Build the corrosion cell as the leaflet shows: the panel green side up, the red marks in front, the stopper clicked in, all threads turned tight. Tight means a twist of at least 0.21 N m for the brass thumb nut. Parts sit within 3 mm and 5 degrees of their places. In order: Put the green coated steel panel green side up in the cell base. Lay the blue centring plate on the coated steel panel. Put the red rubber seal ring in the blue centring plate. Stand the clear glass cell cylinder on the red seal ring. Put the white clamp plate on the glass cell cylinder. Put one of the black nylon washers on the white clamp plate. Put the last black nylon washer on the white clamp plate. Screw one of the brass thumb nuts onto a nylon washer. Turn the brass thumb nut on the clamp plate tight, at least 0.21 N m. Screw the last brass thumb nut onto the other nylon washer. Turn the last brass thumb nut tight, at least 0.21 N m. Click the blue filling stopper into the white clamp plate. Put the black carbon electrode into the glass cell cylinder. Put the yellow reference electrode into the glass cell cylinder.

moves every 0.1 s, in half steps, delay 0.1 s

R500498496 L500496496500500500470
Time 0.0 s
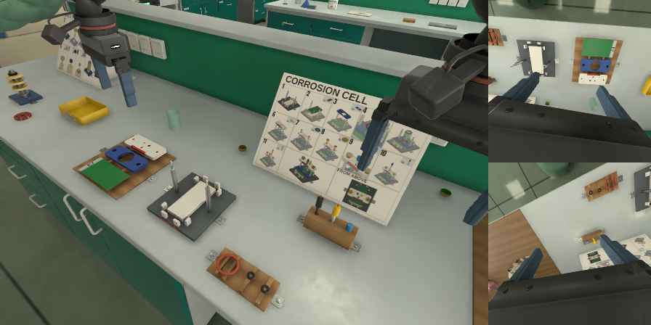C540 R556557307500600500428500569110e621522200 L435569387500600500428500569110e323545337

L495506497500506500500e503490499
L487522499501516503500e498490495
L476540500500528504500e492494489
L468558503499540506500e488488483
L461572504500550509500e485474475
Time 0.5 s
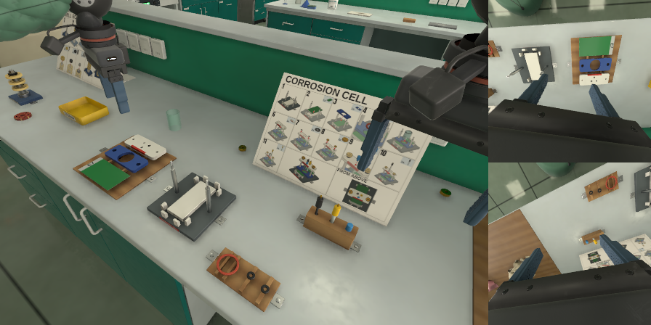C540 R555557306500600500428500569110e621522200 L431578388497600500443499582080e320545334

L454580505499556511500e484482477
L454582503499558511500e485500484
L457584506500560509500e490502489
L456584508500560509500
L457586506499560511500
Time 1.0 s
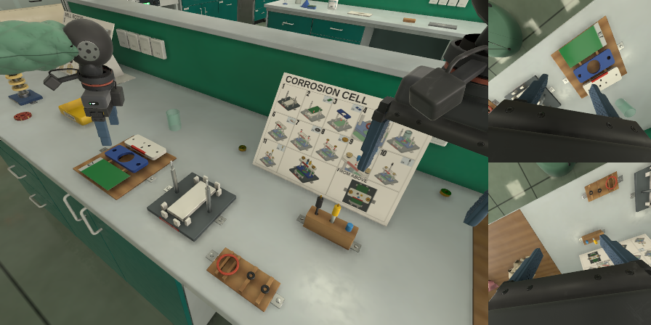C540 R556557306500600500428500569110e621522200 L420599390489599503489496599080e316540327

L457586506499558511500
L457584506500558509500
L460576505500556509500
L464566505500548509500
L474550503499536506500
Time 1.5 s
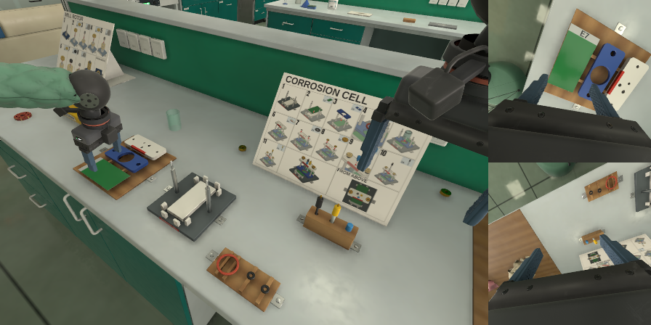C540 R555557306500600500428500569110e621522200 L408622393483598509542499591080e313536323

L483534503501524503500
L491518500502514501500
hold
L499496497
hold
hold
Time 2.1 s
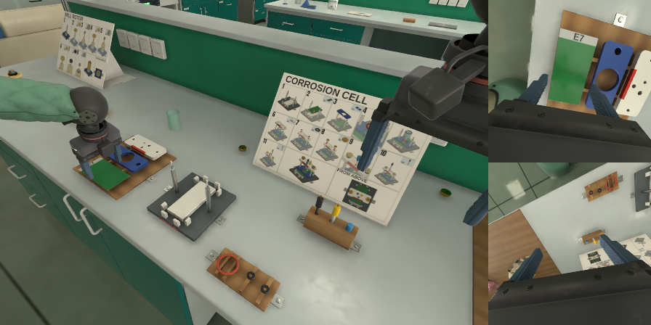C540 R556557306500600500428500569110e621522200 L405630394483598512556500583080e313535322

hold
hold
L500492496
hold
L500494496
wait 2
L499506497
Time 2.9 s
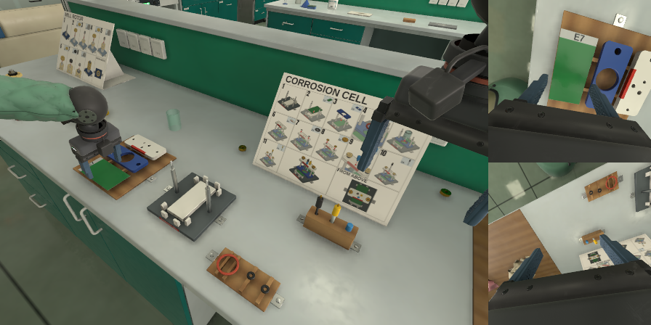C540 R556557306500600500428500569110e621522200 L405629393483598512556500583080e313534322

L497516496499502502500
L497522496
L499524497
L501524498
L501522498
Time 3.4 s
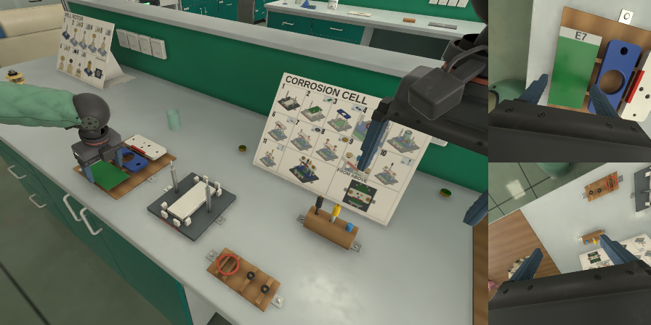C540 R556557306500600500428500569110e621522200 L405634393482598511556501583080e314536323

hold
L499500497500500500485
L500496496
hold
hold
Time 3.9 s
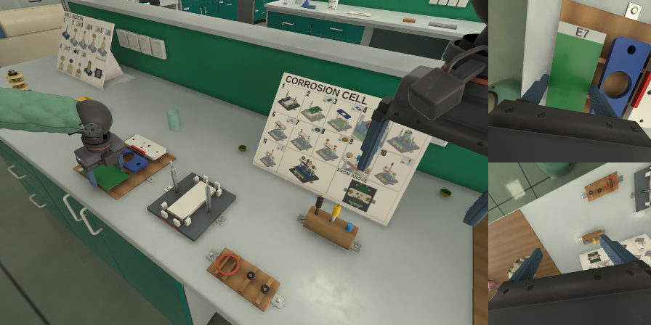C540 R556557306500600500428500569110e621522200 L405638393482598511556501583075e314537324

L499492497
L499476497
L504456497502498501500
L519434493502488501500
L537424487500476500500
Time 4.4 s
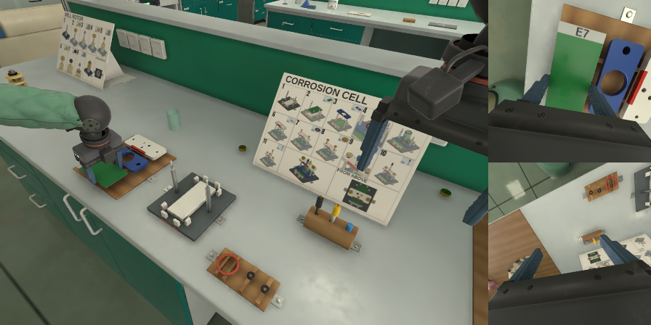C540 R555557307500600500428500569110e621522200 L405633393482598512556500583075e314536323

L560426482500462500500
L575436478500452500500
L567452481500456500500
L549464485500466500500
L543466485500472500500
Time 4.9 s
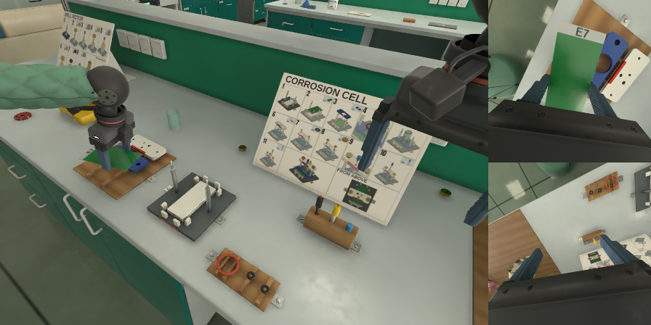C540 R556557307500600500428500569110e621522200 L422615389479598505522500598075e319554335

L539468483500474500500
R500496496 L528476487500478500500
L517484492500486500500
L512488494500492500500
L511488492500492500500
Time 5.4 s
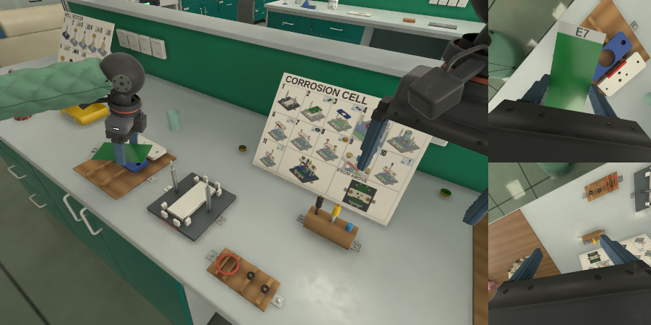C540 R555557307500600500428500569110e621522200 L430609387479598500502500600075e325576343

L511488492502492501500e529554523
L512488493502492501500e524532520
L514486493500492500500e524520520
L514488493500492500500e522514519
L512488494500492500500e523512517
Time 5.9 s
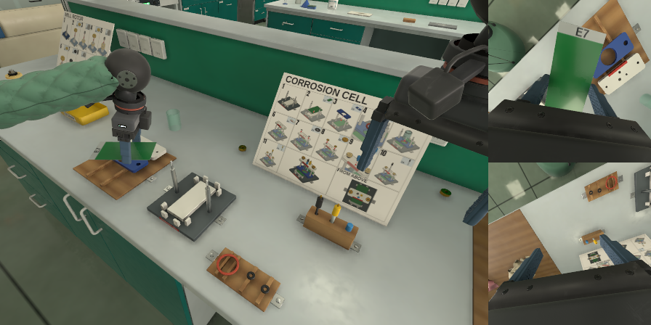C540 R555557306500600500428500569110e621522200 L433607386479598499495500600075e328580346

Re499506513 L512486494500492500500e519506516
L512488493500492500500e521502517
Re499506513 L514486493500490500500e519498516
L514486493500490500500e516496517
L519486491500488500500e522500519
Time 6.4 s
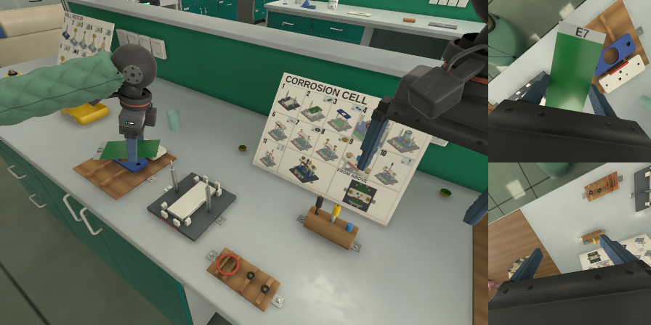C540 R555557307500600500428500569110e621522200 L437605385479598497486500599075e332578349

Re499506513 L527488489500482500500e529500523
L532490489500480500500e534498527
L534490489502480501500e534498527
L532490489500480500500
L533490487500478500500
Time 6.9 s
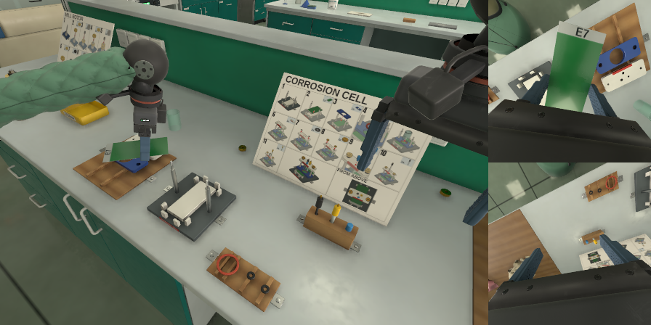C540 R556557307500600500428500569110e621523200 L444603383479598494472500596075e337577353

L545490484500470500500e547506531
L575492476500452500500e566506542
L600494472500438500500e587514550
L602496471500436500500e589518546
L587512475501446498500
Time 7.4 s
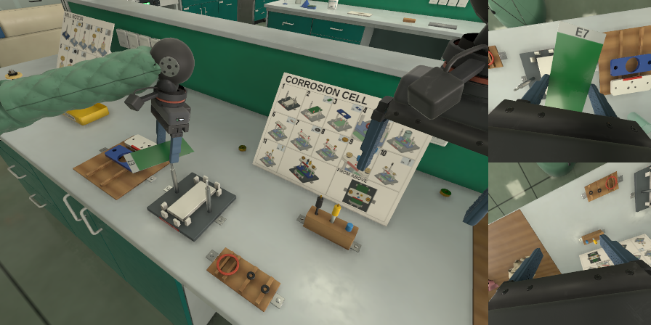C540 R555557306500600500428500569110e621522200 L461602378483598487438499578075e351579362

L554540484501464498500
L525568490501482498500
L507588494501492498500
L501588498
L501574498500500500500
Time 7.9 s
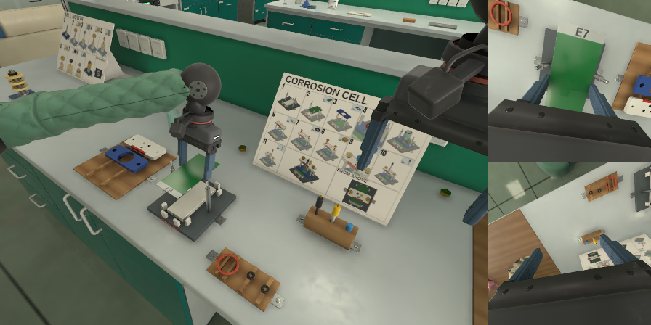C540 R555556307500600500428500569110e621522200 L475616375488598483417500556075e359584365

L502546496
L500516496
L499500497
hold
hold
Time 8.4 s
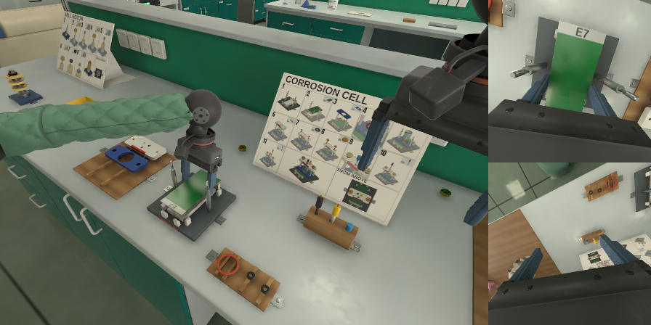C540 R556557306500600500428500569110e621522200 L475628375488598483417500556075e357587364

L497500496
L495506496
L497512496500498500500
L499514497
L499516497
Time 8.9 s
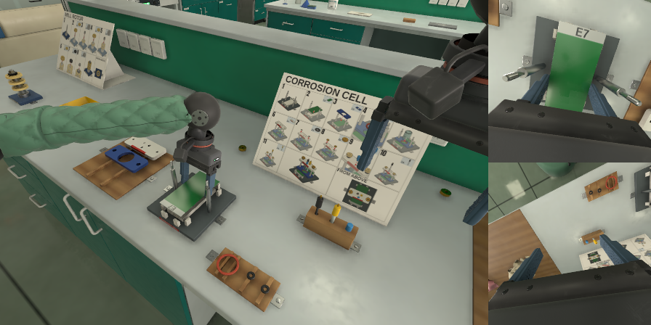C540 R555557307500600500428500569110e621522200 L474630375488598483417500556075e357587364

L501514498
L501514498e505502504
L499514497
hold
hold
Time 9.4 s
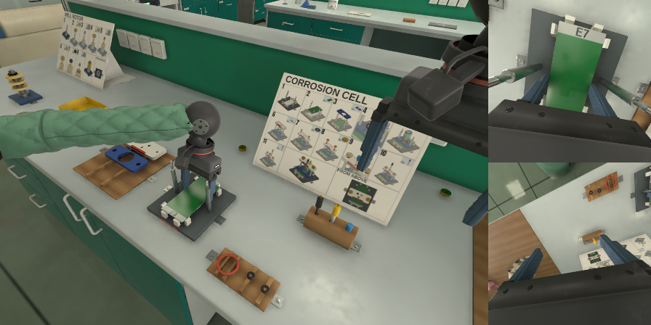C540 R556557307500600500428500569110e621523200 L474636375488598483417500556075e356588364

hold
hold
L501498498500500500510
L501498498500500500506
hold
hold
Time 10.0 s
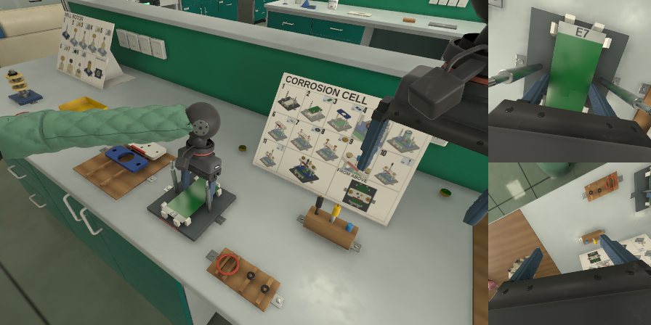C540 R555557306500600500428500569110e621523200 L474636375488598483417500556082e356588364

hold
hold
L499492497
L499468497
L500442496
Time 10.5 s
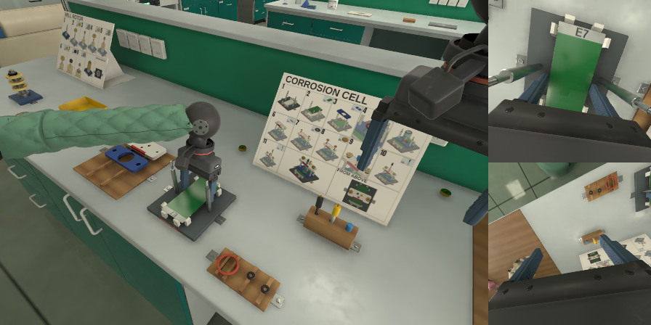C540 R555557307500600500428500569110e621523200 L474635375488598483417500556081e356588364

L500422496
L501406498
L499400497
L496402498500504500486
L480428510501516498500
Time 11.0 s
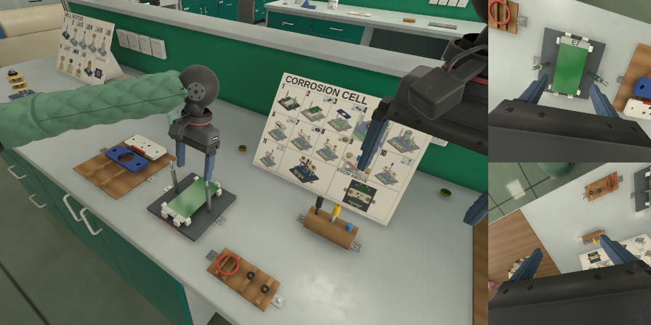C540 R556557306500600500428500569110e621523200 L474610375489598483417500556081e358583365

L458452524504532497500e482484491
L432480536504548495500e453486478
L415496548505560494500e440490467
L409506552505564494500e434494462
L411508553505564494500e436488459
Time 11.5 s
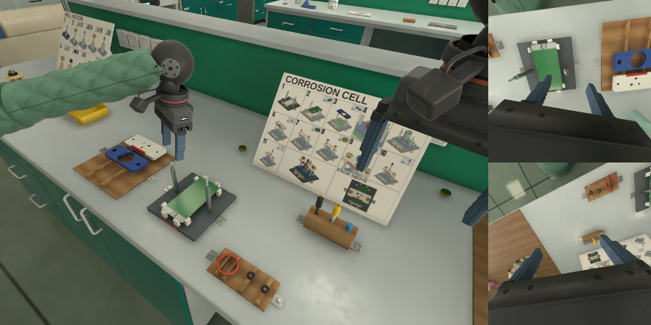C540 R555556307500600500428500569110e621523200 L458604385488599491446501584067e348579360

L414522550503564493500e435492456
L420536548502562492500
L418544548501560494500
L421544547501560494500
L421546547500560491500
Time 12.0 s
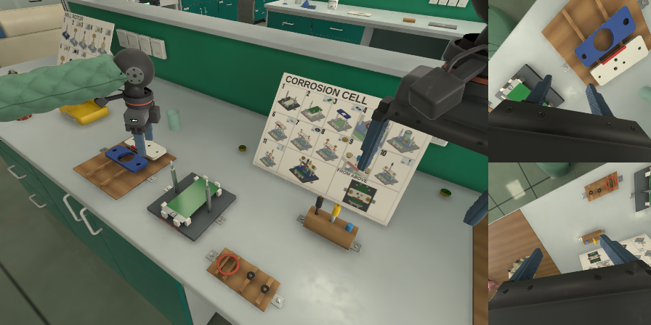C540 R555557306500600500428500569110e621523200 L435614399492600498501502600067e328575346

L421546545500558491500
L425542542501554494500
L437534535501548494500
L451526528501538494500
L465518517502526496500
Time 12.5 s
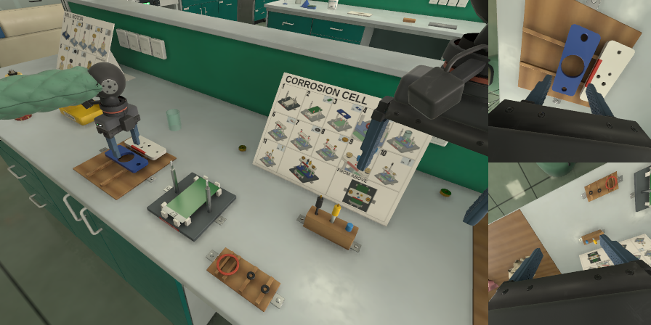C540 R555557306500600500428500569110e621523200 L415626411499600500551501586067e315570333

L483506508501512498500
hold
hold
hold
L502506496
L500516496
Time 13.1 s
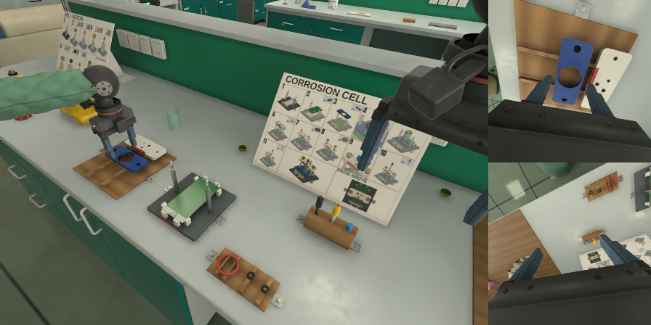C540 R556557307500600500428500569110e621523200 L412628413500600500556500583067e314569332

L500520496
L499522497
L501522498
L501518498502500501500
L499510497
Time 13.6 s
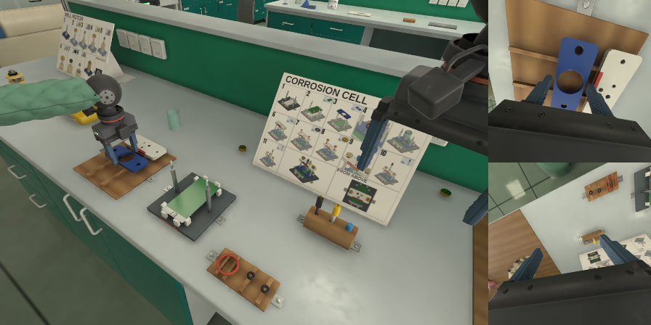C540 R555557307500600500428500569110e621523200 L412634412500600500556500583067e314569333

hold
hold
L502494496500500500483
hold
L501496498
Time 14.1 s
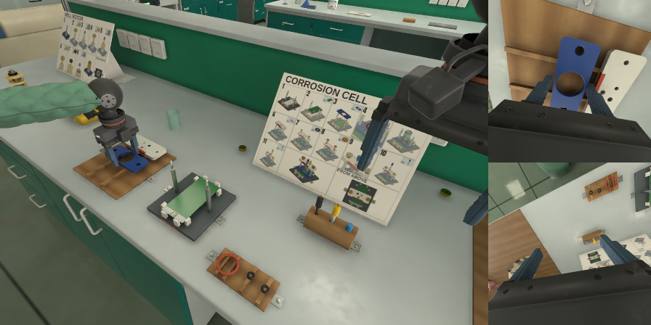C540 R555557306500600500428500569110e621523200 L413636412499600500556500583067e314569333

hold
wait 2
L499494497
L499480497
L503460495
L519440483
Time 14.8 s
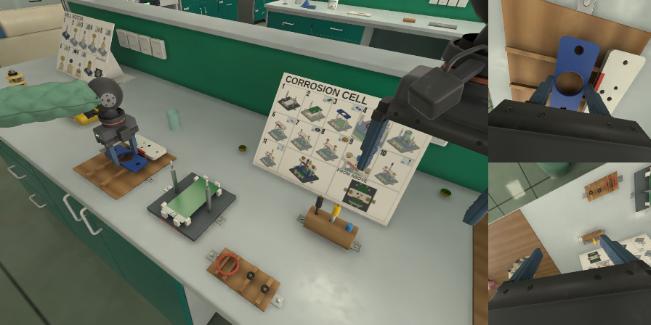C540 R555557307500600500428500569110e621523200 L412635413499600500556500583059e314569333

L539428470
L556428460
L567434452
L570440449
L571440447
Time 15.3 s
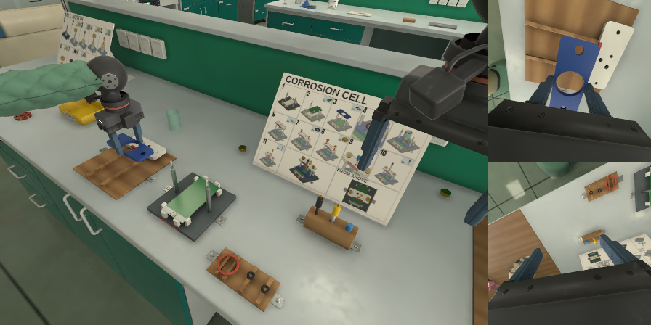C540 R556557306500600500428500569110e621523200 L424618404499600501556500583059e318571336

L571440447
L571444447
L577464444
Re499506513 L583486442e559516548
L584496440e563512550
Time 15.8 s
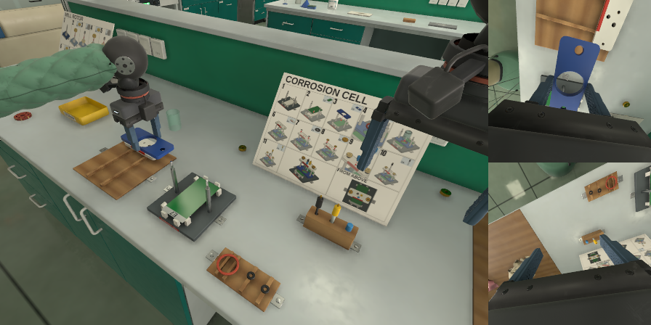C540 R555557306500600500428500569110e621523200 L444604391499600501556500583059e329575347

L584494440
L585498436
L582498439
L559502455
L538508471
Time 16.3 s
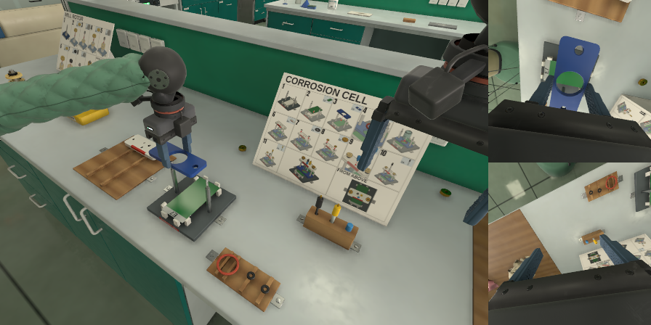C540 R556557307500600500428500569110e621523200 L469605374499600500556500583059e348579360

L518504484
L503498493
hold
hold
L502508496
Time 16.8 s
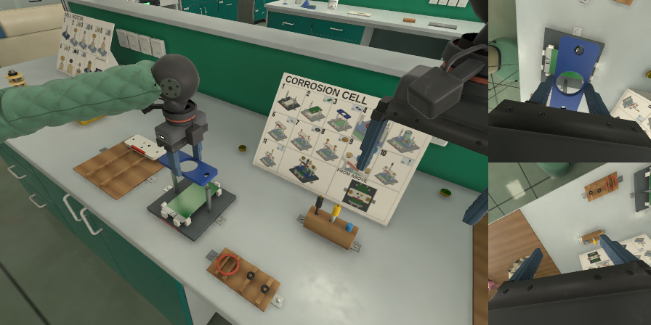C540 R555556306500600500428500569110e621522200 L472606371500600500556500583059e350580361

L503522495
L500530496
L499532497
L499528497
L499522497
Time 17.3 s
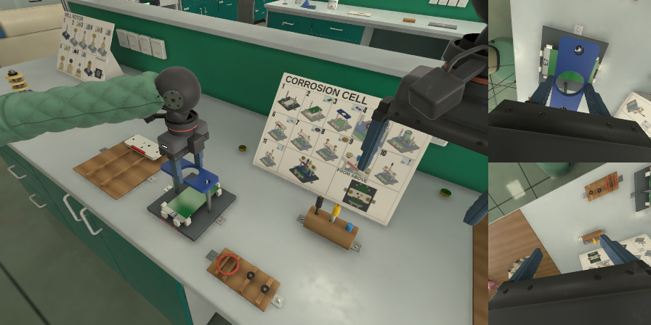C540 R556557307500600500428500569110e621522200 L472613371499600500556500583059e349582361

L502522496
L502530496
L502544496e502504501
L501556498e498510499
L499550497e504514500
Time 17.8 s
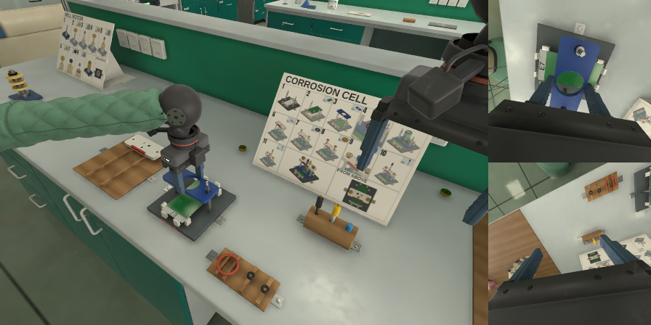C540 R555557307500600500428500569110e621523200 L472624371499600500556500583059e348583360

L500538496
L502524496
L502520496
hold
hold
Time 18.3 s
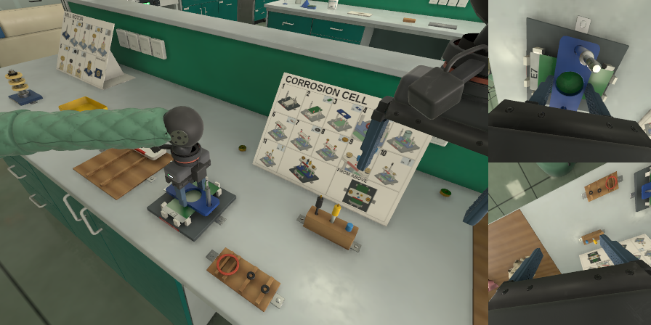C540 R555557307500600500428500569110e621523200 L472633371499600500556500583059e347585359

L501498498
hold
R496502498500498500460 L501498498502500501510
R481522502500492500460
R464544510500486500460 L501496498
R448564516500480500460e492528549 L499478497
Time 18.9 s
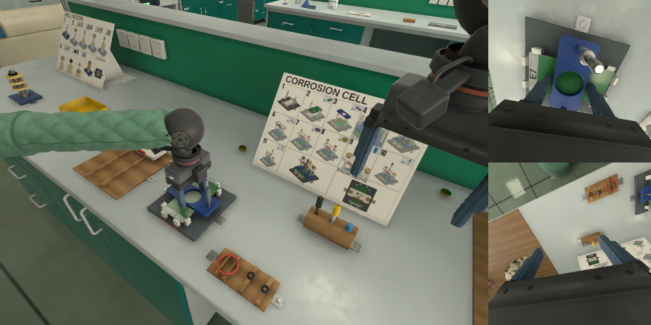C540 R553560307500600500425500566096e621524202 L472634371499600501556500583069e348585360

R439576518502476501460e490532555 L498456499501500498505
R435578516502476501460 L495430506
R438576515502476501460 L491412518
R437580517500474500500 L490404531
R439580518500474500500 L488410541
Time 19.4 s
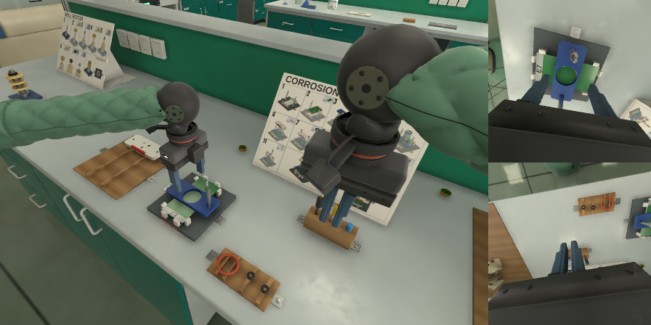C540 R536582313500600500412500548004e619532215 L471618374500600501556499583074e347583360

R439578518502476501500e478544565 L480432557
R434580518502476501500e476546566 L472454573
R434580518500474500500e473548567 L469478585
R436580518500474500500e472550564 L466494590
R436580518502476501500e467550564 L467500593
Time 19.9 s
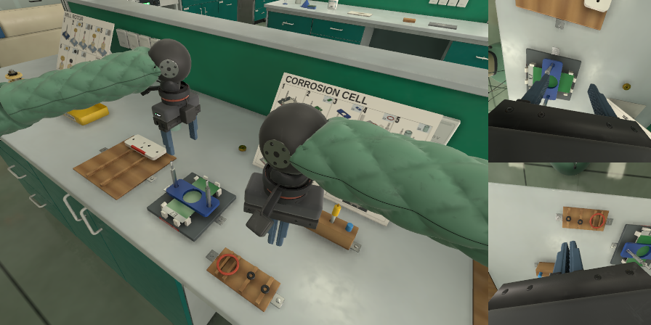C540 R519604319500600500403500525004e613543232 L464605394500600500556500583074e347580359

R437578517502476501500 L467504593
R440580516500474500500 L467506593e512500508
R440576516502476501500 L467506593
R449562514502480501500 L466506595
R464540510502486501500 L468506591
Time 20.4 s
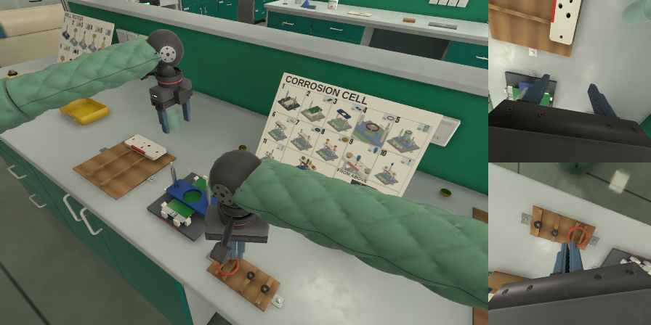C540 R502627324500600500400500502004e603556248 L455607420500600500556500583074e347579360

R483520503 L468506591
R495506497500498500500 L466506595
L467506593
R500496496 L468506596
L467506593e551506524
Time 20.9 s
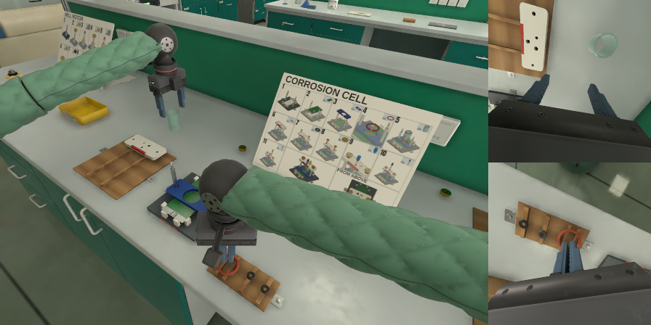C540 R498631325500600500400500498004e600560252 L445610450500600500556500583074e355581364

L470506587500500500500e553502523
L474504574
L482504551
L491500524
L497496505
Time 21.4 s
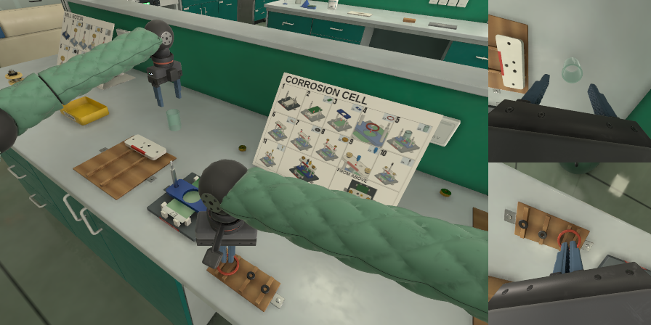C540 R498631325500600500400500498004e600559252 L439612467500600499556501583074e363581367

hold
hold
hold
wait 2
R500494496
hold
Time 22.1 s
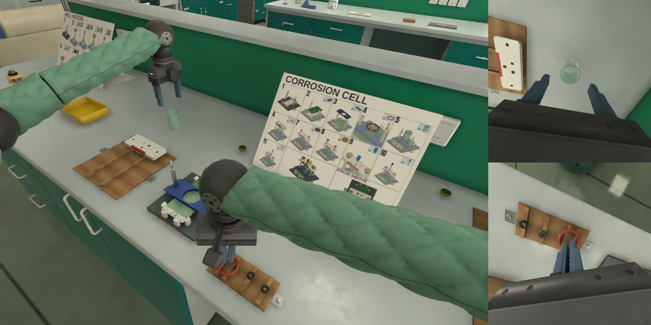C540 R498631325500600500400500498004e600559252 L439612467500600500556500583074e363581368

hold
hold
R501510498
R501524498
R501528498
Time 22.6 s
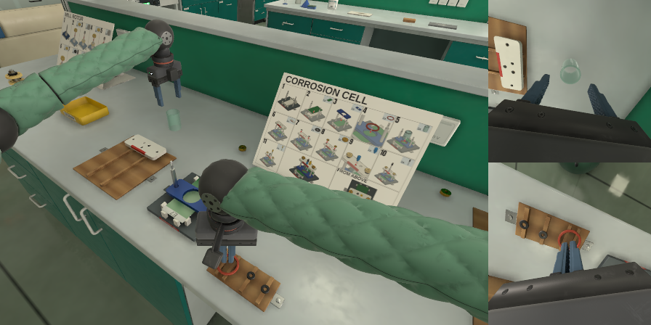C540 R498632325500600500400500498004e600559252 L439612467500600500556500583074e363581367

R501526498
R499514497
R499504497502500501517
hold
hold
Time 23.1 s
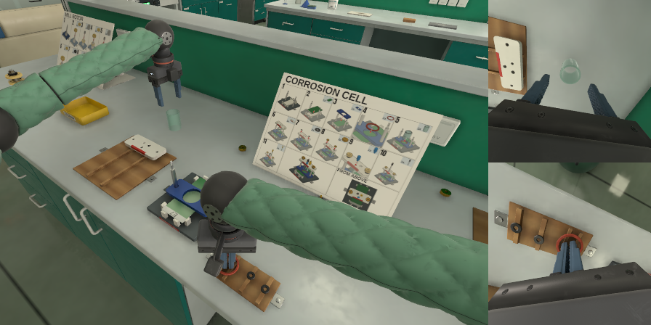C540 R499637325500600500400500498004e601563252 L439612467500600500556500583074e363581367

hold
hold
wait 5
R499496497
R499486497
R498472499500498500500
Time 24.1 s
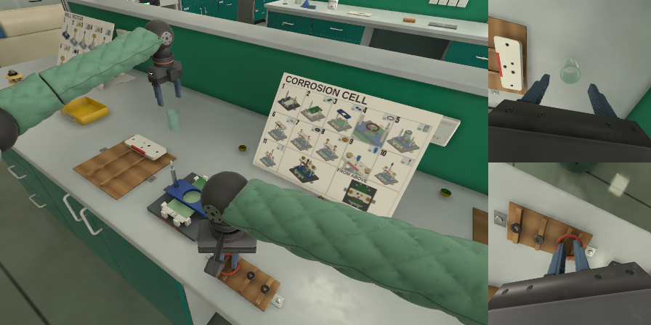C540 R498637325500600500400500498017e601563252 L439612467500600500556500583074e363581368

R491448515500490500500e479474517
R479428534501482498500e464466529
R467422551501474498500e452474541
R459424563500466500500e444484549
R459428569500464500500e439484551
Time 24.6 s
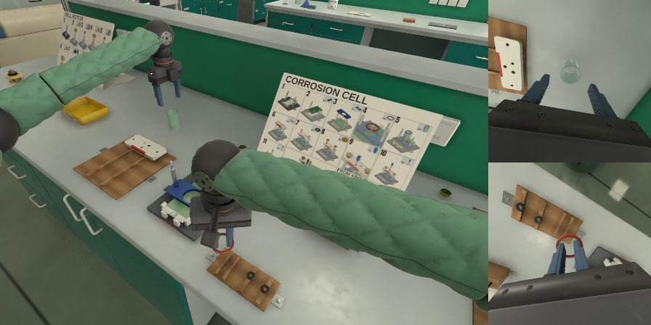C540 R493621335500600500402500482017e592554259 L439612467500600500556500583074e363581368

R458428571500464500500e434484551
R460438567502466501500e433486548
R458446566502464501500e428494550
R459466569501464498500e424510553
R457490568503464499500e425518551
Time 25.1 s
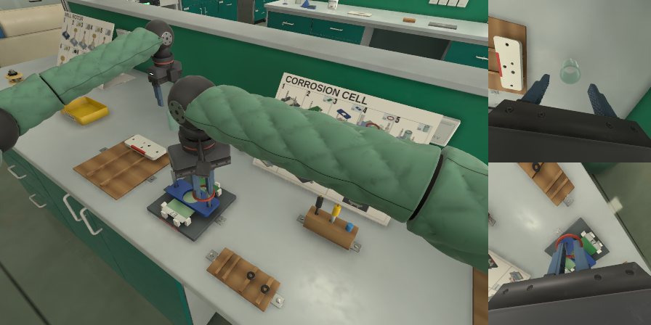C540 R482605354500600500413500450017e575550271 L439612467500600500556500583074e363581368

R462518562502468501500
R470542550502474501500
R478572536503480499500
R485588522503488499500e466558526
R491580514502492501500e473552520
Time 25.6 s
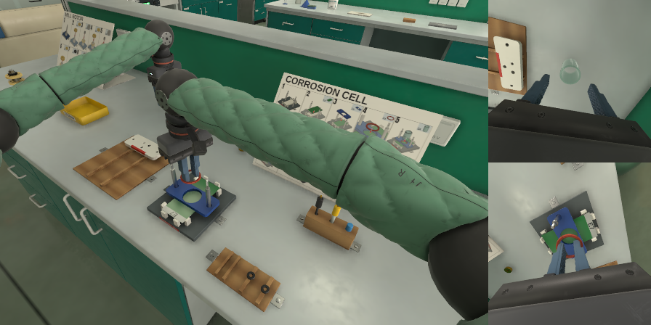C540 R473614368500600500428500431017e564557278 L439612467500600500556500583074e363581368

R494556508500494500500
R496530503
hold
hold
hold
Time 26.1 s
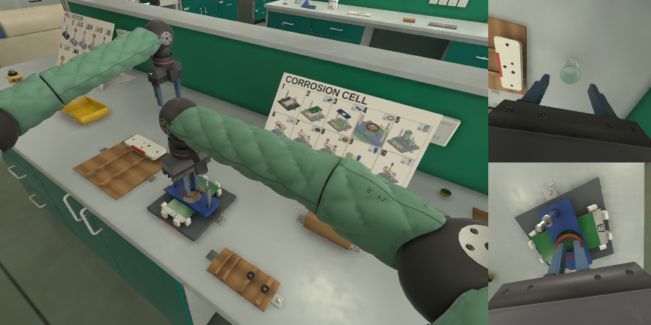C540 R472628371500600500431500427017e562564281 L439612467500600500556500583074e363581367

hold
hold
R502504496
R502510496
R502516496
R502518496
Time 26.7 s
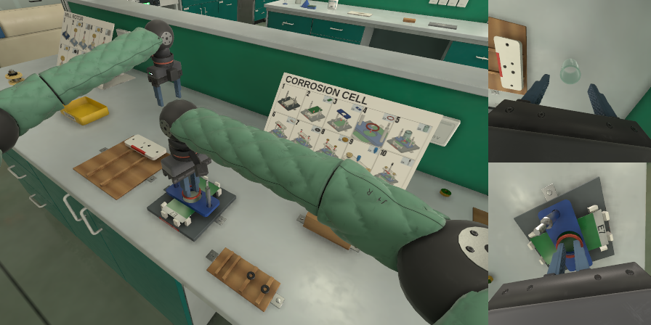C540 R472629371500600500431500428017e562565281 L439612467500600500556500583074e363581368

R501518498
R501516498
R499508497
hold
hold
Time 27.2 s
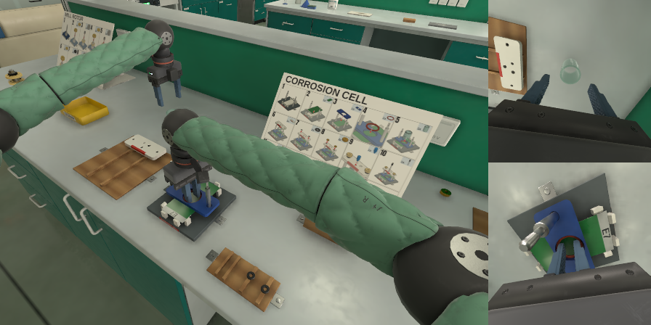C540 R472634371500600500431500428017e562567281 L439612467500600500556500583074e363581368

hold
R500498496502500501493 L502508496
R500496496 L504520497
R501484498500500500493 L503524499
R501468498500500500497 L501518498
R500452496e486484507
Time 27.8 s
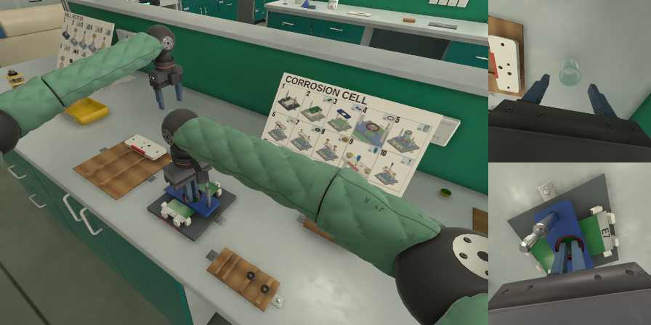C540 R472633371500600500431500428010e562567281 L439616467500600500556500583074e363582367

R501440494e487474505 L500498496
R508422488500506500506e494464499
R514410480500512500525 L500496496502500501500
R523408469500518500500
R529420456500524500500 L501494498
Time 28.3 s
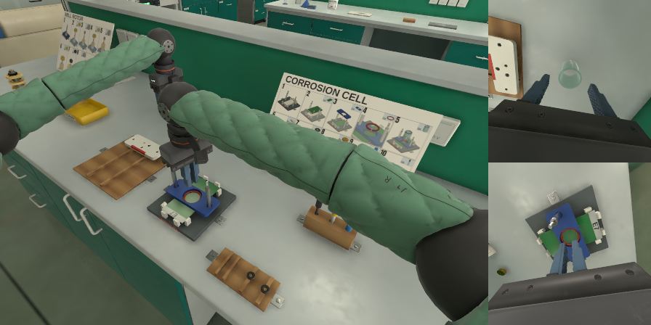C540 R474616369500600501428500431022e564557278 L439618467500600500556500583074e363583367

R543452441500536500500e545476470
R552484427498544499500e557488463
R558502419498548499500e564498457
R559510417499550502500e566502454
R559514417499550502500
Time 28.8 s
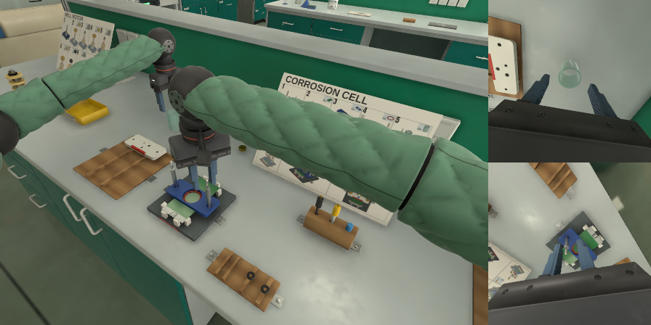C540 R486605353500600501409501459028e580549267 L439618467500600500556500583074e363583367

R558514419497550501500
R559516417498550499500
R558516419498550499500e560502442
R554516424500546500500e552502445
R551512429500542500500e546504449
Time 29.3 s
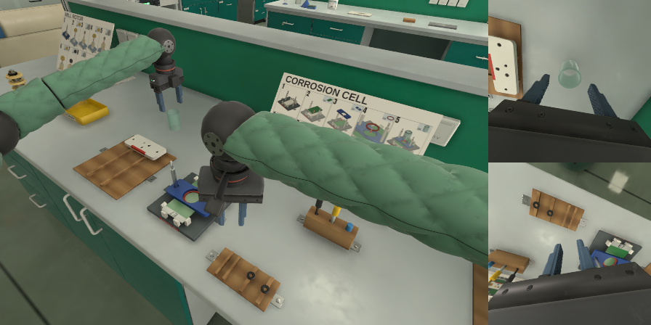C540 R502610331500600501400500505028e599547250 L439618467500600500556500583074e363583367

R539508445497532501500e533506463
R526504464497522501500
R511502481500512500500
hold
R499498497
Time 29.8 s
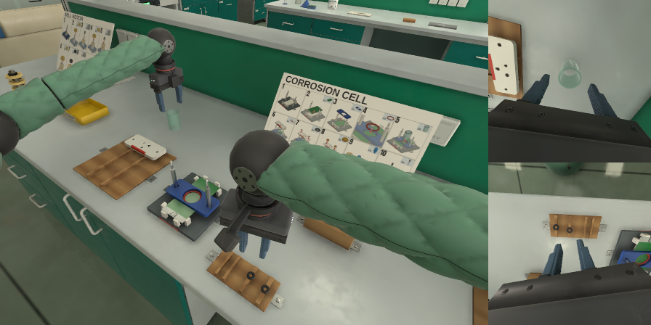C540 R511613319500600501405500532028e609547239 L439618467500600500556500583074e363583367

hold
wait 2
L500494496
hold
hold
L500508496
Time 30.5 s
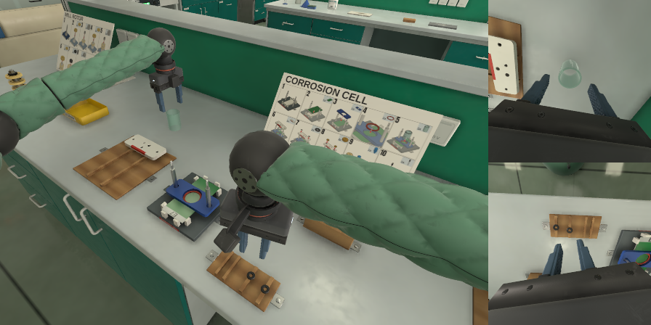C540 R511613319500600501405500532028e609547239 L439618467500600500556500583074e363583367

L502522496
L501530498
L501532498e515512505
L500534496e512510503
L500530496
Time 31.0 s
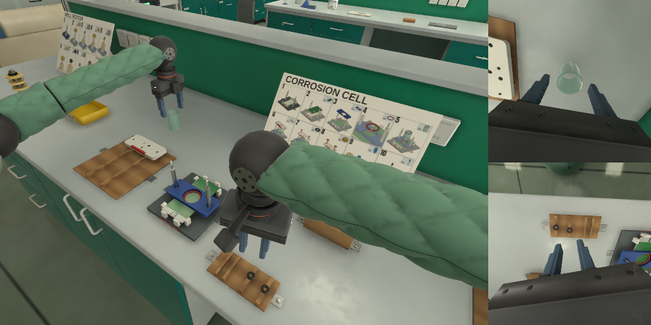C540 R511613319500600501405500532028e609547239 L439625467499600500556500583074e362584367

L499516497
L499502497
hold
L502494496501500498465
hold
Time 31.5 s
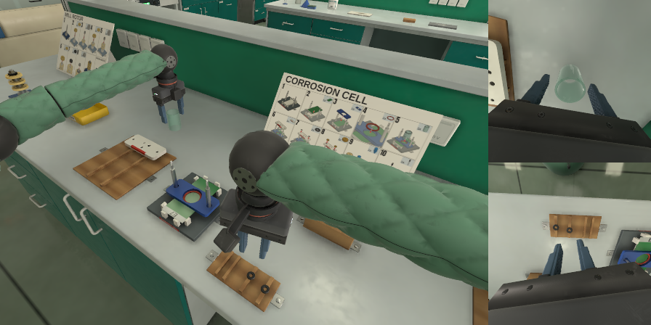C540 R511613319500600501405500532028e609547239 L439629467500600500556500583074e361585366

L499496497500500500500
hold
hold
hold
L499494497
L499486497
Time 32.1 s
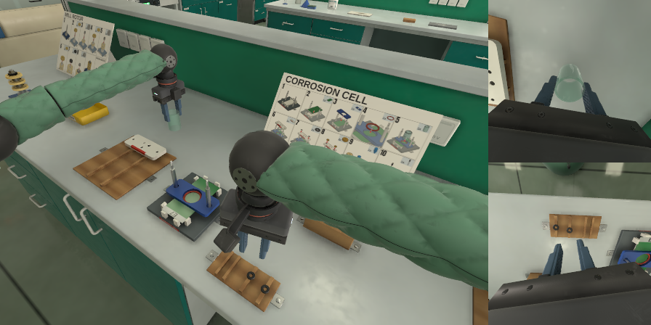C540 R511613319500600501405500532028e609547239 L439629467500600500556500583049e361585366

L502474492
L510456469
L519444445
L527444420
L529454405
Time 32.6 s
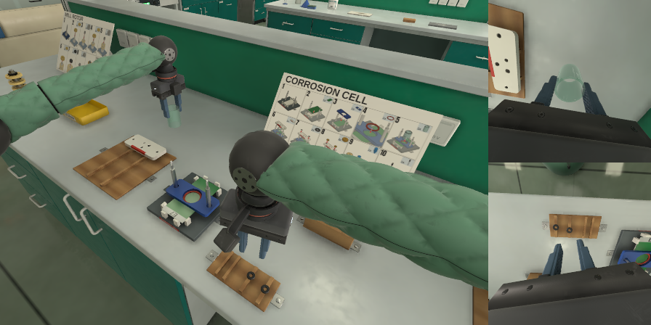C540 R511613319500600501405500532028e609547239 L443619457500600501556499583049e357583364

L533460398
L535460397e484490492
L535462397
L535460397
L535460397
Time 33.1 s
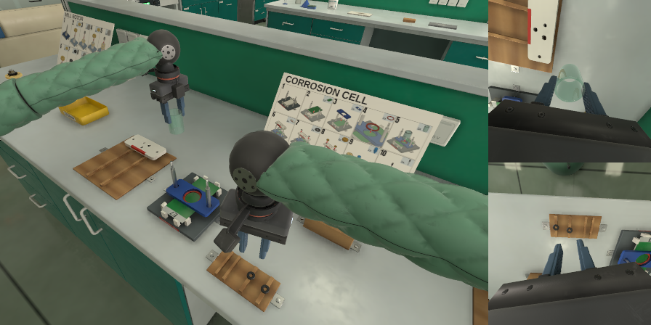C540 R511613319500600501405500532028e609547239 L452609430500600501556499583049e349580361

L533460398
L533460396
L535460397
L537460398
L535460397e515494509
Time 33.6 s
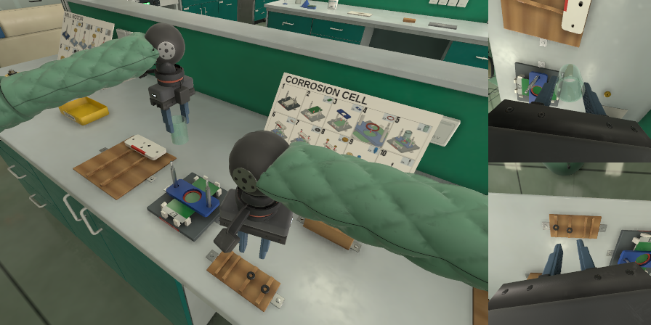C540 R511613319500600501405500532028e609547239 L460601405500600501556499583049e347579360

L536462395
L535470397
L531502406
L527538420
L521570437
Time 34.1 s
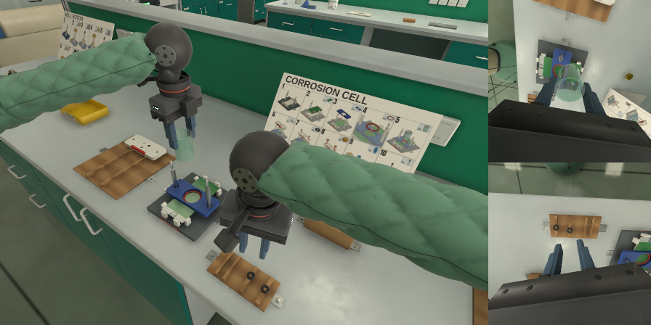C540 R511613319500600501405500532028e609547239 L469597380500600501556499583049e350578361

L515588454
L509580471
L505560480
L502528490
hold
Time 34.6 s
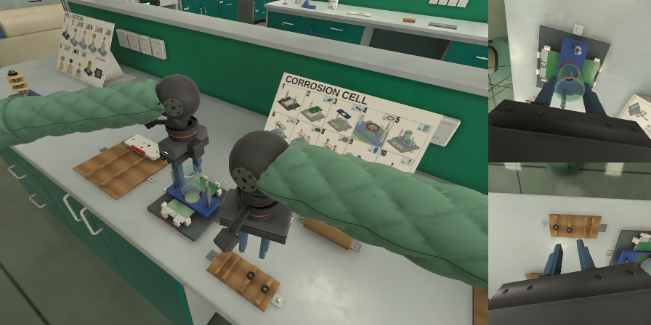C540 R511613319500600501405500532028e609547239 L472617371500600500556500583049e349582360

hold
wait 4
L499498497
hold
hold
hold
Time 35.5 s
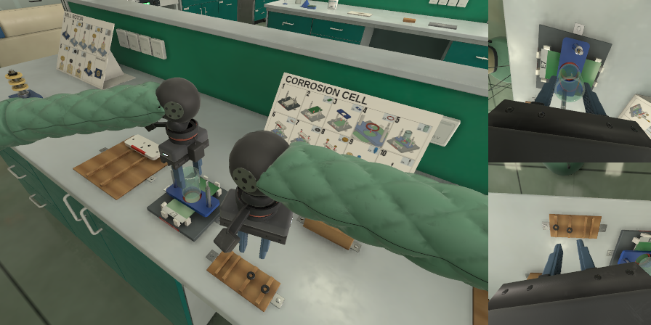C540 R511613319500600501405500532028e609547239 L472617371500600500556500583049e349583360

L501506498
L501514498e505500503
L499518497
L500516496
hold
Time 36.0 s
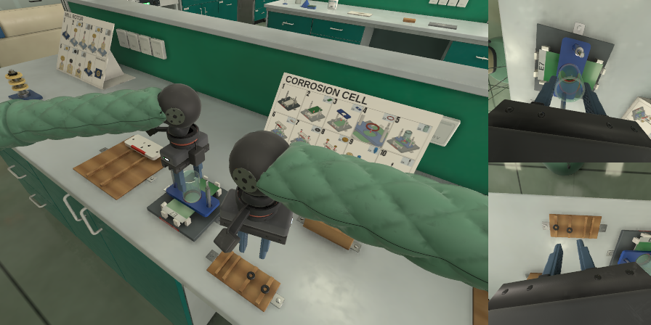C540 R511613319500600501405500532028e609547239 L472622371500600500556500583049e348583360

L501500498
L501498498
L501498498500500500500
L501498498500500500513
hold
hold
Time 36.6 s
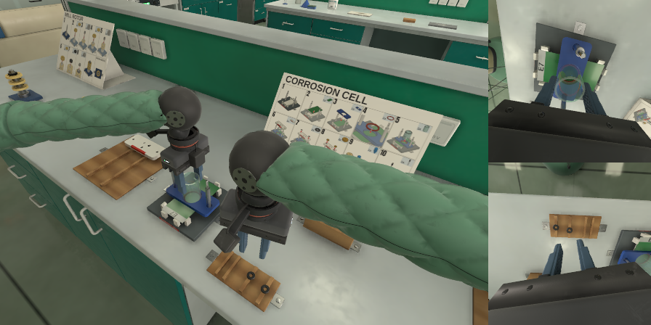C540 R511613319500600501405500532028e609547239 L472622371500600500556500583054e348583360

hold
L500490496
L500464496
L497438501500500500506
L483428518
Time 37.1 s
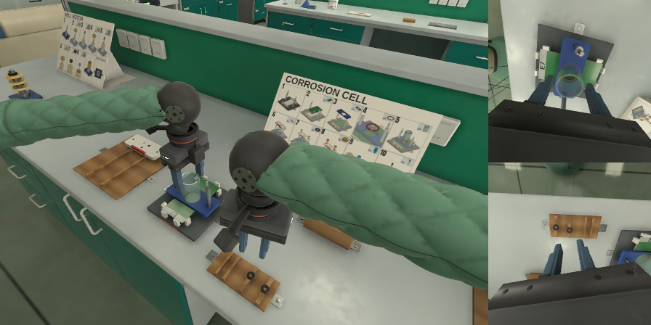C540 R511613319500600501405500532028e609547239 L472617371500600500556500583068e348582360

L464432538
L449450558
L440474567
L435496573
L435514571
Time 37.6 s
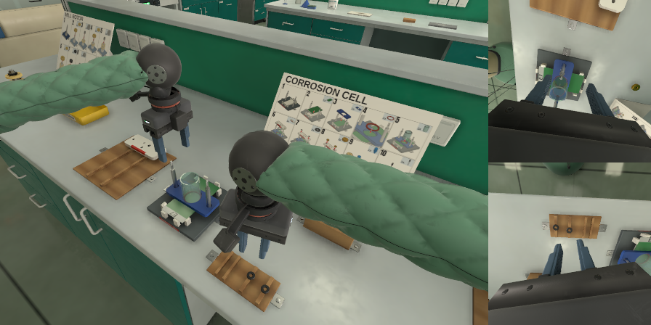C540 R511613319500600501405500532028e609547239 L458606387500600499556500583068e340578355

L438528570
L438534570
L438538570
L438536570
L439536569
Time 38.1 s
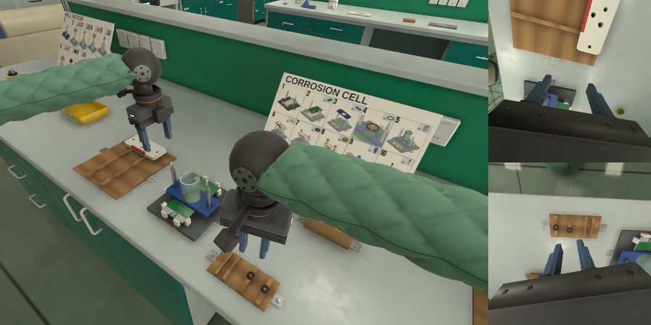C540 R511613319500600501405500532028e609547239 L441616408500600499556500583068e331577348

L440536567
L440536567
L441534565
L452528555
L467518537
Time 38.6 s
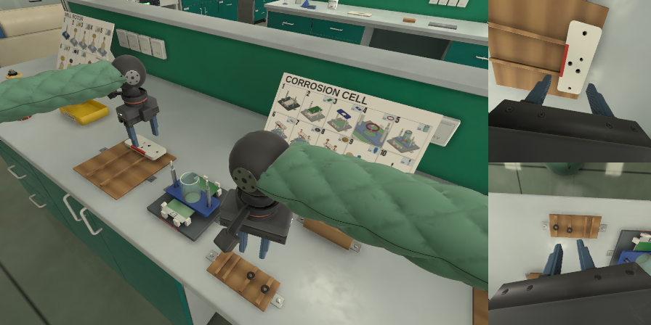C540 R511613319500600501405500532028e609547239 L425626426500600499556500583068e327576345

L483508516
hold
hold
hold
hold
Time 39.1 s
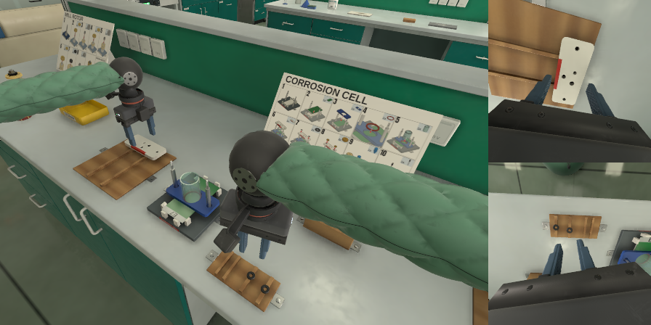C540 R511613319500600501405500532028e609547239 L423628428500600500556500583068e327576345

hold
L501506498
L499516497
L499522497
L501522498
L501522498
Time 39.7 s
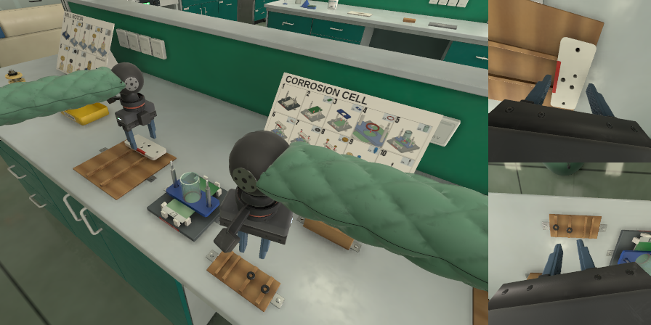C540 R511613319500600501405500532028e609547239 L423632428500600500556500583068e327577345

L499520497
L500512496
hold
hold
L501494498500500500482
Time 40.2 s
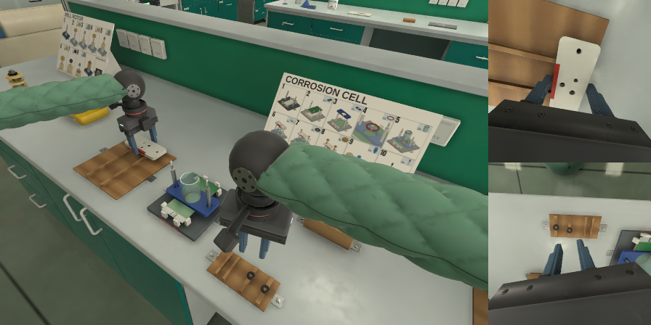C540 R511613319500600501405500532028e609547239 L423636428500600500556500583068e327577345

hold
L499496497
hold
L499494497
L499482497
L503464495
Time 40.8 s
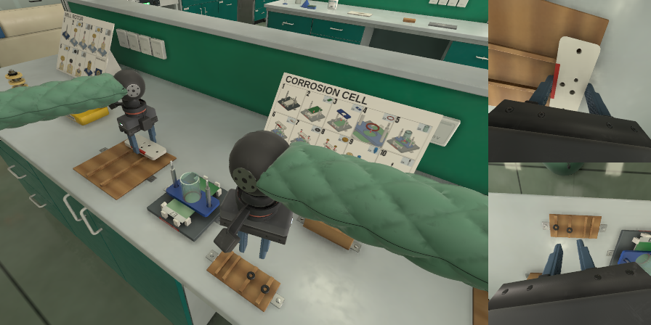C540 R511613319500600501405500532028e609547239 L423636428500600500556500583060e327577345

L517442477
L533426458
L547428443
L556434433
L559438431
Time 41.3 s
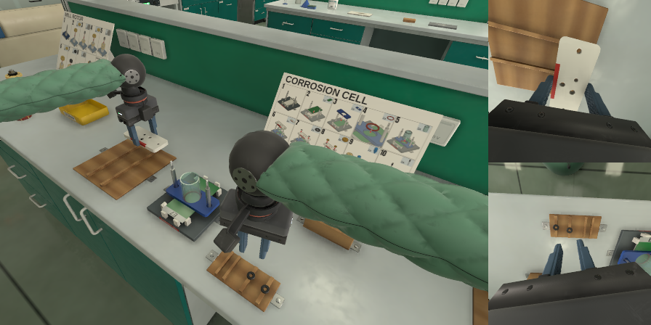C540 R511613319500600501405500532028e609547239 L429622421500600500556500583060e327576346

Re497508507 L557440430e526500521
L557442430
L563436422
L564458420
L567480419
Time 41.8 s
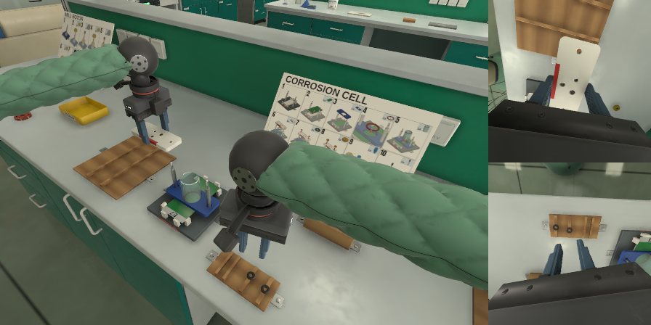C540 R511613319500600501405500532028e609547239 L445607402500600500556500583060e333576350

L571490416
L570494418
L568496417
L563498422
L552504436e543508527
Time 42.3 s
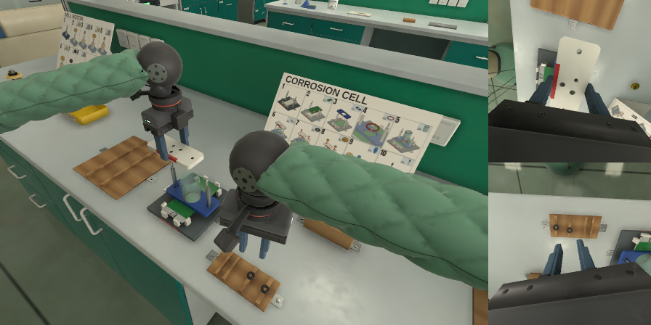C540 R511613319500600500405500532028e609547239 L464604381500600500556500583060e344579358

L533508458
L515504478
hold
hold
hold
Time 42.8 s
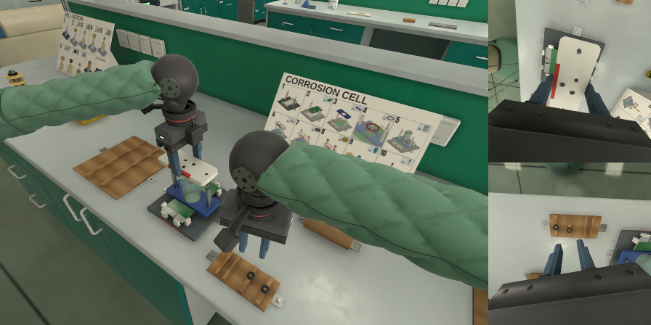C540 R511613319500600501405500532028e608547239 L472606371500600500556500583060e350580361

L502502496
L503510495
L502512496
L501512498
L499516497
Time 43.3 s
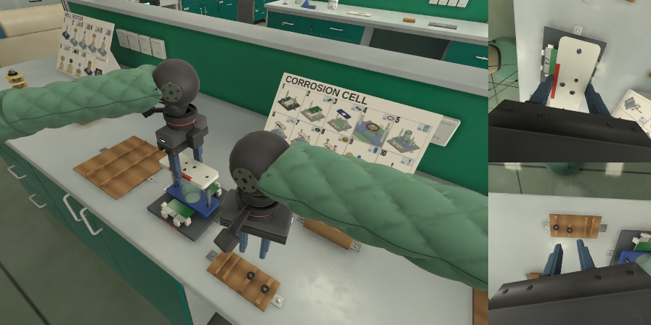C540 R511613319500600501405500532028e609547239 L472609371500600500556500583060e350580361

L499520497
L501520498
L502518496
hold
L501500498503500499500
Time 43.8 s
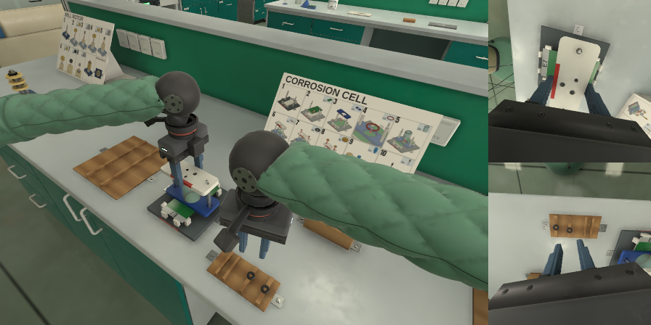C540 R511613319500600501405500532028e609547239 L472615371500600500556500583060e349582361

hold
hold
R501520498 L500498496500500500511
R501544498 L500494496
R502562496 L501480498
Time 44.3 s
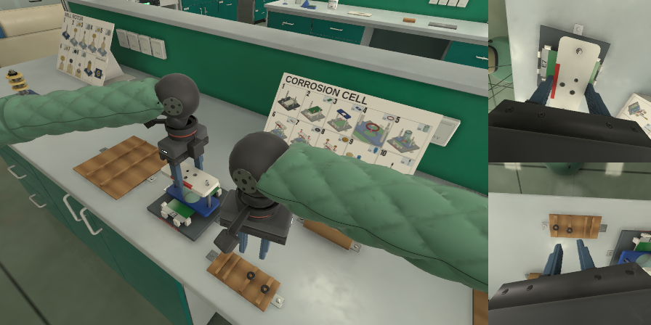C540 R511614319500600501405500532028e609548239 L472615371500600500556500583060e349582360

R502570496e497542516 L499464502500500500474
R499560497e498538514 L495454524500504500500
R499540497e497530512 L490452553500508500500
R499520497e496520509 L487462575500512500500
L486474591502512501500
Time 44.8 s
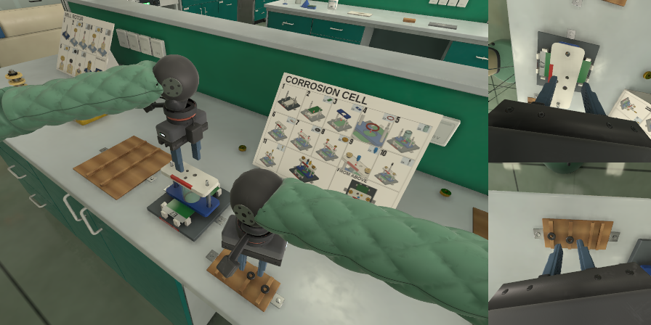C540 R511631319500600500405500532028e609557242 L471606379500600500559500581044e350579361

L484478599502514501500
L486480595500514500500
L485480597502514501500
L485480597502514501500
L486480595503514499500
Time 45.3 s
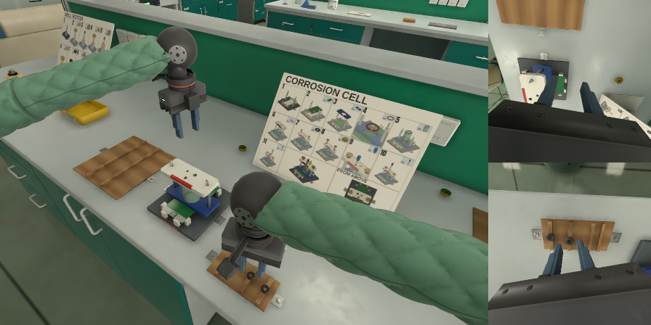C540 R511631319500600501405500532028e609557241 L467601404500600500568500573044e353579363

L485480597503514499500
L485480597502514501500
L484478599502514501500
L486480595502512501500
L486480595502512501500e555490524
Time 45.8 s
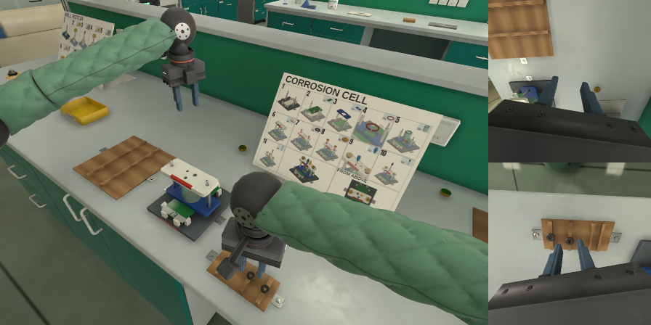C540 R511631319500600501405500532028e609557241 L463597431500600499578500563044e361579367

L485478597503514499500
L484478594504514500500
L488482576504512502500
L493486552502508501500
L497490525
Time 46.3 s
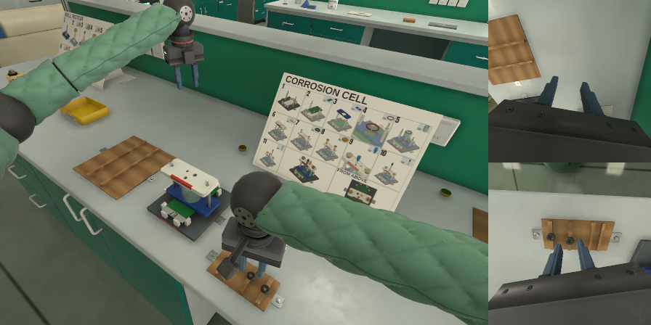C540 R511631319500600501405500532028e609558241 L459593458500600499585500553044e375576372

hold
hold
hold
hold
hold
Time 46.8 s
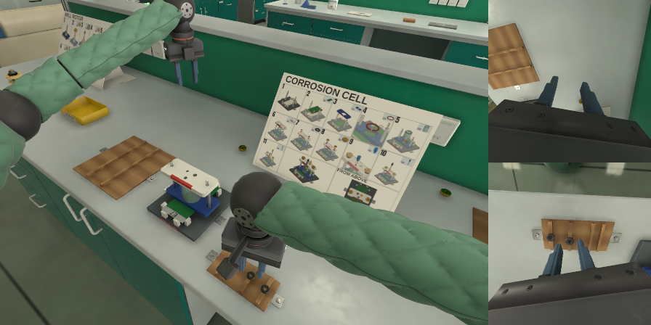C540 R511631319500600501405500532028e609558241 L458592460500600500585500552044e376576372

hold
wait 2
R499510497
R499522497
R501526498
R501522498
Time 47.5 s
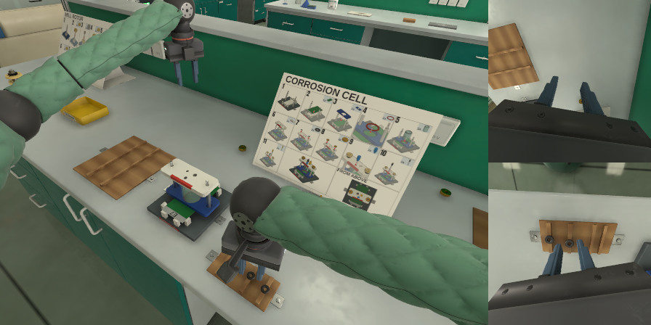C540 R511636319500600501405500532028e609560242 L458592460500600500585500552044e376576372

R500512496
R500502496
hold
R499496497500500500481
hold
R501498498
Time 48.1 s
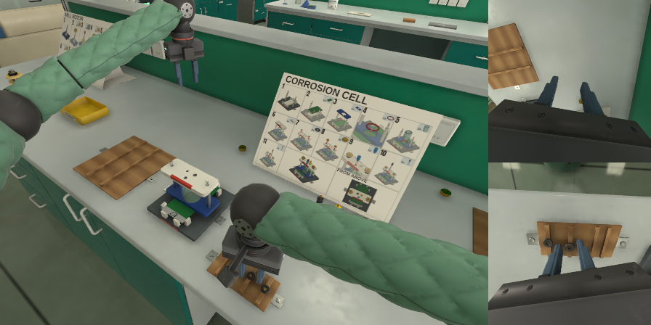C540 R511637319500600500405500532028e609561242 L458592460500600500585500552044e376576372

L502496496
hold
hold
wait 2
R499488497
R497474501
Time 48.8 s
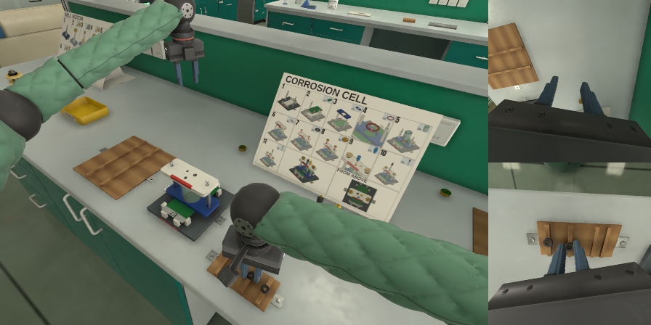C540 R511638319500600500405500532017e609561242 L459592460500600500585500552044e376576372

R483452516
R467438533e464474538
R451434552e448468553
R441436565
R438440570
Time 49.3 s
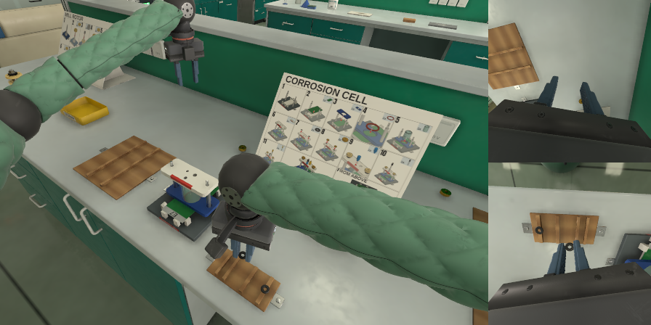C540 R503624329500600500405500532017e599553252 L458592460500600500585500552044e376576372

R439440569
R439440569
R436442569e421484560
R435452571e414486561
R431462576e406496564
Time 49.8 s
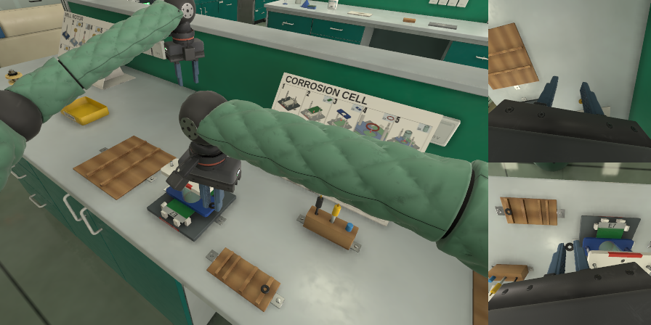C540 R488610347500600500405500532017e584548264 L459592460500600500585500552044e376576372

R429478579e401508564
R432492579e399516561
R429498581e390522561
R433500577e390524554
R445506560e407524542
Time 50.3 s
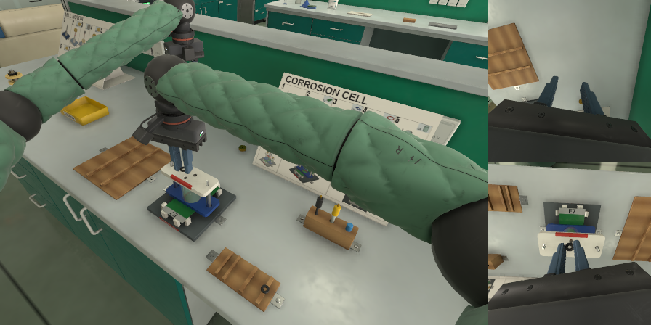C540 R469605369500600499405500532017e558547279 L458592460500600500585500552044e376576372

R464512538
R483508516
R496500503
hold
hold
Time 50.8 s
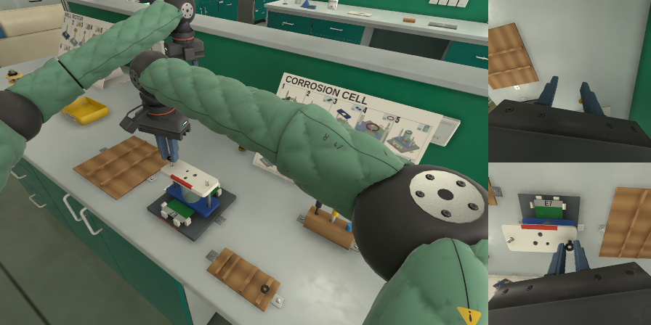C540 R460607379500600500405500532017e546549285 L459592460500600500585500552044e376576372

R499506497
R499512497
R499514497
R500512496
R500512496
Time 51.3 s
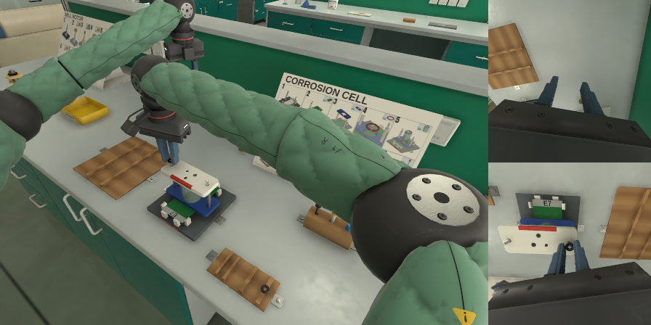C540 R460610379500600500405500532017e546551285 L458592460500600500585500552044e376576372

R502510496
R502506496
hold
hold
hold
hold
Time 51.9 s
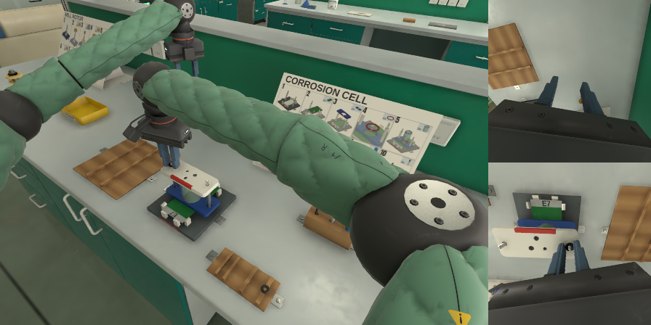C540 R460612379500600500405500532017e546553285 L458592460500600500585500552044e376576372

hold
hold
hold
R500496496500500500510
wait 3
R500486496
R500468496
R512458484e499484497
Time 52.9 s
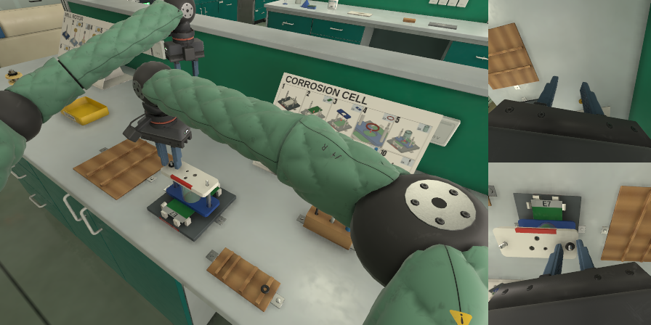C540 R460611379500600500405500532027e546551285 L459592460500600500585500552044e376576372

R531460462
R550470440
R564488426
R569500420e582506461
R569506420e580504458
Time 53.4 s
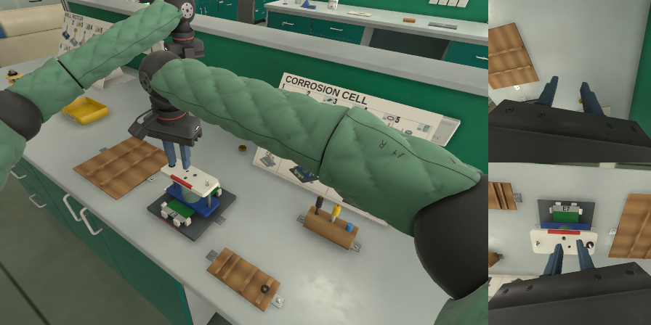C540 R470604368500600501405500532027e561547278 L459592460500600500585500552044e376576372

R567512419e578512457
R564520420e573518457
R565530422e572522454
R564538424e568526455
R564542426
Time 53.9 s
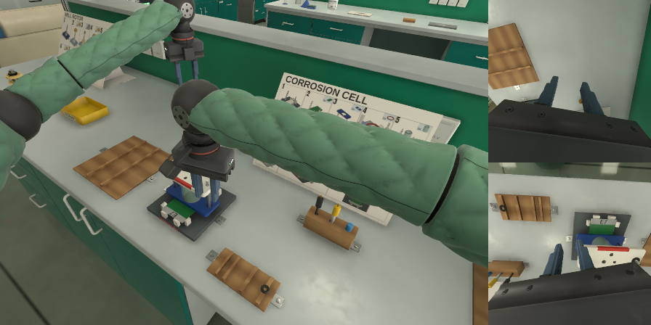C540 R488609347500600501405500532027e584547263 L458592460500600500585500552044e376576372

R562544425
R562544425
R562544425e559530446
R562544425e559528441
R561542427e554530441
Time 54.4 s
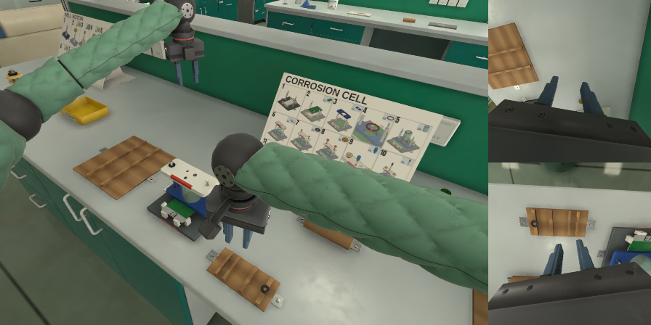C540 R505622327500600501405500532027e603553247 L459592460500600500585500552044e376576372

R555538435e548526445
R542530449e535526459
R524516467e519522478
R510506487e504514497
R502498496e497508505
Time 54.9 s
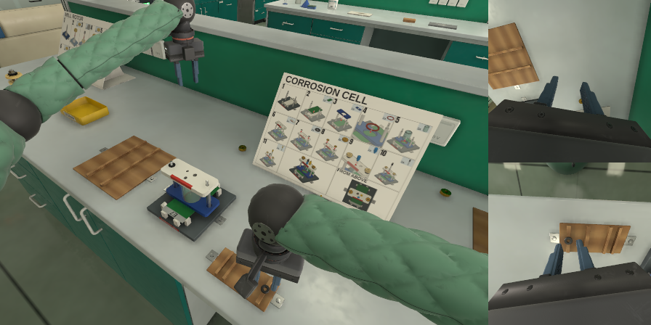C540 R518631312500600501405500532027e615558233 L459592460500600500585500552044e376576372

Re497506505
hold
R501502498
R501514498
R499524497
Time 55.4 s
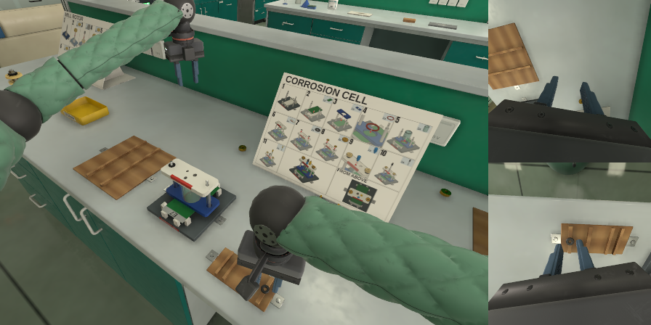C540 R519632312500600500405500532027e615558233 L459592460500600500585500552044e376576372

R499526497
R499518497
R499506497
hold
R499496497500500500482
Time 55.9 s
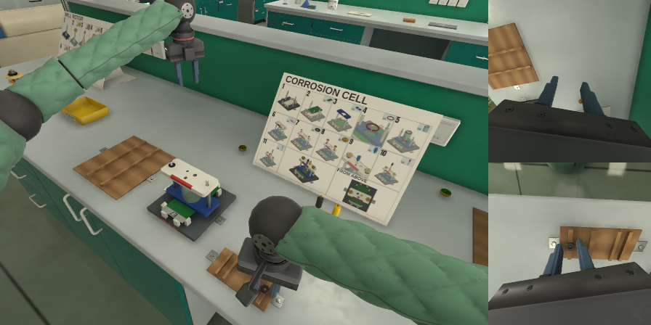C540 R518637312500600500405500532027e615562233 L459592460500600500585500552044e376576372

hold
hold
hold
hold
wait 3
R499488497
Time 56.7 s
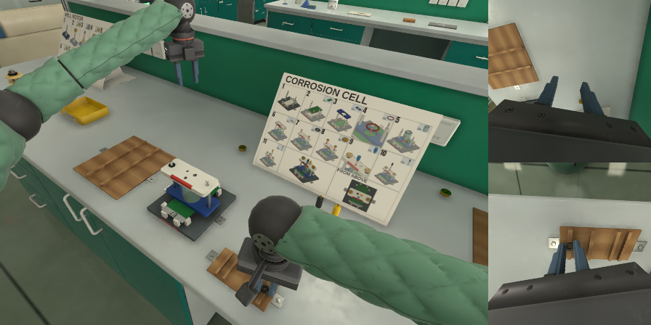C540 R518637312500600500405500532016e615562233 L459592460500600500585500552044e376576372

R497476501
R488458516500498500500
R475444535500494500500e472476536
R461442555500492500500e457472553
R452446568500490500500
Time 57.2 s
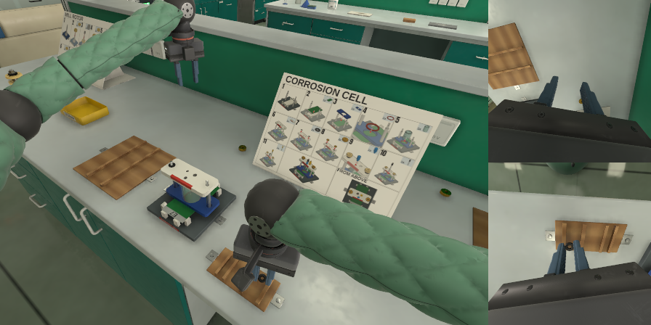C540 R516630316500600500405500530016e612557237 L459592460500600500585500552044e376576372

R449450571500490500500
R448450573503488499500
R451450572503488499500
R450450574502490501500e433490563
R449452571502490501500e429488562
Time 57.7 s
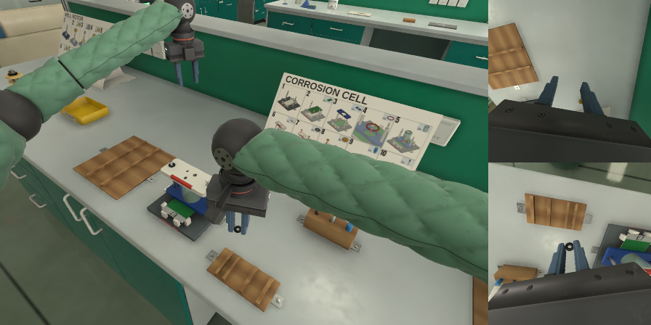C540 R502616336500600500402500520016e597552253 L459592460500600500585500552044e376576372

R449454571502488501500e427494561
R448460573502488501500e423498561
R451470572503490499500
R461488555503492499500
R475504535502494501500
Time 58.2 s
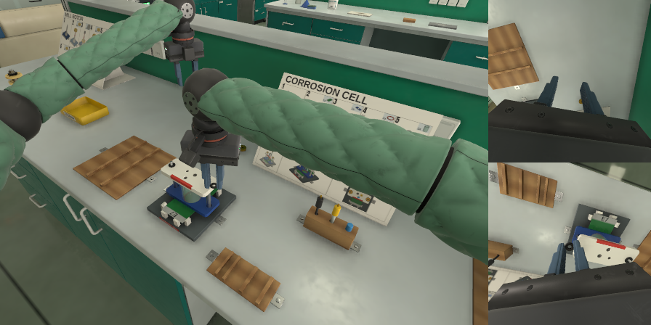C540 R488606357500600500400500510016e579547268 L458592460500600500585500552044e376576372

R489506515
hold
hold
hold
hold
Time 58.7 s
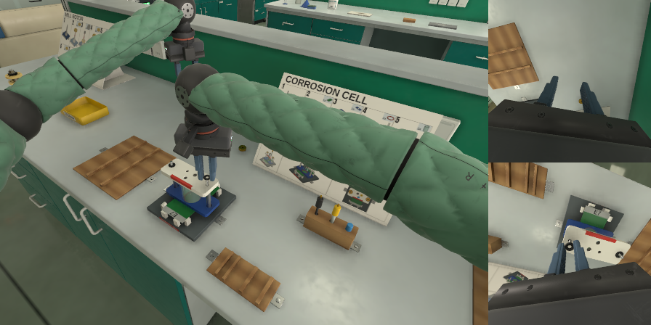C540 R485606362499600501400499507016e574549271 L459592460500600500585500552044e376576372

hold
hold
R499498497
hold
R499496497
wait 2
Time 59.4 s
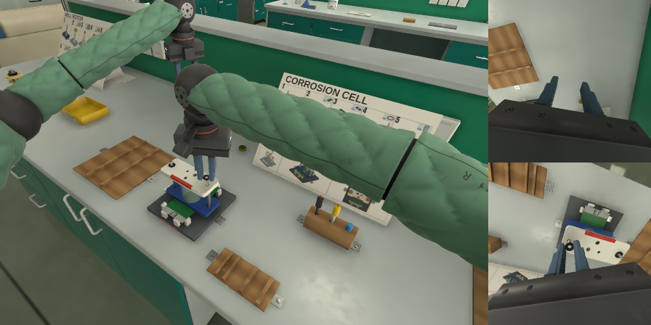C540 R484607362499600500400499507016e574549271 L459592460500600500585500552044e376576372

R500504496
R500512496499500497500
R501514498
R499514497500500500500
R499512497
R502512496
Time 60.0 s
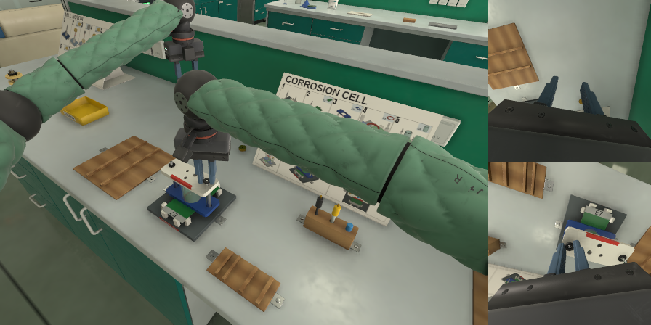C540 R484610362500600500400500507016e574551272 L458592460500600500585500552044e376576372

hold
hold
R499496497
hold
R499498497500500500510 L503498495
L520510485502496501500
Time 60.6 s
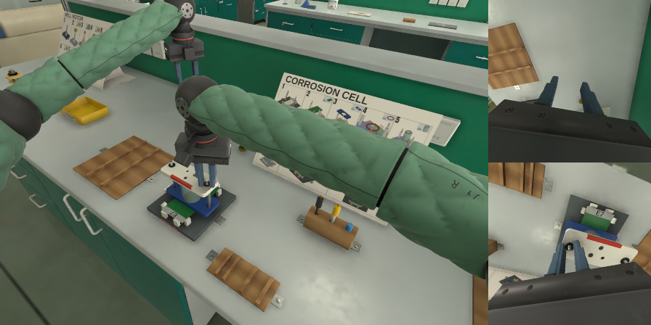C540 R484612362500600500400500507016e574552272 L458592460500600500585500552044e376576372

R500494496 L543526474502490501500
R502478496e488494506 L562540463500488500500
R506462496 L569546457500486500500
R531458490500496500500 L572548454500484500500
R561462482500492500500 L575550454500484500500
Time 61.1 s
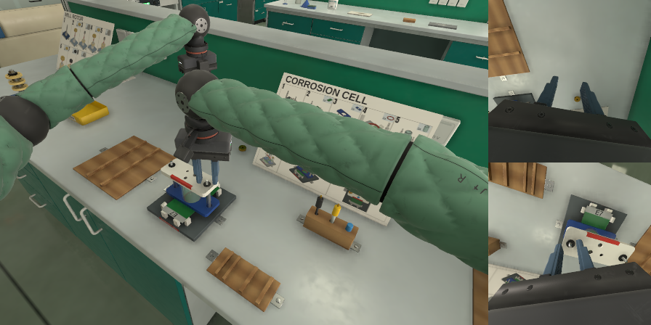C540 R485608362500600500400500507026e574549271 L471601454500600501580500559044e379580373

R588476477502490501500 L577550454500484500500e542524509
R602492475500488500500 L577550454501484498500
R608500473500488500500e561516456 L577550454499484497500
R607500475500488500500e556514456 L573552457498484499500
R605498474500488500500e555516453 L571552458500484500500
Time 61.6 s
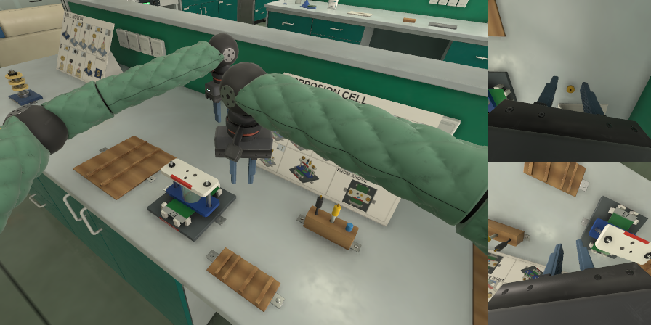C540 R511604356500600501400500496026e594549256 L494617441500600500569500572044e389587375

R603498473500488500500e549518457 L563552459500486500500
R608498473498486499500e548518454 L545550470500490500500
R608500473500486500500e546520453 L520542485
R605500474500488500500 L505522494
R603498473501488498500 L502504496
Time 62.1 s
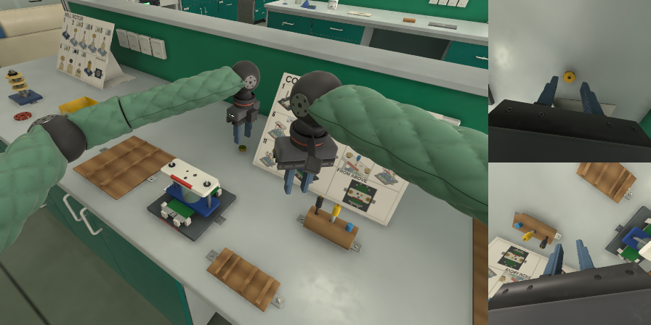C540 R538605351500600500401500485026e606551243 L505631434499600500562500578044e394592376

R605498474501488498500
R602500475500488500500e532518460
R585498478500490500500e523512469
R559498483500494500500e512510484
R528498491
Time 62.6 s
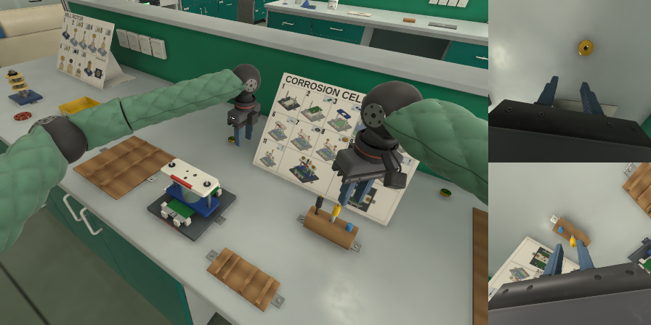C540 R565605345500600501403500474026e617554228 L506631434500600500562500578044e394593375

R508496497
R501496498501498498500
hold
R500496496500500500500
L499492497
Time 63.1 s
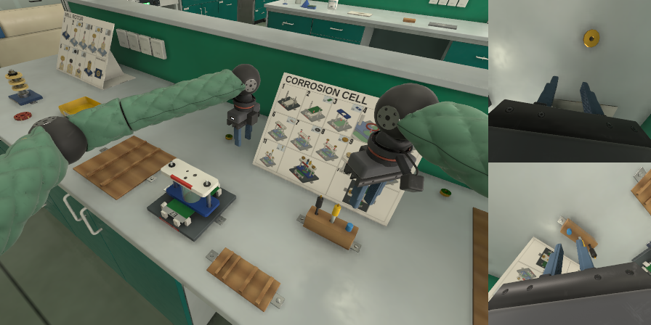C540 R569605344500600501404500472026e618554226 L505632434500600500562500578044e394593375

L495476502500494500500
L488462512500486500500
L475478530500470500500
L462502548501454498500
L457514555501448498500
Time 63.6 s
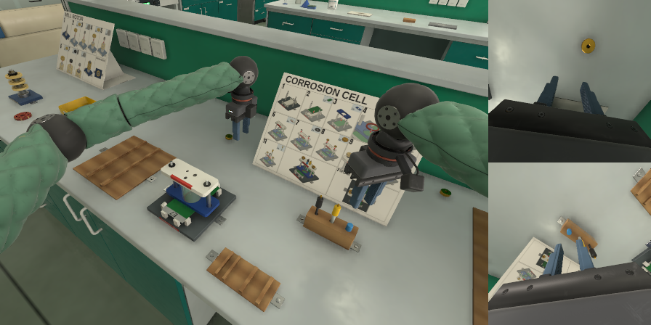C540 R569605344500600500404500472026e618554226 L503627438500600500552500585044e394592376

L458514551500452500500e509506500
L467510537500464500500e513504501
L478504523500476500500e516502503
L491500509500488500500
hold
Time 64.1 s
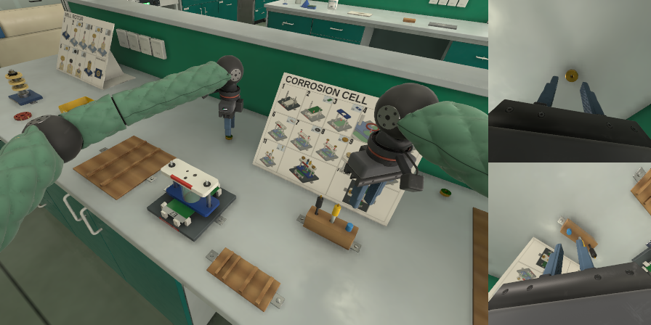C540 R569605344500600500404500473026e619554226 L493631450500600500516500599044e391592375

hold
L499496497502500501500
hold
L500498496
L500504496
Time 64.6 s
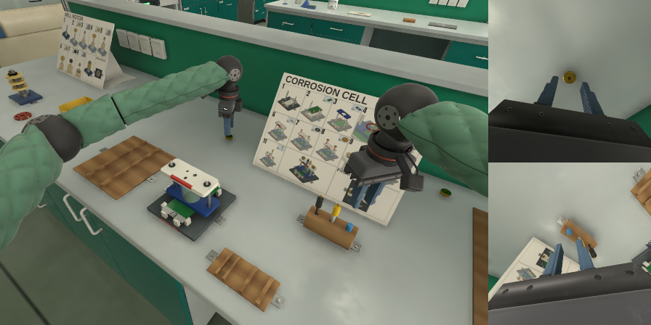C540 R569605344500600500404500472026e618554226 L493632451500600500515500599044e391592375

L499514497
L499520497
L499522497
L499522497
L499520497
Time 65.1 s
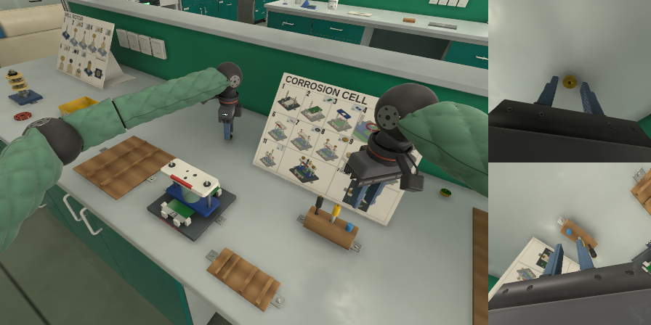C540 R569605344500600500404500473026e618554226 L492637451500600500515500599044e391594375

hold
L502500496500500500474
hold
L499496497
hold
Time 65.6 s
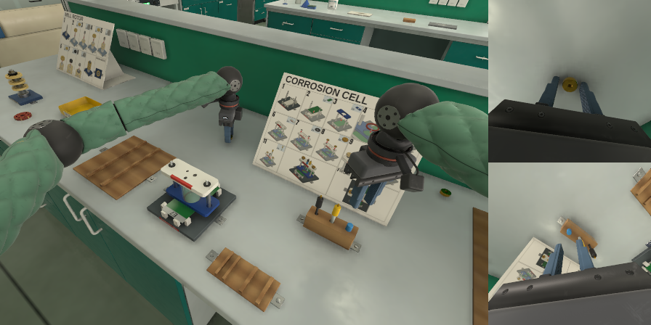C540 R569605344500600500404500473026e618554226 L493640451500600500515500599029e391595375

L499496497
hold
L502494496500500500492
L500486496
L498474495500498500500
L491458482500488500500
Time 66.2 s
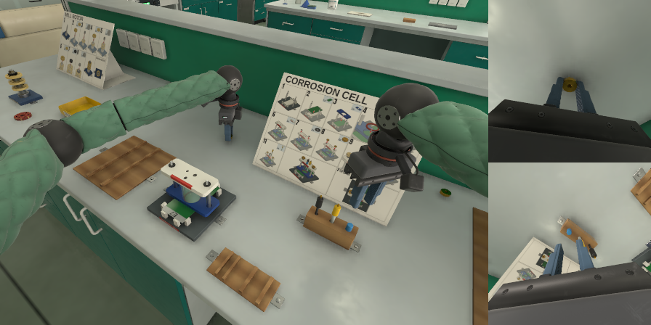C540 R569605344500600500404500472026e618554226 L492638451500600500515500599025e391595375

L484448464501474498500
L473448441501456498500
L464452421500442500500
L462456411497434501500e449490487
L461456409497432501500
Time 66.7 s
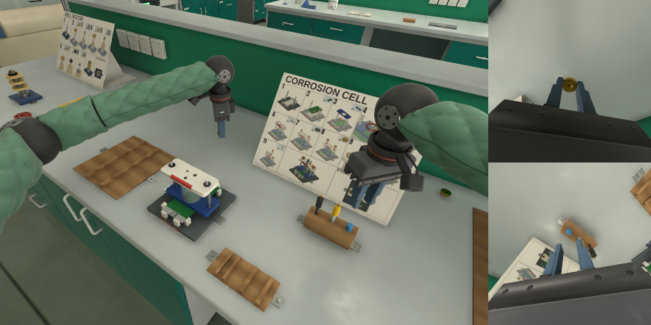C540 R569605344500600500404500473026e618554226 L486627436500600501478499597025e380592372

L459456408498430499500
L459458408498430499500
L458456407498430499500
L459454408498430499500
L459456410498432499500
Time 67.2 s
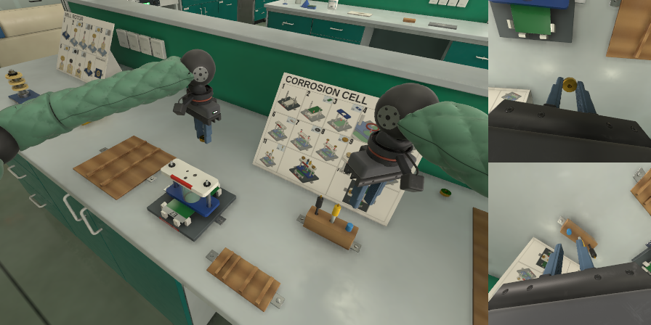C540 R569605344500600500404500472026e619554226 L475616412500600501423499563025e361588366

L458454407498430499500e455480479
L458456407497430501500e455478479
L460458411497432501500
L465470419498440499500
L472484434498450499500
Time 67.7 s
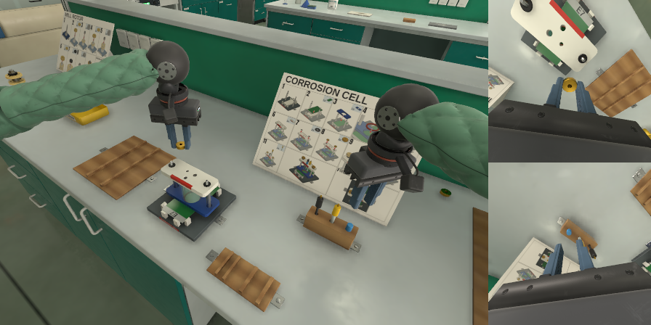C540 R569605344500600500404500472026e618555226 L464605388500600501400500504025e346582359

L478500452498464499500
L488510470498478499500
L496508485
L499502493
hold
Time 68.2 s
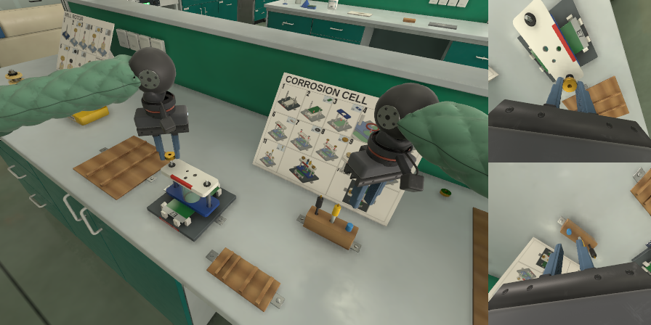C540 R569605344500600500404500472026e618555227 L460606379500600500402500480025e339580355

hold
hold
hold
Re496498514 L501504498e507492503
L501512498
L499516497502500501500
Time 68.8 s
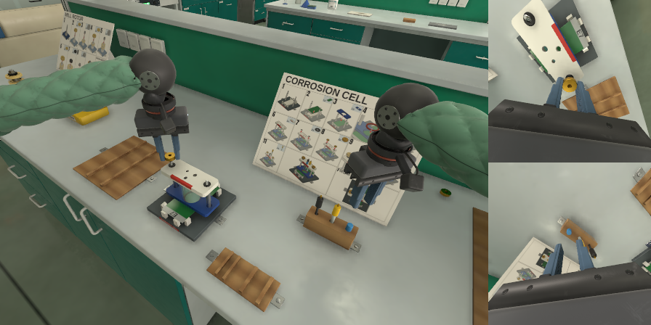C540 R569605344500600501404500473026e619553227 L460608379500600500402500480025e339578354

L499516497
L501506498
hold
hold
L499500497500544500500
L499500497500590500500
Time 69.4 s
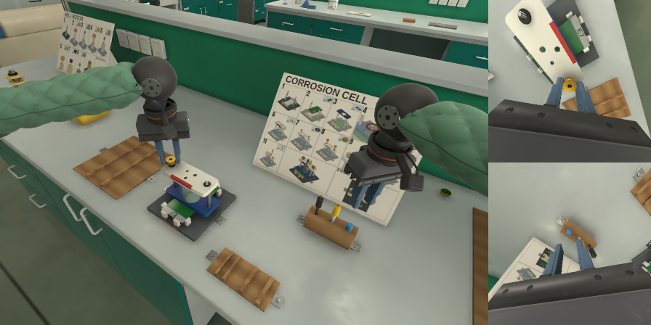C540 R569605344500600500404500472026e619553227 L459610380500600501401500485025e338579354

L499500497500608500500
L499500497499612502500
L499500497501610503500
L499500497502610501500
L499498497500610500500e508500506
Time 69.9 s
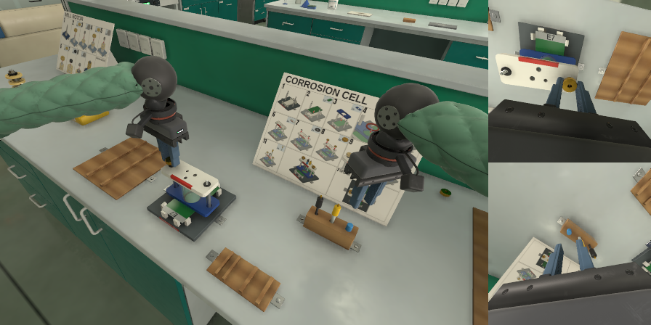C540 R569605344500600500404500473026e619553227 L460610379500600501434500575025e338580354

L499498497501610503500
L499498497501612503500
L499498497501610503500
L499498497502608501500
L499498497500610500500
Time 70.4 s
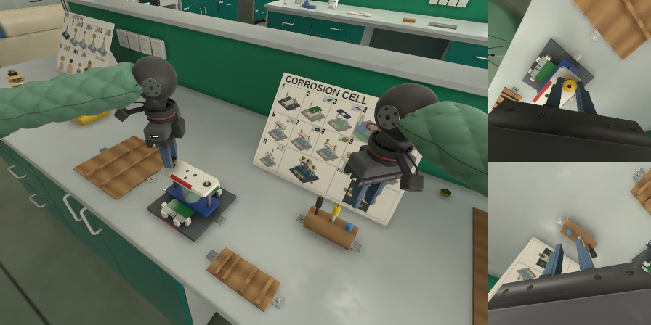C540 R569605344500600500404500472026e618554227 L460610379500600500520500598025e338579354

L499498497502612501500
L499498497502610501500e508500506
L499498497501610503500
L499498497502608501500
L501498498500610500500
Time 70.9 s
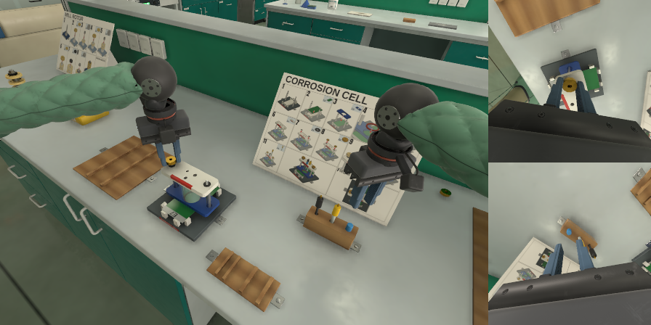C540 R569605344500600500404500473026e618554227 L459610379500600501595500533025e338579354

L499498497499610502500
L501498498502608501500
L501498498502610501500
L501498498502610501500e506502505
L501498498501602503500
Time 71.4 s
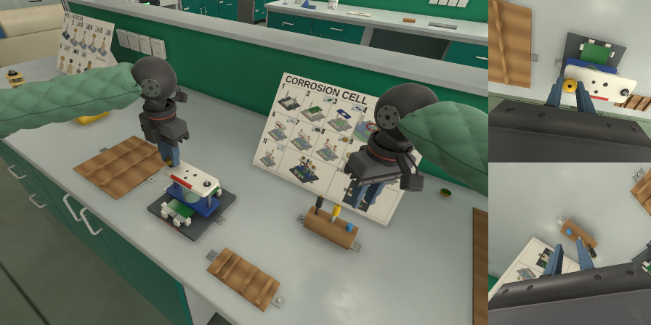C540 R569605344500600500404500472026e618554227 L459610379500600500576500436025e338580354

L501498498502562501500
L501498498500524500500
hold
hold
L501498498500498500510
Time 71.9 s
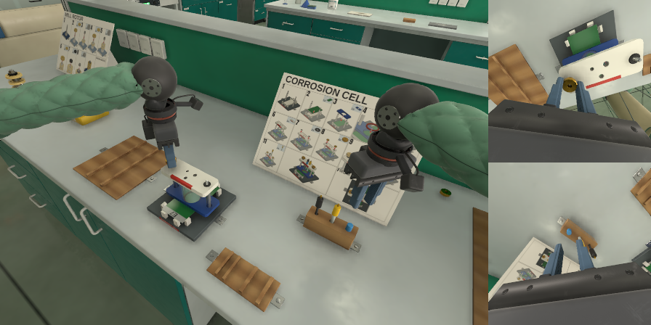C540 R569605344500600500404500473026e619554227 L459610379500600500536500407025e338580354

hold
hold
hold
L500494496502492501500
L500494496503454499500
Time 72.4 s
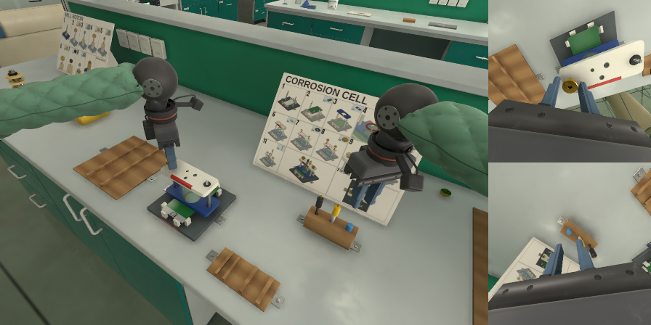C540 R569605344500600500404500473026e619554227 L460611380500600500537500407035e339580354

L500496496501414498500
L499498497500394500500
L499498497500392500500
L501496498501394498500
L501496498501390498500e506498505
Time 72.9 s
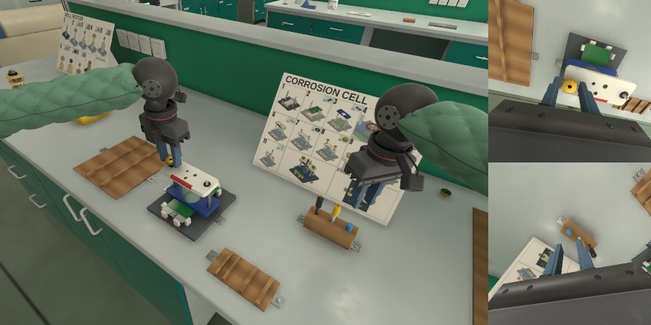C540 R569605344500600500404500473026e619554227 L459610379500600501590501456035e339580354

L500496496500392500500
L500496496500390500500
L499496497500390500500
L499496497501390498500
L501496498501390498500
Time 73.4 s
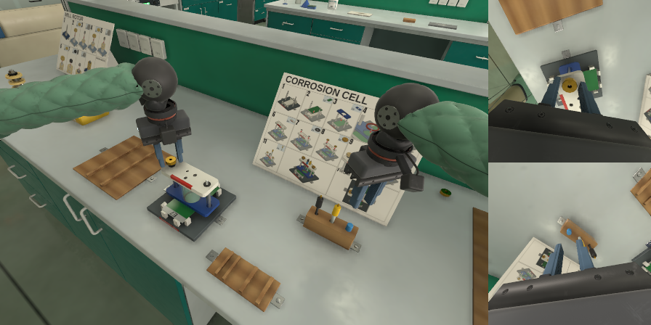C540 R569605344500600500404500473026e619554227 L459610379500600501584500555035e338579354

L501496498500394500500
L500496496500392500500
L500498496500390500500e508502506
L499496497501390498500
L499496497501394498500
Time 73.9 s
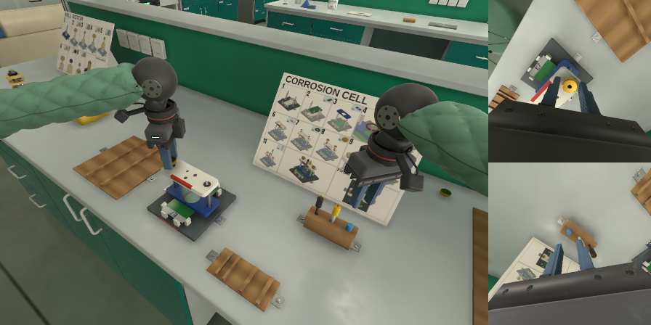C540 R569605344500600500404500472026e619554227 L459610379499600501495499600035e339580354

L499496497500392500500
L501496498500392500500
L502496496501392498500
L500498496501392498500e506498505
L499496497501390498500
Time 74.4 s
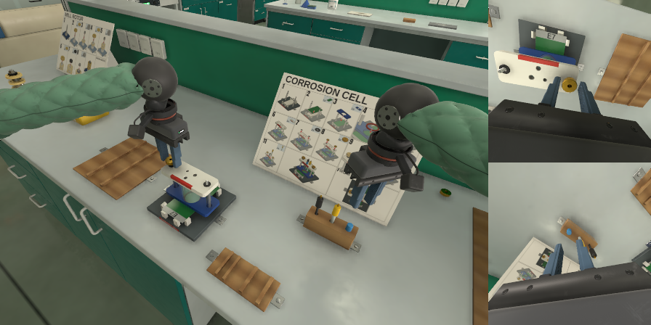C540 R569605344500600500404500472026e619554227 L459610379500600501408499539035e338579354

L501494498501394498500
L500496496498392499500
L500498496498392499500
L501498498501394498500
L501496498501394498500
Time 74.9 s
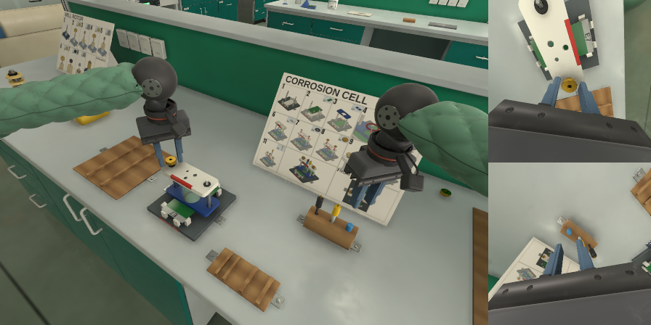C540 R569605344500600500404500473026e619554227 L459610379500600500414500449035e338579354

L499496497500390500500
L499496497500398500500e510498507
L500496496500436500500
hold
L499496497500498500500
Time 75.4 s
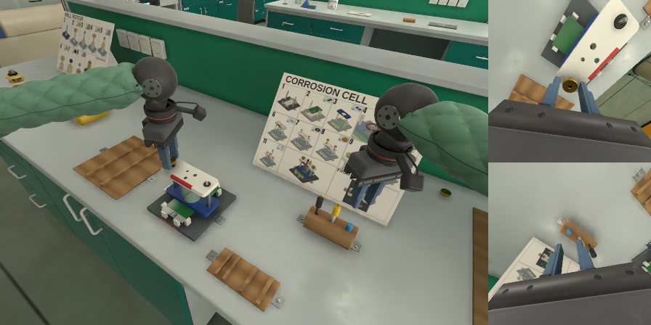C540 R569605344500600500404500472026e619554227 L459610379500600500485500401035e338579354

L501496498502500501482
hold
L500496496500500500500
L499496497
L499496497500508500500
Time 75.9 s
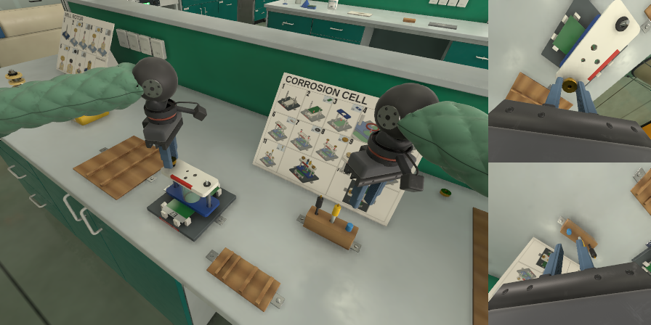C540 R569605344500600500404500472026e619554227 L460610379499600501485500401027e338579354

L499496497500546500500
L499496497500586500500
L499496497500606500500
L499496497500606500500
L499496497499608502500
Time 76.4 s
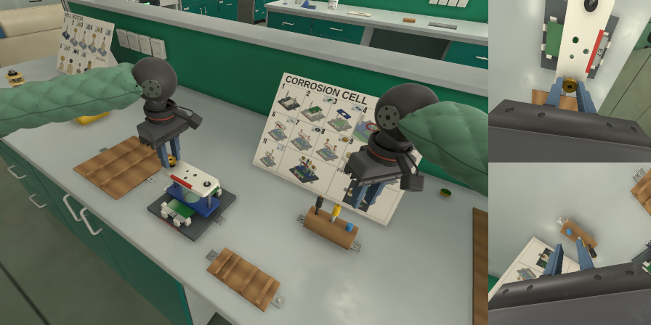C540 R569605344500600500404500473026e619554227 L460610379500600501436501423027e338579354

L499496497501608503500
L501496498500608500500
L501496498500608500500e510500507
L499496497502606501500
L501496498502608501500
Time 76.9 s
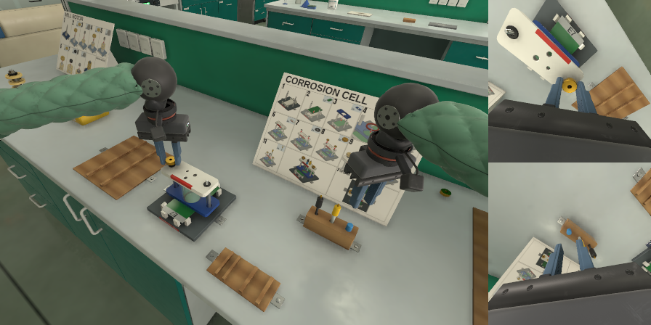C540 R569605344500600500404500472026e619554227 L459610379500600500401500515027e338579354

L501496498501608503500
L501496498501610503500
L501496498500606500500
L501496498500610500500
L499496497502610501500
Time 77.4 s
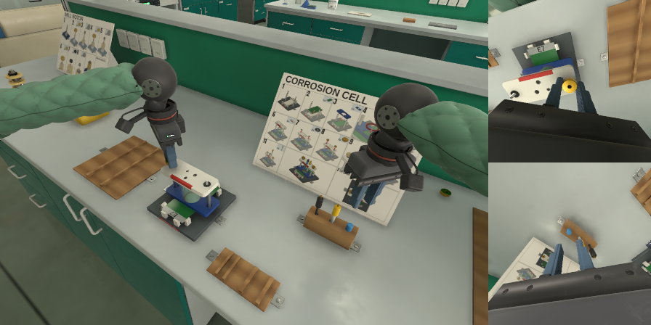C540 R569605344500600500404500472026e619554227 L459610379500600500471500596027e338580354

L501496498502608501500e510500507
L501496498502606501500
L501496498502608501500
L501496498500608500500
L501496498500610500500
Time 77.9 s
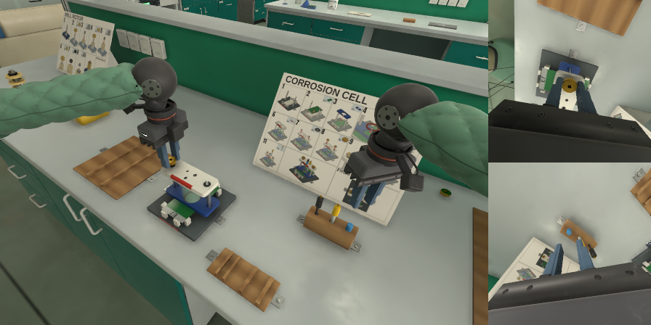C540 R569605344500600500404500473026e619554227 L459610379500600500567500574027e338580354

L501496498502610501500
L499496497502610501500
L499496497500608500500e505500504
L499494497500606500500
L499494497502606501500
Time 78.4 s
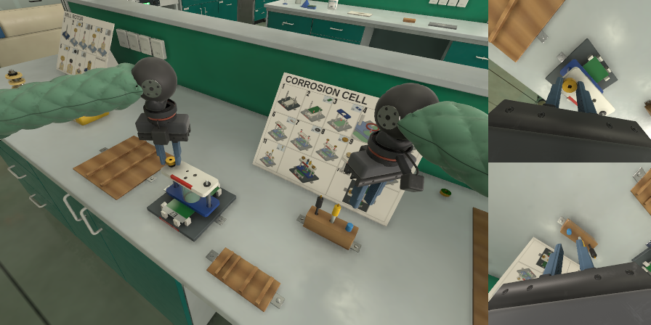C540 R569605344500600500404500473026e619554227 L459611379500600500600500490027e338580354

L501494498502610501500
L501494498502610501500
L499494497500602500500
L499494497500562500500
hold
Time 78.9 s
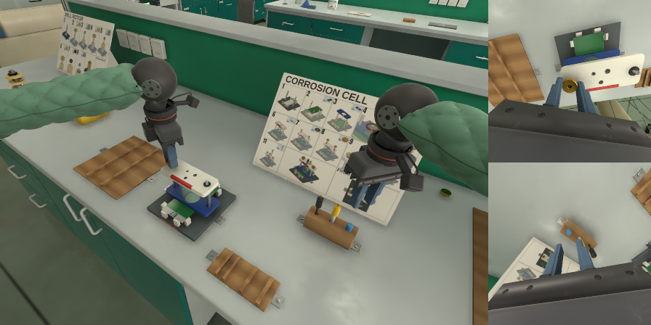C540 R569605344500600500404500473026e619554227 L460611379500600500540500409027e338580354

L499494497502504501500
hold
hold
L499494497500498500510
L499494497500498500509
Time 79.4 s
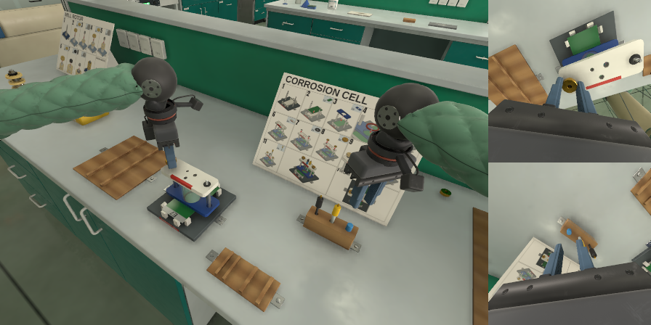C540 R569605344500600500404500473026e619554227 L460611379500600501536500407027e338580354

hold
hold
hold
hold
L502498496500494500500
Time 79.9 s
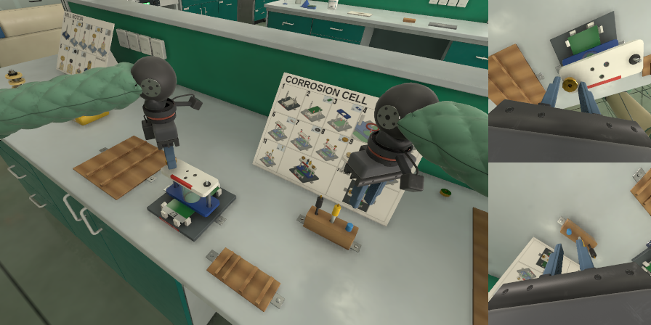C540 R569605344500600500404500472026e619554227 L459610380500600501537500407036e338580354

L502498496500456500500
L499498497500414500500e508500506
L499496497500396500500
L499494497500392500500
L502496496500392500500
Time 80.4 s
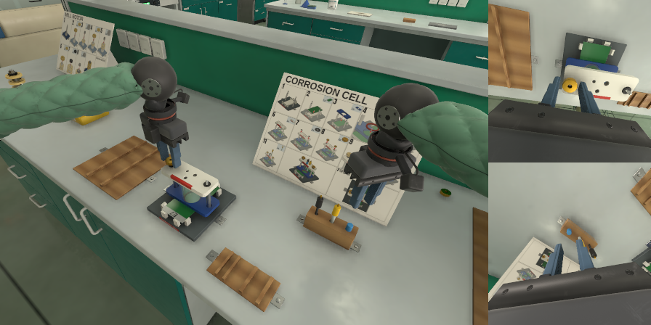C540 R569605344500600500404500473026e619554227 L459610380500600500585500447036e338579354

L502498496500390500500
L499496497500390500500
L499496497501392498500
L499496497501392498500e505496504
L500496496500392500500
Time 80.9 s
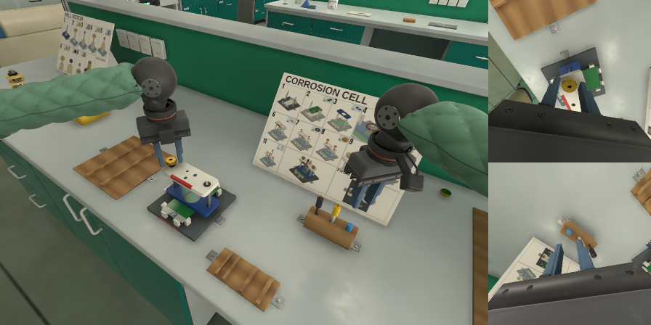C540 R569605344500600500404500472026e619554227 L459610380500600500589499546036e338580354

L502494496500392500500
L502498496500392500500
L499498497500392500500
L499496497500392500500
L499496497500390500500
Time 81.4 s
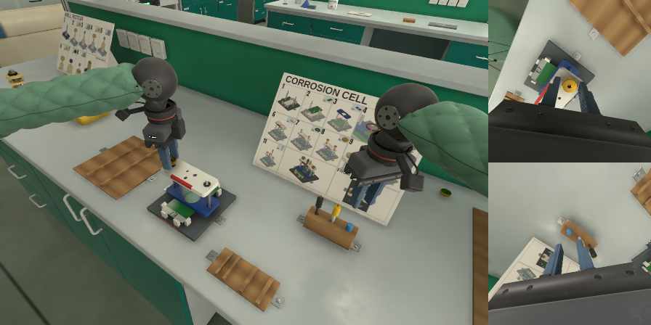C540 R569605344500600500404500473026e619554227 L459610379500600500507500600036e338579354

L501496498501390498500
L501496498501390498500
L500496496500390500500e508500506
L500496496500392500500
L499496497501392498500
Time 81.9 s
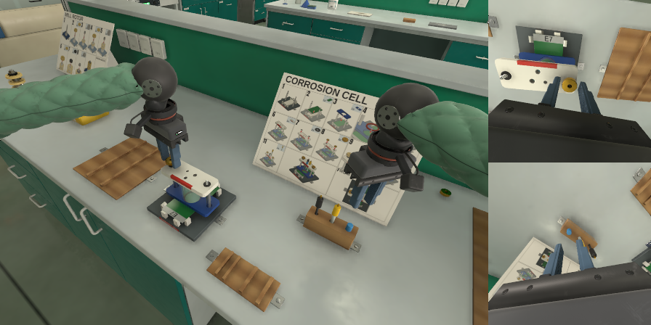C540 R569605344500600500404500473026e619554227 L459610379500600501418499557036e338579354

L499498497501392498500
L501496498500392500500
L502496496500392500500
L500496496501392498500
L499496497501392498500e505498504
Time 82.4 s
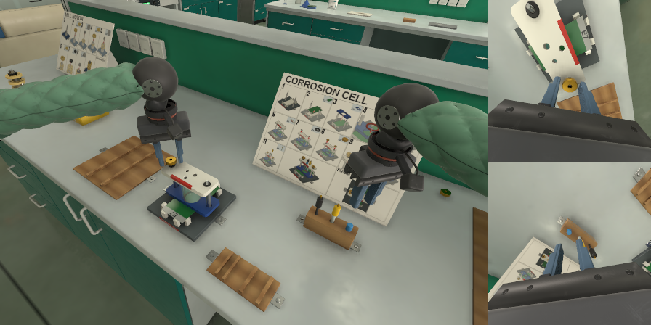C540 R569605344500600500404500472026e619554227 L460610379499600501409500459036e339580354

L499496497501390498500
L501494498501392498500
L502496496500400500500
L500496496500436500500
L499498497500478500500
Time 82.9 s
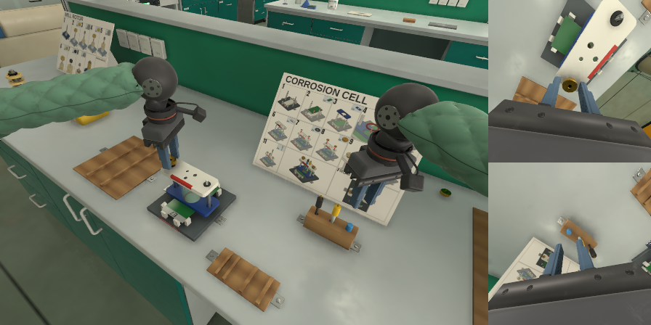C540 R569605344500600500404500472026e619554227 L460610379500600501484501401036e338579354

hold
L500496496500500500482
hold
L501496498
hold
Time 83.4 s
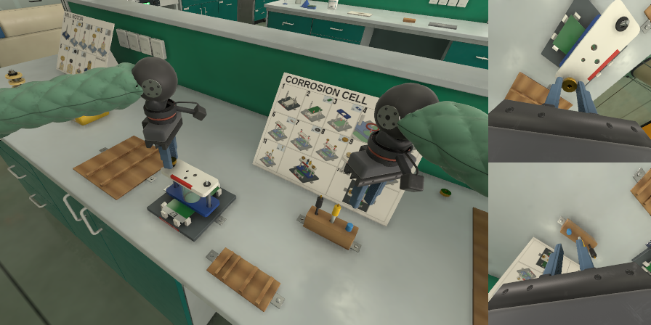C540 R569605344500600500404500472026e619554227 L459610379500600500486500401027e338579354

L501496498500508500500
L501496498500546500500
L501496498500588500500
L499496497500604500500
L499496497500608500500
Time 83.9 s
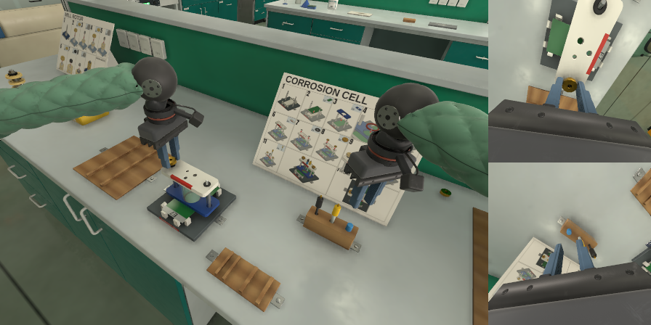C540 R569605344500600500404500472026e619554227 L459610379500600501445500417027e338579354

L499496497500610500500e506498505
L501496498500608500500
L501496498502610501500
L501496498502608501500
L501496498501610503500
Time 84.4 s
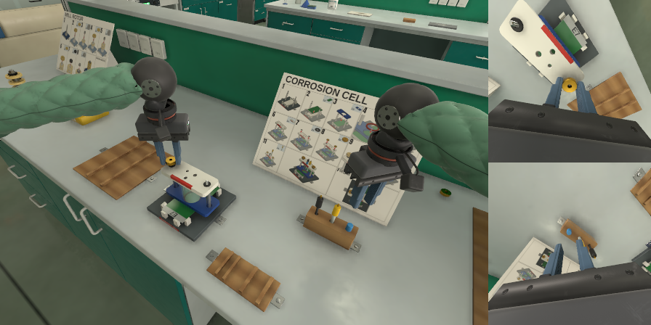C540 R569605344500600500404500472026e619554227 L459610379500600501400500504027e338579354

L499496497501608503500
L499496497501606503500
L499496497502610501500
L499496497502610501500
L499496497501610503500e512502508
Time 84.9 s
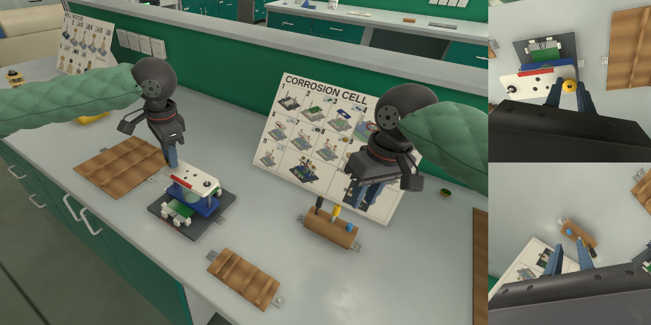C540 R569605344500600500404500473026e619554227 L459610379500600500461500592027e338580354

L501496498501608503500
L501496498502608501500
L501496498500608500500
L499496497500610500500
L499496497502608501500
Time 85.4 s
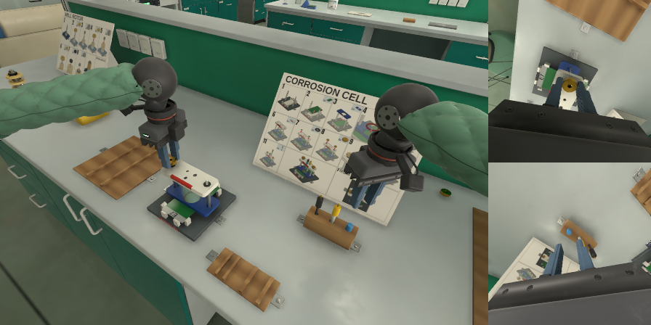C540 R569605344500600500404500473026e619553227 L459611379500600500551500586027e338580354

L499496497502606501500e508500506
L501494498500608500500
L501494498500608500500
L501494498502610501500
L499494497502608501500
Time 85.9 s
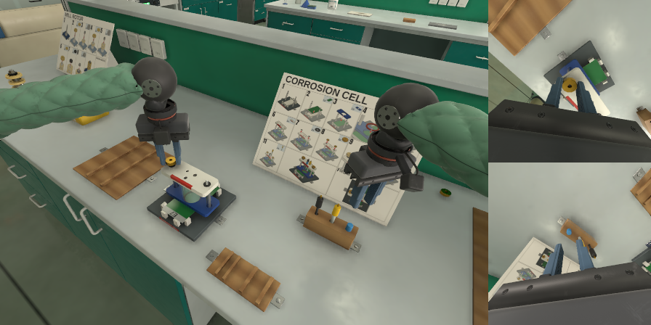C540 R569605344500600500404500472026e619554227 L459611379500600500600500502027e338580354

L499494497502610501500
L499494497502610501500
L501494498501608503500e507500508
L501494498501600503500
L501494498502564501500
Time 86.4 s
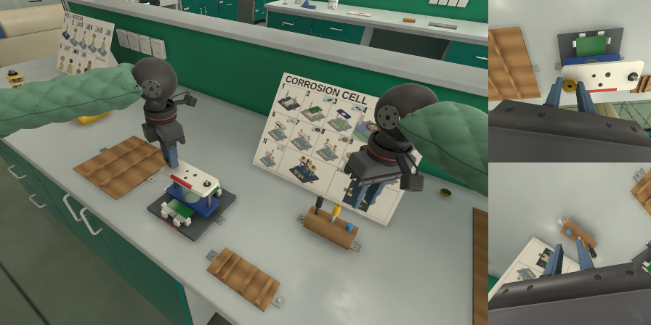C540 R569605344500600500404500473026e619554227 L459611379500600500554500416027e338579354

hold
hold
hold
L499494497500500500510
L501494498500500500508
hold
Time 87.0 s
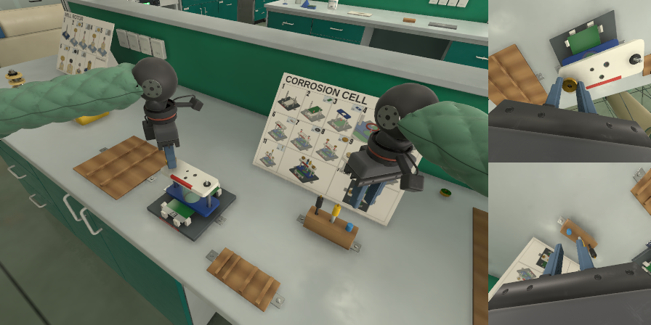C540 R569605344500600500404500473026e619554227 L460610380500600500537500407037e338579354

hold
L500498496500474500500
L500498496501432498500
L499496497501402498500
L499496497500394500500
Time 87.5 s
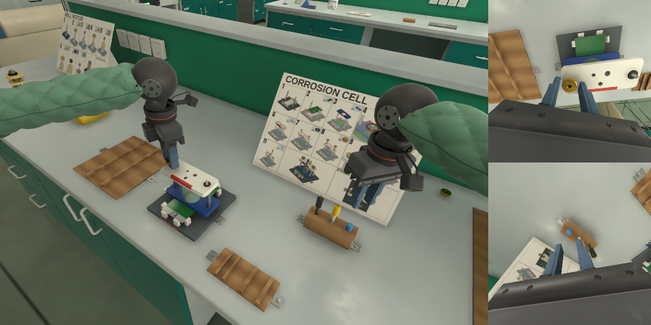C540 R569605344500600500404500472026e619554227 L459610379500600500566500425035e338579354

L499496497500392500500
L501496498500390500500
L502496496500392500500
L500496496500392500500
L499496497500392500500e508500506
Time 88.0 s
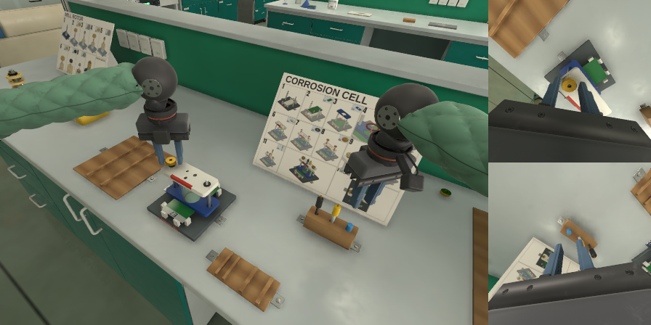C540 R569605344500600500404500473026e619554227 L460610379500600500599500517035e339580354

L499496497500390500500
L500496496500392500500
L500498496500390500500
L501496498501394498500
L501496498501392498500
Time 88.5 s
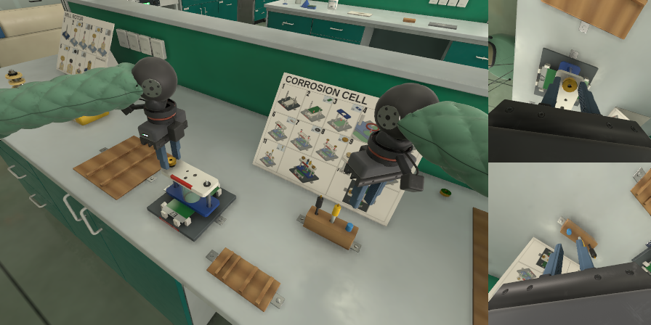C540 R569605344500600500404500473026e619554227 L459610379500600500536500593035e338580354

L499496497500392500500
L500496496500392500500e512500508
L500496496500392500500
L499496497500390500500
L501498498500392500500
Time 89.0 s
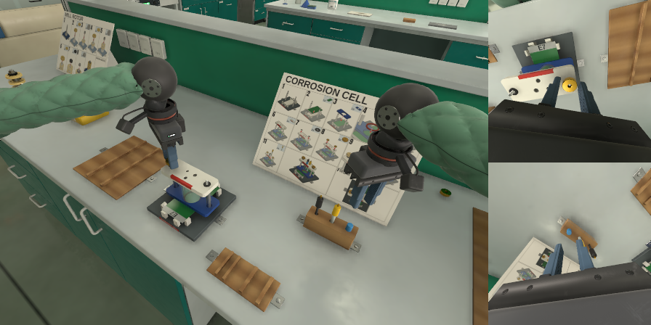C540 R569605344500600500404500472026e619554227 L459610379500600501438499579035e338579354

L501496498501394498500
L499496497501390498500
L499496497500390500500
L500496496500392500500e510502507
L502496496501394498500
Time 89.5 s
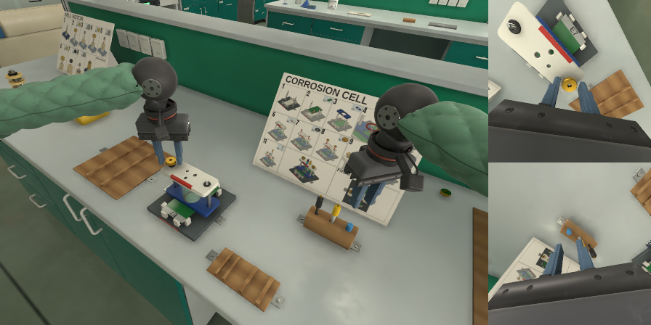C540 R569605344500600500404500473026e619554227 L459610380499600500401499489035e339580354

L501496498501390498500
L499496497500390500500
L500496496500394500500
L500496496501390498500e505498504
L499496497501414498500
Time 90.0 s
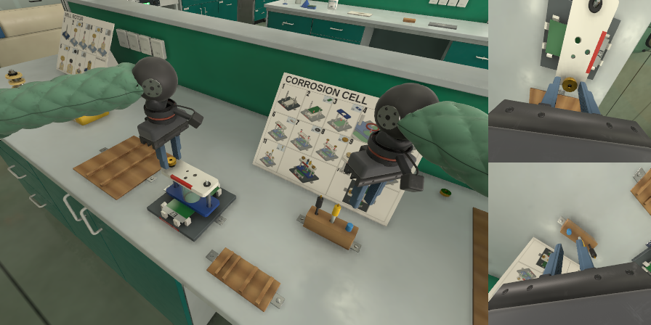C540 R569605344500600500404500473026e619554227 L460610379500600500459500409035e339580354

L499496497500462500500
L502498496500490500500
hold
L499496497500500500482
L499496497
hold
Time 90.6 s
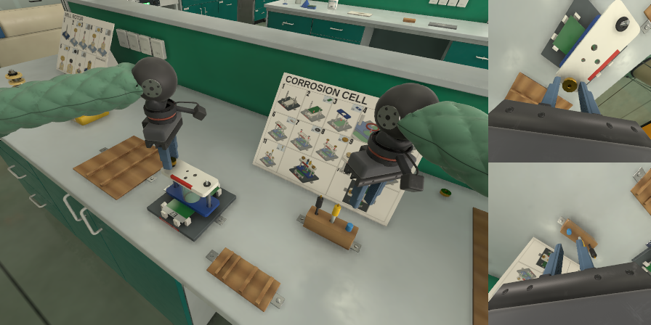C540 R569605344500600500404500473026e619554227 L459610379500600500486500401035e338579354

hold
hold
hold
L501496498502526501500
L501496498502568501500
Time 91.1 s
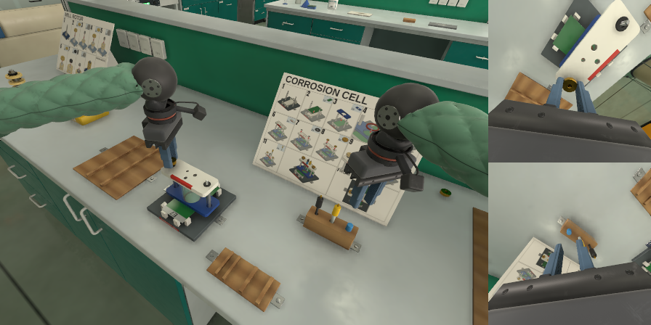C540 R569605344500600500404500473026e619554227 L459610379500600500483500401025e338579354

L501496498500598500500
L501496498500608500500
L499496497500608500500
L499496497500610500500
L499496497500608500500
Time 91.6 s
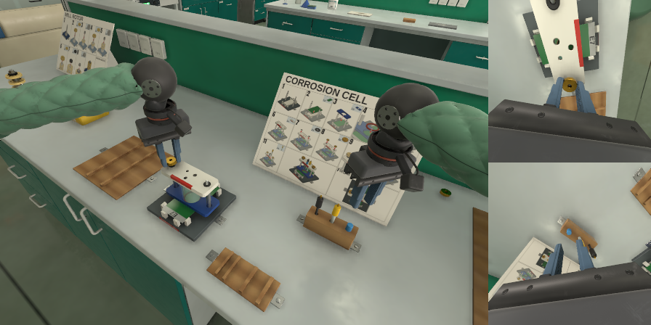C540 R569605344500600500404500472026e619554227 L459610379500600501411500454025e338579354

L501496498501610503500e507500508
L501496498501606503500
L501496498500606500500
L499496497500610500500
L499496497502610501500
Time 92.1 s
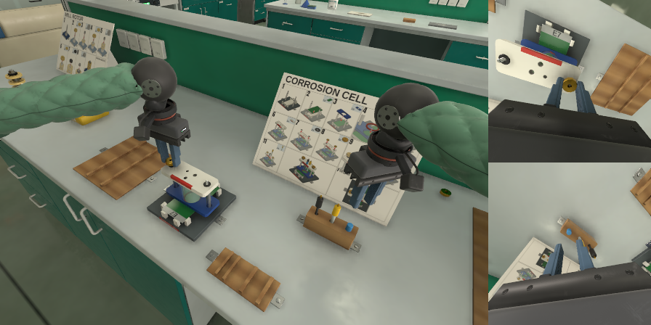C540 R569605344500600500404500472026e619554227 L459611379500600500421500562025e338579354

L499494497501608503500
L499494497501608503500
L501494498502608501500
L499494497502608501500
L499494497502610501500e508500506
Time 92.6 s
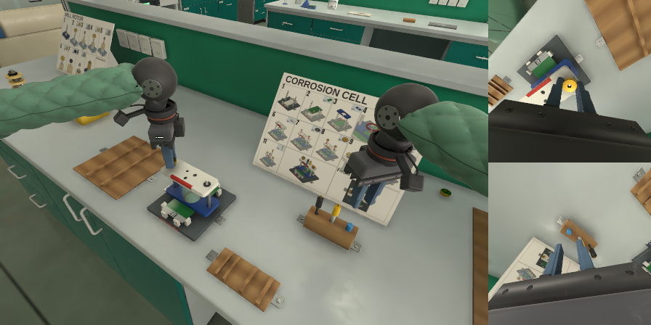C540 R569605344500600500404500472026e619554227 L459611379500600500501500600025e338580354

L499494497502610501500
L499494497502610501500
L499494497502608501500
L501494498502610501500
L501494498502608501500
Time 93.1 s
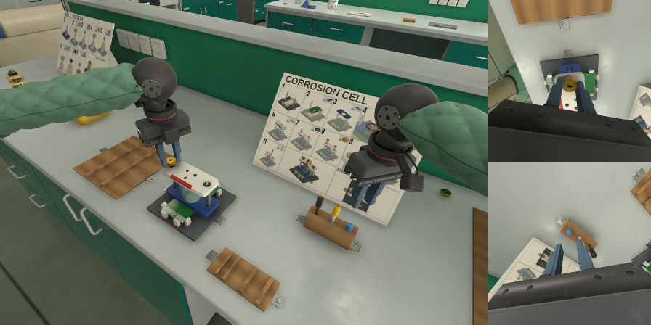C540 R569605344500600500404500473026e619554227 L459611379500600500587500550025e338580354

L501494498502606501500
L499494497502608501500e506500505
L499494497502610501500
L499494497502608501500
L501494498502610501500
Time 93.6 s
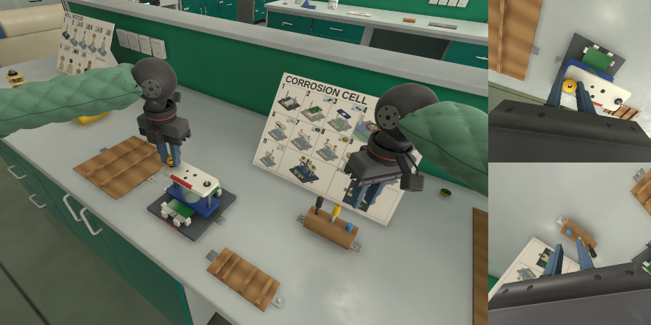C540 R569605344500600500404500473026e619554227 L459611379500600500588500452025e338579354

L501494498501608503500
L501494498502584501500
L501494498502542501500
hold
hold
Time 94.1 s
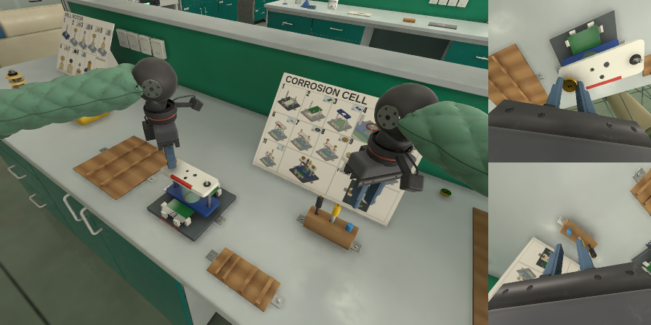C540 R569605344500600500404500472026e619554227 L459611379500600500536500407025e338580354

L501494498500498500510
hold
hold
hold
L500498496500492500500
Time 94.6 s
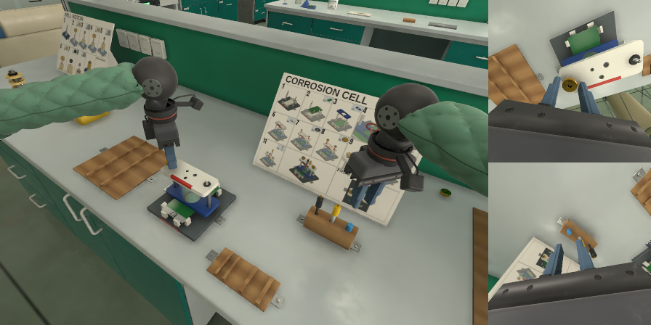C540 R569605344500600500404500473026e619554227 L460610380500600500537500407035e339580354

L500496496500454500500
L499496497501414498500
L499496497503394499500e505498504
L499496497500390500500
L502496496500390500500
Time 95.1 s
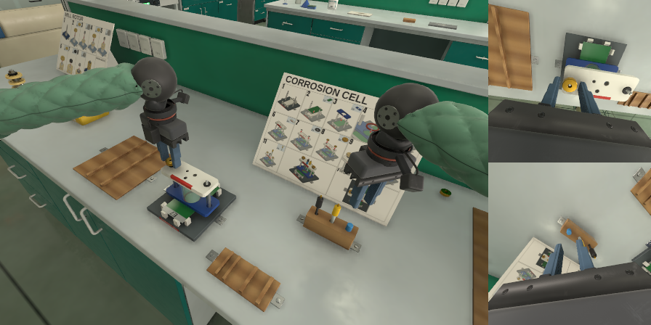C540 R569605344500600500404500473026e619554227 L459610379500600501585500448035e338580354

L502498496500392500500
L499496497500394500500
L499496497501392498500
L499496497501390498500
L499496497500392500500
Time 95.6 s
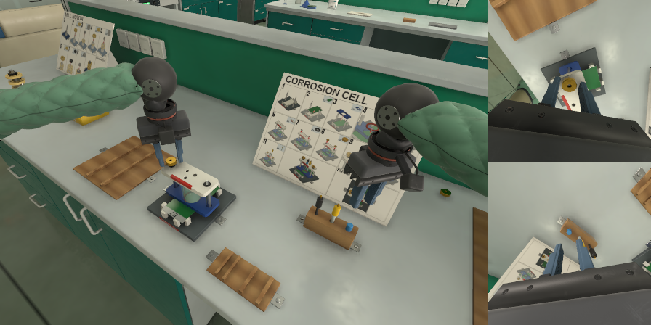C540 R569605344500600500404500472026e619554227 L459610380500600501583499555035e338580354

L499496497500392500500e510500507
L502496496500390500500
L502496496500394500500
L499498497500392500500
L499496497501390498500
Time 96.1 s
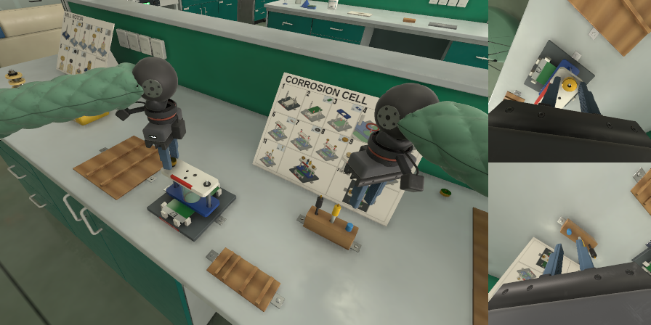C540 R569605344500600500404500473026e619554227 L460610379499600500507500600035e339579354

L499496497501392498500
L500496496500390500500
L502496496500390500500e506500507
L501496498501392498500
L499494497501390498500
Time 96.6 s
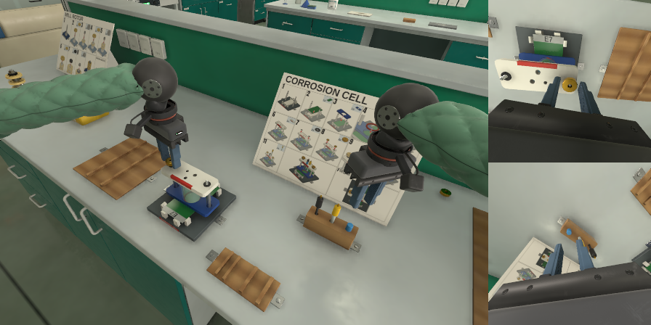C540 R569605344500600500404500472026e619554227 L460610380500600501418499557035e339579354

L500496496500390500500
L499496497500390500500
L501496498501392498500
L501496498501392498500
L500498496501390498500
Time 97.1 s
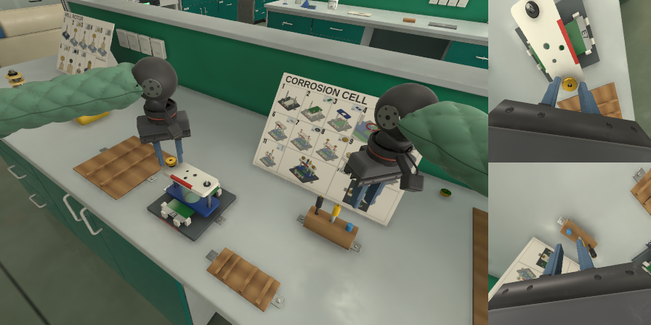C540 R569605344500600500404500472026e619554227 L460610380500600501414500450035e339580354

L500498496500392500500e508502506
L499496497500392500500
L501494498501400498500
L499496497501438498500
hold
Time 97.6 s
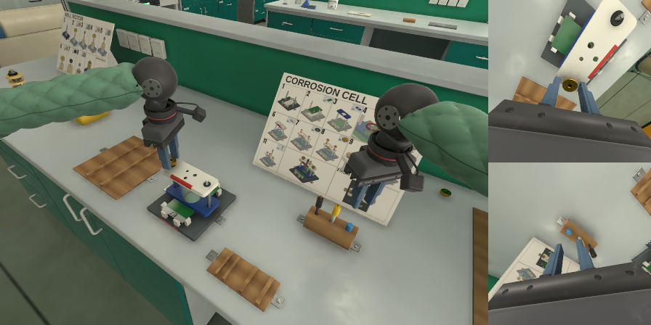C540 R569605344500600500404500473026e619554227 L459610380500600501482501402035e338579354

L500496496500498500500
L502496496500500500482
hold
hold
hold
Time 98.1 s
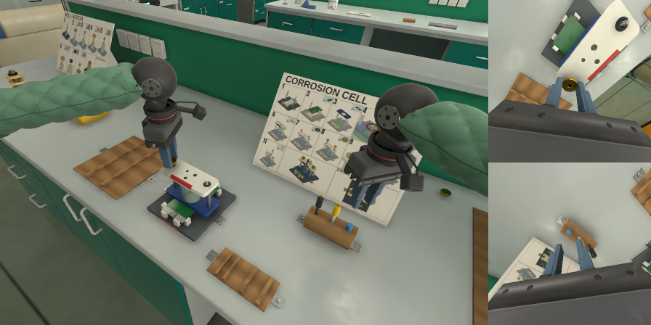C540 R569605344500600500404500472026e619554227 L459610379500600500486500401027e338579354

L499496497500508500500
L499496497500546500500
L499496497500588500500
L501496498502606501500
L501496498502608501500e512502508
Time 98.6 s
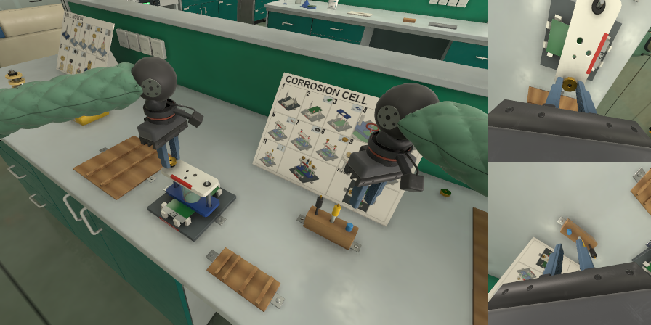C540 R569605344500600500404500473026e619554227 L459610379500600500444500417027e338579354

L501496498500610500500
L499496497500610500500
L499496497502612501500
L499496497502610501500
L501496498501610503500
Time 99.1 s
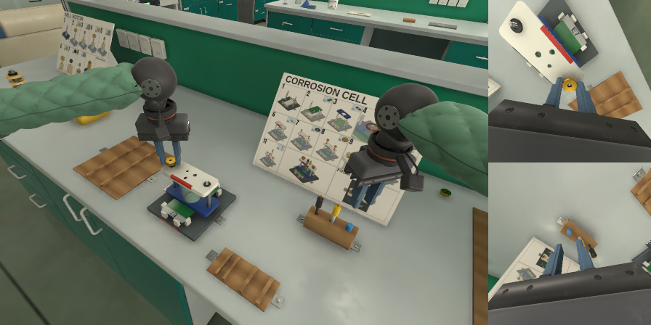C540 R569605344500600500404500473026e619554227 L459610379500600501400500506027e338579354

L501496498501610503500e509500509
L501496498499610502500
L499496497500610500500
L499496497502612501500
L499496497502610501500
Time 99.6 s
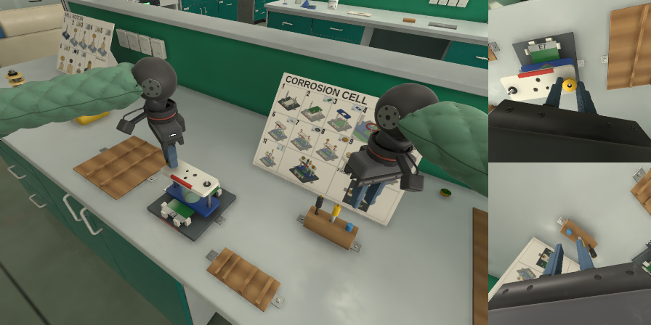C540 R569605344500600500404500472026e618554227 L459610379500600500455500589027e338579354

L499496497501610503500
L501496498501610503500
L501496498500610500500
L499496497500612500500e505498504
L499496497502608501500
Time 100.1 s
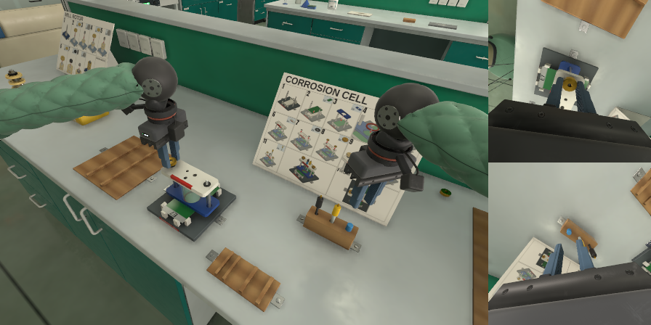C540 R569605344500600500404500472026e618554227 L460610379500600500554500584026e339580354

L499496497502610501500
L499496497502612501500
L501496498502610501500
L501496498500612500500
L500496496500614500500
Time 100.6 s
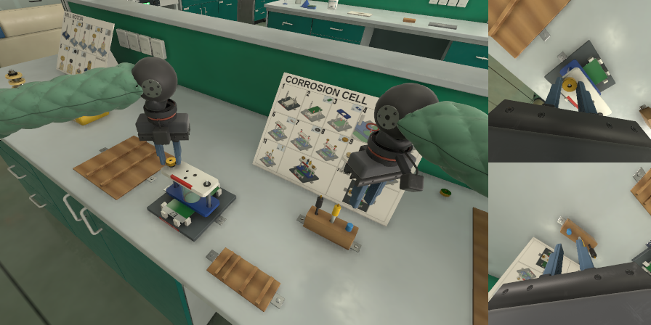C540 R569605344500600500404500472026e618554227 L459610380500600501600500497028e338580354

L500496496500612500500
L499496497500604500500
L501496498500564500500
L499496497502524501500
L499496497502506501500
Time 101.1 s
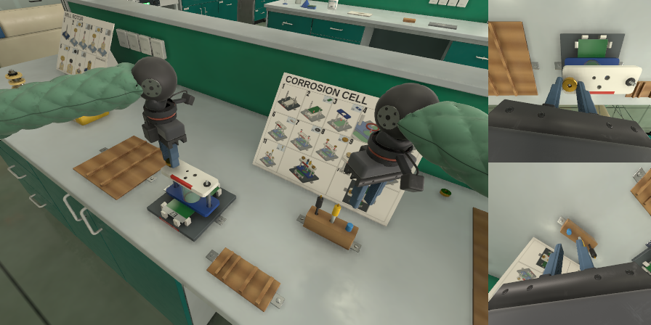C540 R569605344500600500404500473026e619554227 L460610380500600501567500426027e338580354

hold
hold
L499496497500530500500e506498505
L499496497500554500500
L499496497500538500500
L499496497502514501500
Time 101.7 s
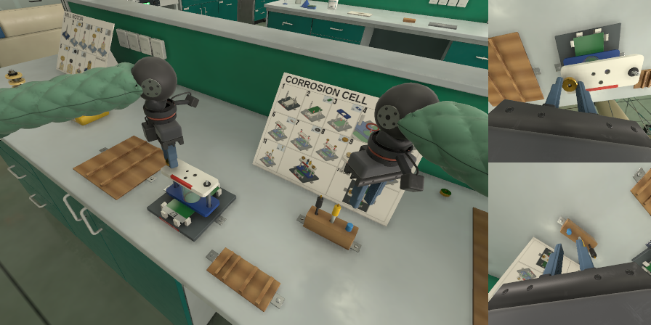C540 R569605344500600500404500473026e619554227 L460610379500600500550500413027e338579354

hold
hold
R524500496503512499517 L501496498500498500510
R548502496507524499500 L501494498
R564504495509530500500 L501482498
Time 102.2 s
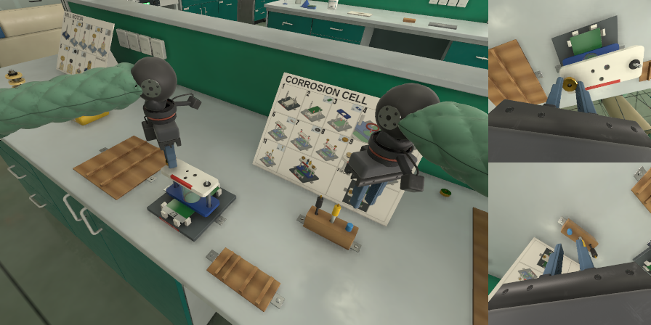C540 R570605344500600501403501476032e619554226 L459610379500600501544500410026e338579354

R573504495511534501500 L496468498
R574504493512534499500e515508472 L469458505500488500500
R575504491512534499500 L436456514502476501500
R570502491510534498500 L407480518502468501500
R572506497510534498500 L399510521500464500500
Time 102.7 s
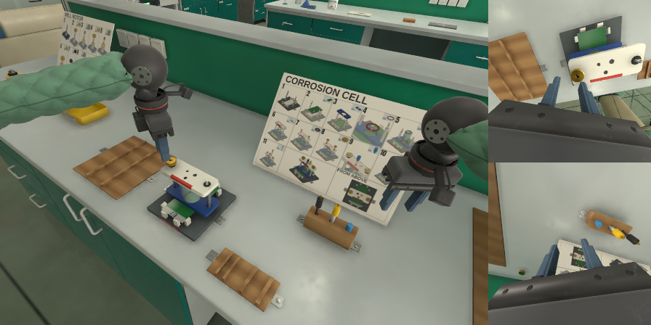C540 R590607343502599510400501507043e625555215 L453604381500600500552500414036e333577350

R580512504512536499500 L395520526500462500500
R587516512512534499500e504514495 L398520525502462501500
R592520526512532497500 L396520524502462501500
R594520540513530495500 L401518522500464500500
R587526550512522494500 L419516517500472500500e464484454
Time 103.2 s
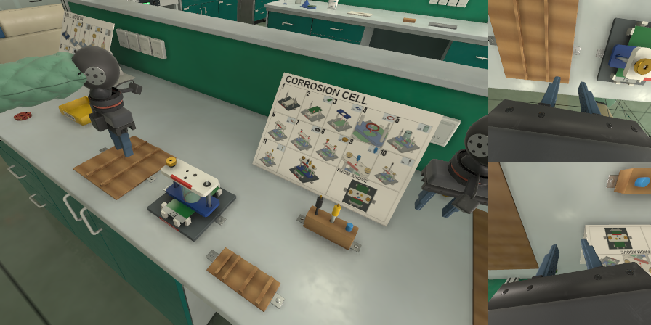C540 R613611346508598519408501539043e627559210 L424609388500600500578500438036e312567330

R580528560512516493500e480526552 L441510512500480500500e480494473
R577530567512514493500e474524561 L469504505500488500500
R577530572511512492500e466526572 L489498499
R573532570511510492500e462534575
R572530572512510493500e457538582
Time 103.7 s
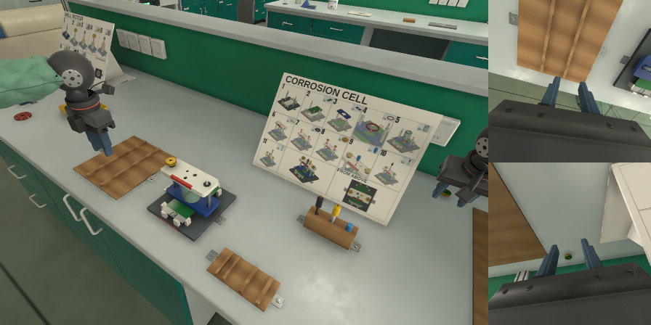C540 R637621365518595526416501554043e621566225 L411613391500600500587500451036e305564321

R573528570511512492500e447534588
R569528566510510494500
R556522555510508494500
R539514538507506494500
R519506520504504495500
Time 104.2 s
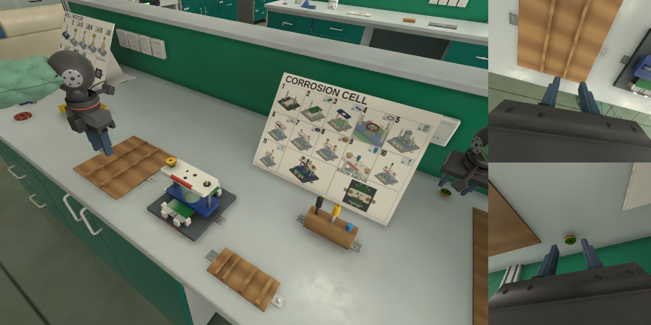C540 R655629383525591532422500562043e610574242 L411612391500600500587500451036e305564321

R505498504
hold
hold
hold
hold
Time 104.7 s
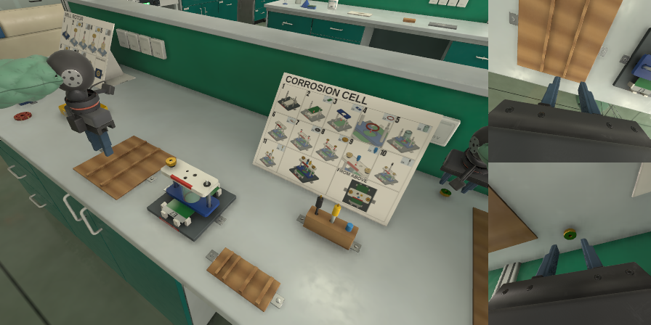C540 R657630384527591533422500563043e609574243 L411612391500600500587500451036e305564321

L498498499
hold
hold
hold
R499506497
R498516499
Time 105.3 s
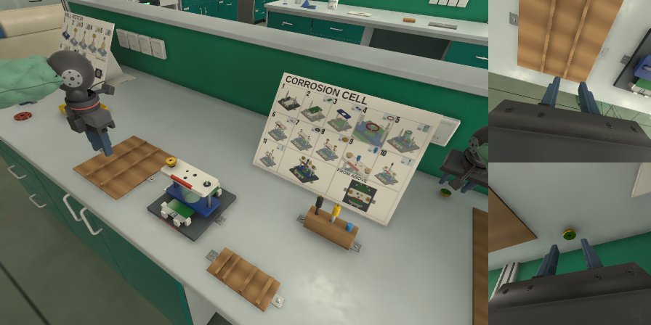C540 R657630385527591533422500563043e609574243 L411612391500600500587500451036e305564321

R499524502502498501500
R502526501
R503526499500500500500
R502520501
R500510500
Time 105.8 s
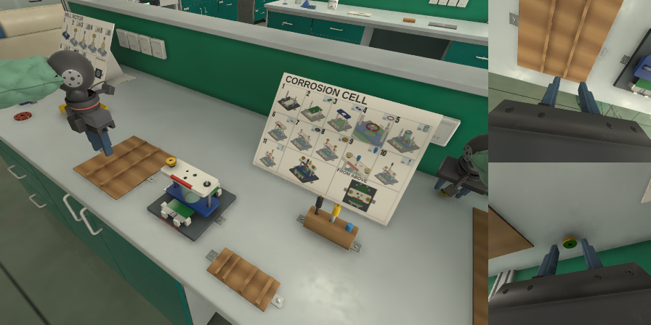C540 R657637386526591533422500563043e608578245 L411612391500600500587500451036e305564321

hold
hold
R500496496500500500474
hold
hold
hold
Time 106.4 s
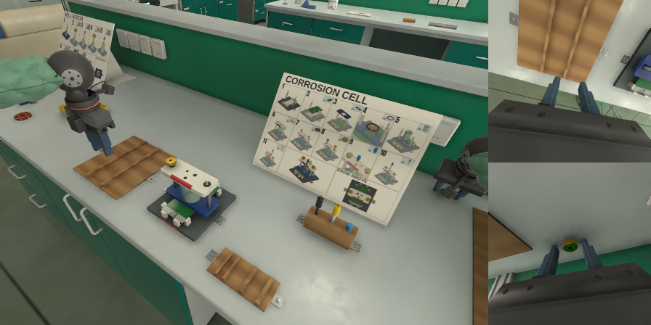C540 R658639386526591533422500563040e607579245 L411612391500600500587500451036e305564321

hold
hold
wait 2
R492474489e491488509
R483450481
R465438461
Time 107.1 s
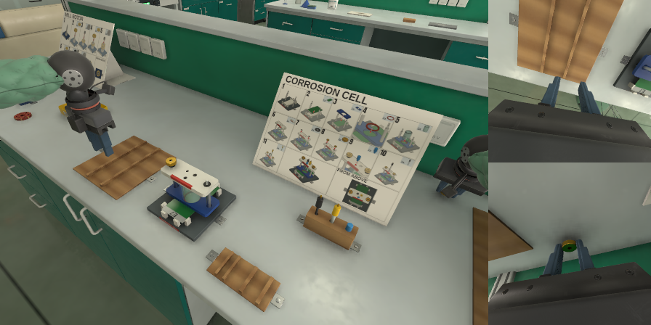C540 R657636385527591533422500563027e608578244 L411613392500600500587500451036e305564321

R447444444
R438444435e539470441
R431448434499498502500e532466446
R428448433e528468445
R430448432e525474448
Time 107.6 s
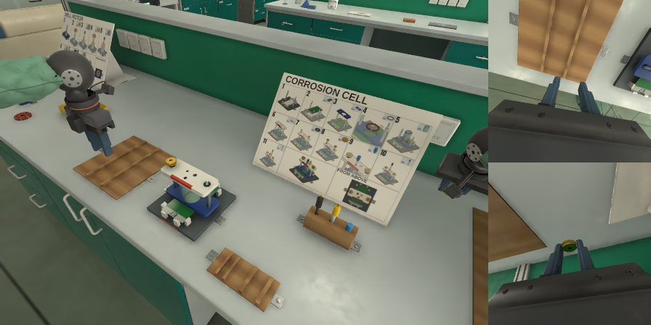C540 R641621370527590534422500562027e621567226 L411612391500600500587500451036e305564320

R430448432e520472452
R430448432499498502500e517476459
R430448432e514476460
R428450433e512472461
R421454443e505478480
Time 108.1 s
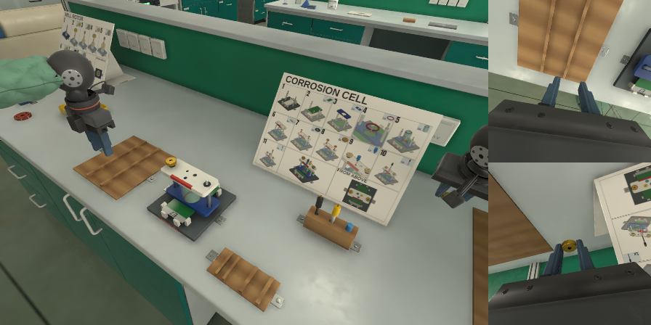C540 R620607351526590534421500561027e628555207 L411612391500600500587500451036e305564321

R411460454499498502500e500480491
R406468469e492482512
R396476482e486486529
R393484498e480488546
R394490510500498500500e475490557
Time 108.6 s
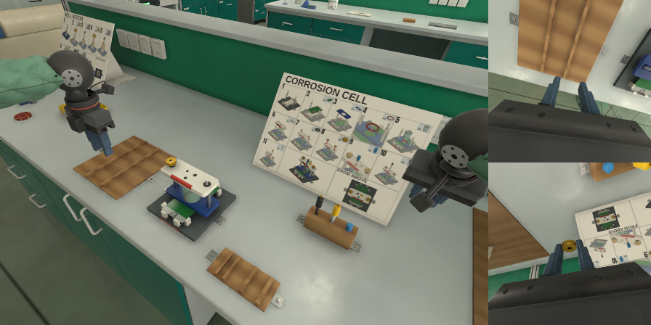C540 R597600344526590534421500561027e628551205 L411612391500600500587500451036e305564321

R394494514e470490563
R396498515500498500500e466492568
R395498517e466498568
R397496518499498502500e463498569
R397496518e457494573
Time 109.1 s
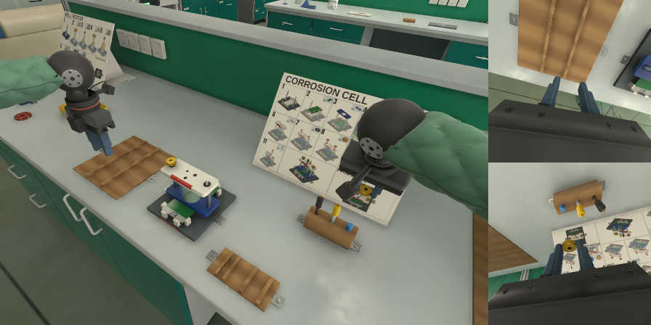C540 R568600349525590534420500560027e621547220 L411612391500600500587500451036e306564321

R395498517502498501500e455496572
R397498518502498501500e453498571
R397496518500498500500
R397496518500498500500
R395496517
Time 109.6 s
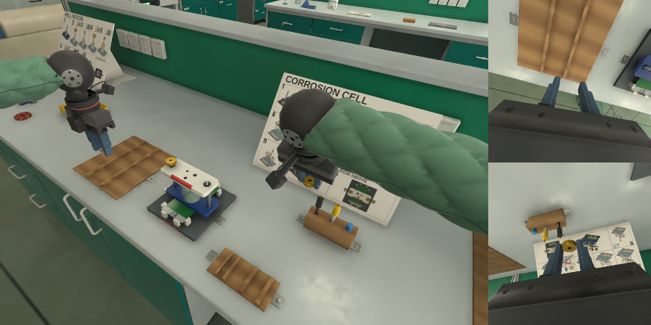C540 R539600355525591534419500558027e609544237 L411612391500600500587500451036e306564321

R397496518502498501500e439496569
R395496517e431494571
R393496516500498500500e429498571
R397498516500498500500e428504568
R401500518e428506563
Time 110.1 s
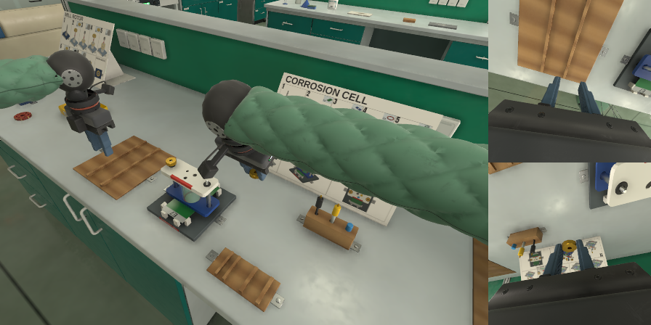C540 R510600360524591535418500557027e593542255 L411612391500600500587500451036e306564321

R405502515500498500500e427510561
R420506506e437510550
R438512500502498501500e454512536
R453516496
R465518495
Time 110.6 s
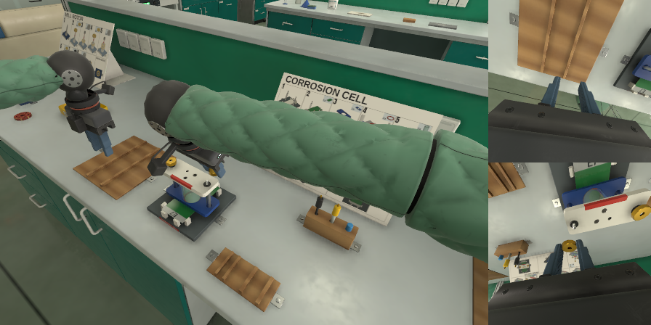C540 R489602363523591535417500556027e578542267 L411612391500600500587500451036e306564321

R480510495
R493500497
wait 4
R502496496
hold
hold
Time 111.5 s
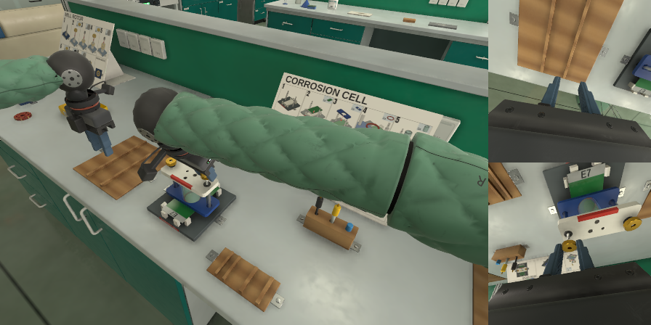C540 R485605363523591535417499556027e575543269 L411612391500600500587500451036e306564321

hold
R499506497
R499514497499500497500
R499518497
R499516497500500500500
hold
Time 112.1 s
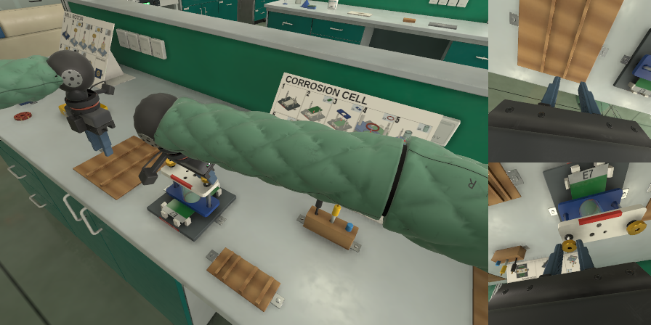C540 R485608363524590535417501556027e574545270 L411612391500600500587500451036e306564321

R500500496
hold
hold
R500500496500500500513
hold
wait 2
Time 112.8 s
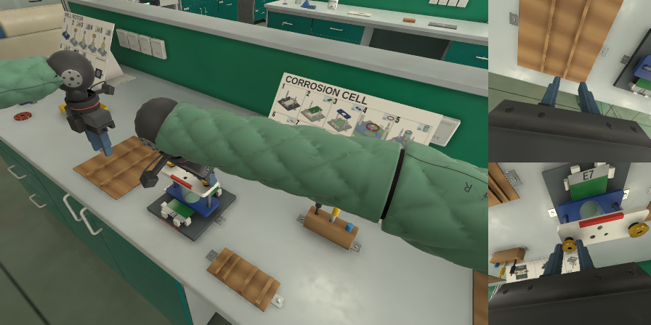C540 R485609363524590535417500556038e574546270 L411612391500600500587500451036e306564321

hold
hold
R499496497496500503500
R499496497489500508500
R500498496480500515500
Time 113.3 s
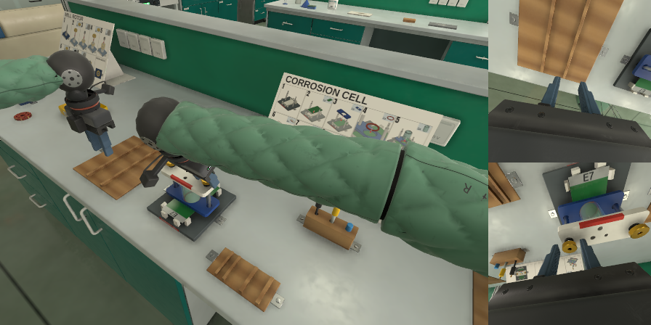C540 R485609363523592533417500556039e575546270 L411612391500600500587500451036e306564321

R500498496471500519500e495534511
R500498496468500520500
R498496495470500521500
R498498495474500519500
R498496495481500513500
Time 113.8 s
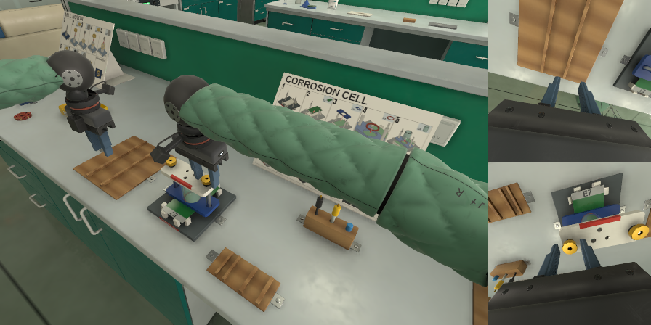C540 R485609362505600508417500556039e575554272 L411613391500600500587500451036e306564321

R498496495488476507500
R499496497495432502500
R501498498500400500500e489520510
R501498498500392500500
R502496496500390500500e489514508
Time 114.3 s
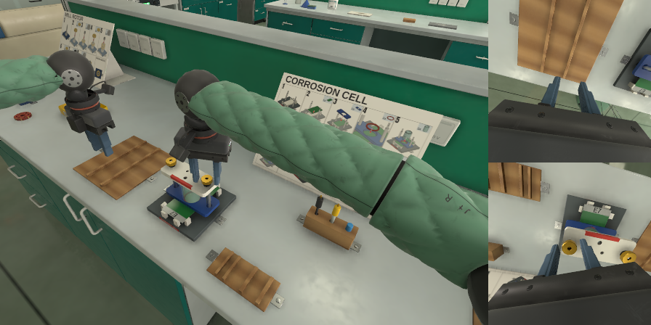C540 R485609362500600500400500506039e575560273 L411612391500600500587500451036e306564321

R500498496500388500500
R500496496500392500500
R499498497500392500500e490514506
R499496497502390501500
R499496497503390499500
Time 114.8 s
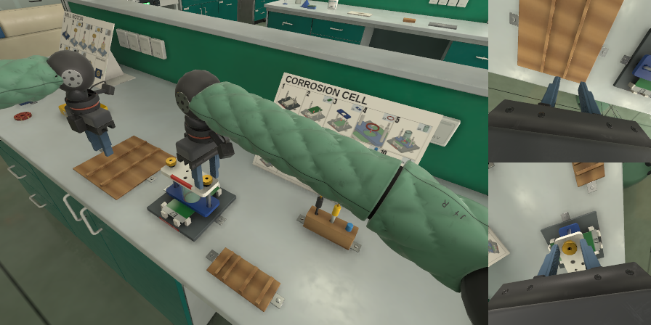C540 R485610362500600500445500416039e575563273 L411613391500600500587500451036e306564321

R501498498501392498500e487510509
R502498496500392500500
R500496496500390500500
R500496496500390500500e487508509
R499496497500392500500
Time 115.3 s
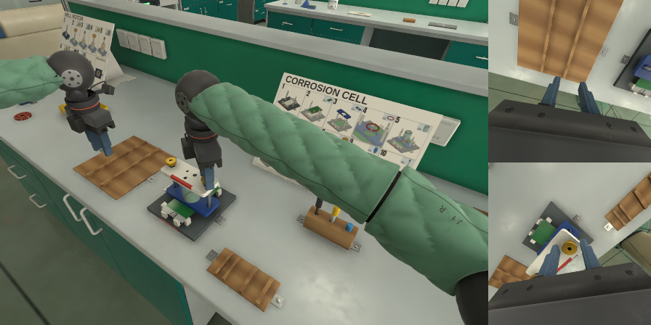C540 R484610362500600500545500411039e575565273 L411612391500600500587500451036e306564321

R501496498500392500500
R499498497500390500500e487512509
R499498497502392501500
R502496496502390501500
R502496496500392500500e491504505
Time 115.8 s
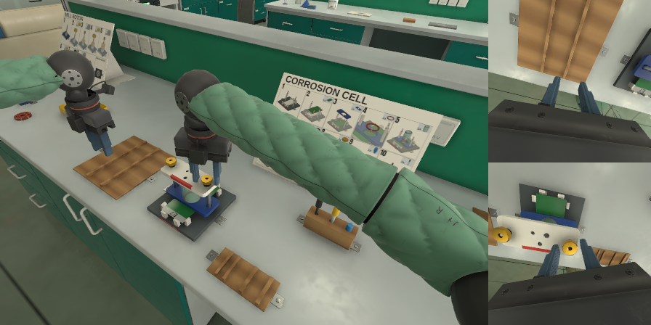C540 R484610362500600500600500493039e575567274 L411612391500600500587500451036e306564321

R499496497501418498500
R499496497501460498500
R499496497500490500478
hold
hold
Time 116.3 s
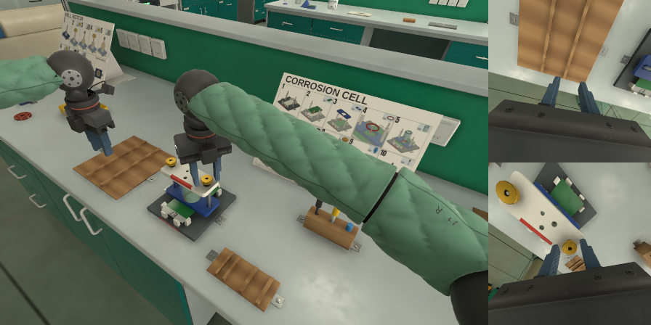C540 R484609362500600500592500540030e574567274 L411612391500600500587500451036e306564321

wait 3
R500500496
R500502496
hold
hold
R500502496500544500500
R500502496500588500500
R500502496500602500500e490506506
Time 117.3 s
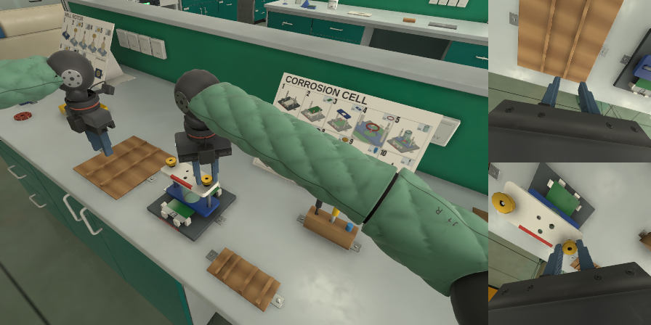C540 R484609362500600500600500509027e574567274 L411612391500600500587500451036e306564321

R500502496500604500500
R500502496500604500500e491498505
R500502496500606500500
R500502496500606500500
R500502496500604500500e490502506
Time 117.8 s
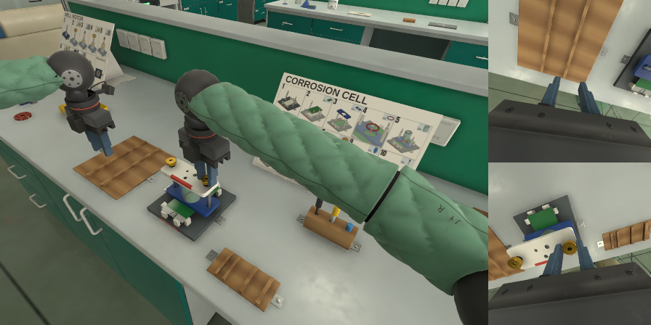C540 R485609362500600500570500428027e575566274 L411612391500600500587500451036e306564321

R500502496500606500500
R500502496500606500500
R499502497500608500500e491502505
R499502497500608500500
R499502497500608500500e488496507
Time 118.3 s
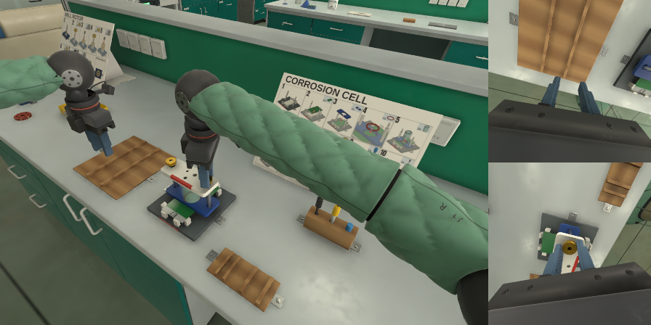C540 R485610362500600500469500405027e575564273 L411612391500600500587500451036e306564321

R499502497500606500500
R499502497500606500500
R499502497500606500500e491498505
R499502497500608500500
R499502497500604500500
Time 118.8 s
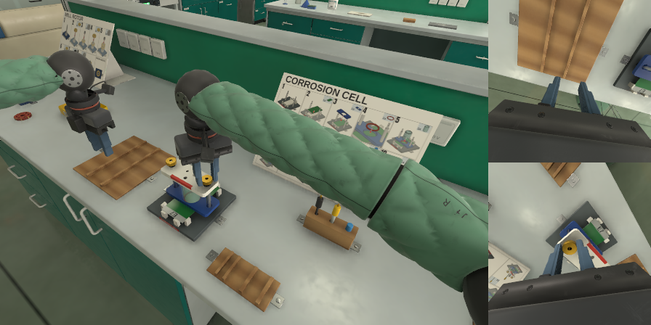C540 R484610362500600500407500464027e575562273 L411612391500600500587500451036e306564321

R501502498500608500500e491498505
R501502498500606500500
R501502498501606498500e488492506
R501502498501608498500
R501502498500608500500
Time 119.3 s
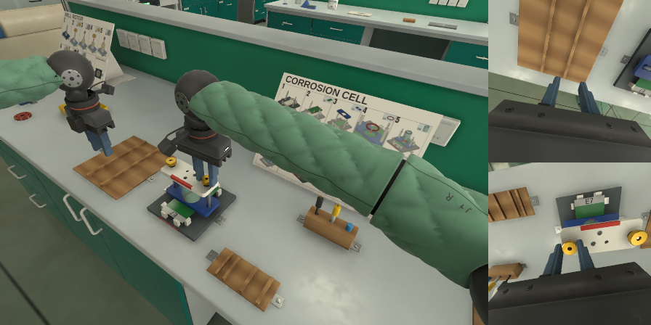C540 R484610362500600500419500558027e575559273 L411612391500600500587500451036e306564321

R501502498500608500500e488492506
R501502498500606500500
R501502498501606498500
R502500496501606498500e488490506
R502500496500600500500
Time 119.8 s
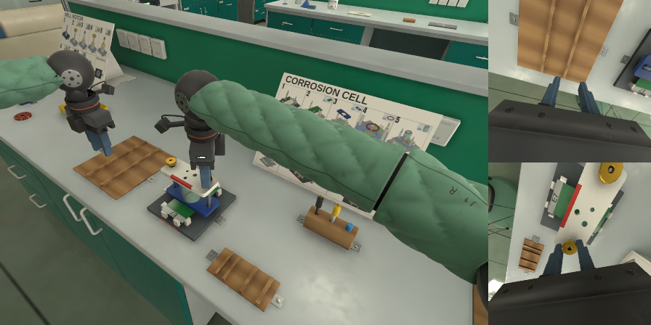C540 R484610362500600500505500600027e574556273 L411612391500600500587500451036e306564321

R502500496500560500500
R502500496501522498500
R502500496500506500500
hold
R502500496500500500510
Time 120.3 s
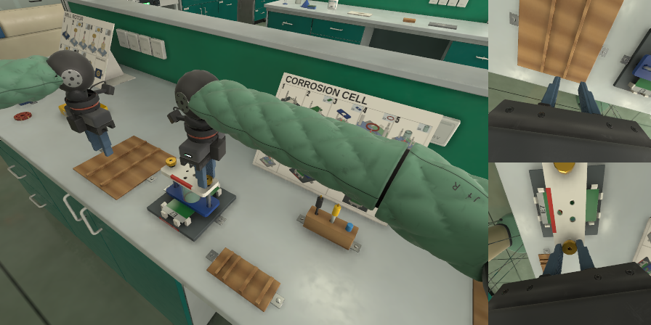C540 R484610362500600500541500591027e574554272 L411612391500600500587500451036e306564321

R502500496501500498508
hold
R500500496500500500500
R499498497500492500500
R499496497500454500500e486510511
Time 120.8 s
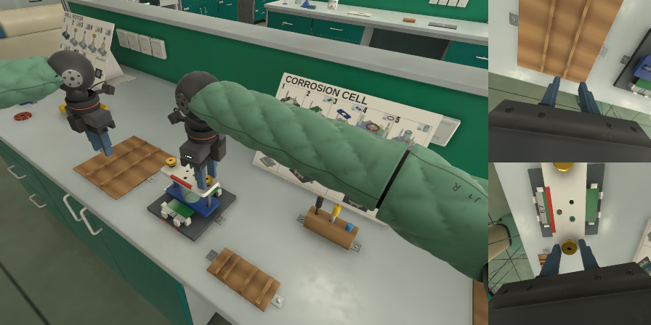C540 R485610362500600500540500591035e574554272 L411612391500600500587500451036e306564321

R500496496500414500500
R500498496500396500500
R499498497500390500500e489520510
R499496497500392500500
R499496497500392500500
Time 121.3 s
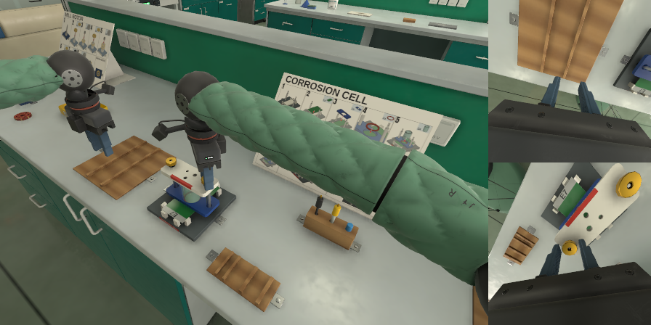C540 R484610362500600500458500591035e575557273 L411612391500600500587500451036e306564321

R500498496500394500500e492520507
R502498496500390500500
R501496498500390500500
R499496497500392500500e489516508
R499498497500392500500
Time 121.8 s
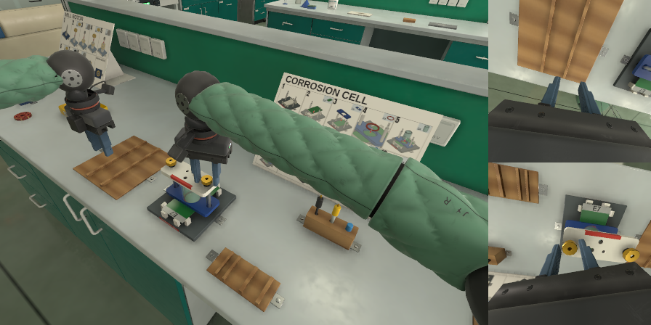C540 R484610362500600500400500501035e575561273 L411612391500600500587500451036e306564321

R500498496500392500500e489516508
R500498496500392500500
R501496498500392500500e490514506
R501496498500390500500
R499496497503392499500e490508506
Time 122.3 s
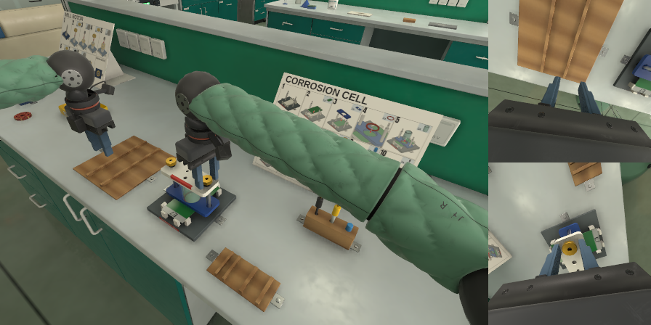C540 R485610362500600500439500421035e575563273 L411612391500600500587500451036e306564321

R499496497502392501500
R502496496500392500500
R500498496500392500500e490512506
R500498496500392500500
R499496497501392498500
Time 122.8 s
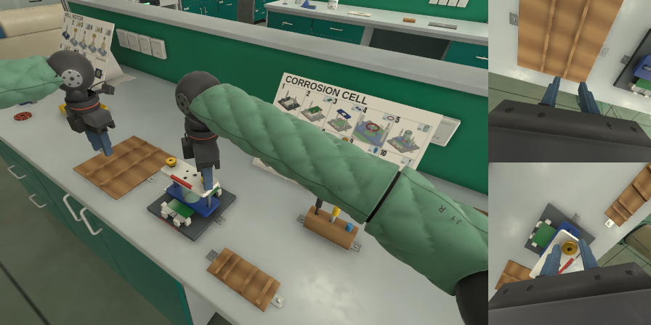C540 R484610362500600500536500407035e575565273 L411612391500600500587500451036e306564321

R499496497501390498500e487512509
R501496498500392500500
R502498496500392500500e490508506
R500498496500394500500
R499496497500392500500e491506505
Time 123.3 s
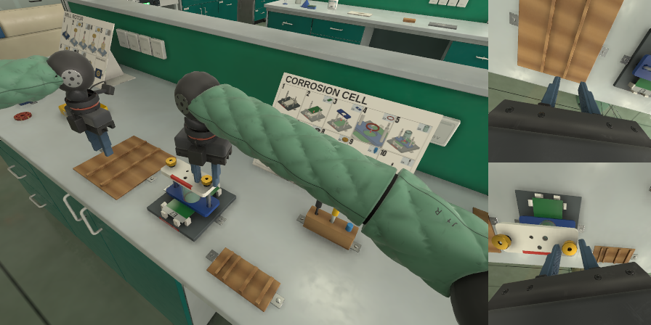C540 R485610362501600500598499482035e575567274 L411613391500600500587500451036e306564321

R499496497500390500500
R501496498500400500500
R502496496500438500500
R502498496500478500500
hold
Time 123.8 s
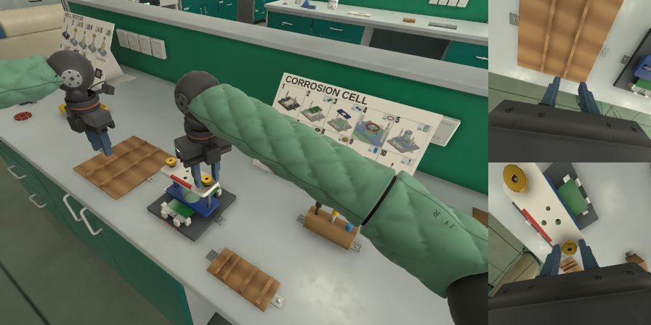C540 R485610362501600500581500558035e575568274 L411612391500600500587500451036e306564321

R499498497500500500482
hold
hold
hold
R500496496502508501500
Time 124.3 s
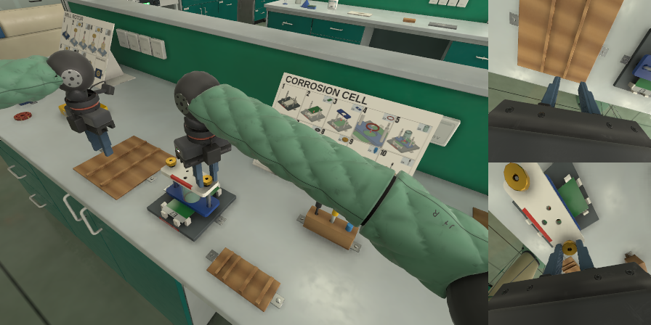C540 R484610362501600500581500558026e574568274 L411612391500600500587500451036e306564321

R500496496502546501500e490500506
R500496496500586500500
R499496497500604500500e488498507
R499496497500608500500
R501496498500608500500e488498507
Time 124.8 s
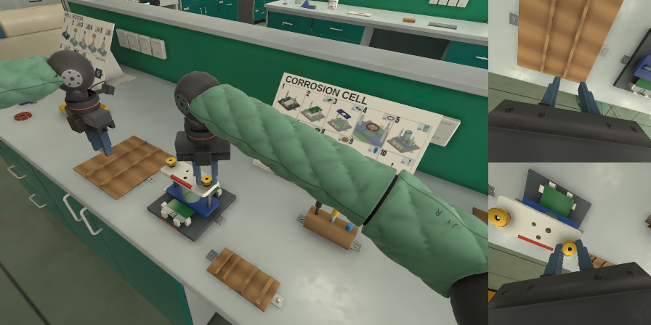C540 R484610362500600500600500498025e575568274 L411612391500600500587500451036e306564321

R501496498500610500500
R501496498500610500500e491500505
R501496498500608500500
R501496498500610500500e488496507
R501496498500610500500
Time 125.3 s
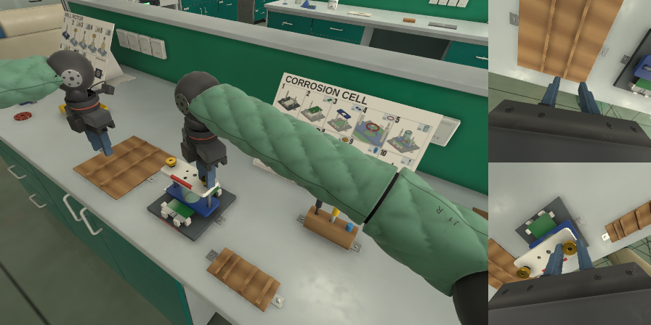C540 R484610362500600500550500413025e575566274 L411612391500600500587500451036e306564321

R502496496500608500500
R502496496500610500500e491494505
R502496496500610500500
R502496496500608500500
R502496496500608500500e488496507
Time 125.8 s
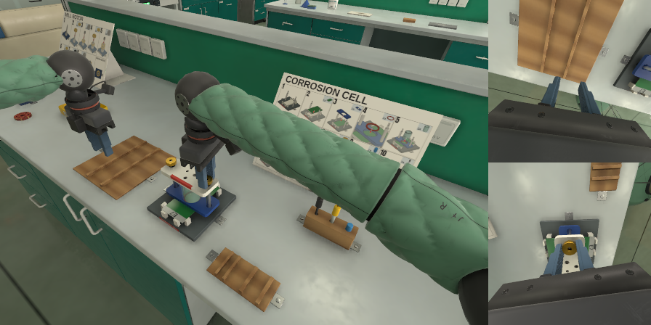C540 R484610362500600500442500418025e575564273 L411612391500600500587500451036e306564321

R500496496500608500500
R500496496500610500500
R500496496500606500500e488496507
R500496496500606500500
R500496496500610500500
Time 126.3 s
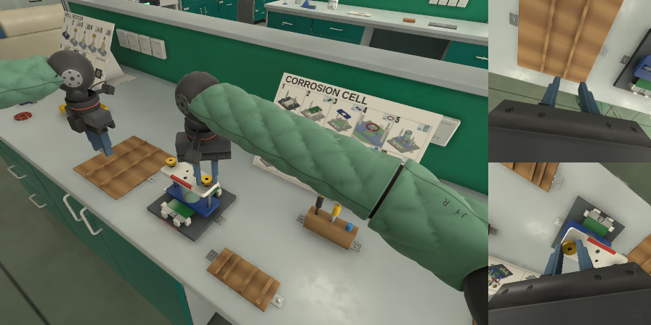C540 R484610362500600500400500496025e575562273 L411612391500600500587500451036e306564321

R500496496500608500500e488490506
R500496496500610500500
R500496496500610500500
R500494496500610500500e488492506
R500494496500608500500
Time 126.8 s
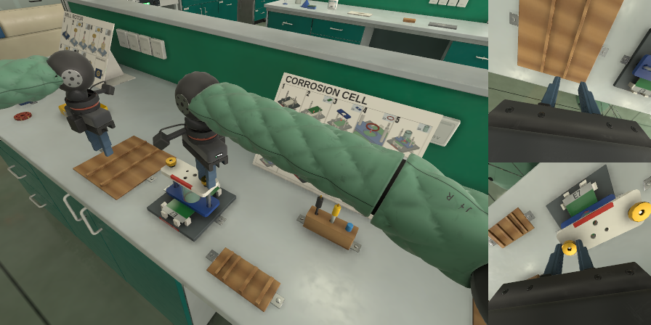C540 R485610362500600500445500584025e575559273 L411612391500600500587500451036e306564321

R500494496500608500500
R500494496500610500500e485490508
R499494497500600500500
R499494497500562500500
R499494497500522500500
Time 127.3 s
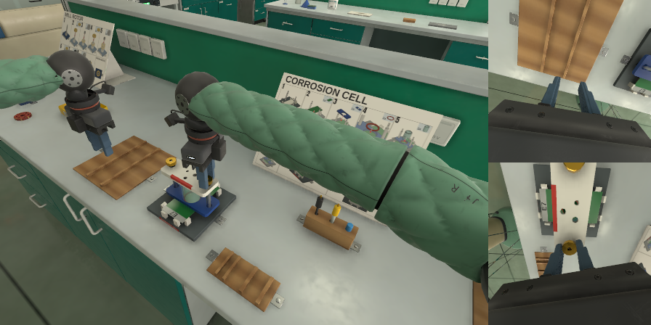C540 R485610362500600500537500593025e574554272 L411612391500600500587500451036e306564321

hold
hold
R499494497500500500510
hold
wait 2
R502498496500492500500
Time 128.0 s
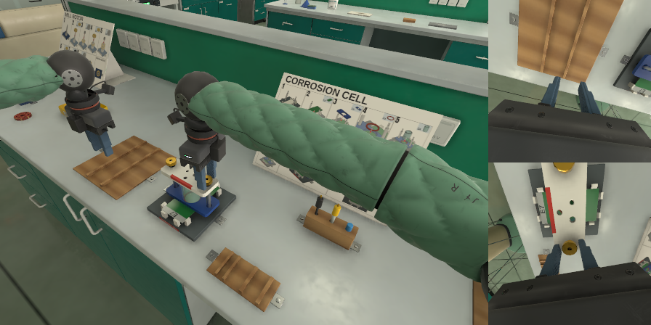C540 R484610362500600500541500591035e574554272 L411612391500600500587500451036e306564321

R502498496500454500500
R502498496500414500500e492518507
R499496497500396500500
R499496497500392500500e489518510
R499498497500390500500
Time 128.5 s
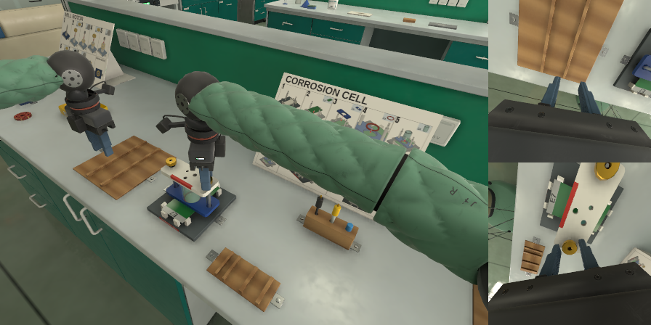C540 R485610362500600500489500599035e574556273 L411612391500600500587500451036e306564321

R502498496500392500500
R502498496500390500500e489520510
R501496498500392500500
R499496497500392500500e490512506
R500496496500390500500
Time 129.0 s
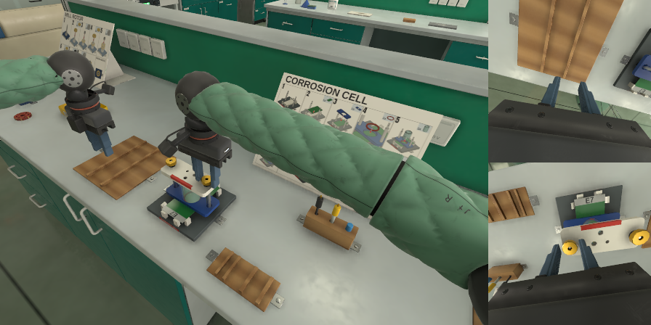C540 R485610362500600500405500532035e575560273 L411612391500600500587500451036e306564321

R500496496500390500500
R499498497500392500500e489518508
R499498497500394500500
R499496497500392500500e490512506
R499496497500390500500
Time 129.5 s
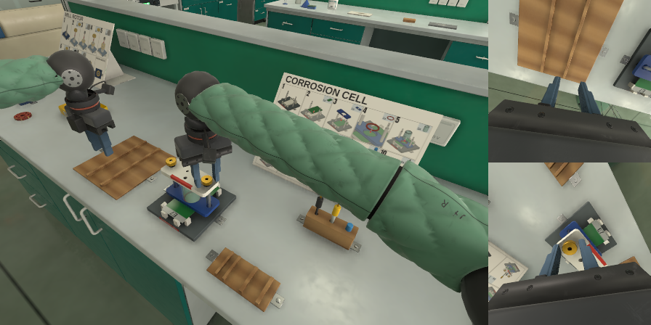C540 R484610362500600500424500435035e575563273 L411612391500600500587500451036e306564321

R502496496500392500500
R502498496500392500500e490510506
R502498496502392501500
R499496497502392501500
R499496497500392500500e487512509
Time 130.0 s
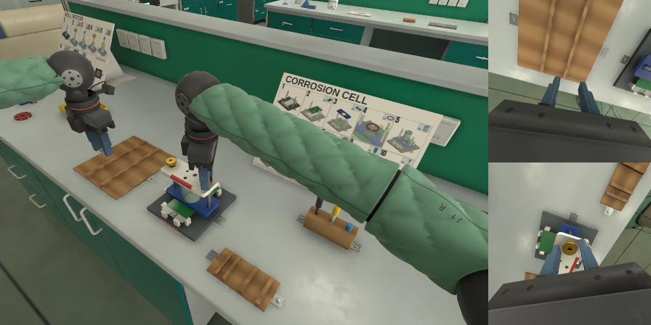C540 R485610362500600500507500400035e575565273 L411612391500600500587500451036e306564321

R499496497501390498500
R500496496501390498500
R500498496500392500500e487508509
R501496498500390500500
R501496498500392500500
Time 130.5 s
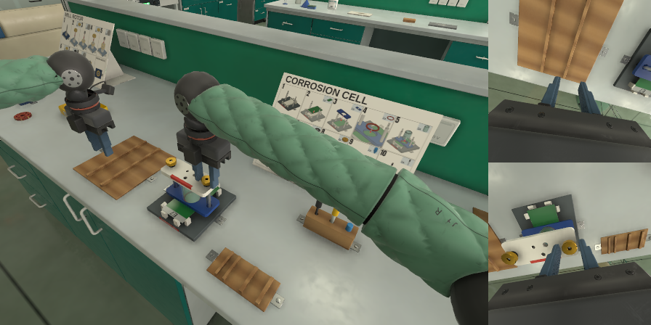C540 R484610362500600500589500454035e575567274 L411613391500600500587500451036e306564321

R499496497500392500500e491508505
R500496496500392500500
R502496496500398500500
R499498497500436500500
R499498497500478500500
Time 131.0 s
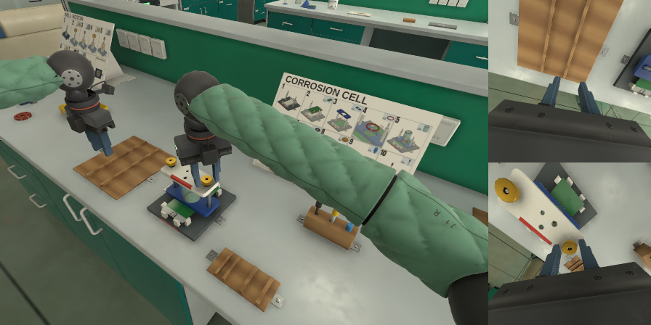C540 R485610362500600500587500550035e574568274 L411612391500600500587500451036e306564321

hold
R502496496500500500482
hold
hold
hold
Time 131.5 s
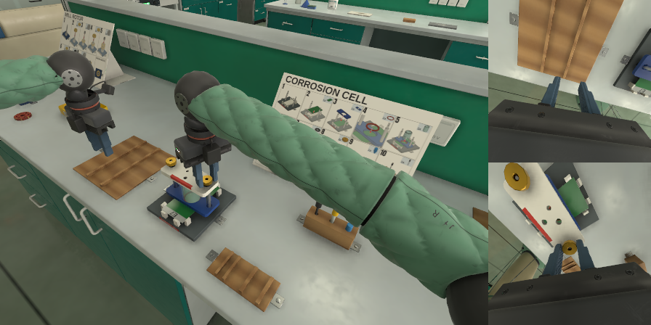C540 R484610362500600500581500559027e574569274 L411612391500600500587500451036e306564321

R500496496502508501500e490498506
R500496496502546501500e490496506
R500496496500586500500
R500496496500606500500
R499496497500610500500e488500507
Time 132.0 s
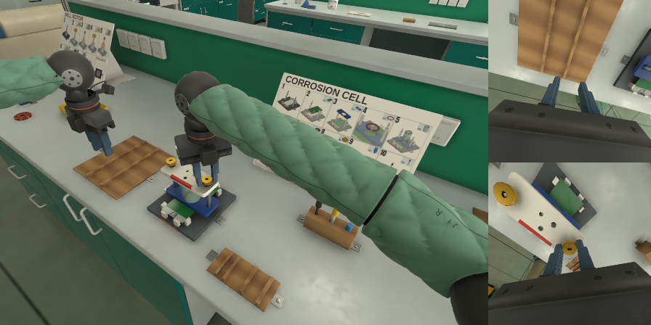C540 R484610362500600500596500529027e575568274 L411612391500600500587500451036e306564321

R499496497500610500500
R500496496500608500500e488496507
R500496496500606500500
R500496496500608500500
R502496496500610500500e491498505
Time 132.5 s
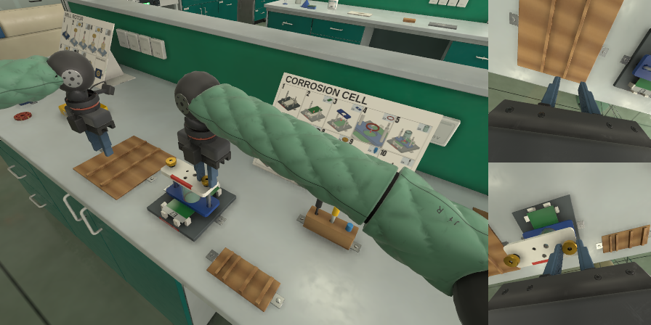C540 R484610362500600500574500433027e575566274 L411613391500600500587500451036e306564321

R500496496500610500500
R500496496500608500500
R499496497500608500500e488498507
R499496497500610500500
R500496496500608500500
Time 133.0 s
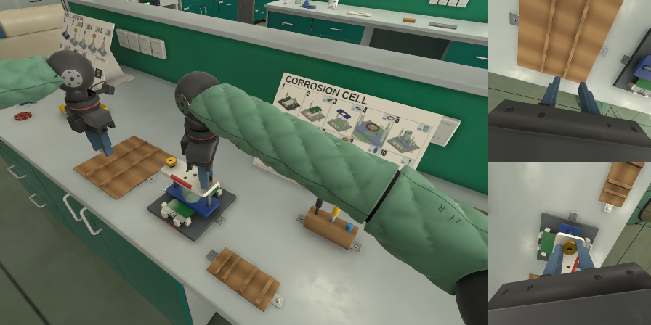C540 R484610362500600500480500402027e575565273 L411612391500600500587500451036e306564321

R502496496500608500500e491494505
R502496496500610500500
R500496496500606500500
R500496496500608500500e488496507
R499496497500608500500
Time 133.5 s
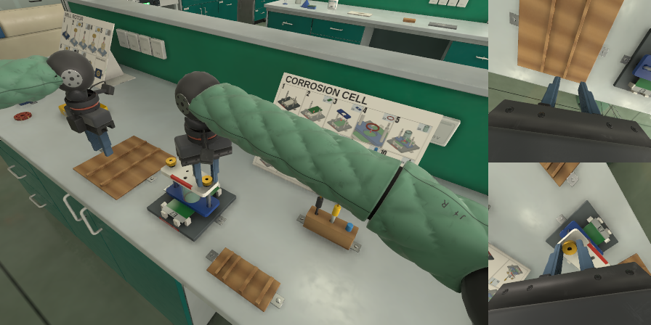C540 R484610362500600500406500466027e575563273 L411613391500600500587500451036e306564321

R500496496500608500500
R500496496500610500500e488496507
R500496496500610500500
R500496496500610500500e488490506
R502496496500610500500
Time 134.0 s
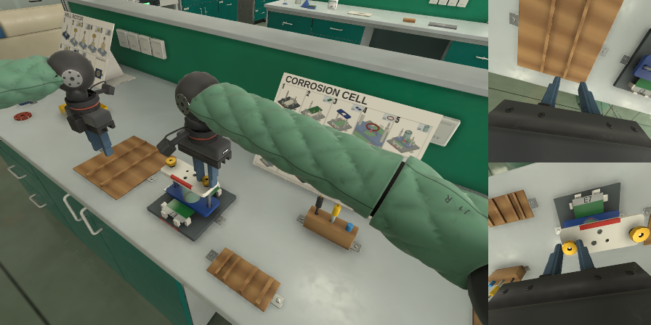C540 R484610362500600500422500563027e575560273 L411612391500600500587500451036e306564321

R502496496500608500500
R502496496500610500500e485490508
R500496496500608500500
R500496496500600500500
R502494496500564500500
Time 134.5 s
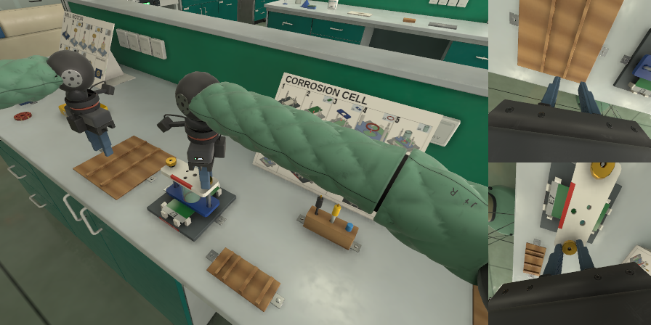C540 R484610362500600500514500599027e575556272 L411612391500600500587500451036e306564321

hold
R502494496501504498500
hold
hold
R499494497500498500510
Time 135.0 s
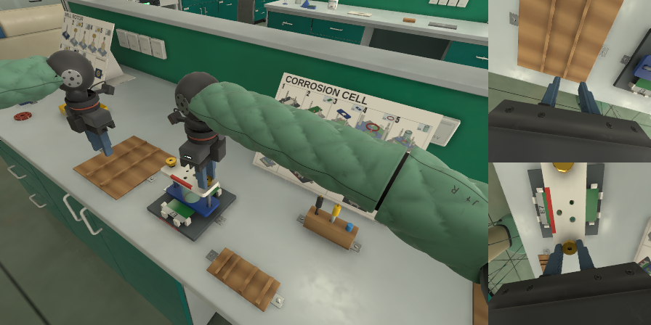C540 R484610362500600500542500591027e575555272 L411612391500600500587500451036e306564321

R499494497500498500509
hold
hold
R502498496500492500500
R502498496500454500500e489508508
R499498497500414500500
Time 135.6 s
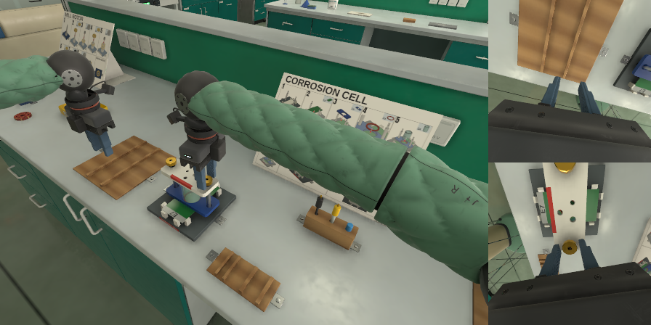C540 R485610362500600500539500592036e575555272 L411612391500600500587500451036e306564321

R499496497500394500500
R499498497500392500500e489520510
R502498496500392500500
R500496496500394500500
R500496496500392500500e489518510
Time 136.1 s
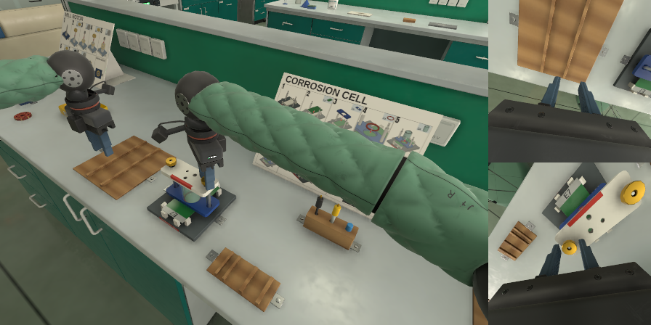C540 R485610362500600500449500586036e575558273 L411612391500600500587500451036e306564321

R499496497500390500500
R501496498500392500500
R501498498500392500500e490514506
R500498496500392500500
R500496496500392500500
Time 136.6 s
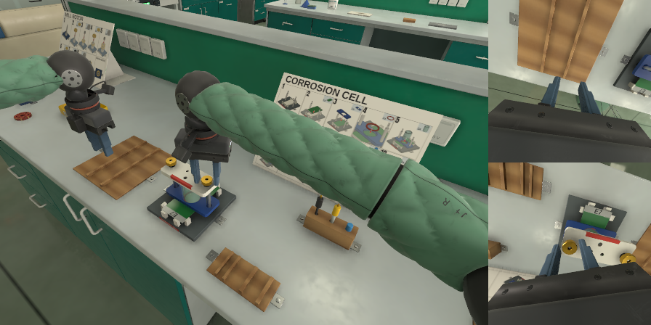C540 R485610362500600500400500501036e575562273 L411613391500600500587500451036e306564321

R499496497500392500500e490512506
R501496498502390501500
R501496498503392499500
R500498496501394498500e487510509
R500498496500394500500
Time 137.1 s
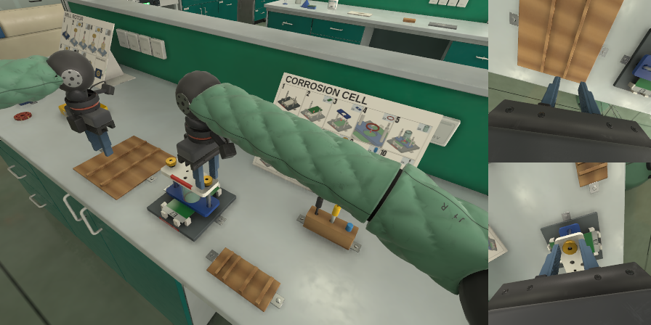C540 R485610362500600500456500410036e575564273 L411612391500600500587500451036e306564321

R499496497500392500500
R499498497500390500500e487510509
R499498497500392500500
R502496496500394500500
R502496496500392500500e490510506
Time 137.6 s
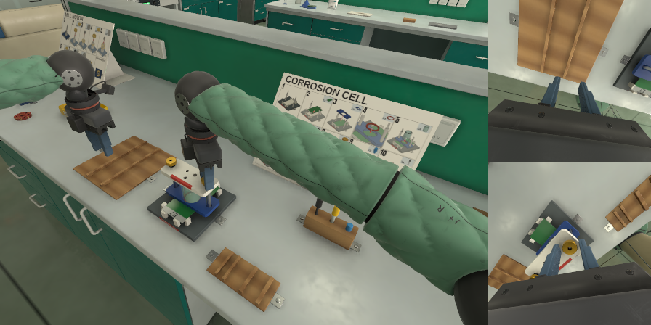C540 R484610362500600500546500411036e575566274 L411612391500600500587500451036e306564321

R501496498502392501500
R499496497502392501500
R500498496501390498500e487510509
R499496497501392498500
R499496497500394500500e488506507
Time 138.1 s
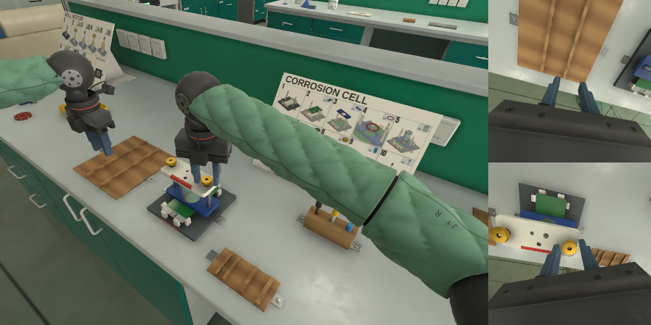C540 R485610362501600500600499503036e575568274 L411612391500600500587500451036e306563321

R500498496500398500500
R502496496500438500500
R501496498500478500500
hold
R500496496500500500482
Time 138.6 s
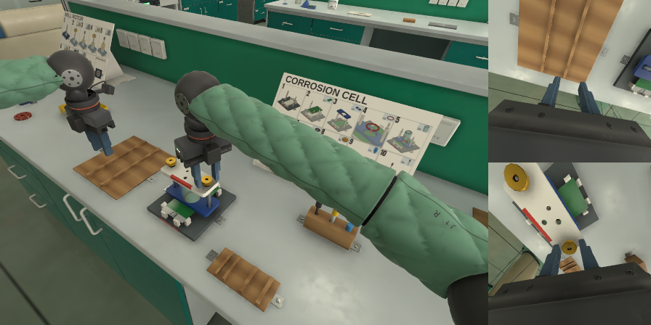C540 R485610362500600500581500559036e574568274 L411612391500600500587500451036e306564321

R500496496
hold
hold
R499498497500508500500
R499498497500546500500e491498505
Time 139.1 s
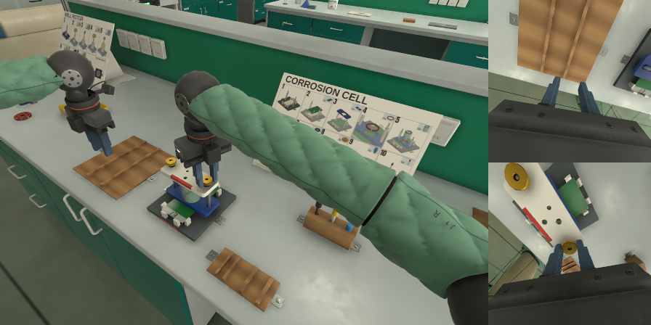C540 R484610362500600500581500559027e574568274 L411612391500600500587500451036e306564321

R499498497500588500500
R499498497502604501500
R501498498502608501500e490502506
R501498498500608500500
R501498498500608500500
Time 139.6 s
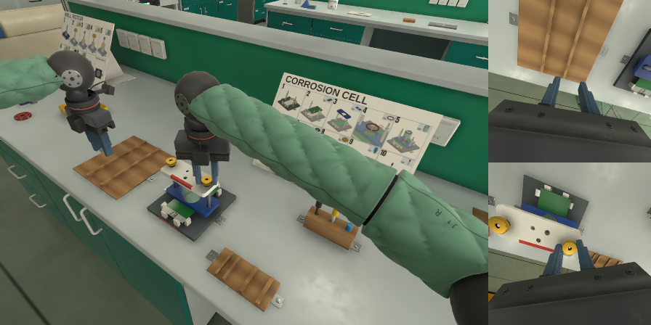C540 R484610362500600500599500487027e575567274 L411612391500600500587500451036e306564321

R499498497500608500500e491502505
R499498497500608500500
R501496498500608500500e491498505
R501496498500608500500
R502496496500610500500e491494505
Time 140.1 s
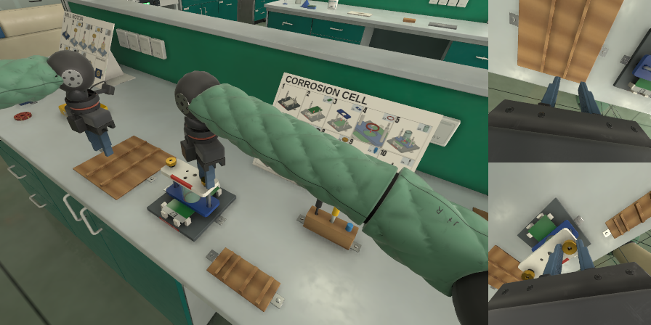C540 R484610362500600500531500405027e575566274 L411612391500600500587500451036e306564321

R502496496500608500500
R502496496500610500500
R500496496500610500500
R500496496500608500500e488494507
R500496496500608500500
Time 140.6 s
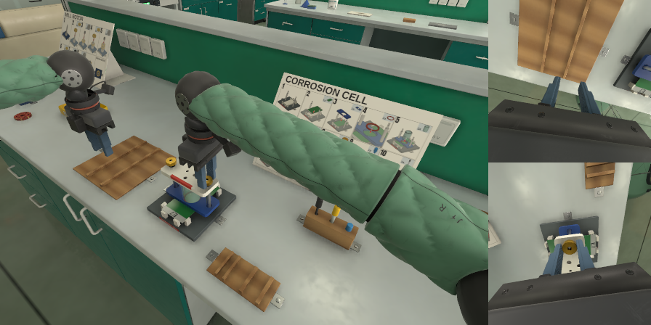C540 R484610362500600500443500418027e575565273 L411612391500600500587500451036e306564321

R500496496500610500500
R500496496500608500500e488494507
R500496496500608500500
R500496496500610500500
R500496496500610500500e488492506
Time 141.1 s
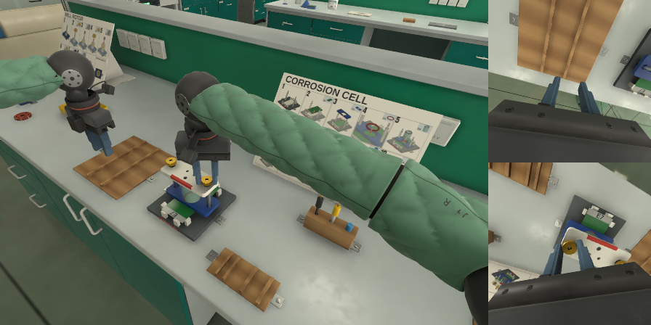C540 R484610362500600500400500506027e575562273 L411612391500600500587500451036e306564321

R500496496500610500500
R500496496500610500500
R500496496500610500500e488496507
R500496496500606500500
R500496496500606500500e485490508
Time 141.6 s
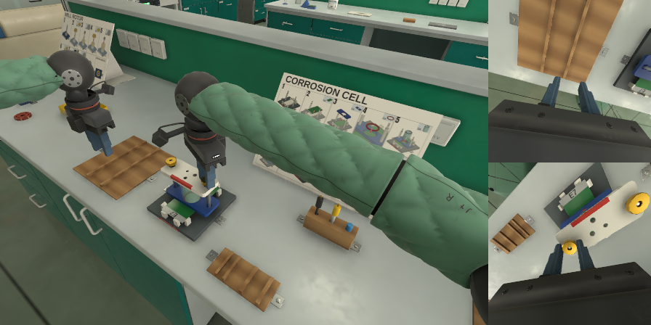C540 R484610362500600500464500593027e575558273 L411612391500600500587500451036e306564321

R500496496500608500500
R499496497500600500500
R499496497500564500500e488496506
hold
R499496497500504500500
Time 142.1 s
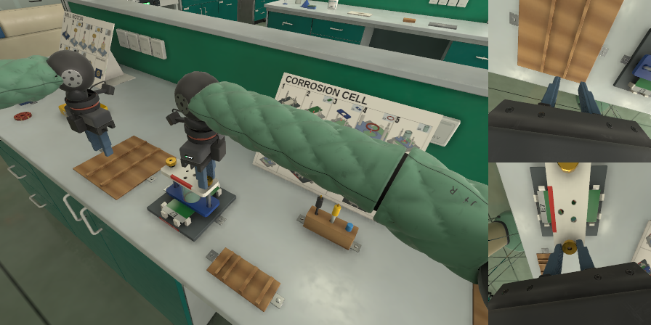C540 R484610362500600500540500592027e574555272 L411612391500600500587500451036e306564321

hold
hold
R500496496500500500510
R500496496500500500508
hold
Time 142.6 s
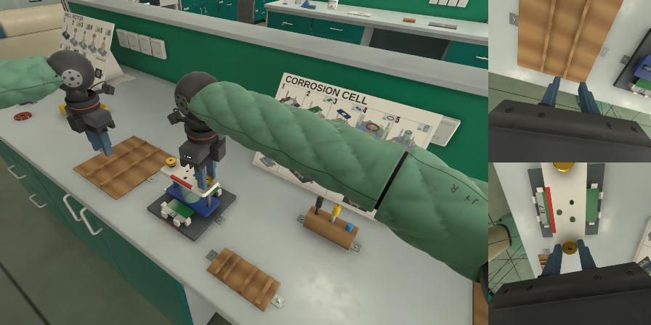C540 R484610362500600500541500591037e574555272 L411612391500600500587500451036e306564321

R501496498
R501496498500492500500
R499496497500456500500
R500498496500418500500
R502498496500400500500e492518507
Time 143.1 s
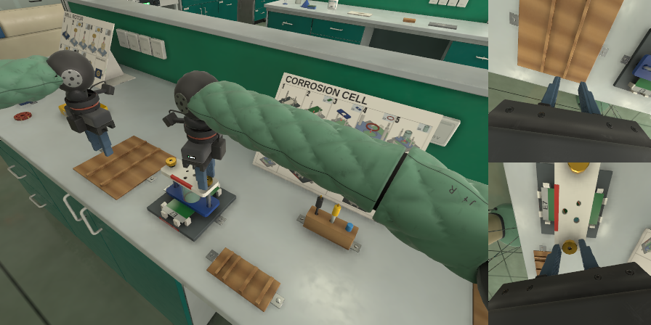C540 R484610362500600500520500598035e574555273 L411612391500600500587500451036e306564321

R501496498500396500500
R499496497500396500500
R500498496500394500500e492520507
R500498496500394500500
R499496497500398500500
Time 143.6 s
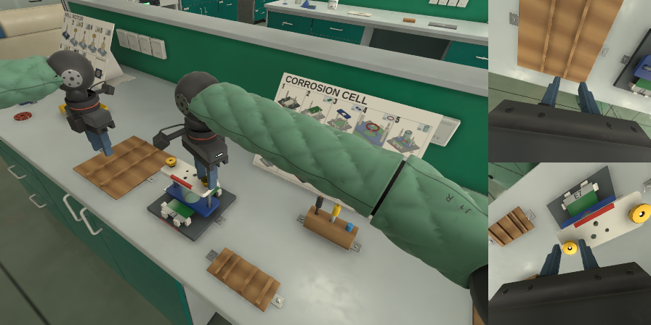C540 R485610362500600500429500571035e575559273 L411612391500600500587500451036e306564321

R499496497500394500500e489516508
R501496498500396500500
R502498496500396500500
R500498496500396500500e489516508
R499496497500396500500
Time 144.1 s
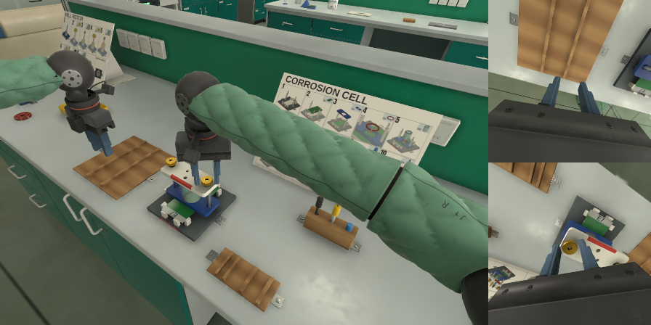C540 R485610362500600500402500479035e575563273 L411612391500600500587500451036e306564321

R499496497500396500500e487510509
R499498497500396500500
R501496498501396498500
R502498496500396500500e487510509
R500498496500396500500
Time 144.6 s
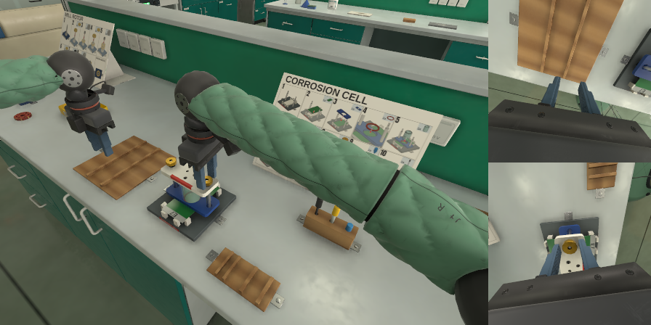C540 R484610362500600500463500407035e575565274 L411612391500600500587500451036e306564321

R500496496502394501500
R499496497500394500500e487508509
R501496498500396500500
R499496497500396500500
R502498496500398500500e490512506
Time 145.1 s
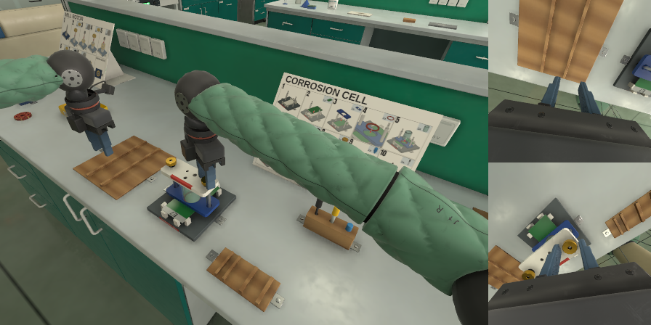C540 R484610362500600500558500418035e575566274 L411612391500600500587500451036e306563321

R501496498502404501500
R500496496502440501500
hold
hold
R501496498500500500482
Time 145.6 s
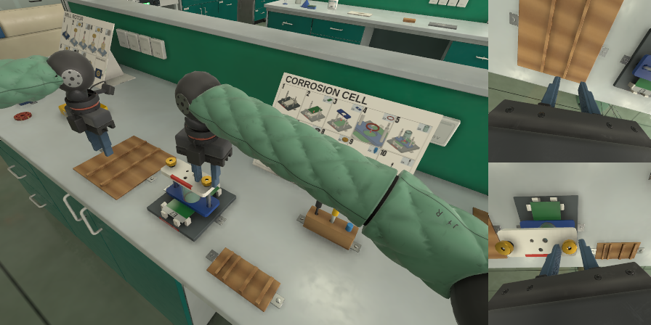C540 R484610362500600500593500462035e575568274 L411612391500600500587500451036e306563321

hold
hold
hold
R500498496500508500500
R500498496500544500500e488496507
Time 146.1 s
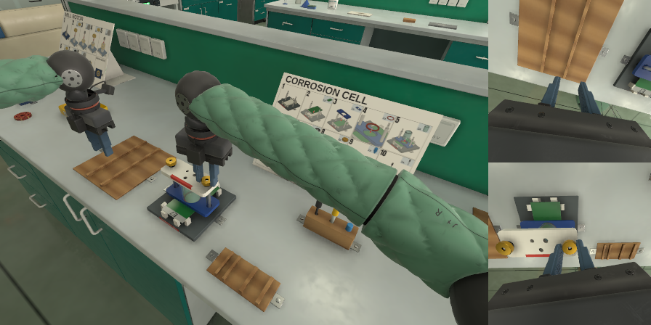C540 R485610362500600500592500462027e575568274 L411612391500600500587500451036e306563321

R500498496500584500500
R500498496500602500500
R500498496500606500500e487502509
R500498496500608500500
R500498496500606500500e488494507
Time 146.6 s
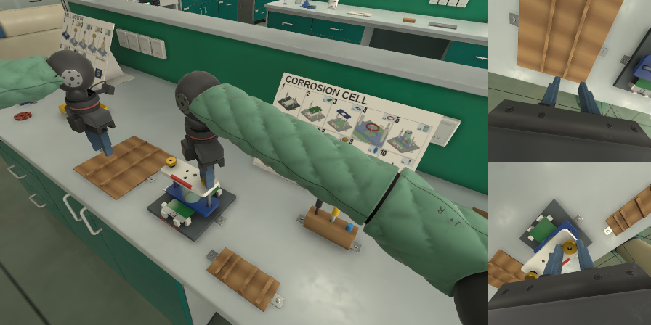C540 R485610362500600500526500403027e575566273 L411612391500600500587500451036e306564321

R499498497500606500500
R499498497500604500500
R499498497500604500500
R499496497500608500500e488496507
R499496497500606500500
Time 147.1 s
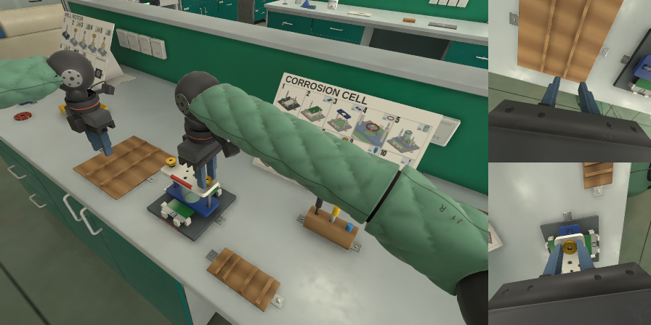C540 R485610362500600500440500420027e575565273 L411612391500600500587500451036e306564321

R499496497500606500500e488498507
R499496497500606500500
R499496497500604500500e488492506
R501496498502606501500
R502496496502610501500
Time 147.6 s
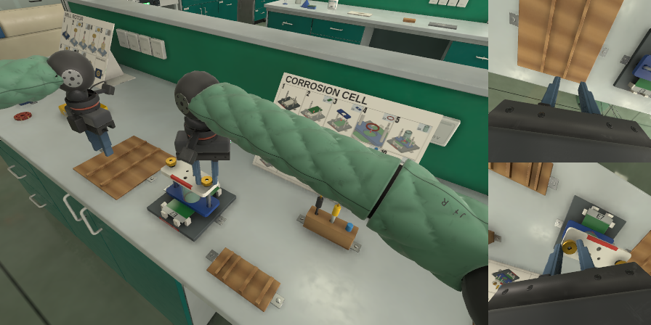C540 R484610362500600500400500506028e575562273 L411613391500600500587500451036e306564321

R500496496500608500500e491496505
R500496496500606500500
R499496497500608500500
R501496498500606500500e488492506
R501496498500608500500
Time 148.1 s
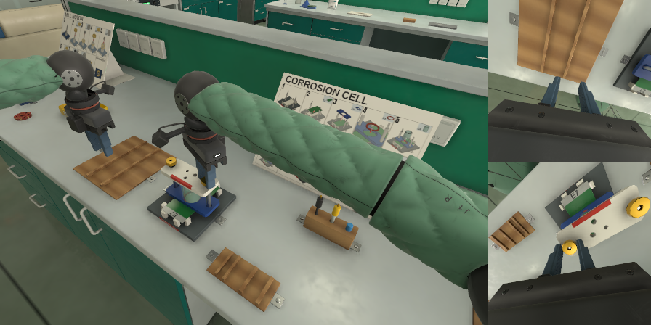C540 R484610362500600500451500587028e575560273 L411612391500600500587500451036e306564321

R501496498500602500500
R499496497500562500500
R499498497500524500500
hold
hold
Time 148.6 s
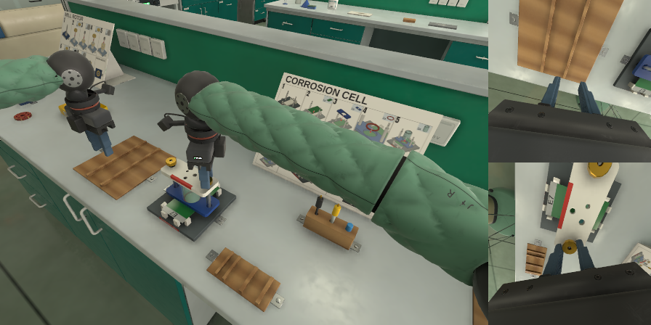C540 R484610362500600500507500600027e574557273 L411612391500600500587500451036e306564321

R500498496502530501500e491496505
R500498496502554501500
R502498496500542500500
hold
R499496497
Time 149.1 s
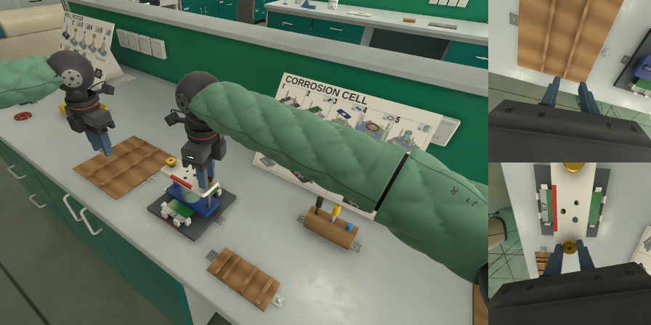C540 R485610362500600500533500595027e575556272 L411612391500600500587500451036e306564321

hold
R499496497500502500510
R499496497500500500508
hold
hold
R502494496
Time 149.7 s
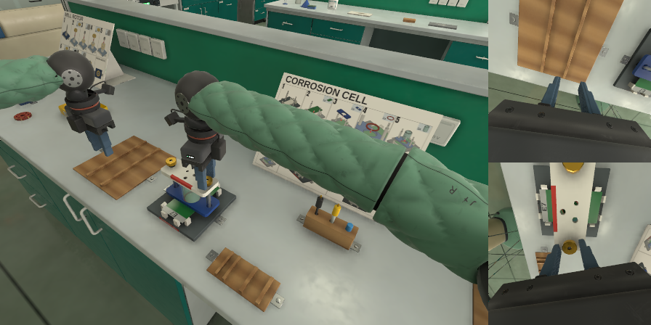C540 R484610362500600500533500594035e574556272 L411612391500600500587500451036e306564321

R502484496
R504472495500500500491
R528464491500496500500
R558462485500492500500
R584478477500488500500
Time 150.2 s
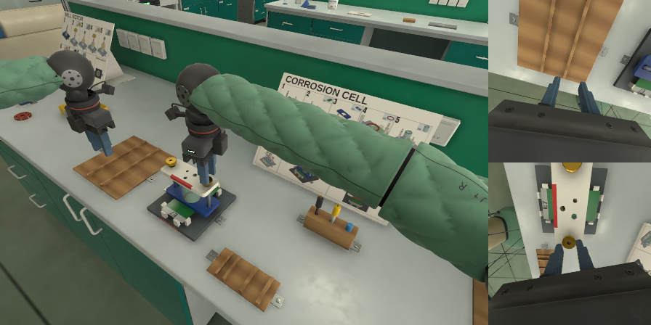C540 R487606362500600500532500595026e576554271 L411613391500600500587500451036e306564321

R599496474500486500500e556506460
R605504474500486500500
R605502474500484500500
R605504474500484500500
R603504473500484500500
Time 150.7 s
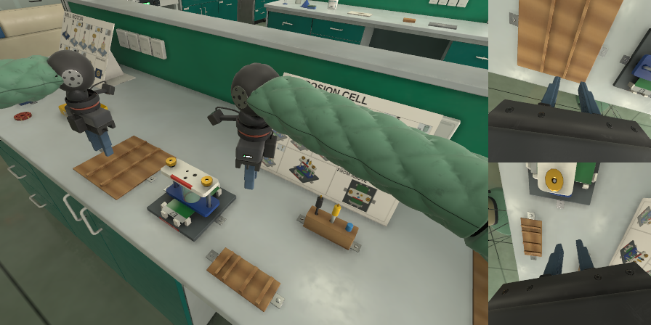C540 R516604355500600500517500598026e597555255 L411612391500600500587500451036e306564321

R605502474501484498500e546508453
R607502475501484498500
R605502474500484500500
R603504473500486500500
R605504474498486499500e535512454
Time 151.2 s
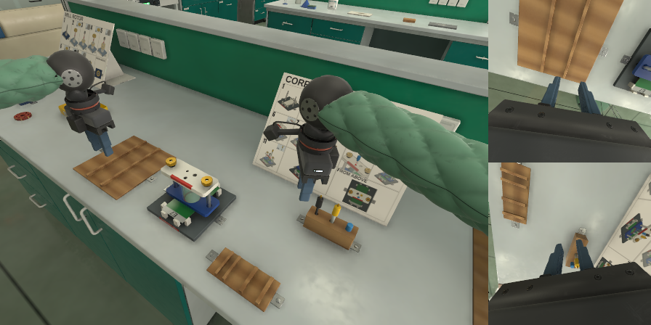C540 R545606349500600501502499600026e612558238 L411612391500600500587500451036e305564321

R602508475498484499500e530512459
R590526478500486500500e528526464
R570548482500490500500e521534474
R541558488
R513550495501498498500
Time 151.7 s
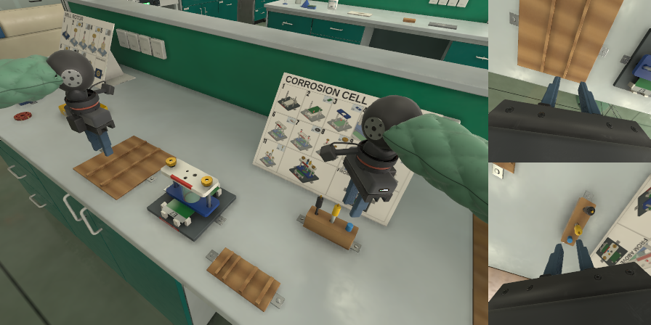C540 R567612344500600500491500600026e619562228 L411612391500600500587500451036e305564321

R499528497
hold
hold
hold
R501512498
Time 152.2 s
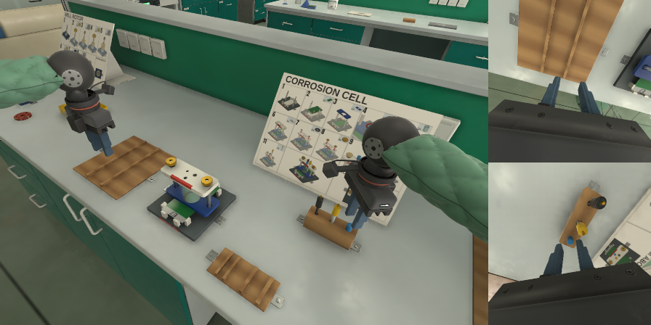C540 R569620344501600500490500600026e620566227 L411612391500600500587500451036e305564321

R500526500499500502500
R500532500
R501530498
R500516496
R500504496
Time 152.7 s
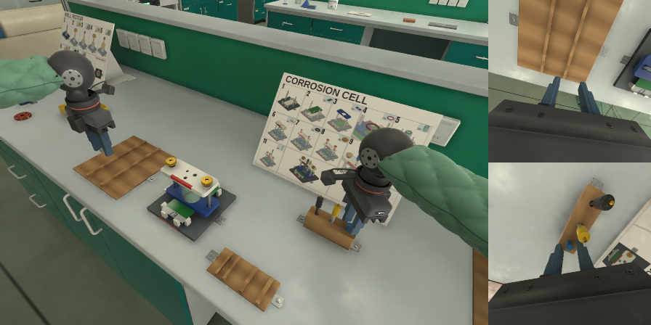C540 R569627344500600500490500600026e620570228 L411613392500600500587500451036e305564321

hold
R499496497500500500481
hold
hold
hold
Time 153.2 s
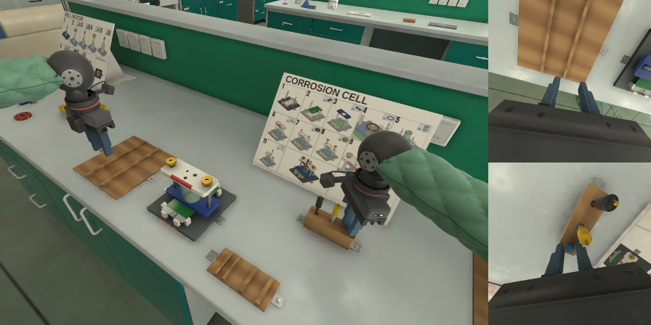C540 R569627344500600500490500600013e620571228 L411612391500600500587500451036e305564321

hold
R500482496
R499462497e493484510
R494434499e490464513
R486412502500496500500
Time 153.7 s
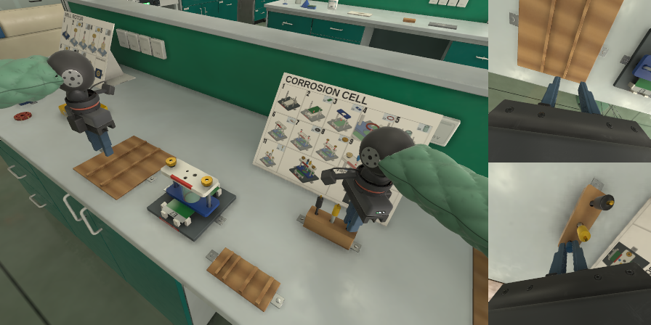C540 R569624344500600500490500600013e620569228 L411612391500600500587500451036e305564321

R467412504500490500500
R447426508500486500500
R426454516500482500500
R408476521500478500500e454488565
R399490523500474500500e451496566
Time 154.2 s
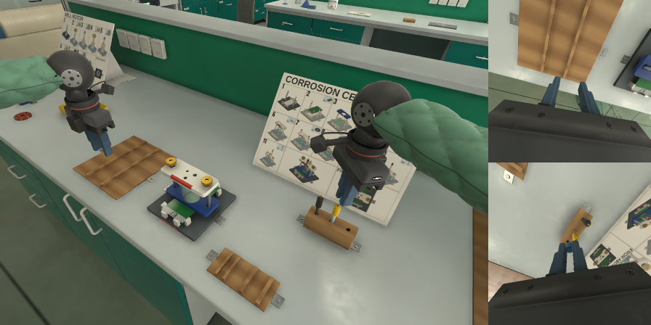C540 R557605347500600500480500598013e615559234 L411612391500600500587500451036e305564321

R399490521502474501500e450500565
R402492520502476501500e449502562
R400490519502474501500e442502568
R399490521500474500500e437502568
R401492522500474500500e437504563
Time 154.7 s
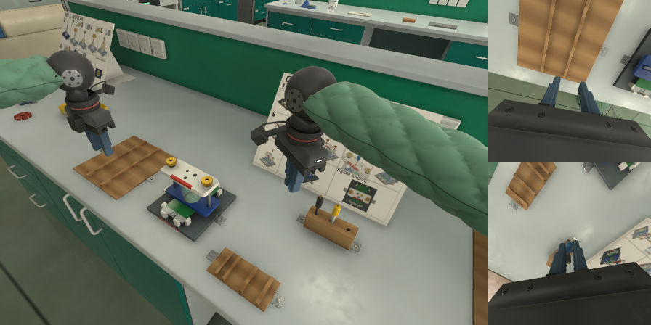C540 R530603354500600500457500590013e602556249 L411612391500600500587500451036e306564321

R399490521502474501500e433500563
R400490519502476501500
R402490520502476501500
R399490521500474500500
R401492522500474500500
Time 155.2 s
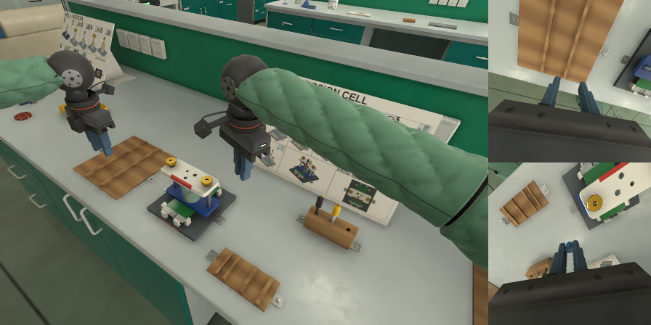C540 R502601360500600500437500578013e586556264 L411612391500600500587500451036e306564321

R402494520502474501500e416500556
R403504518502476501500
R412512518502478501500
R431524514502482501500
R457526506500490500500
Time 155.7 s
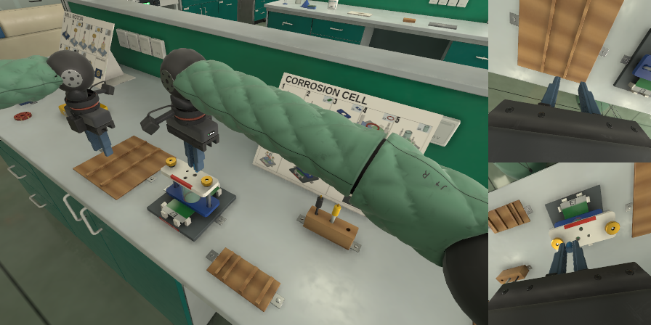C540 R476602367500600500420500561013e566556277 L411612391500600500587500451036e306564321

R482516500500496500500
hold
hold
hold
R500502496
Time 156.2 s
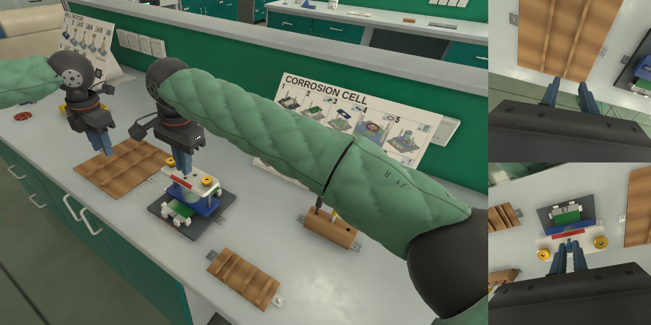C540 R470606368500600500418500557013e562558280 L411612391500600500587500451036e306564321

R500508496
R500510496
R500510496
R500510496
R499510497
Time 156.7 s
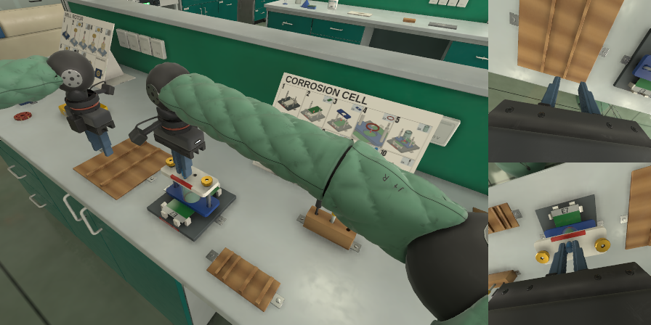C540 R470609368500600500418500557013e562560280 L411612391500600500587500451036e306564321

R499510497
R499512497e488506506
R502516496e488508507
R502520496
hold
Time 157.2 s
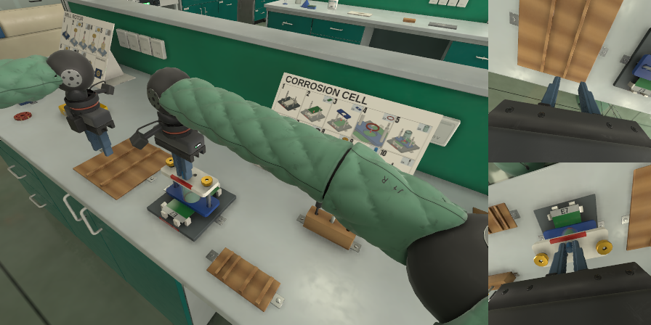C540 R470611368500600501418499557013e562560280 L411612391500600500587500451036e306564321

R501518498
hold
hold
R501508498
R501502498
R499494497
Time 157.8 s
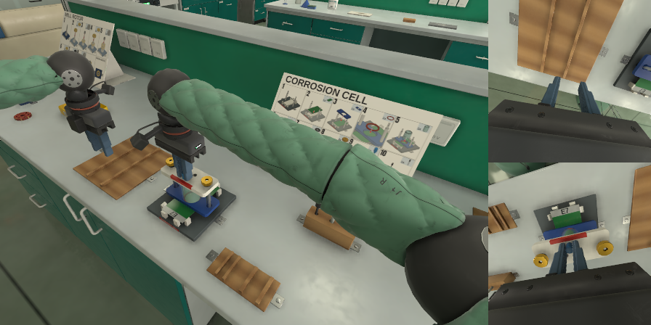C540 R470612368500600500418500557013e562561280 L411613391500600500587500451036e306564322

R499488497
R499486497503500499500
hold
hold
hold
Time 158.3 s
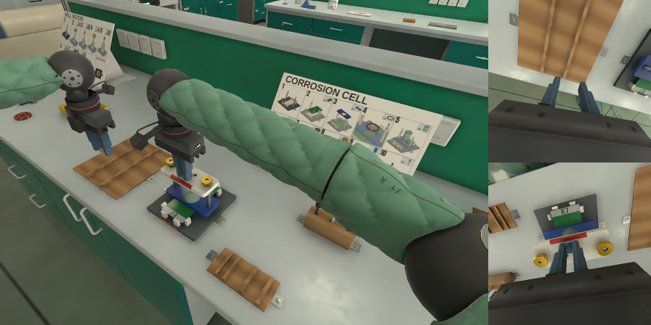C540 R470612368500600500418500557013e562560280 L411612391500600500587500451036e306564321

R501486498500500500510
hold
R501486498502500501500
hold
R500494496
R499484497
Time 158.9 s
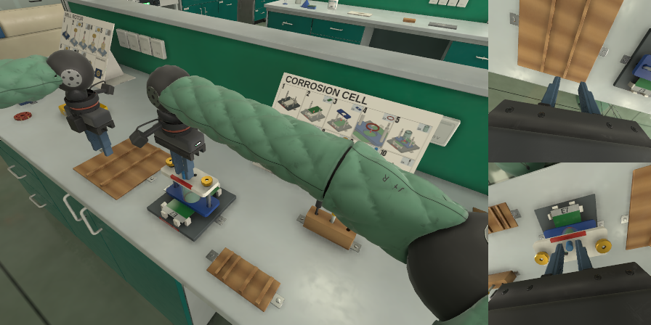C540 R470610368500600500418500557023e562560280 L411612391500600500587500451036e306564321

R504472497500498500504
R530464492500490500500
R561466487500482500500
R587480484500476500500e547500476
R599496482500470500500e557506467
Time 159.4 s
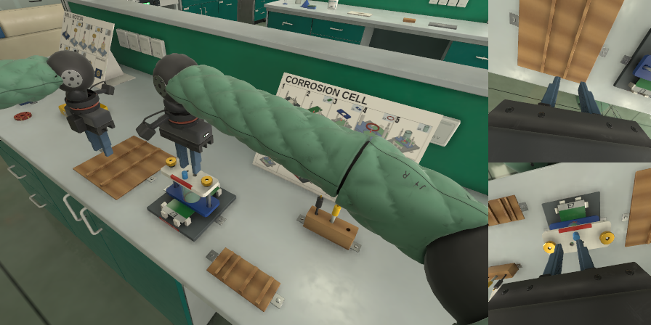C540 R479603367500600500413500549027e571557275 L411612391500600500587500451036e306564321

R604504481500468500500
R606504481500468500500
R603504482500468500500
R603504482501468498500
R602504482501468498500e546508464
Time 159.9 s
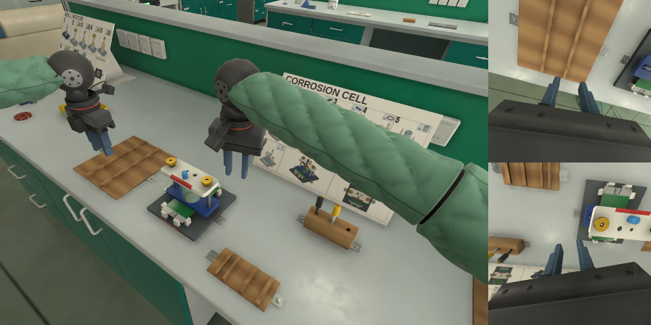C540 R507605363500600501402499520027e589561262 L411612391500600500587500451036e306564321

R603502482498468499500
R602502482500468500500
R604504481500468500500
R603504482500468500500
R601502483500470500500e535508463
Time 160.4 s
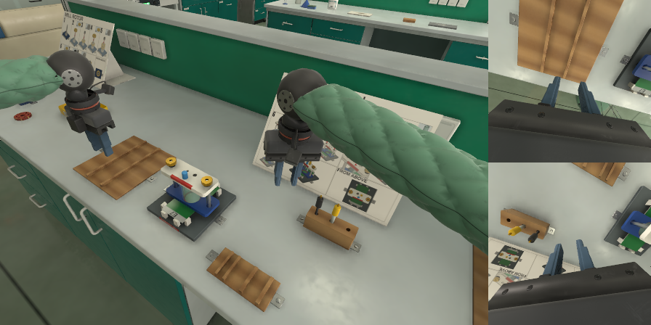C540 R533606359500600501400500493027e601563251 L411612391500600500587500451036e306564321

R582502486501476498500
R554500488501482498500
R528500493
hold
hold
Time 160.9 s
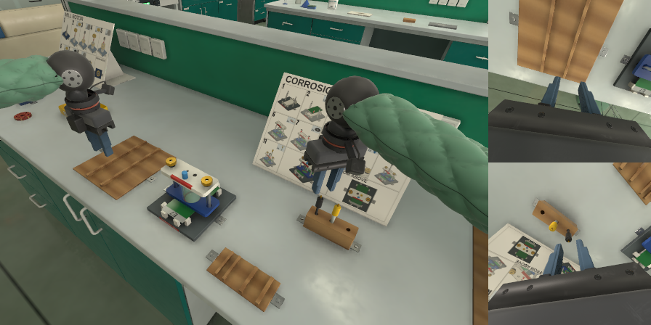C540 R552607356500600501404500473027e609564243 L411612391500600500587500451036e305563321

hold
R500506496
R503518495
R502524496498500499500
R501524498
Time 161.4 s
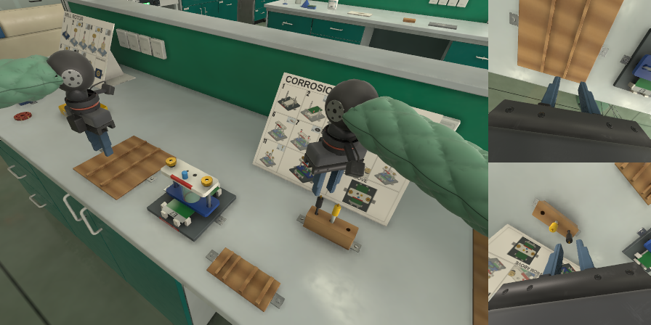C540 R552610356500600501404500473027e610565242 L411612391500600500587500451036e305563321

R499526497
R499526497
R499526497
R500524496
R502514496
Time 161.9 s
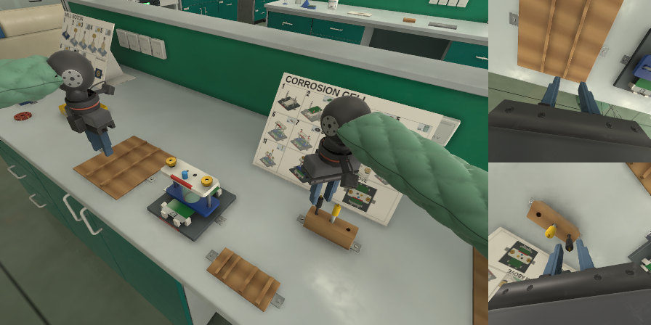C540 R552618356500600500404500473027e610570243 L411612391500600500587500451036e305563321

hold
R499496497
R499496497500500500481
hold
hold
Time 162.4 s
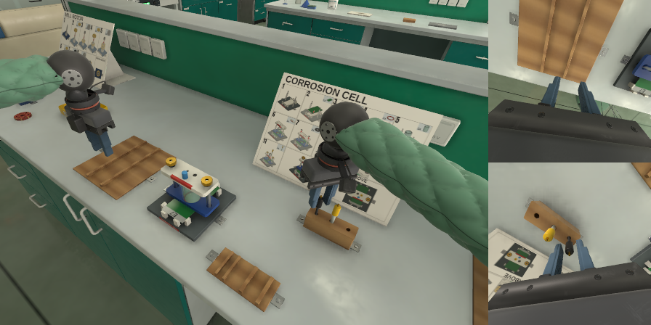C540 R552620356500600500404500473023e610571243 L411612391500600500587500451036e305563321

hold
R500494496
R500478496
R499460497e492482507
R499442497e488468512
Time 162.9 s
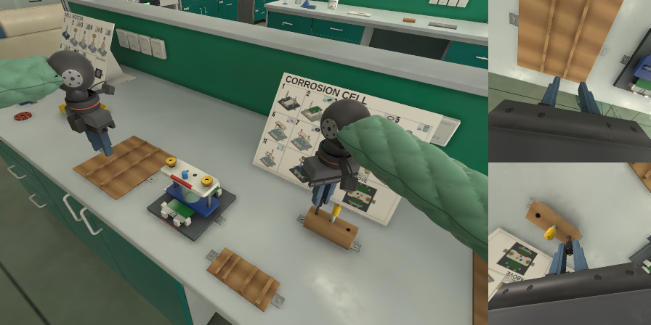C540 R552617356500600500404500473014e610570243 L411612391500600500587500451036e305563321

R495432497
R471432504
R445440509
R422458516
R407470518502500501500e447486557
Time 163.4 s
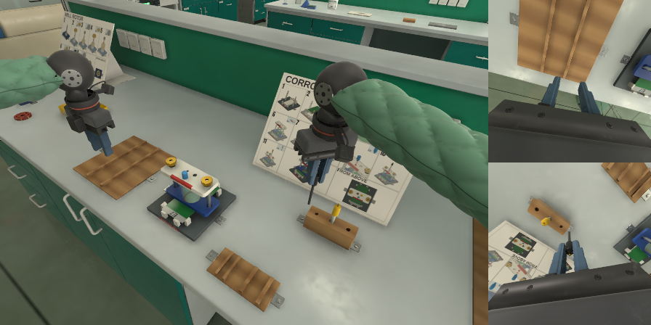C540 R544601358500600500404500473014e606561246 L411612391500600500587500451036e305564321

R403474518e441484559
R403472518e440488556
R404474517e434492560
R404474517e431488558
R406474517
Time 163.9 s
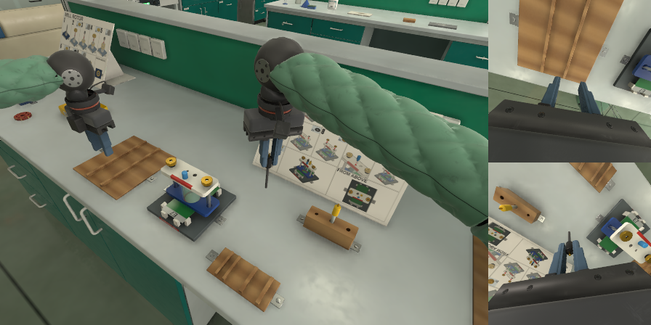C540 R517595364500600500404500473014e592556259 L411612391500600500587500451036e306564321

R405472519
R405474519502498501500
R405476519e422488549
R401476518
R403476518
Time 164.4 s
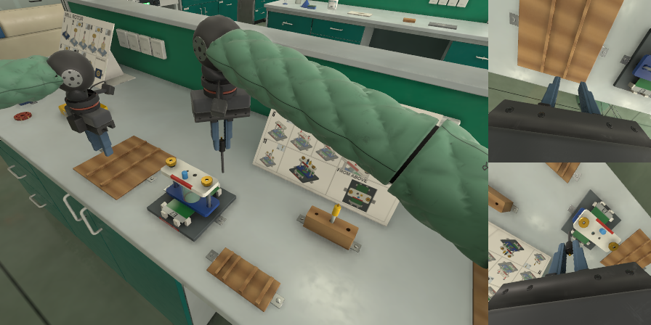C540 R491589370500600501404500472014e574551272 L411612391500600500587500451036e306564321

R406482517
R411490515
R447514508e446508525
R482532500
R502524496
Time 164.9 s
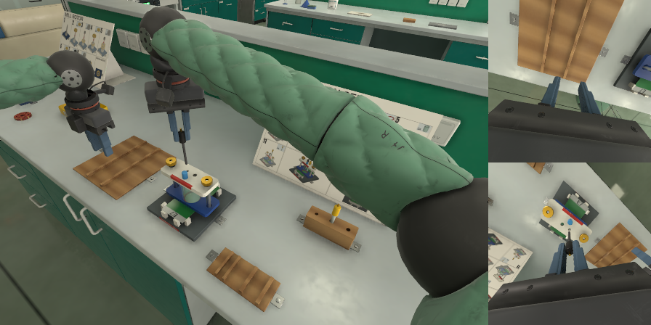C540 R470589374500600501404500472014e556549281 L410613392500600500587500451036e306564321

R504506495502500501500
hold
hold
hold
R499498497
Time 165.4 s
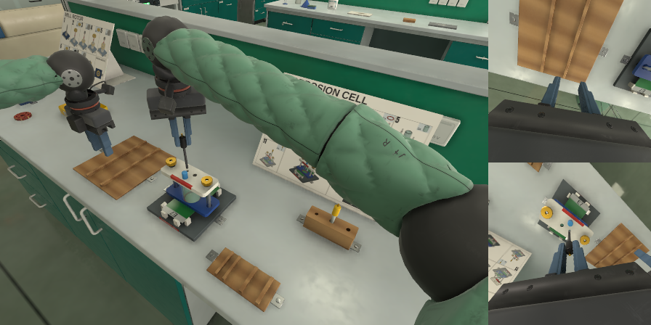C540 R470591374500600502404500472014e557551281 L411612391500600500587500451036e306564321

hold
hold
hold
hold
R499502497
R499508497499500502500
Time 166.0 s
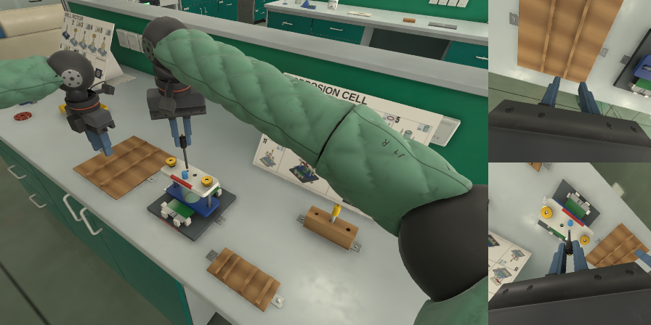C540 R470591374500600502404500472014e557551281 L411612391500600500587500451036e306564321

R499510497
R502508496
R502508496
R500508496
hold
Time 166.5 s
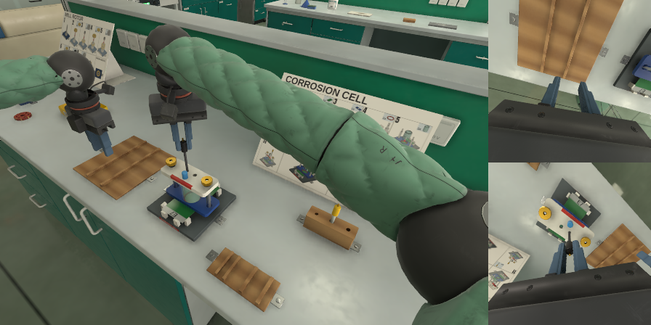C540 R471595374499600501404499472014e557553281 L411612391500600500587500451036e306564321

hold
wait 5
R502516496
R502534496
R500544496
R500542496e489526510
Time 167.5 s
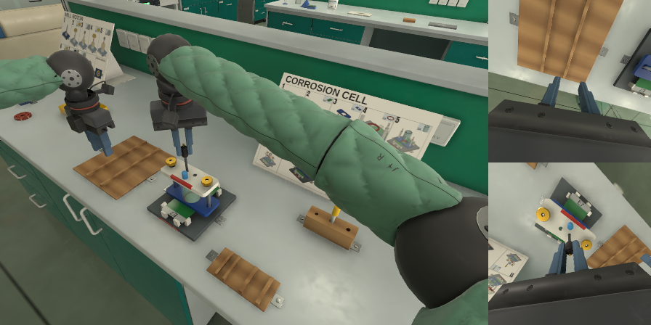C540 R471599374499600501404499472014e558556281 L411612391500600500587500451036e306564321

R500536496e489522508
R500528496
R499520497
R501514498
R501506498
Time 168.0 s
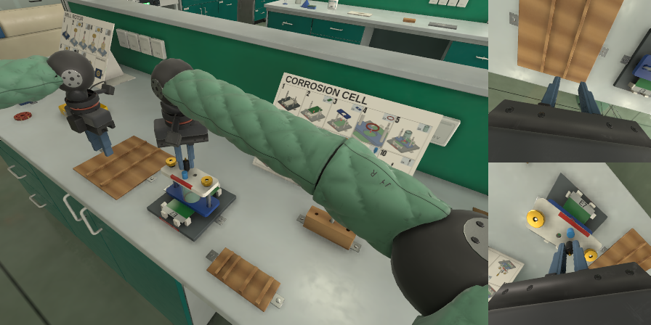C540 R470609374499600501404499472014e559561282 L411612391500600500587500451036e306564321

hold
R500496496
hold
R499496497500500500510
R499498497500500500508
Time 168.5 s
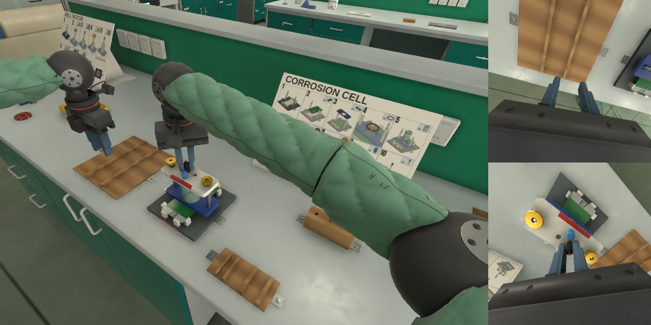C540 R471610374499600501404499472014e559562282 L411612391500600500587500451036e306564321

hold
R502496496
R502494496
R500484496
R499472497
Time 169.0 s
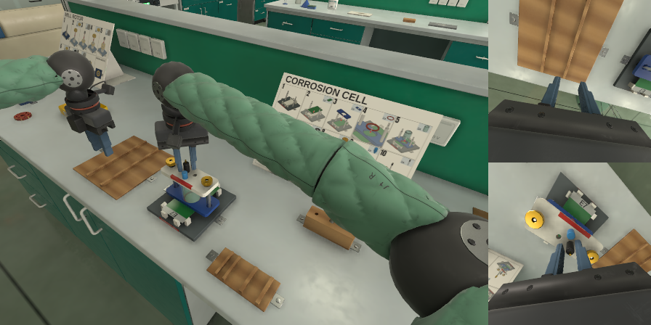C540 R471609374499600501404499472022e559561282 L411612391500600500587500451036e306564321

R499460497
R504452495500500500505
R532456489500494500500e511482492
R562468481500488500500e536486479
R585486474500484500500
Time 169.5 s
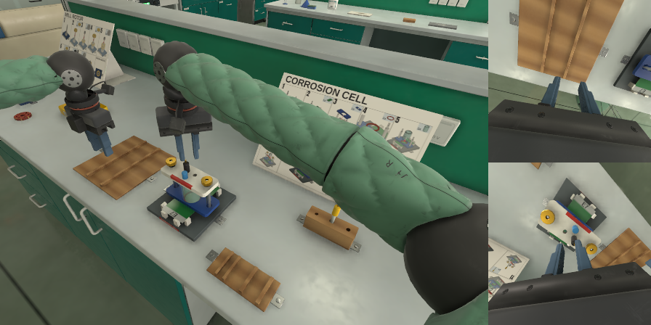C540 R475600373499600501405499469022e561557280 L411613391500600500587500451036e306564321

R594500469500482500500
R599508469500480500500
R598510471500480500500
R598510471499482497500e558516461
R598508471499482497500e554512461
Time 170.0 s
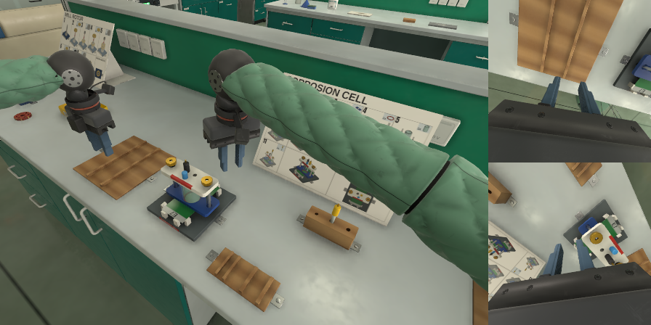C540 R501602366499600501412499453027e581559269 L411612391500600500587500451036e306564321

R600508470500480500500e555512458
R599510469500480500500
R599508469498480499500
R600510470498480499500
R600508470501482498500e546514453
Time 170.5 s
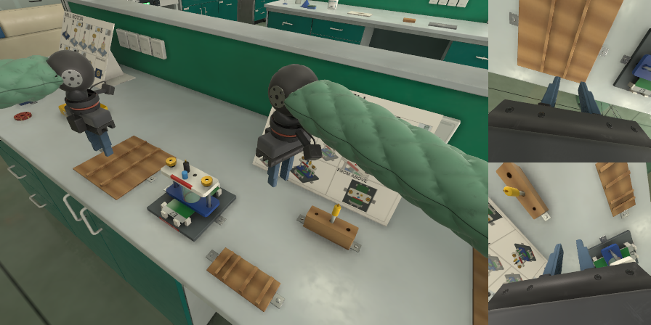C540 R529605358499600500422500437027e598562255 L411612391500600500587500451036e306564321

R598508471501482498500e541510455
R599508469498480499500e539514454
R596510470498480499500e535518459
R577506477500486500500e524510467 Le507508512
R555506482500490500500
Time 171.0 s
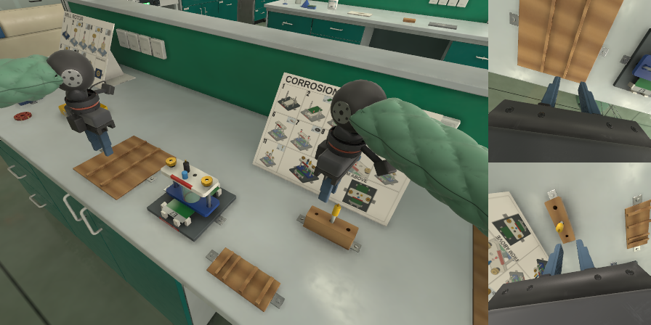C540 R555608351500600500435500424027e612565239 L411612391500600500587500451036e305563321

R529500489
hold
hold
hold
R501510498
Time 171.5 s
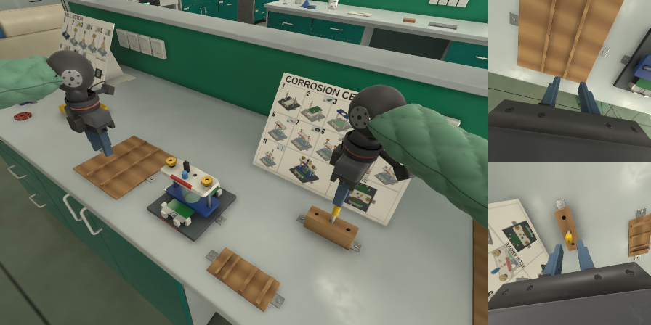C540 R560609349500600500437500422027e615566235 L411613391500600500587500451036e305564321

R503522499
R503530499
R501532498
R499534497
R499528497
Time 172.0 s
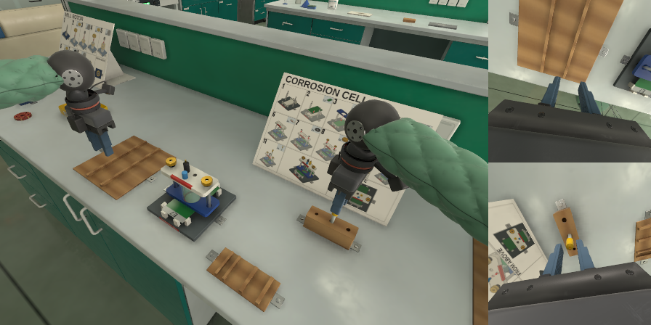C540 R561616350500600500437500422027e615570235 L411612391500600500587500451036e306564321

R500516496
hold
R499496497
R499496497501500498481
hold
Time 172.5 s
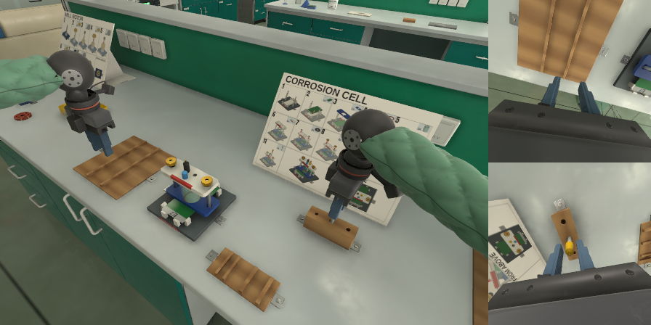C540 R561620350500600500437500422027e615572235 L411612391500600500587500451036e305564321

hold
hold
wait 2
R499494497
R499478497
R499460497e491478509
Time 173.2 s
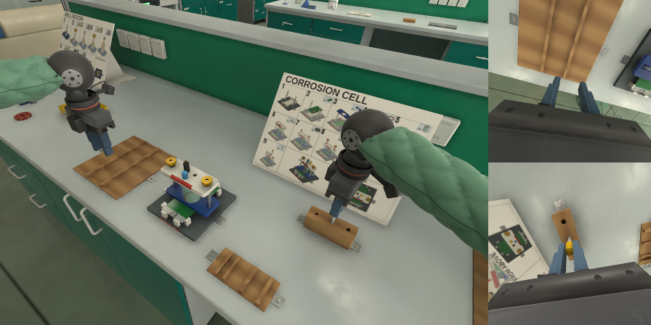C540 R561620350500600500437500422014e615572235 L411612391500600500587500451036e305564321

R499442497 Le507504512
R495432497500498500500e490474513
R471428504500494500500e477474531
R442446510500488500500
R415452520500482500500
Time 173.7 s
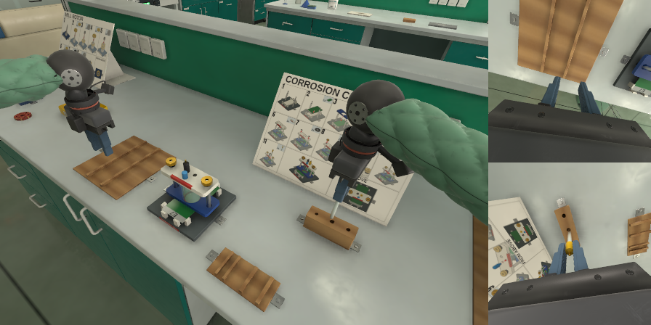C540 R558605350500600500439500421014e614564237 L411612391500600500587500451036e305564321

R401464522500480500500
R397470522500480500500e443488564
R399470521500480500500e439482564
R398468520500478500500e434484566
R400470519500478500500e433488561
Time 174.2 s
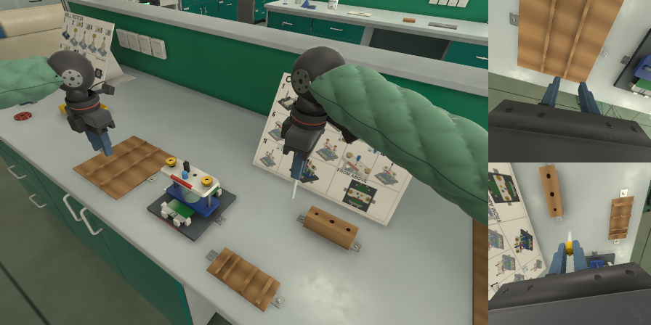C540 R532596357501600500454500411014e601558251 L411613392500600500587500451036e305564321

R398470520502478501500e428488563
R401470522502480501500e424486562
R399468523500480500500
R399470521500480500500
R399470521502480501500
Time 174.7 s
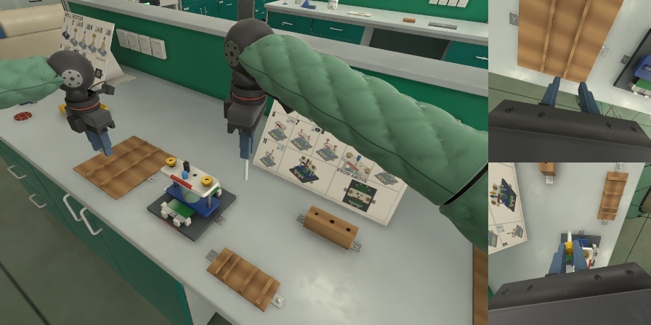C540 R504588364501600500473500404014e583552266 L411613391500600500587500451036e306564321

R399472521502480501500
R407488518501480498500e413496549
R415508517501482498500e420502542
R449532509502490501500e451518530
R481542502
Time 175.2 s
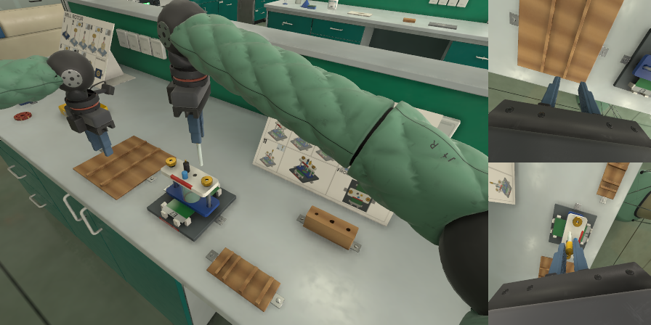C540 R478585370502600500491500400014e563550278 L411612391500600500587500451036e306564321

R502528496
R503508495500500500500
hold
R497496496
hold
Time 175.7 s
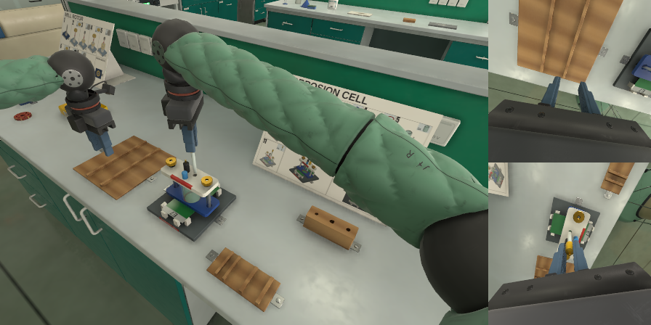C540 R476591371501600500492500400014e562553279 L411612391500600500587500451036e306564321

hold
R502502496
R502508496499500502500
R502510496
R500508496
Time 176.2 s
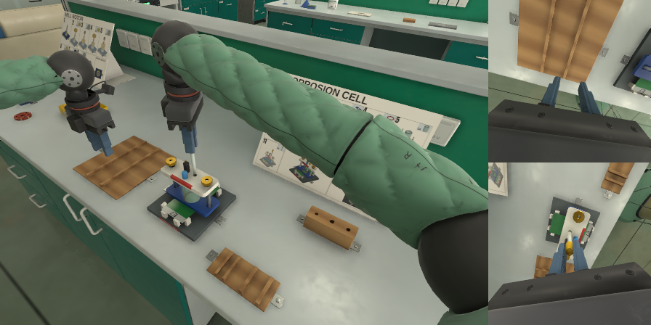C540 R476593371501600500492500400014e562554279 L411612391500600500587500451036e306565321

R499508497
R499508497
hold
hold
hold
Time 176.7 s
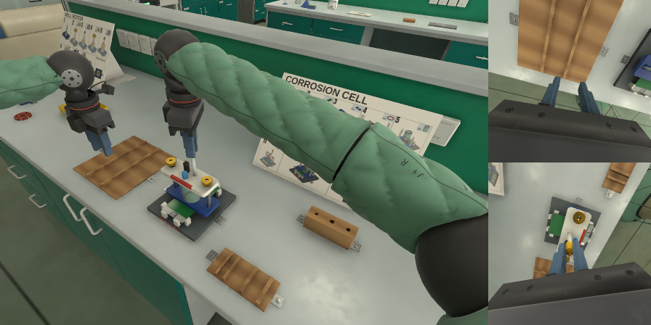C540 R476595371501600500492500400014e563556279 L411612391500600500587500451036e306564321

R500514496
R500534496
R501546498
R501544498e489526510
R499536497e490520506
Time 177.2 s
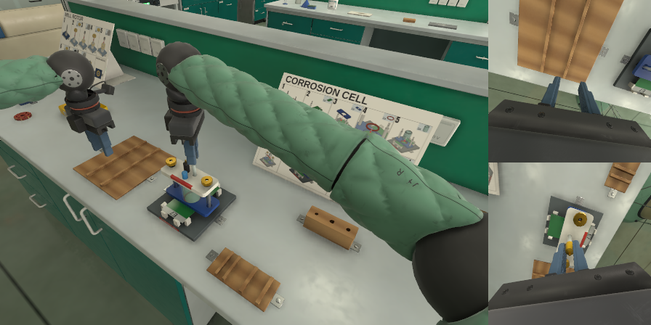C540 R476602371500600500492500400014e563560279 L411612391500600500587500451036e306565321

R500526496
R500522496
R501516498
R499506497
hold
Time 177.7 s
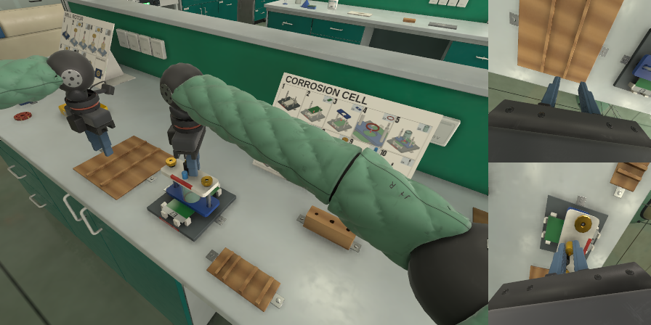C540 R476610371500600500492500400014e564563279 L411612391500600500587500451036e306565321

hold
R500498496500500500510
R500498496500500500507
hold
hold
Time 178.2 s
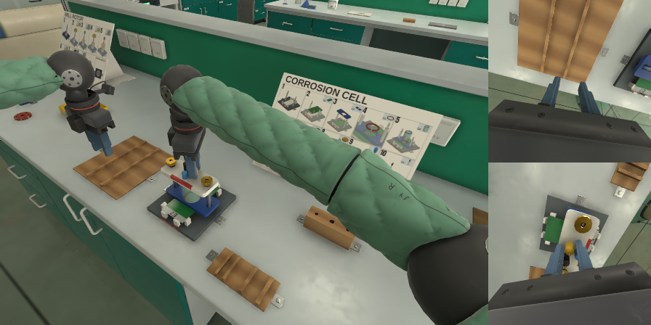C540 R476611371501600500492500400024e564564279 L411612391500600500587500451036e306565321

R501490498
R501478498
R500464496
R500452496
R504446482
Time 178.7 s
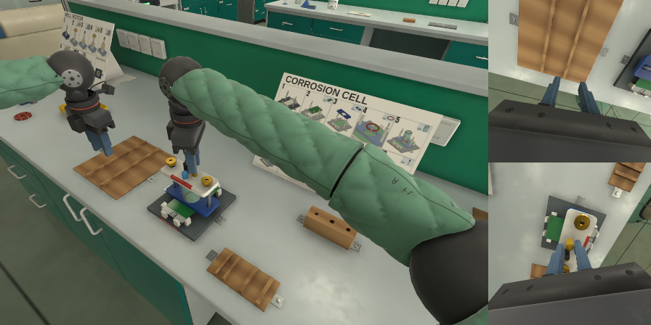C540 R476606371501600500492500400021e564562279 L411612391500600500587500451036e306565321

R514440456e520472485
R525444428500500500540
R531452411500500500540
R531460402500500500540
R531462402499500502540e556488460
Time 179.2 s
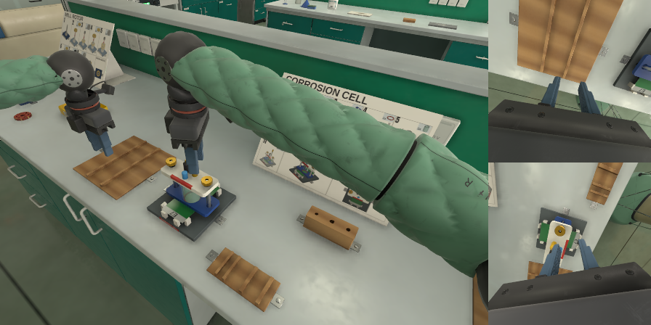C540 R482591352501600501492501400057e578554270 L411612391500600500587500451036e306564321

R528466413497500501523
R523472429498500499500
R512484455
R505492480
hold
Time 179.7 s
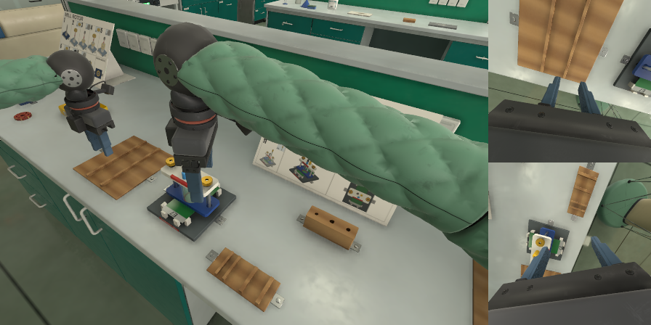C540 R487586337501600500492501400080e587551263 L411612391500600500587500451036e306564321

hold
hold
hold
hold
hold
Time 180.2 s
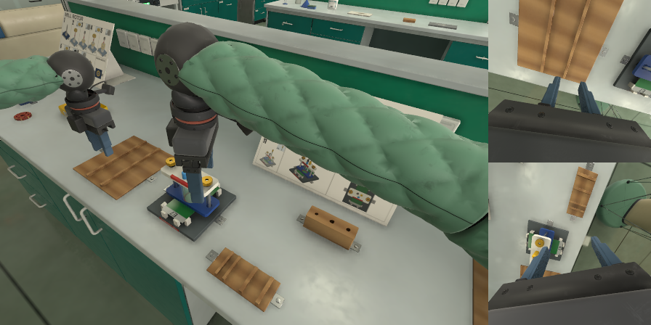C540 R487586337501600500492500400080e587551263 L411612391500600500587500451036e306564321

hold
hold
hold
hold
hold
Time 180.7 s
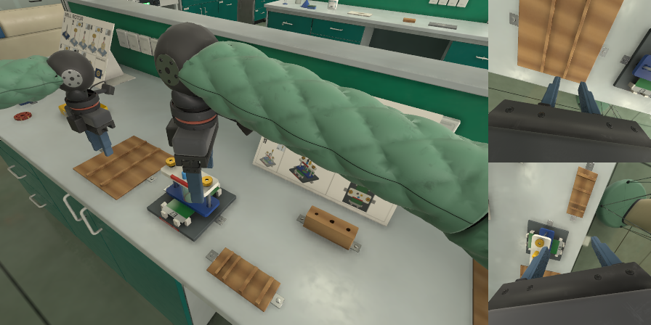C540 R487586337501600500492500400080e587551263 L411612391500600500587500451036e306564321

done
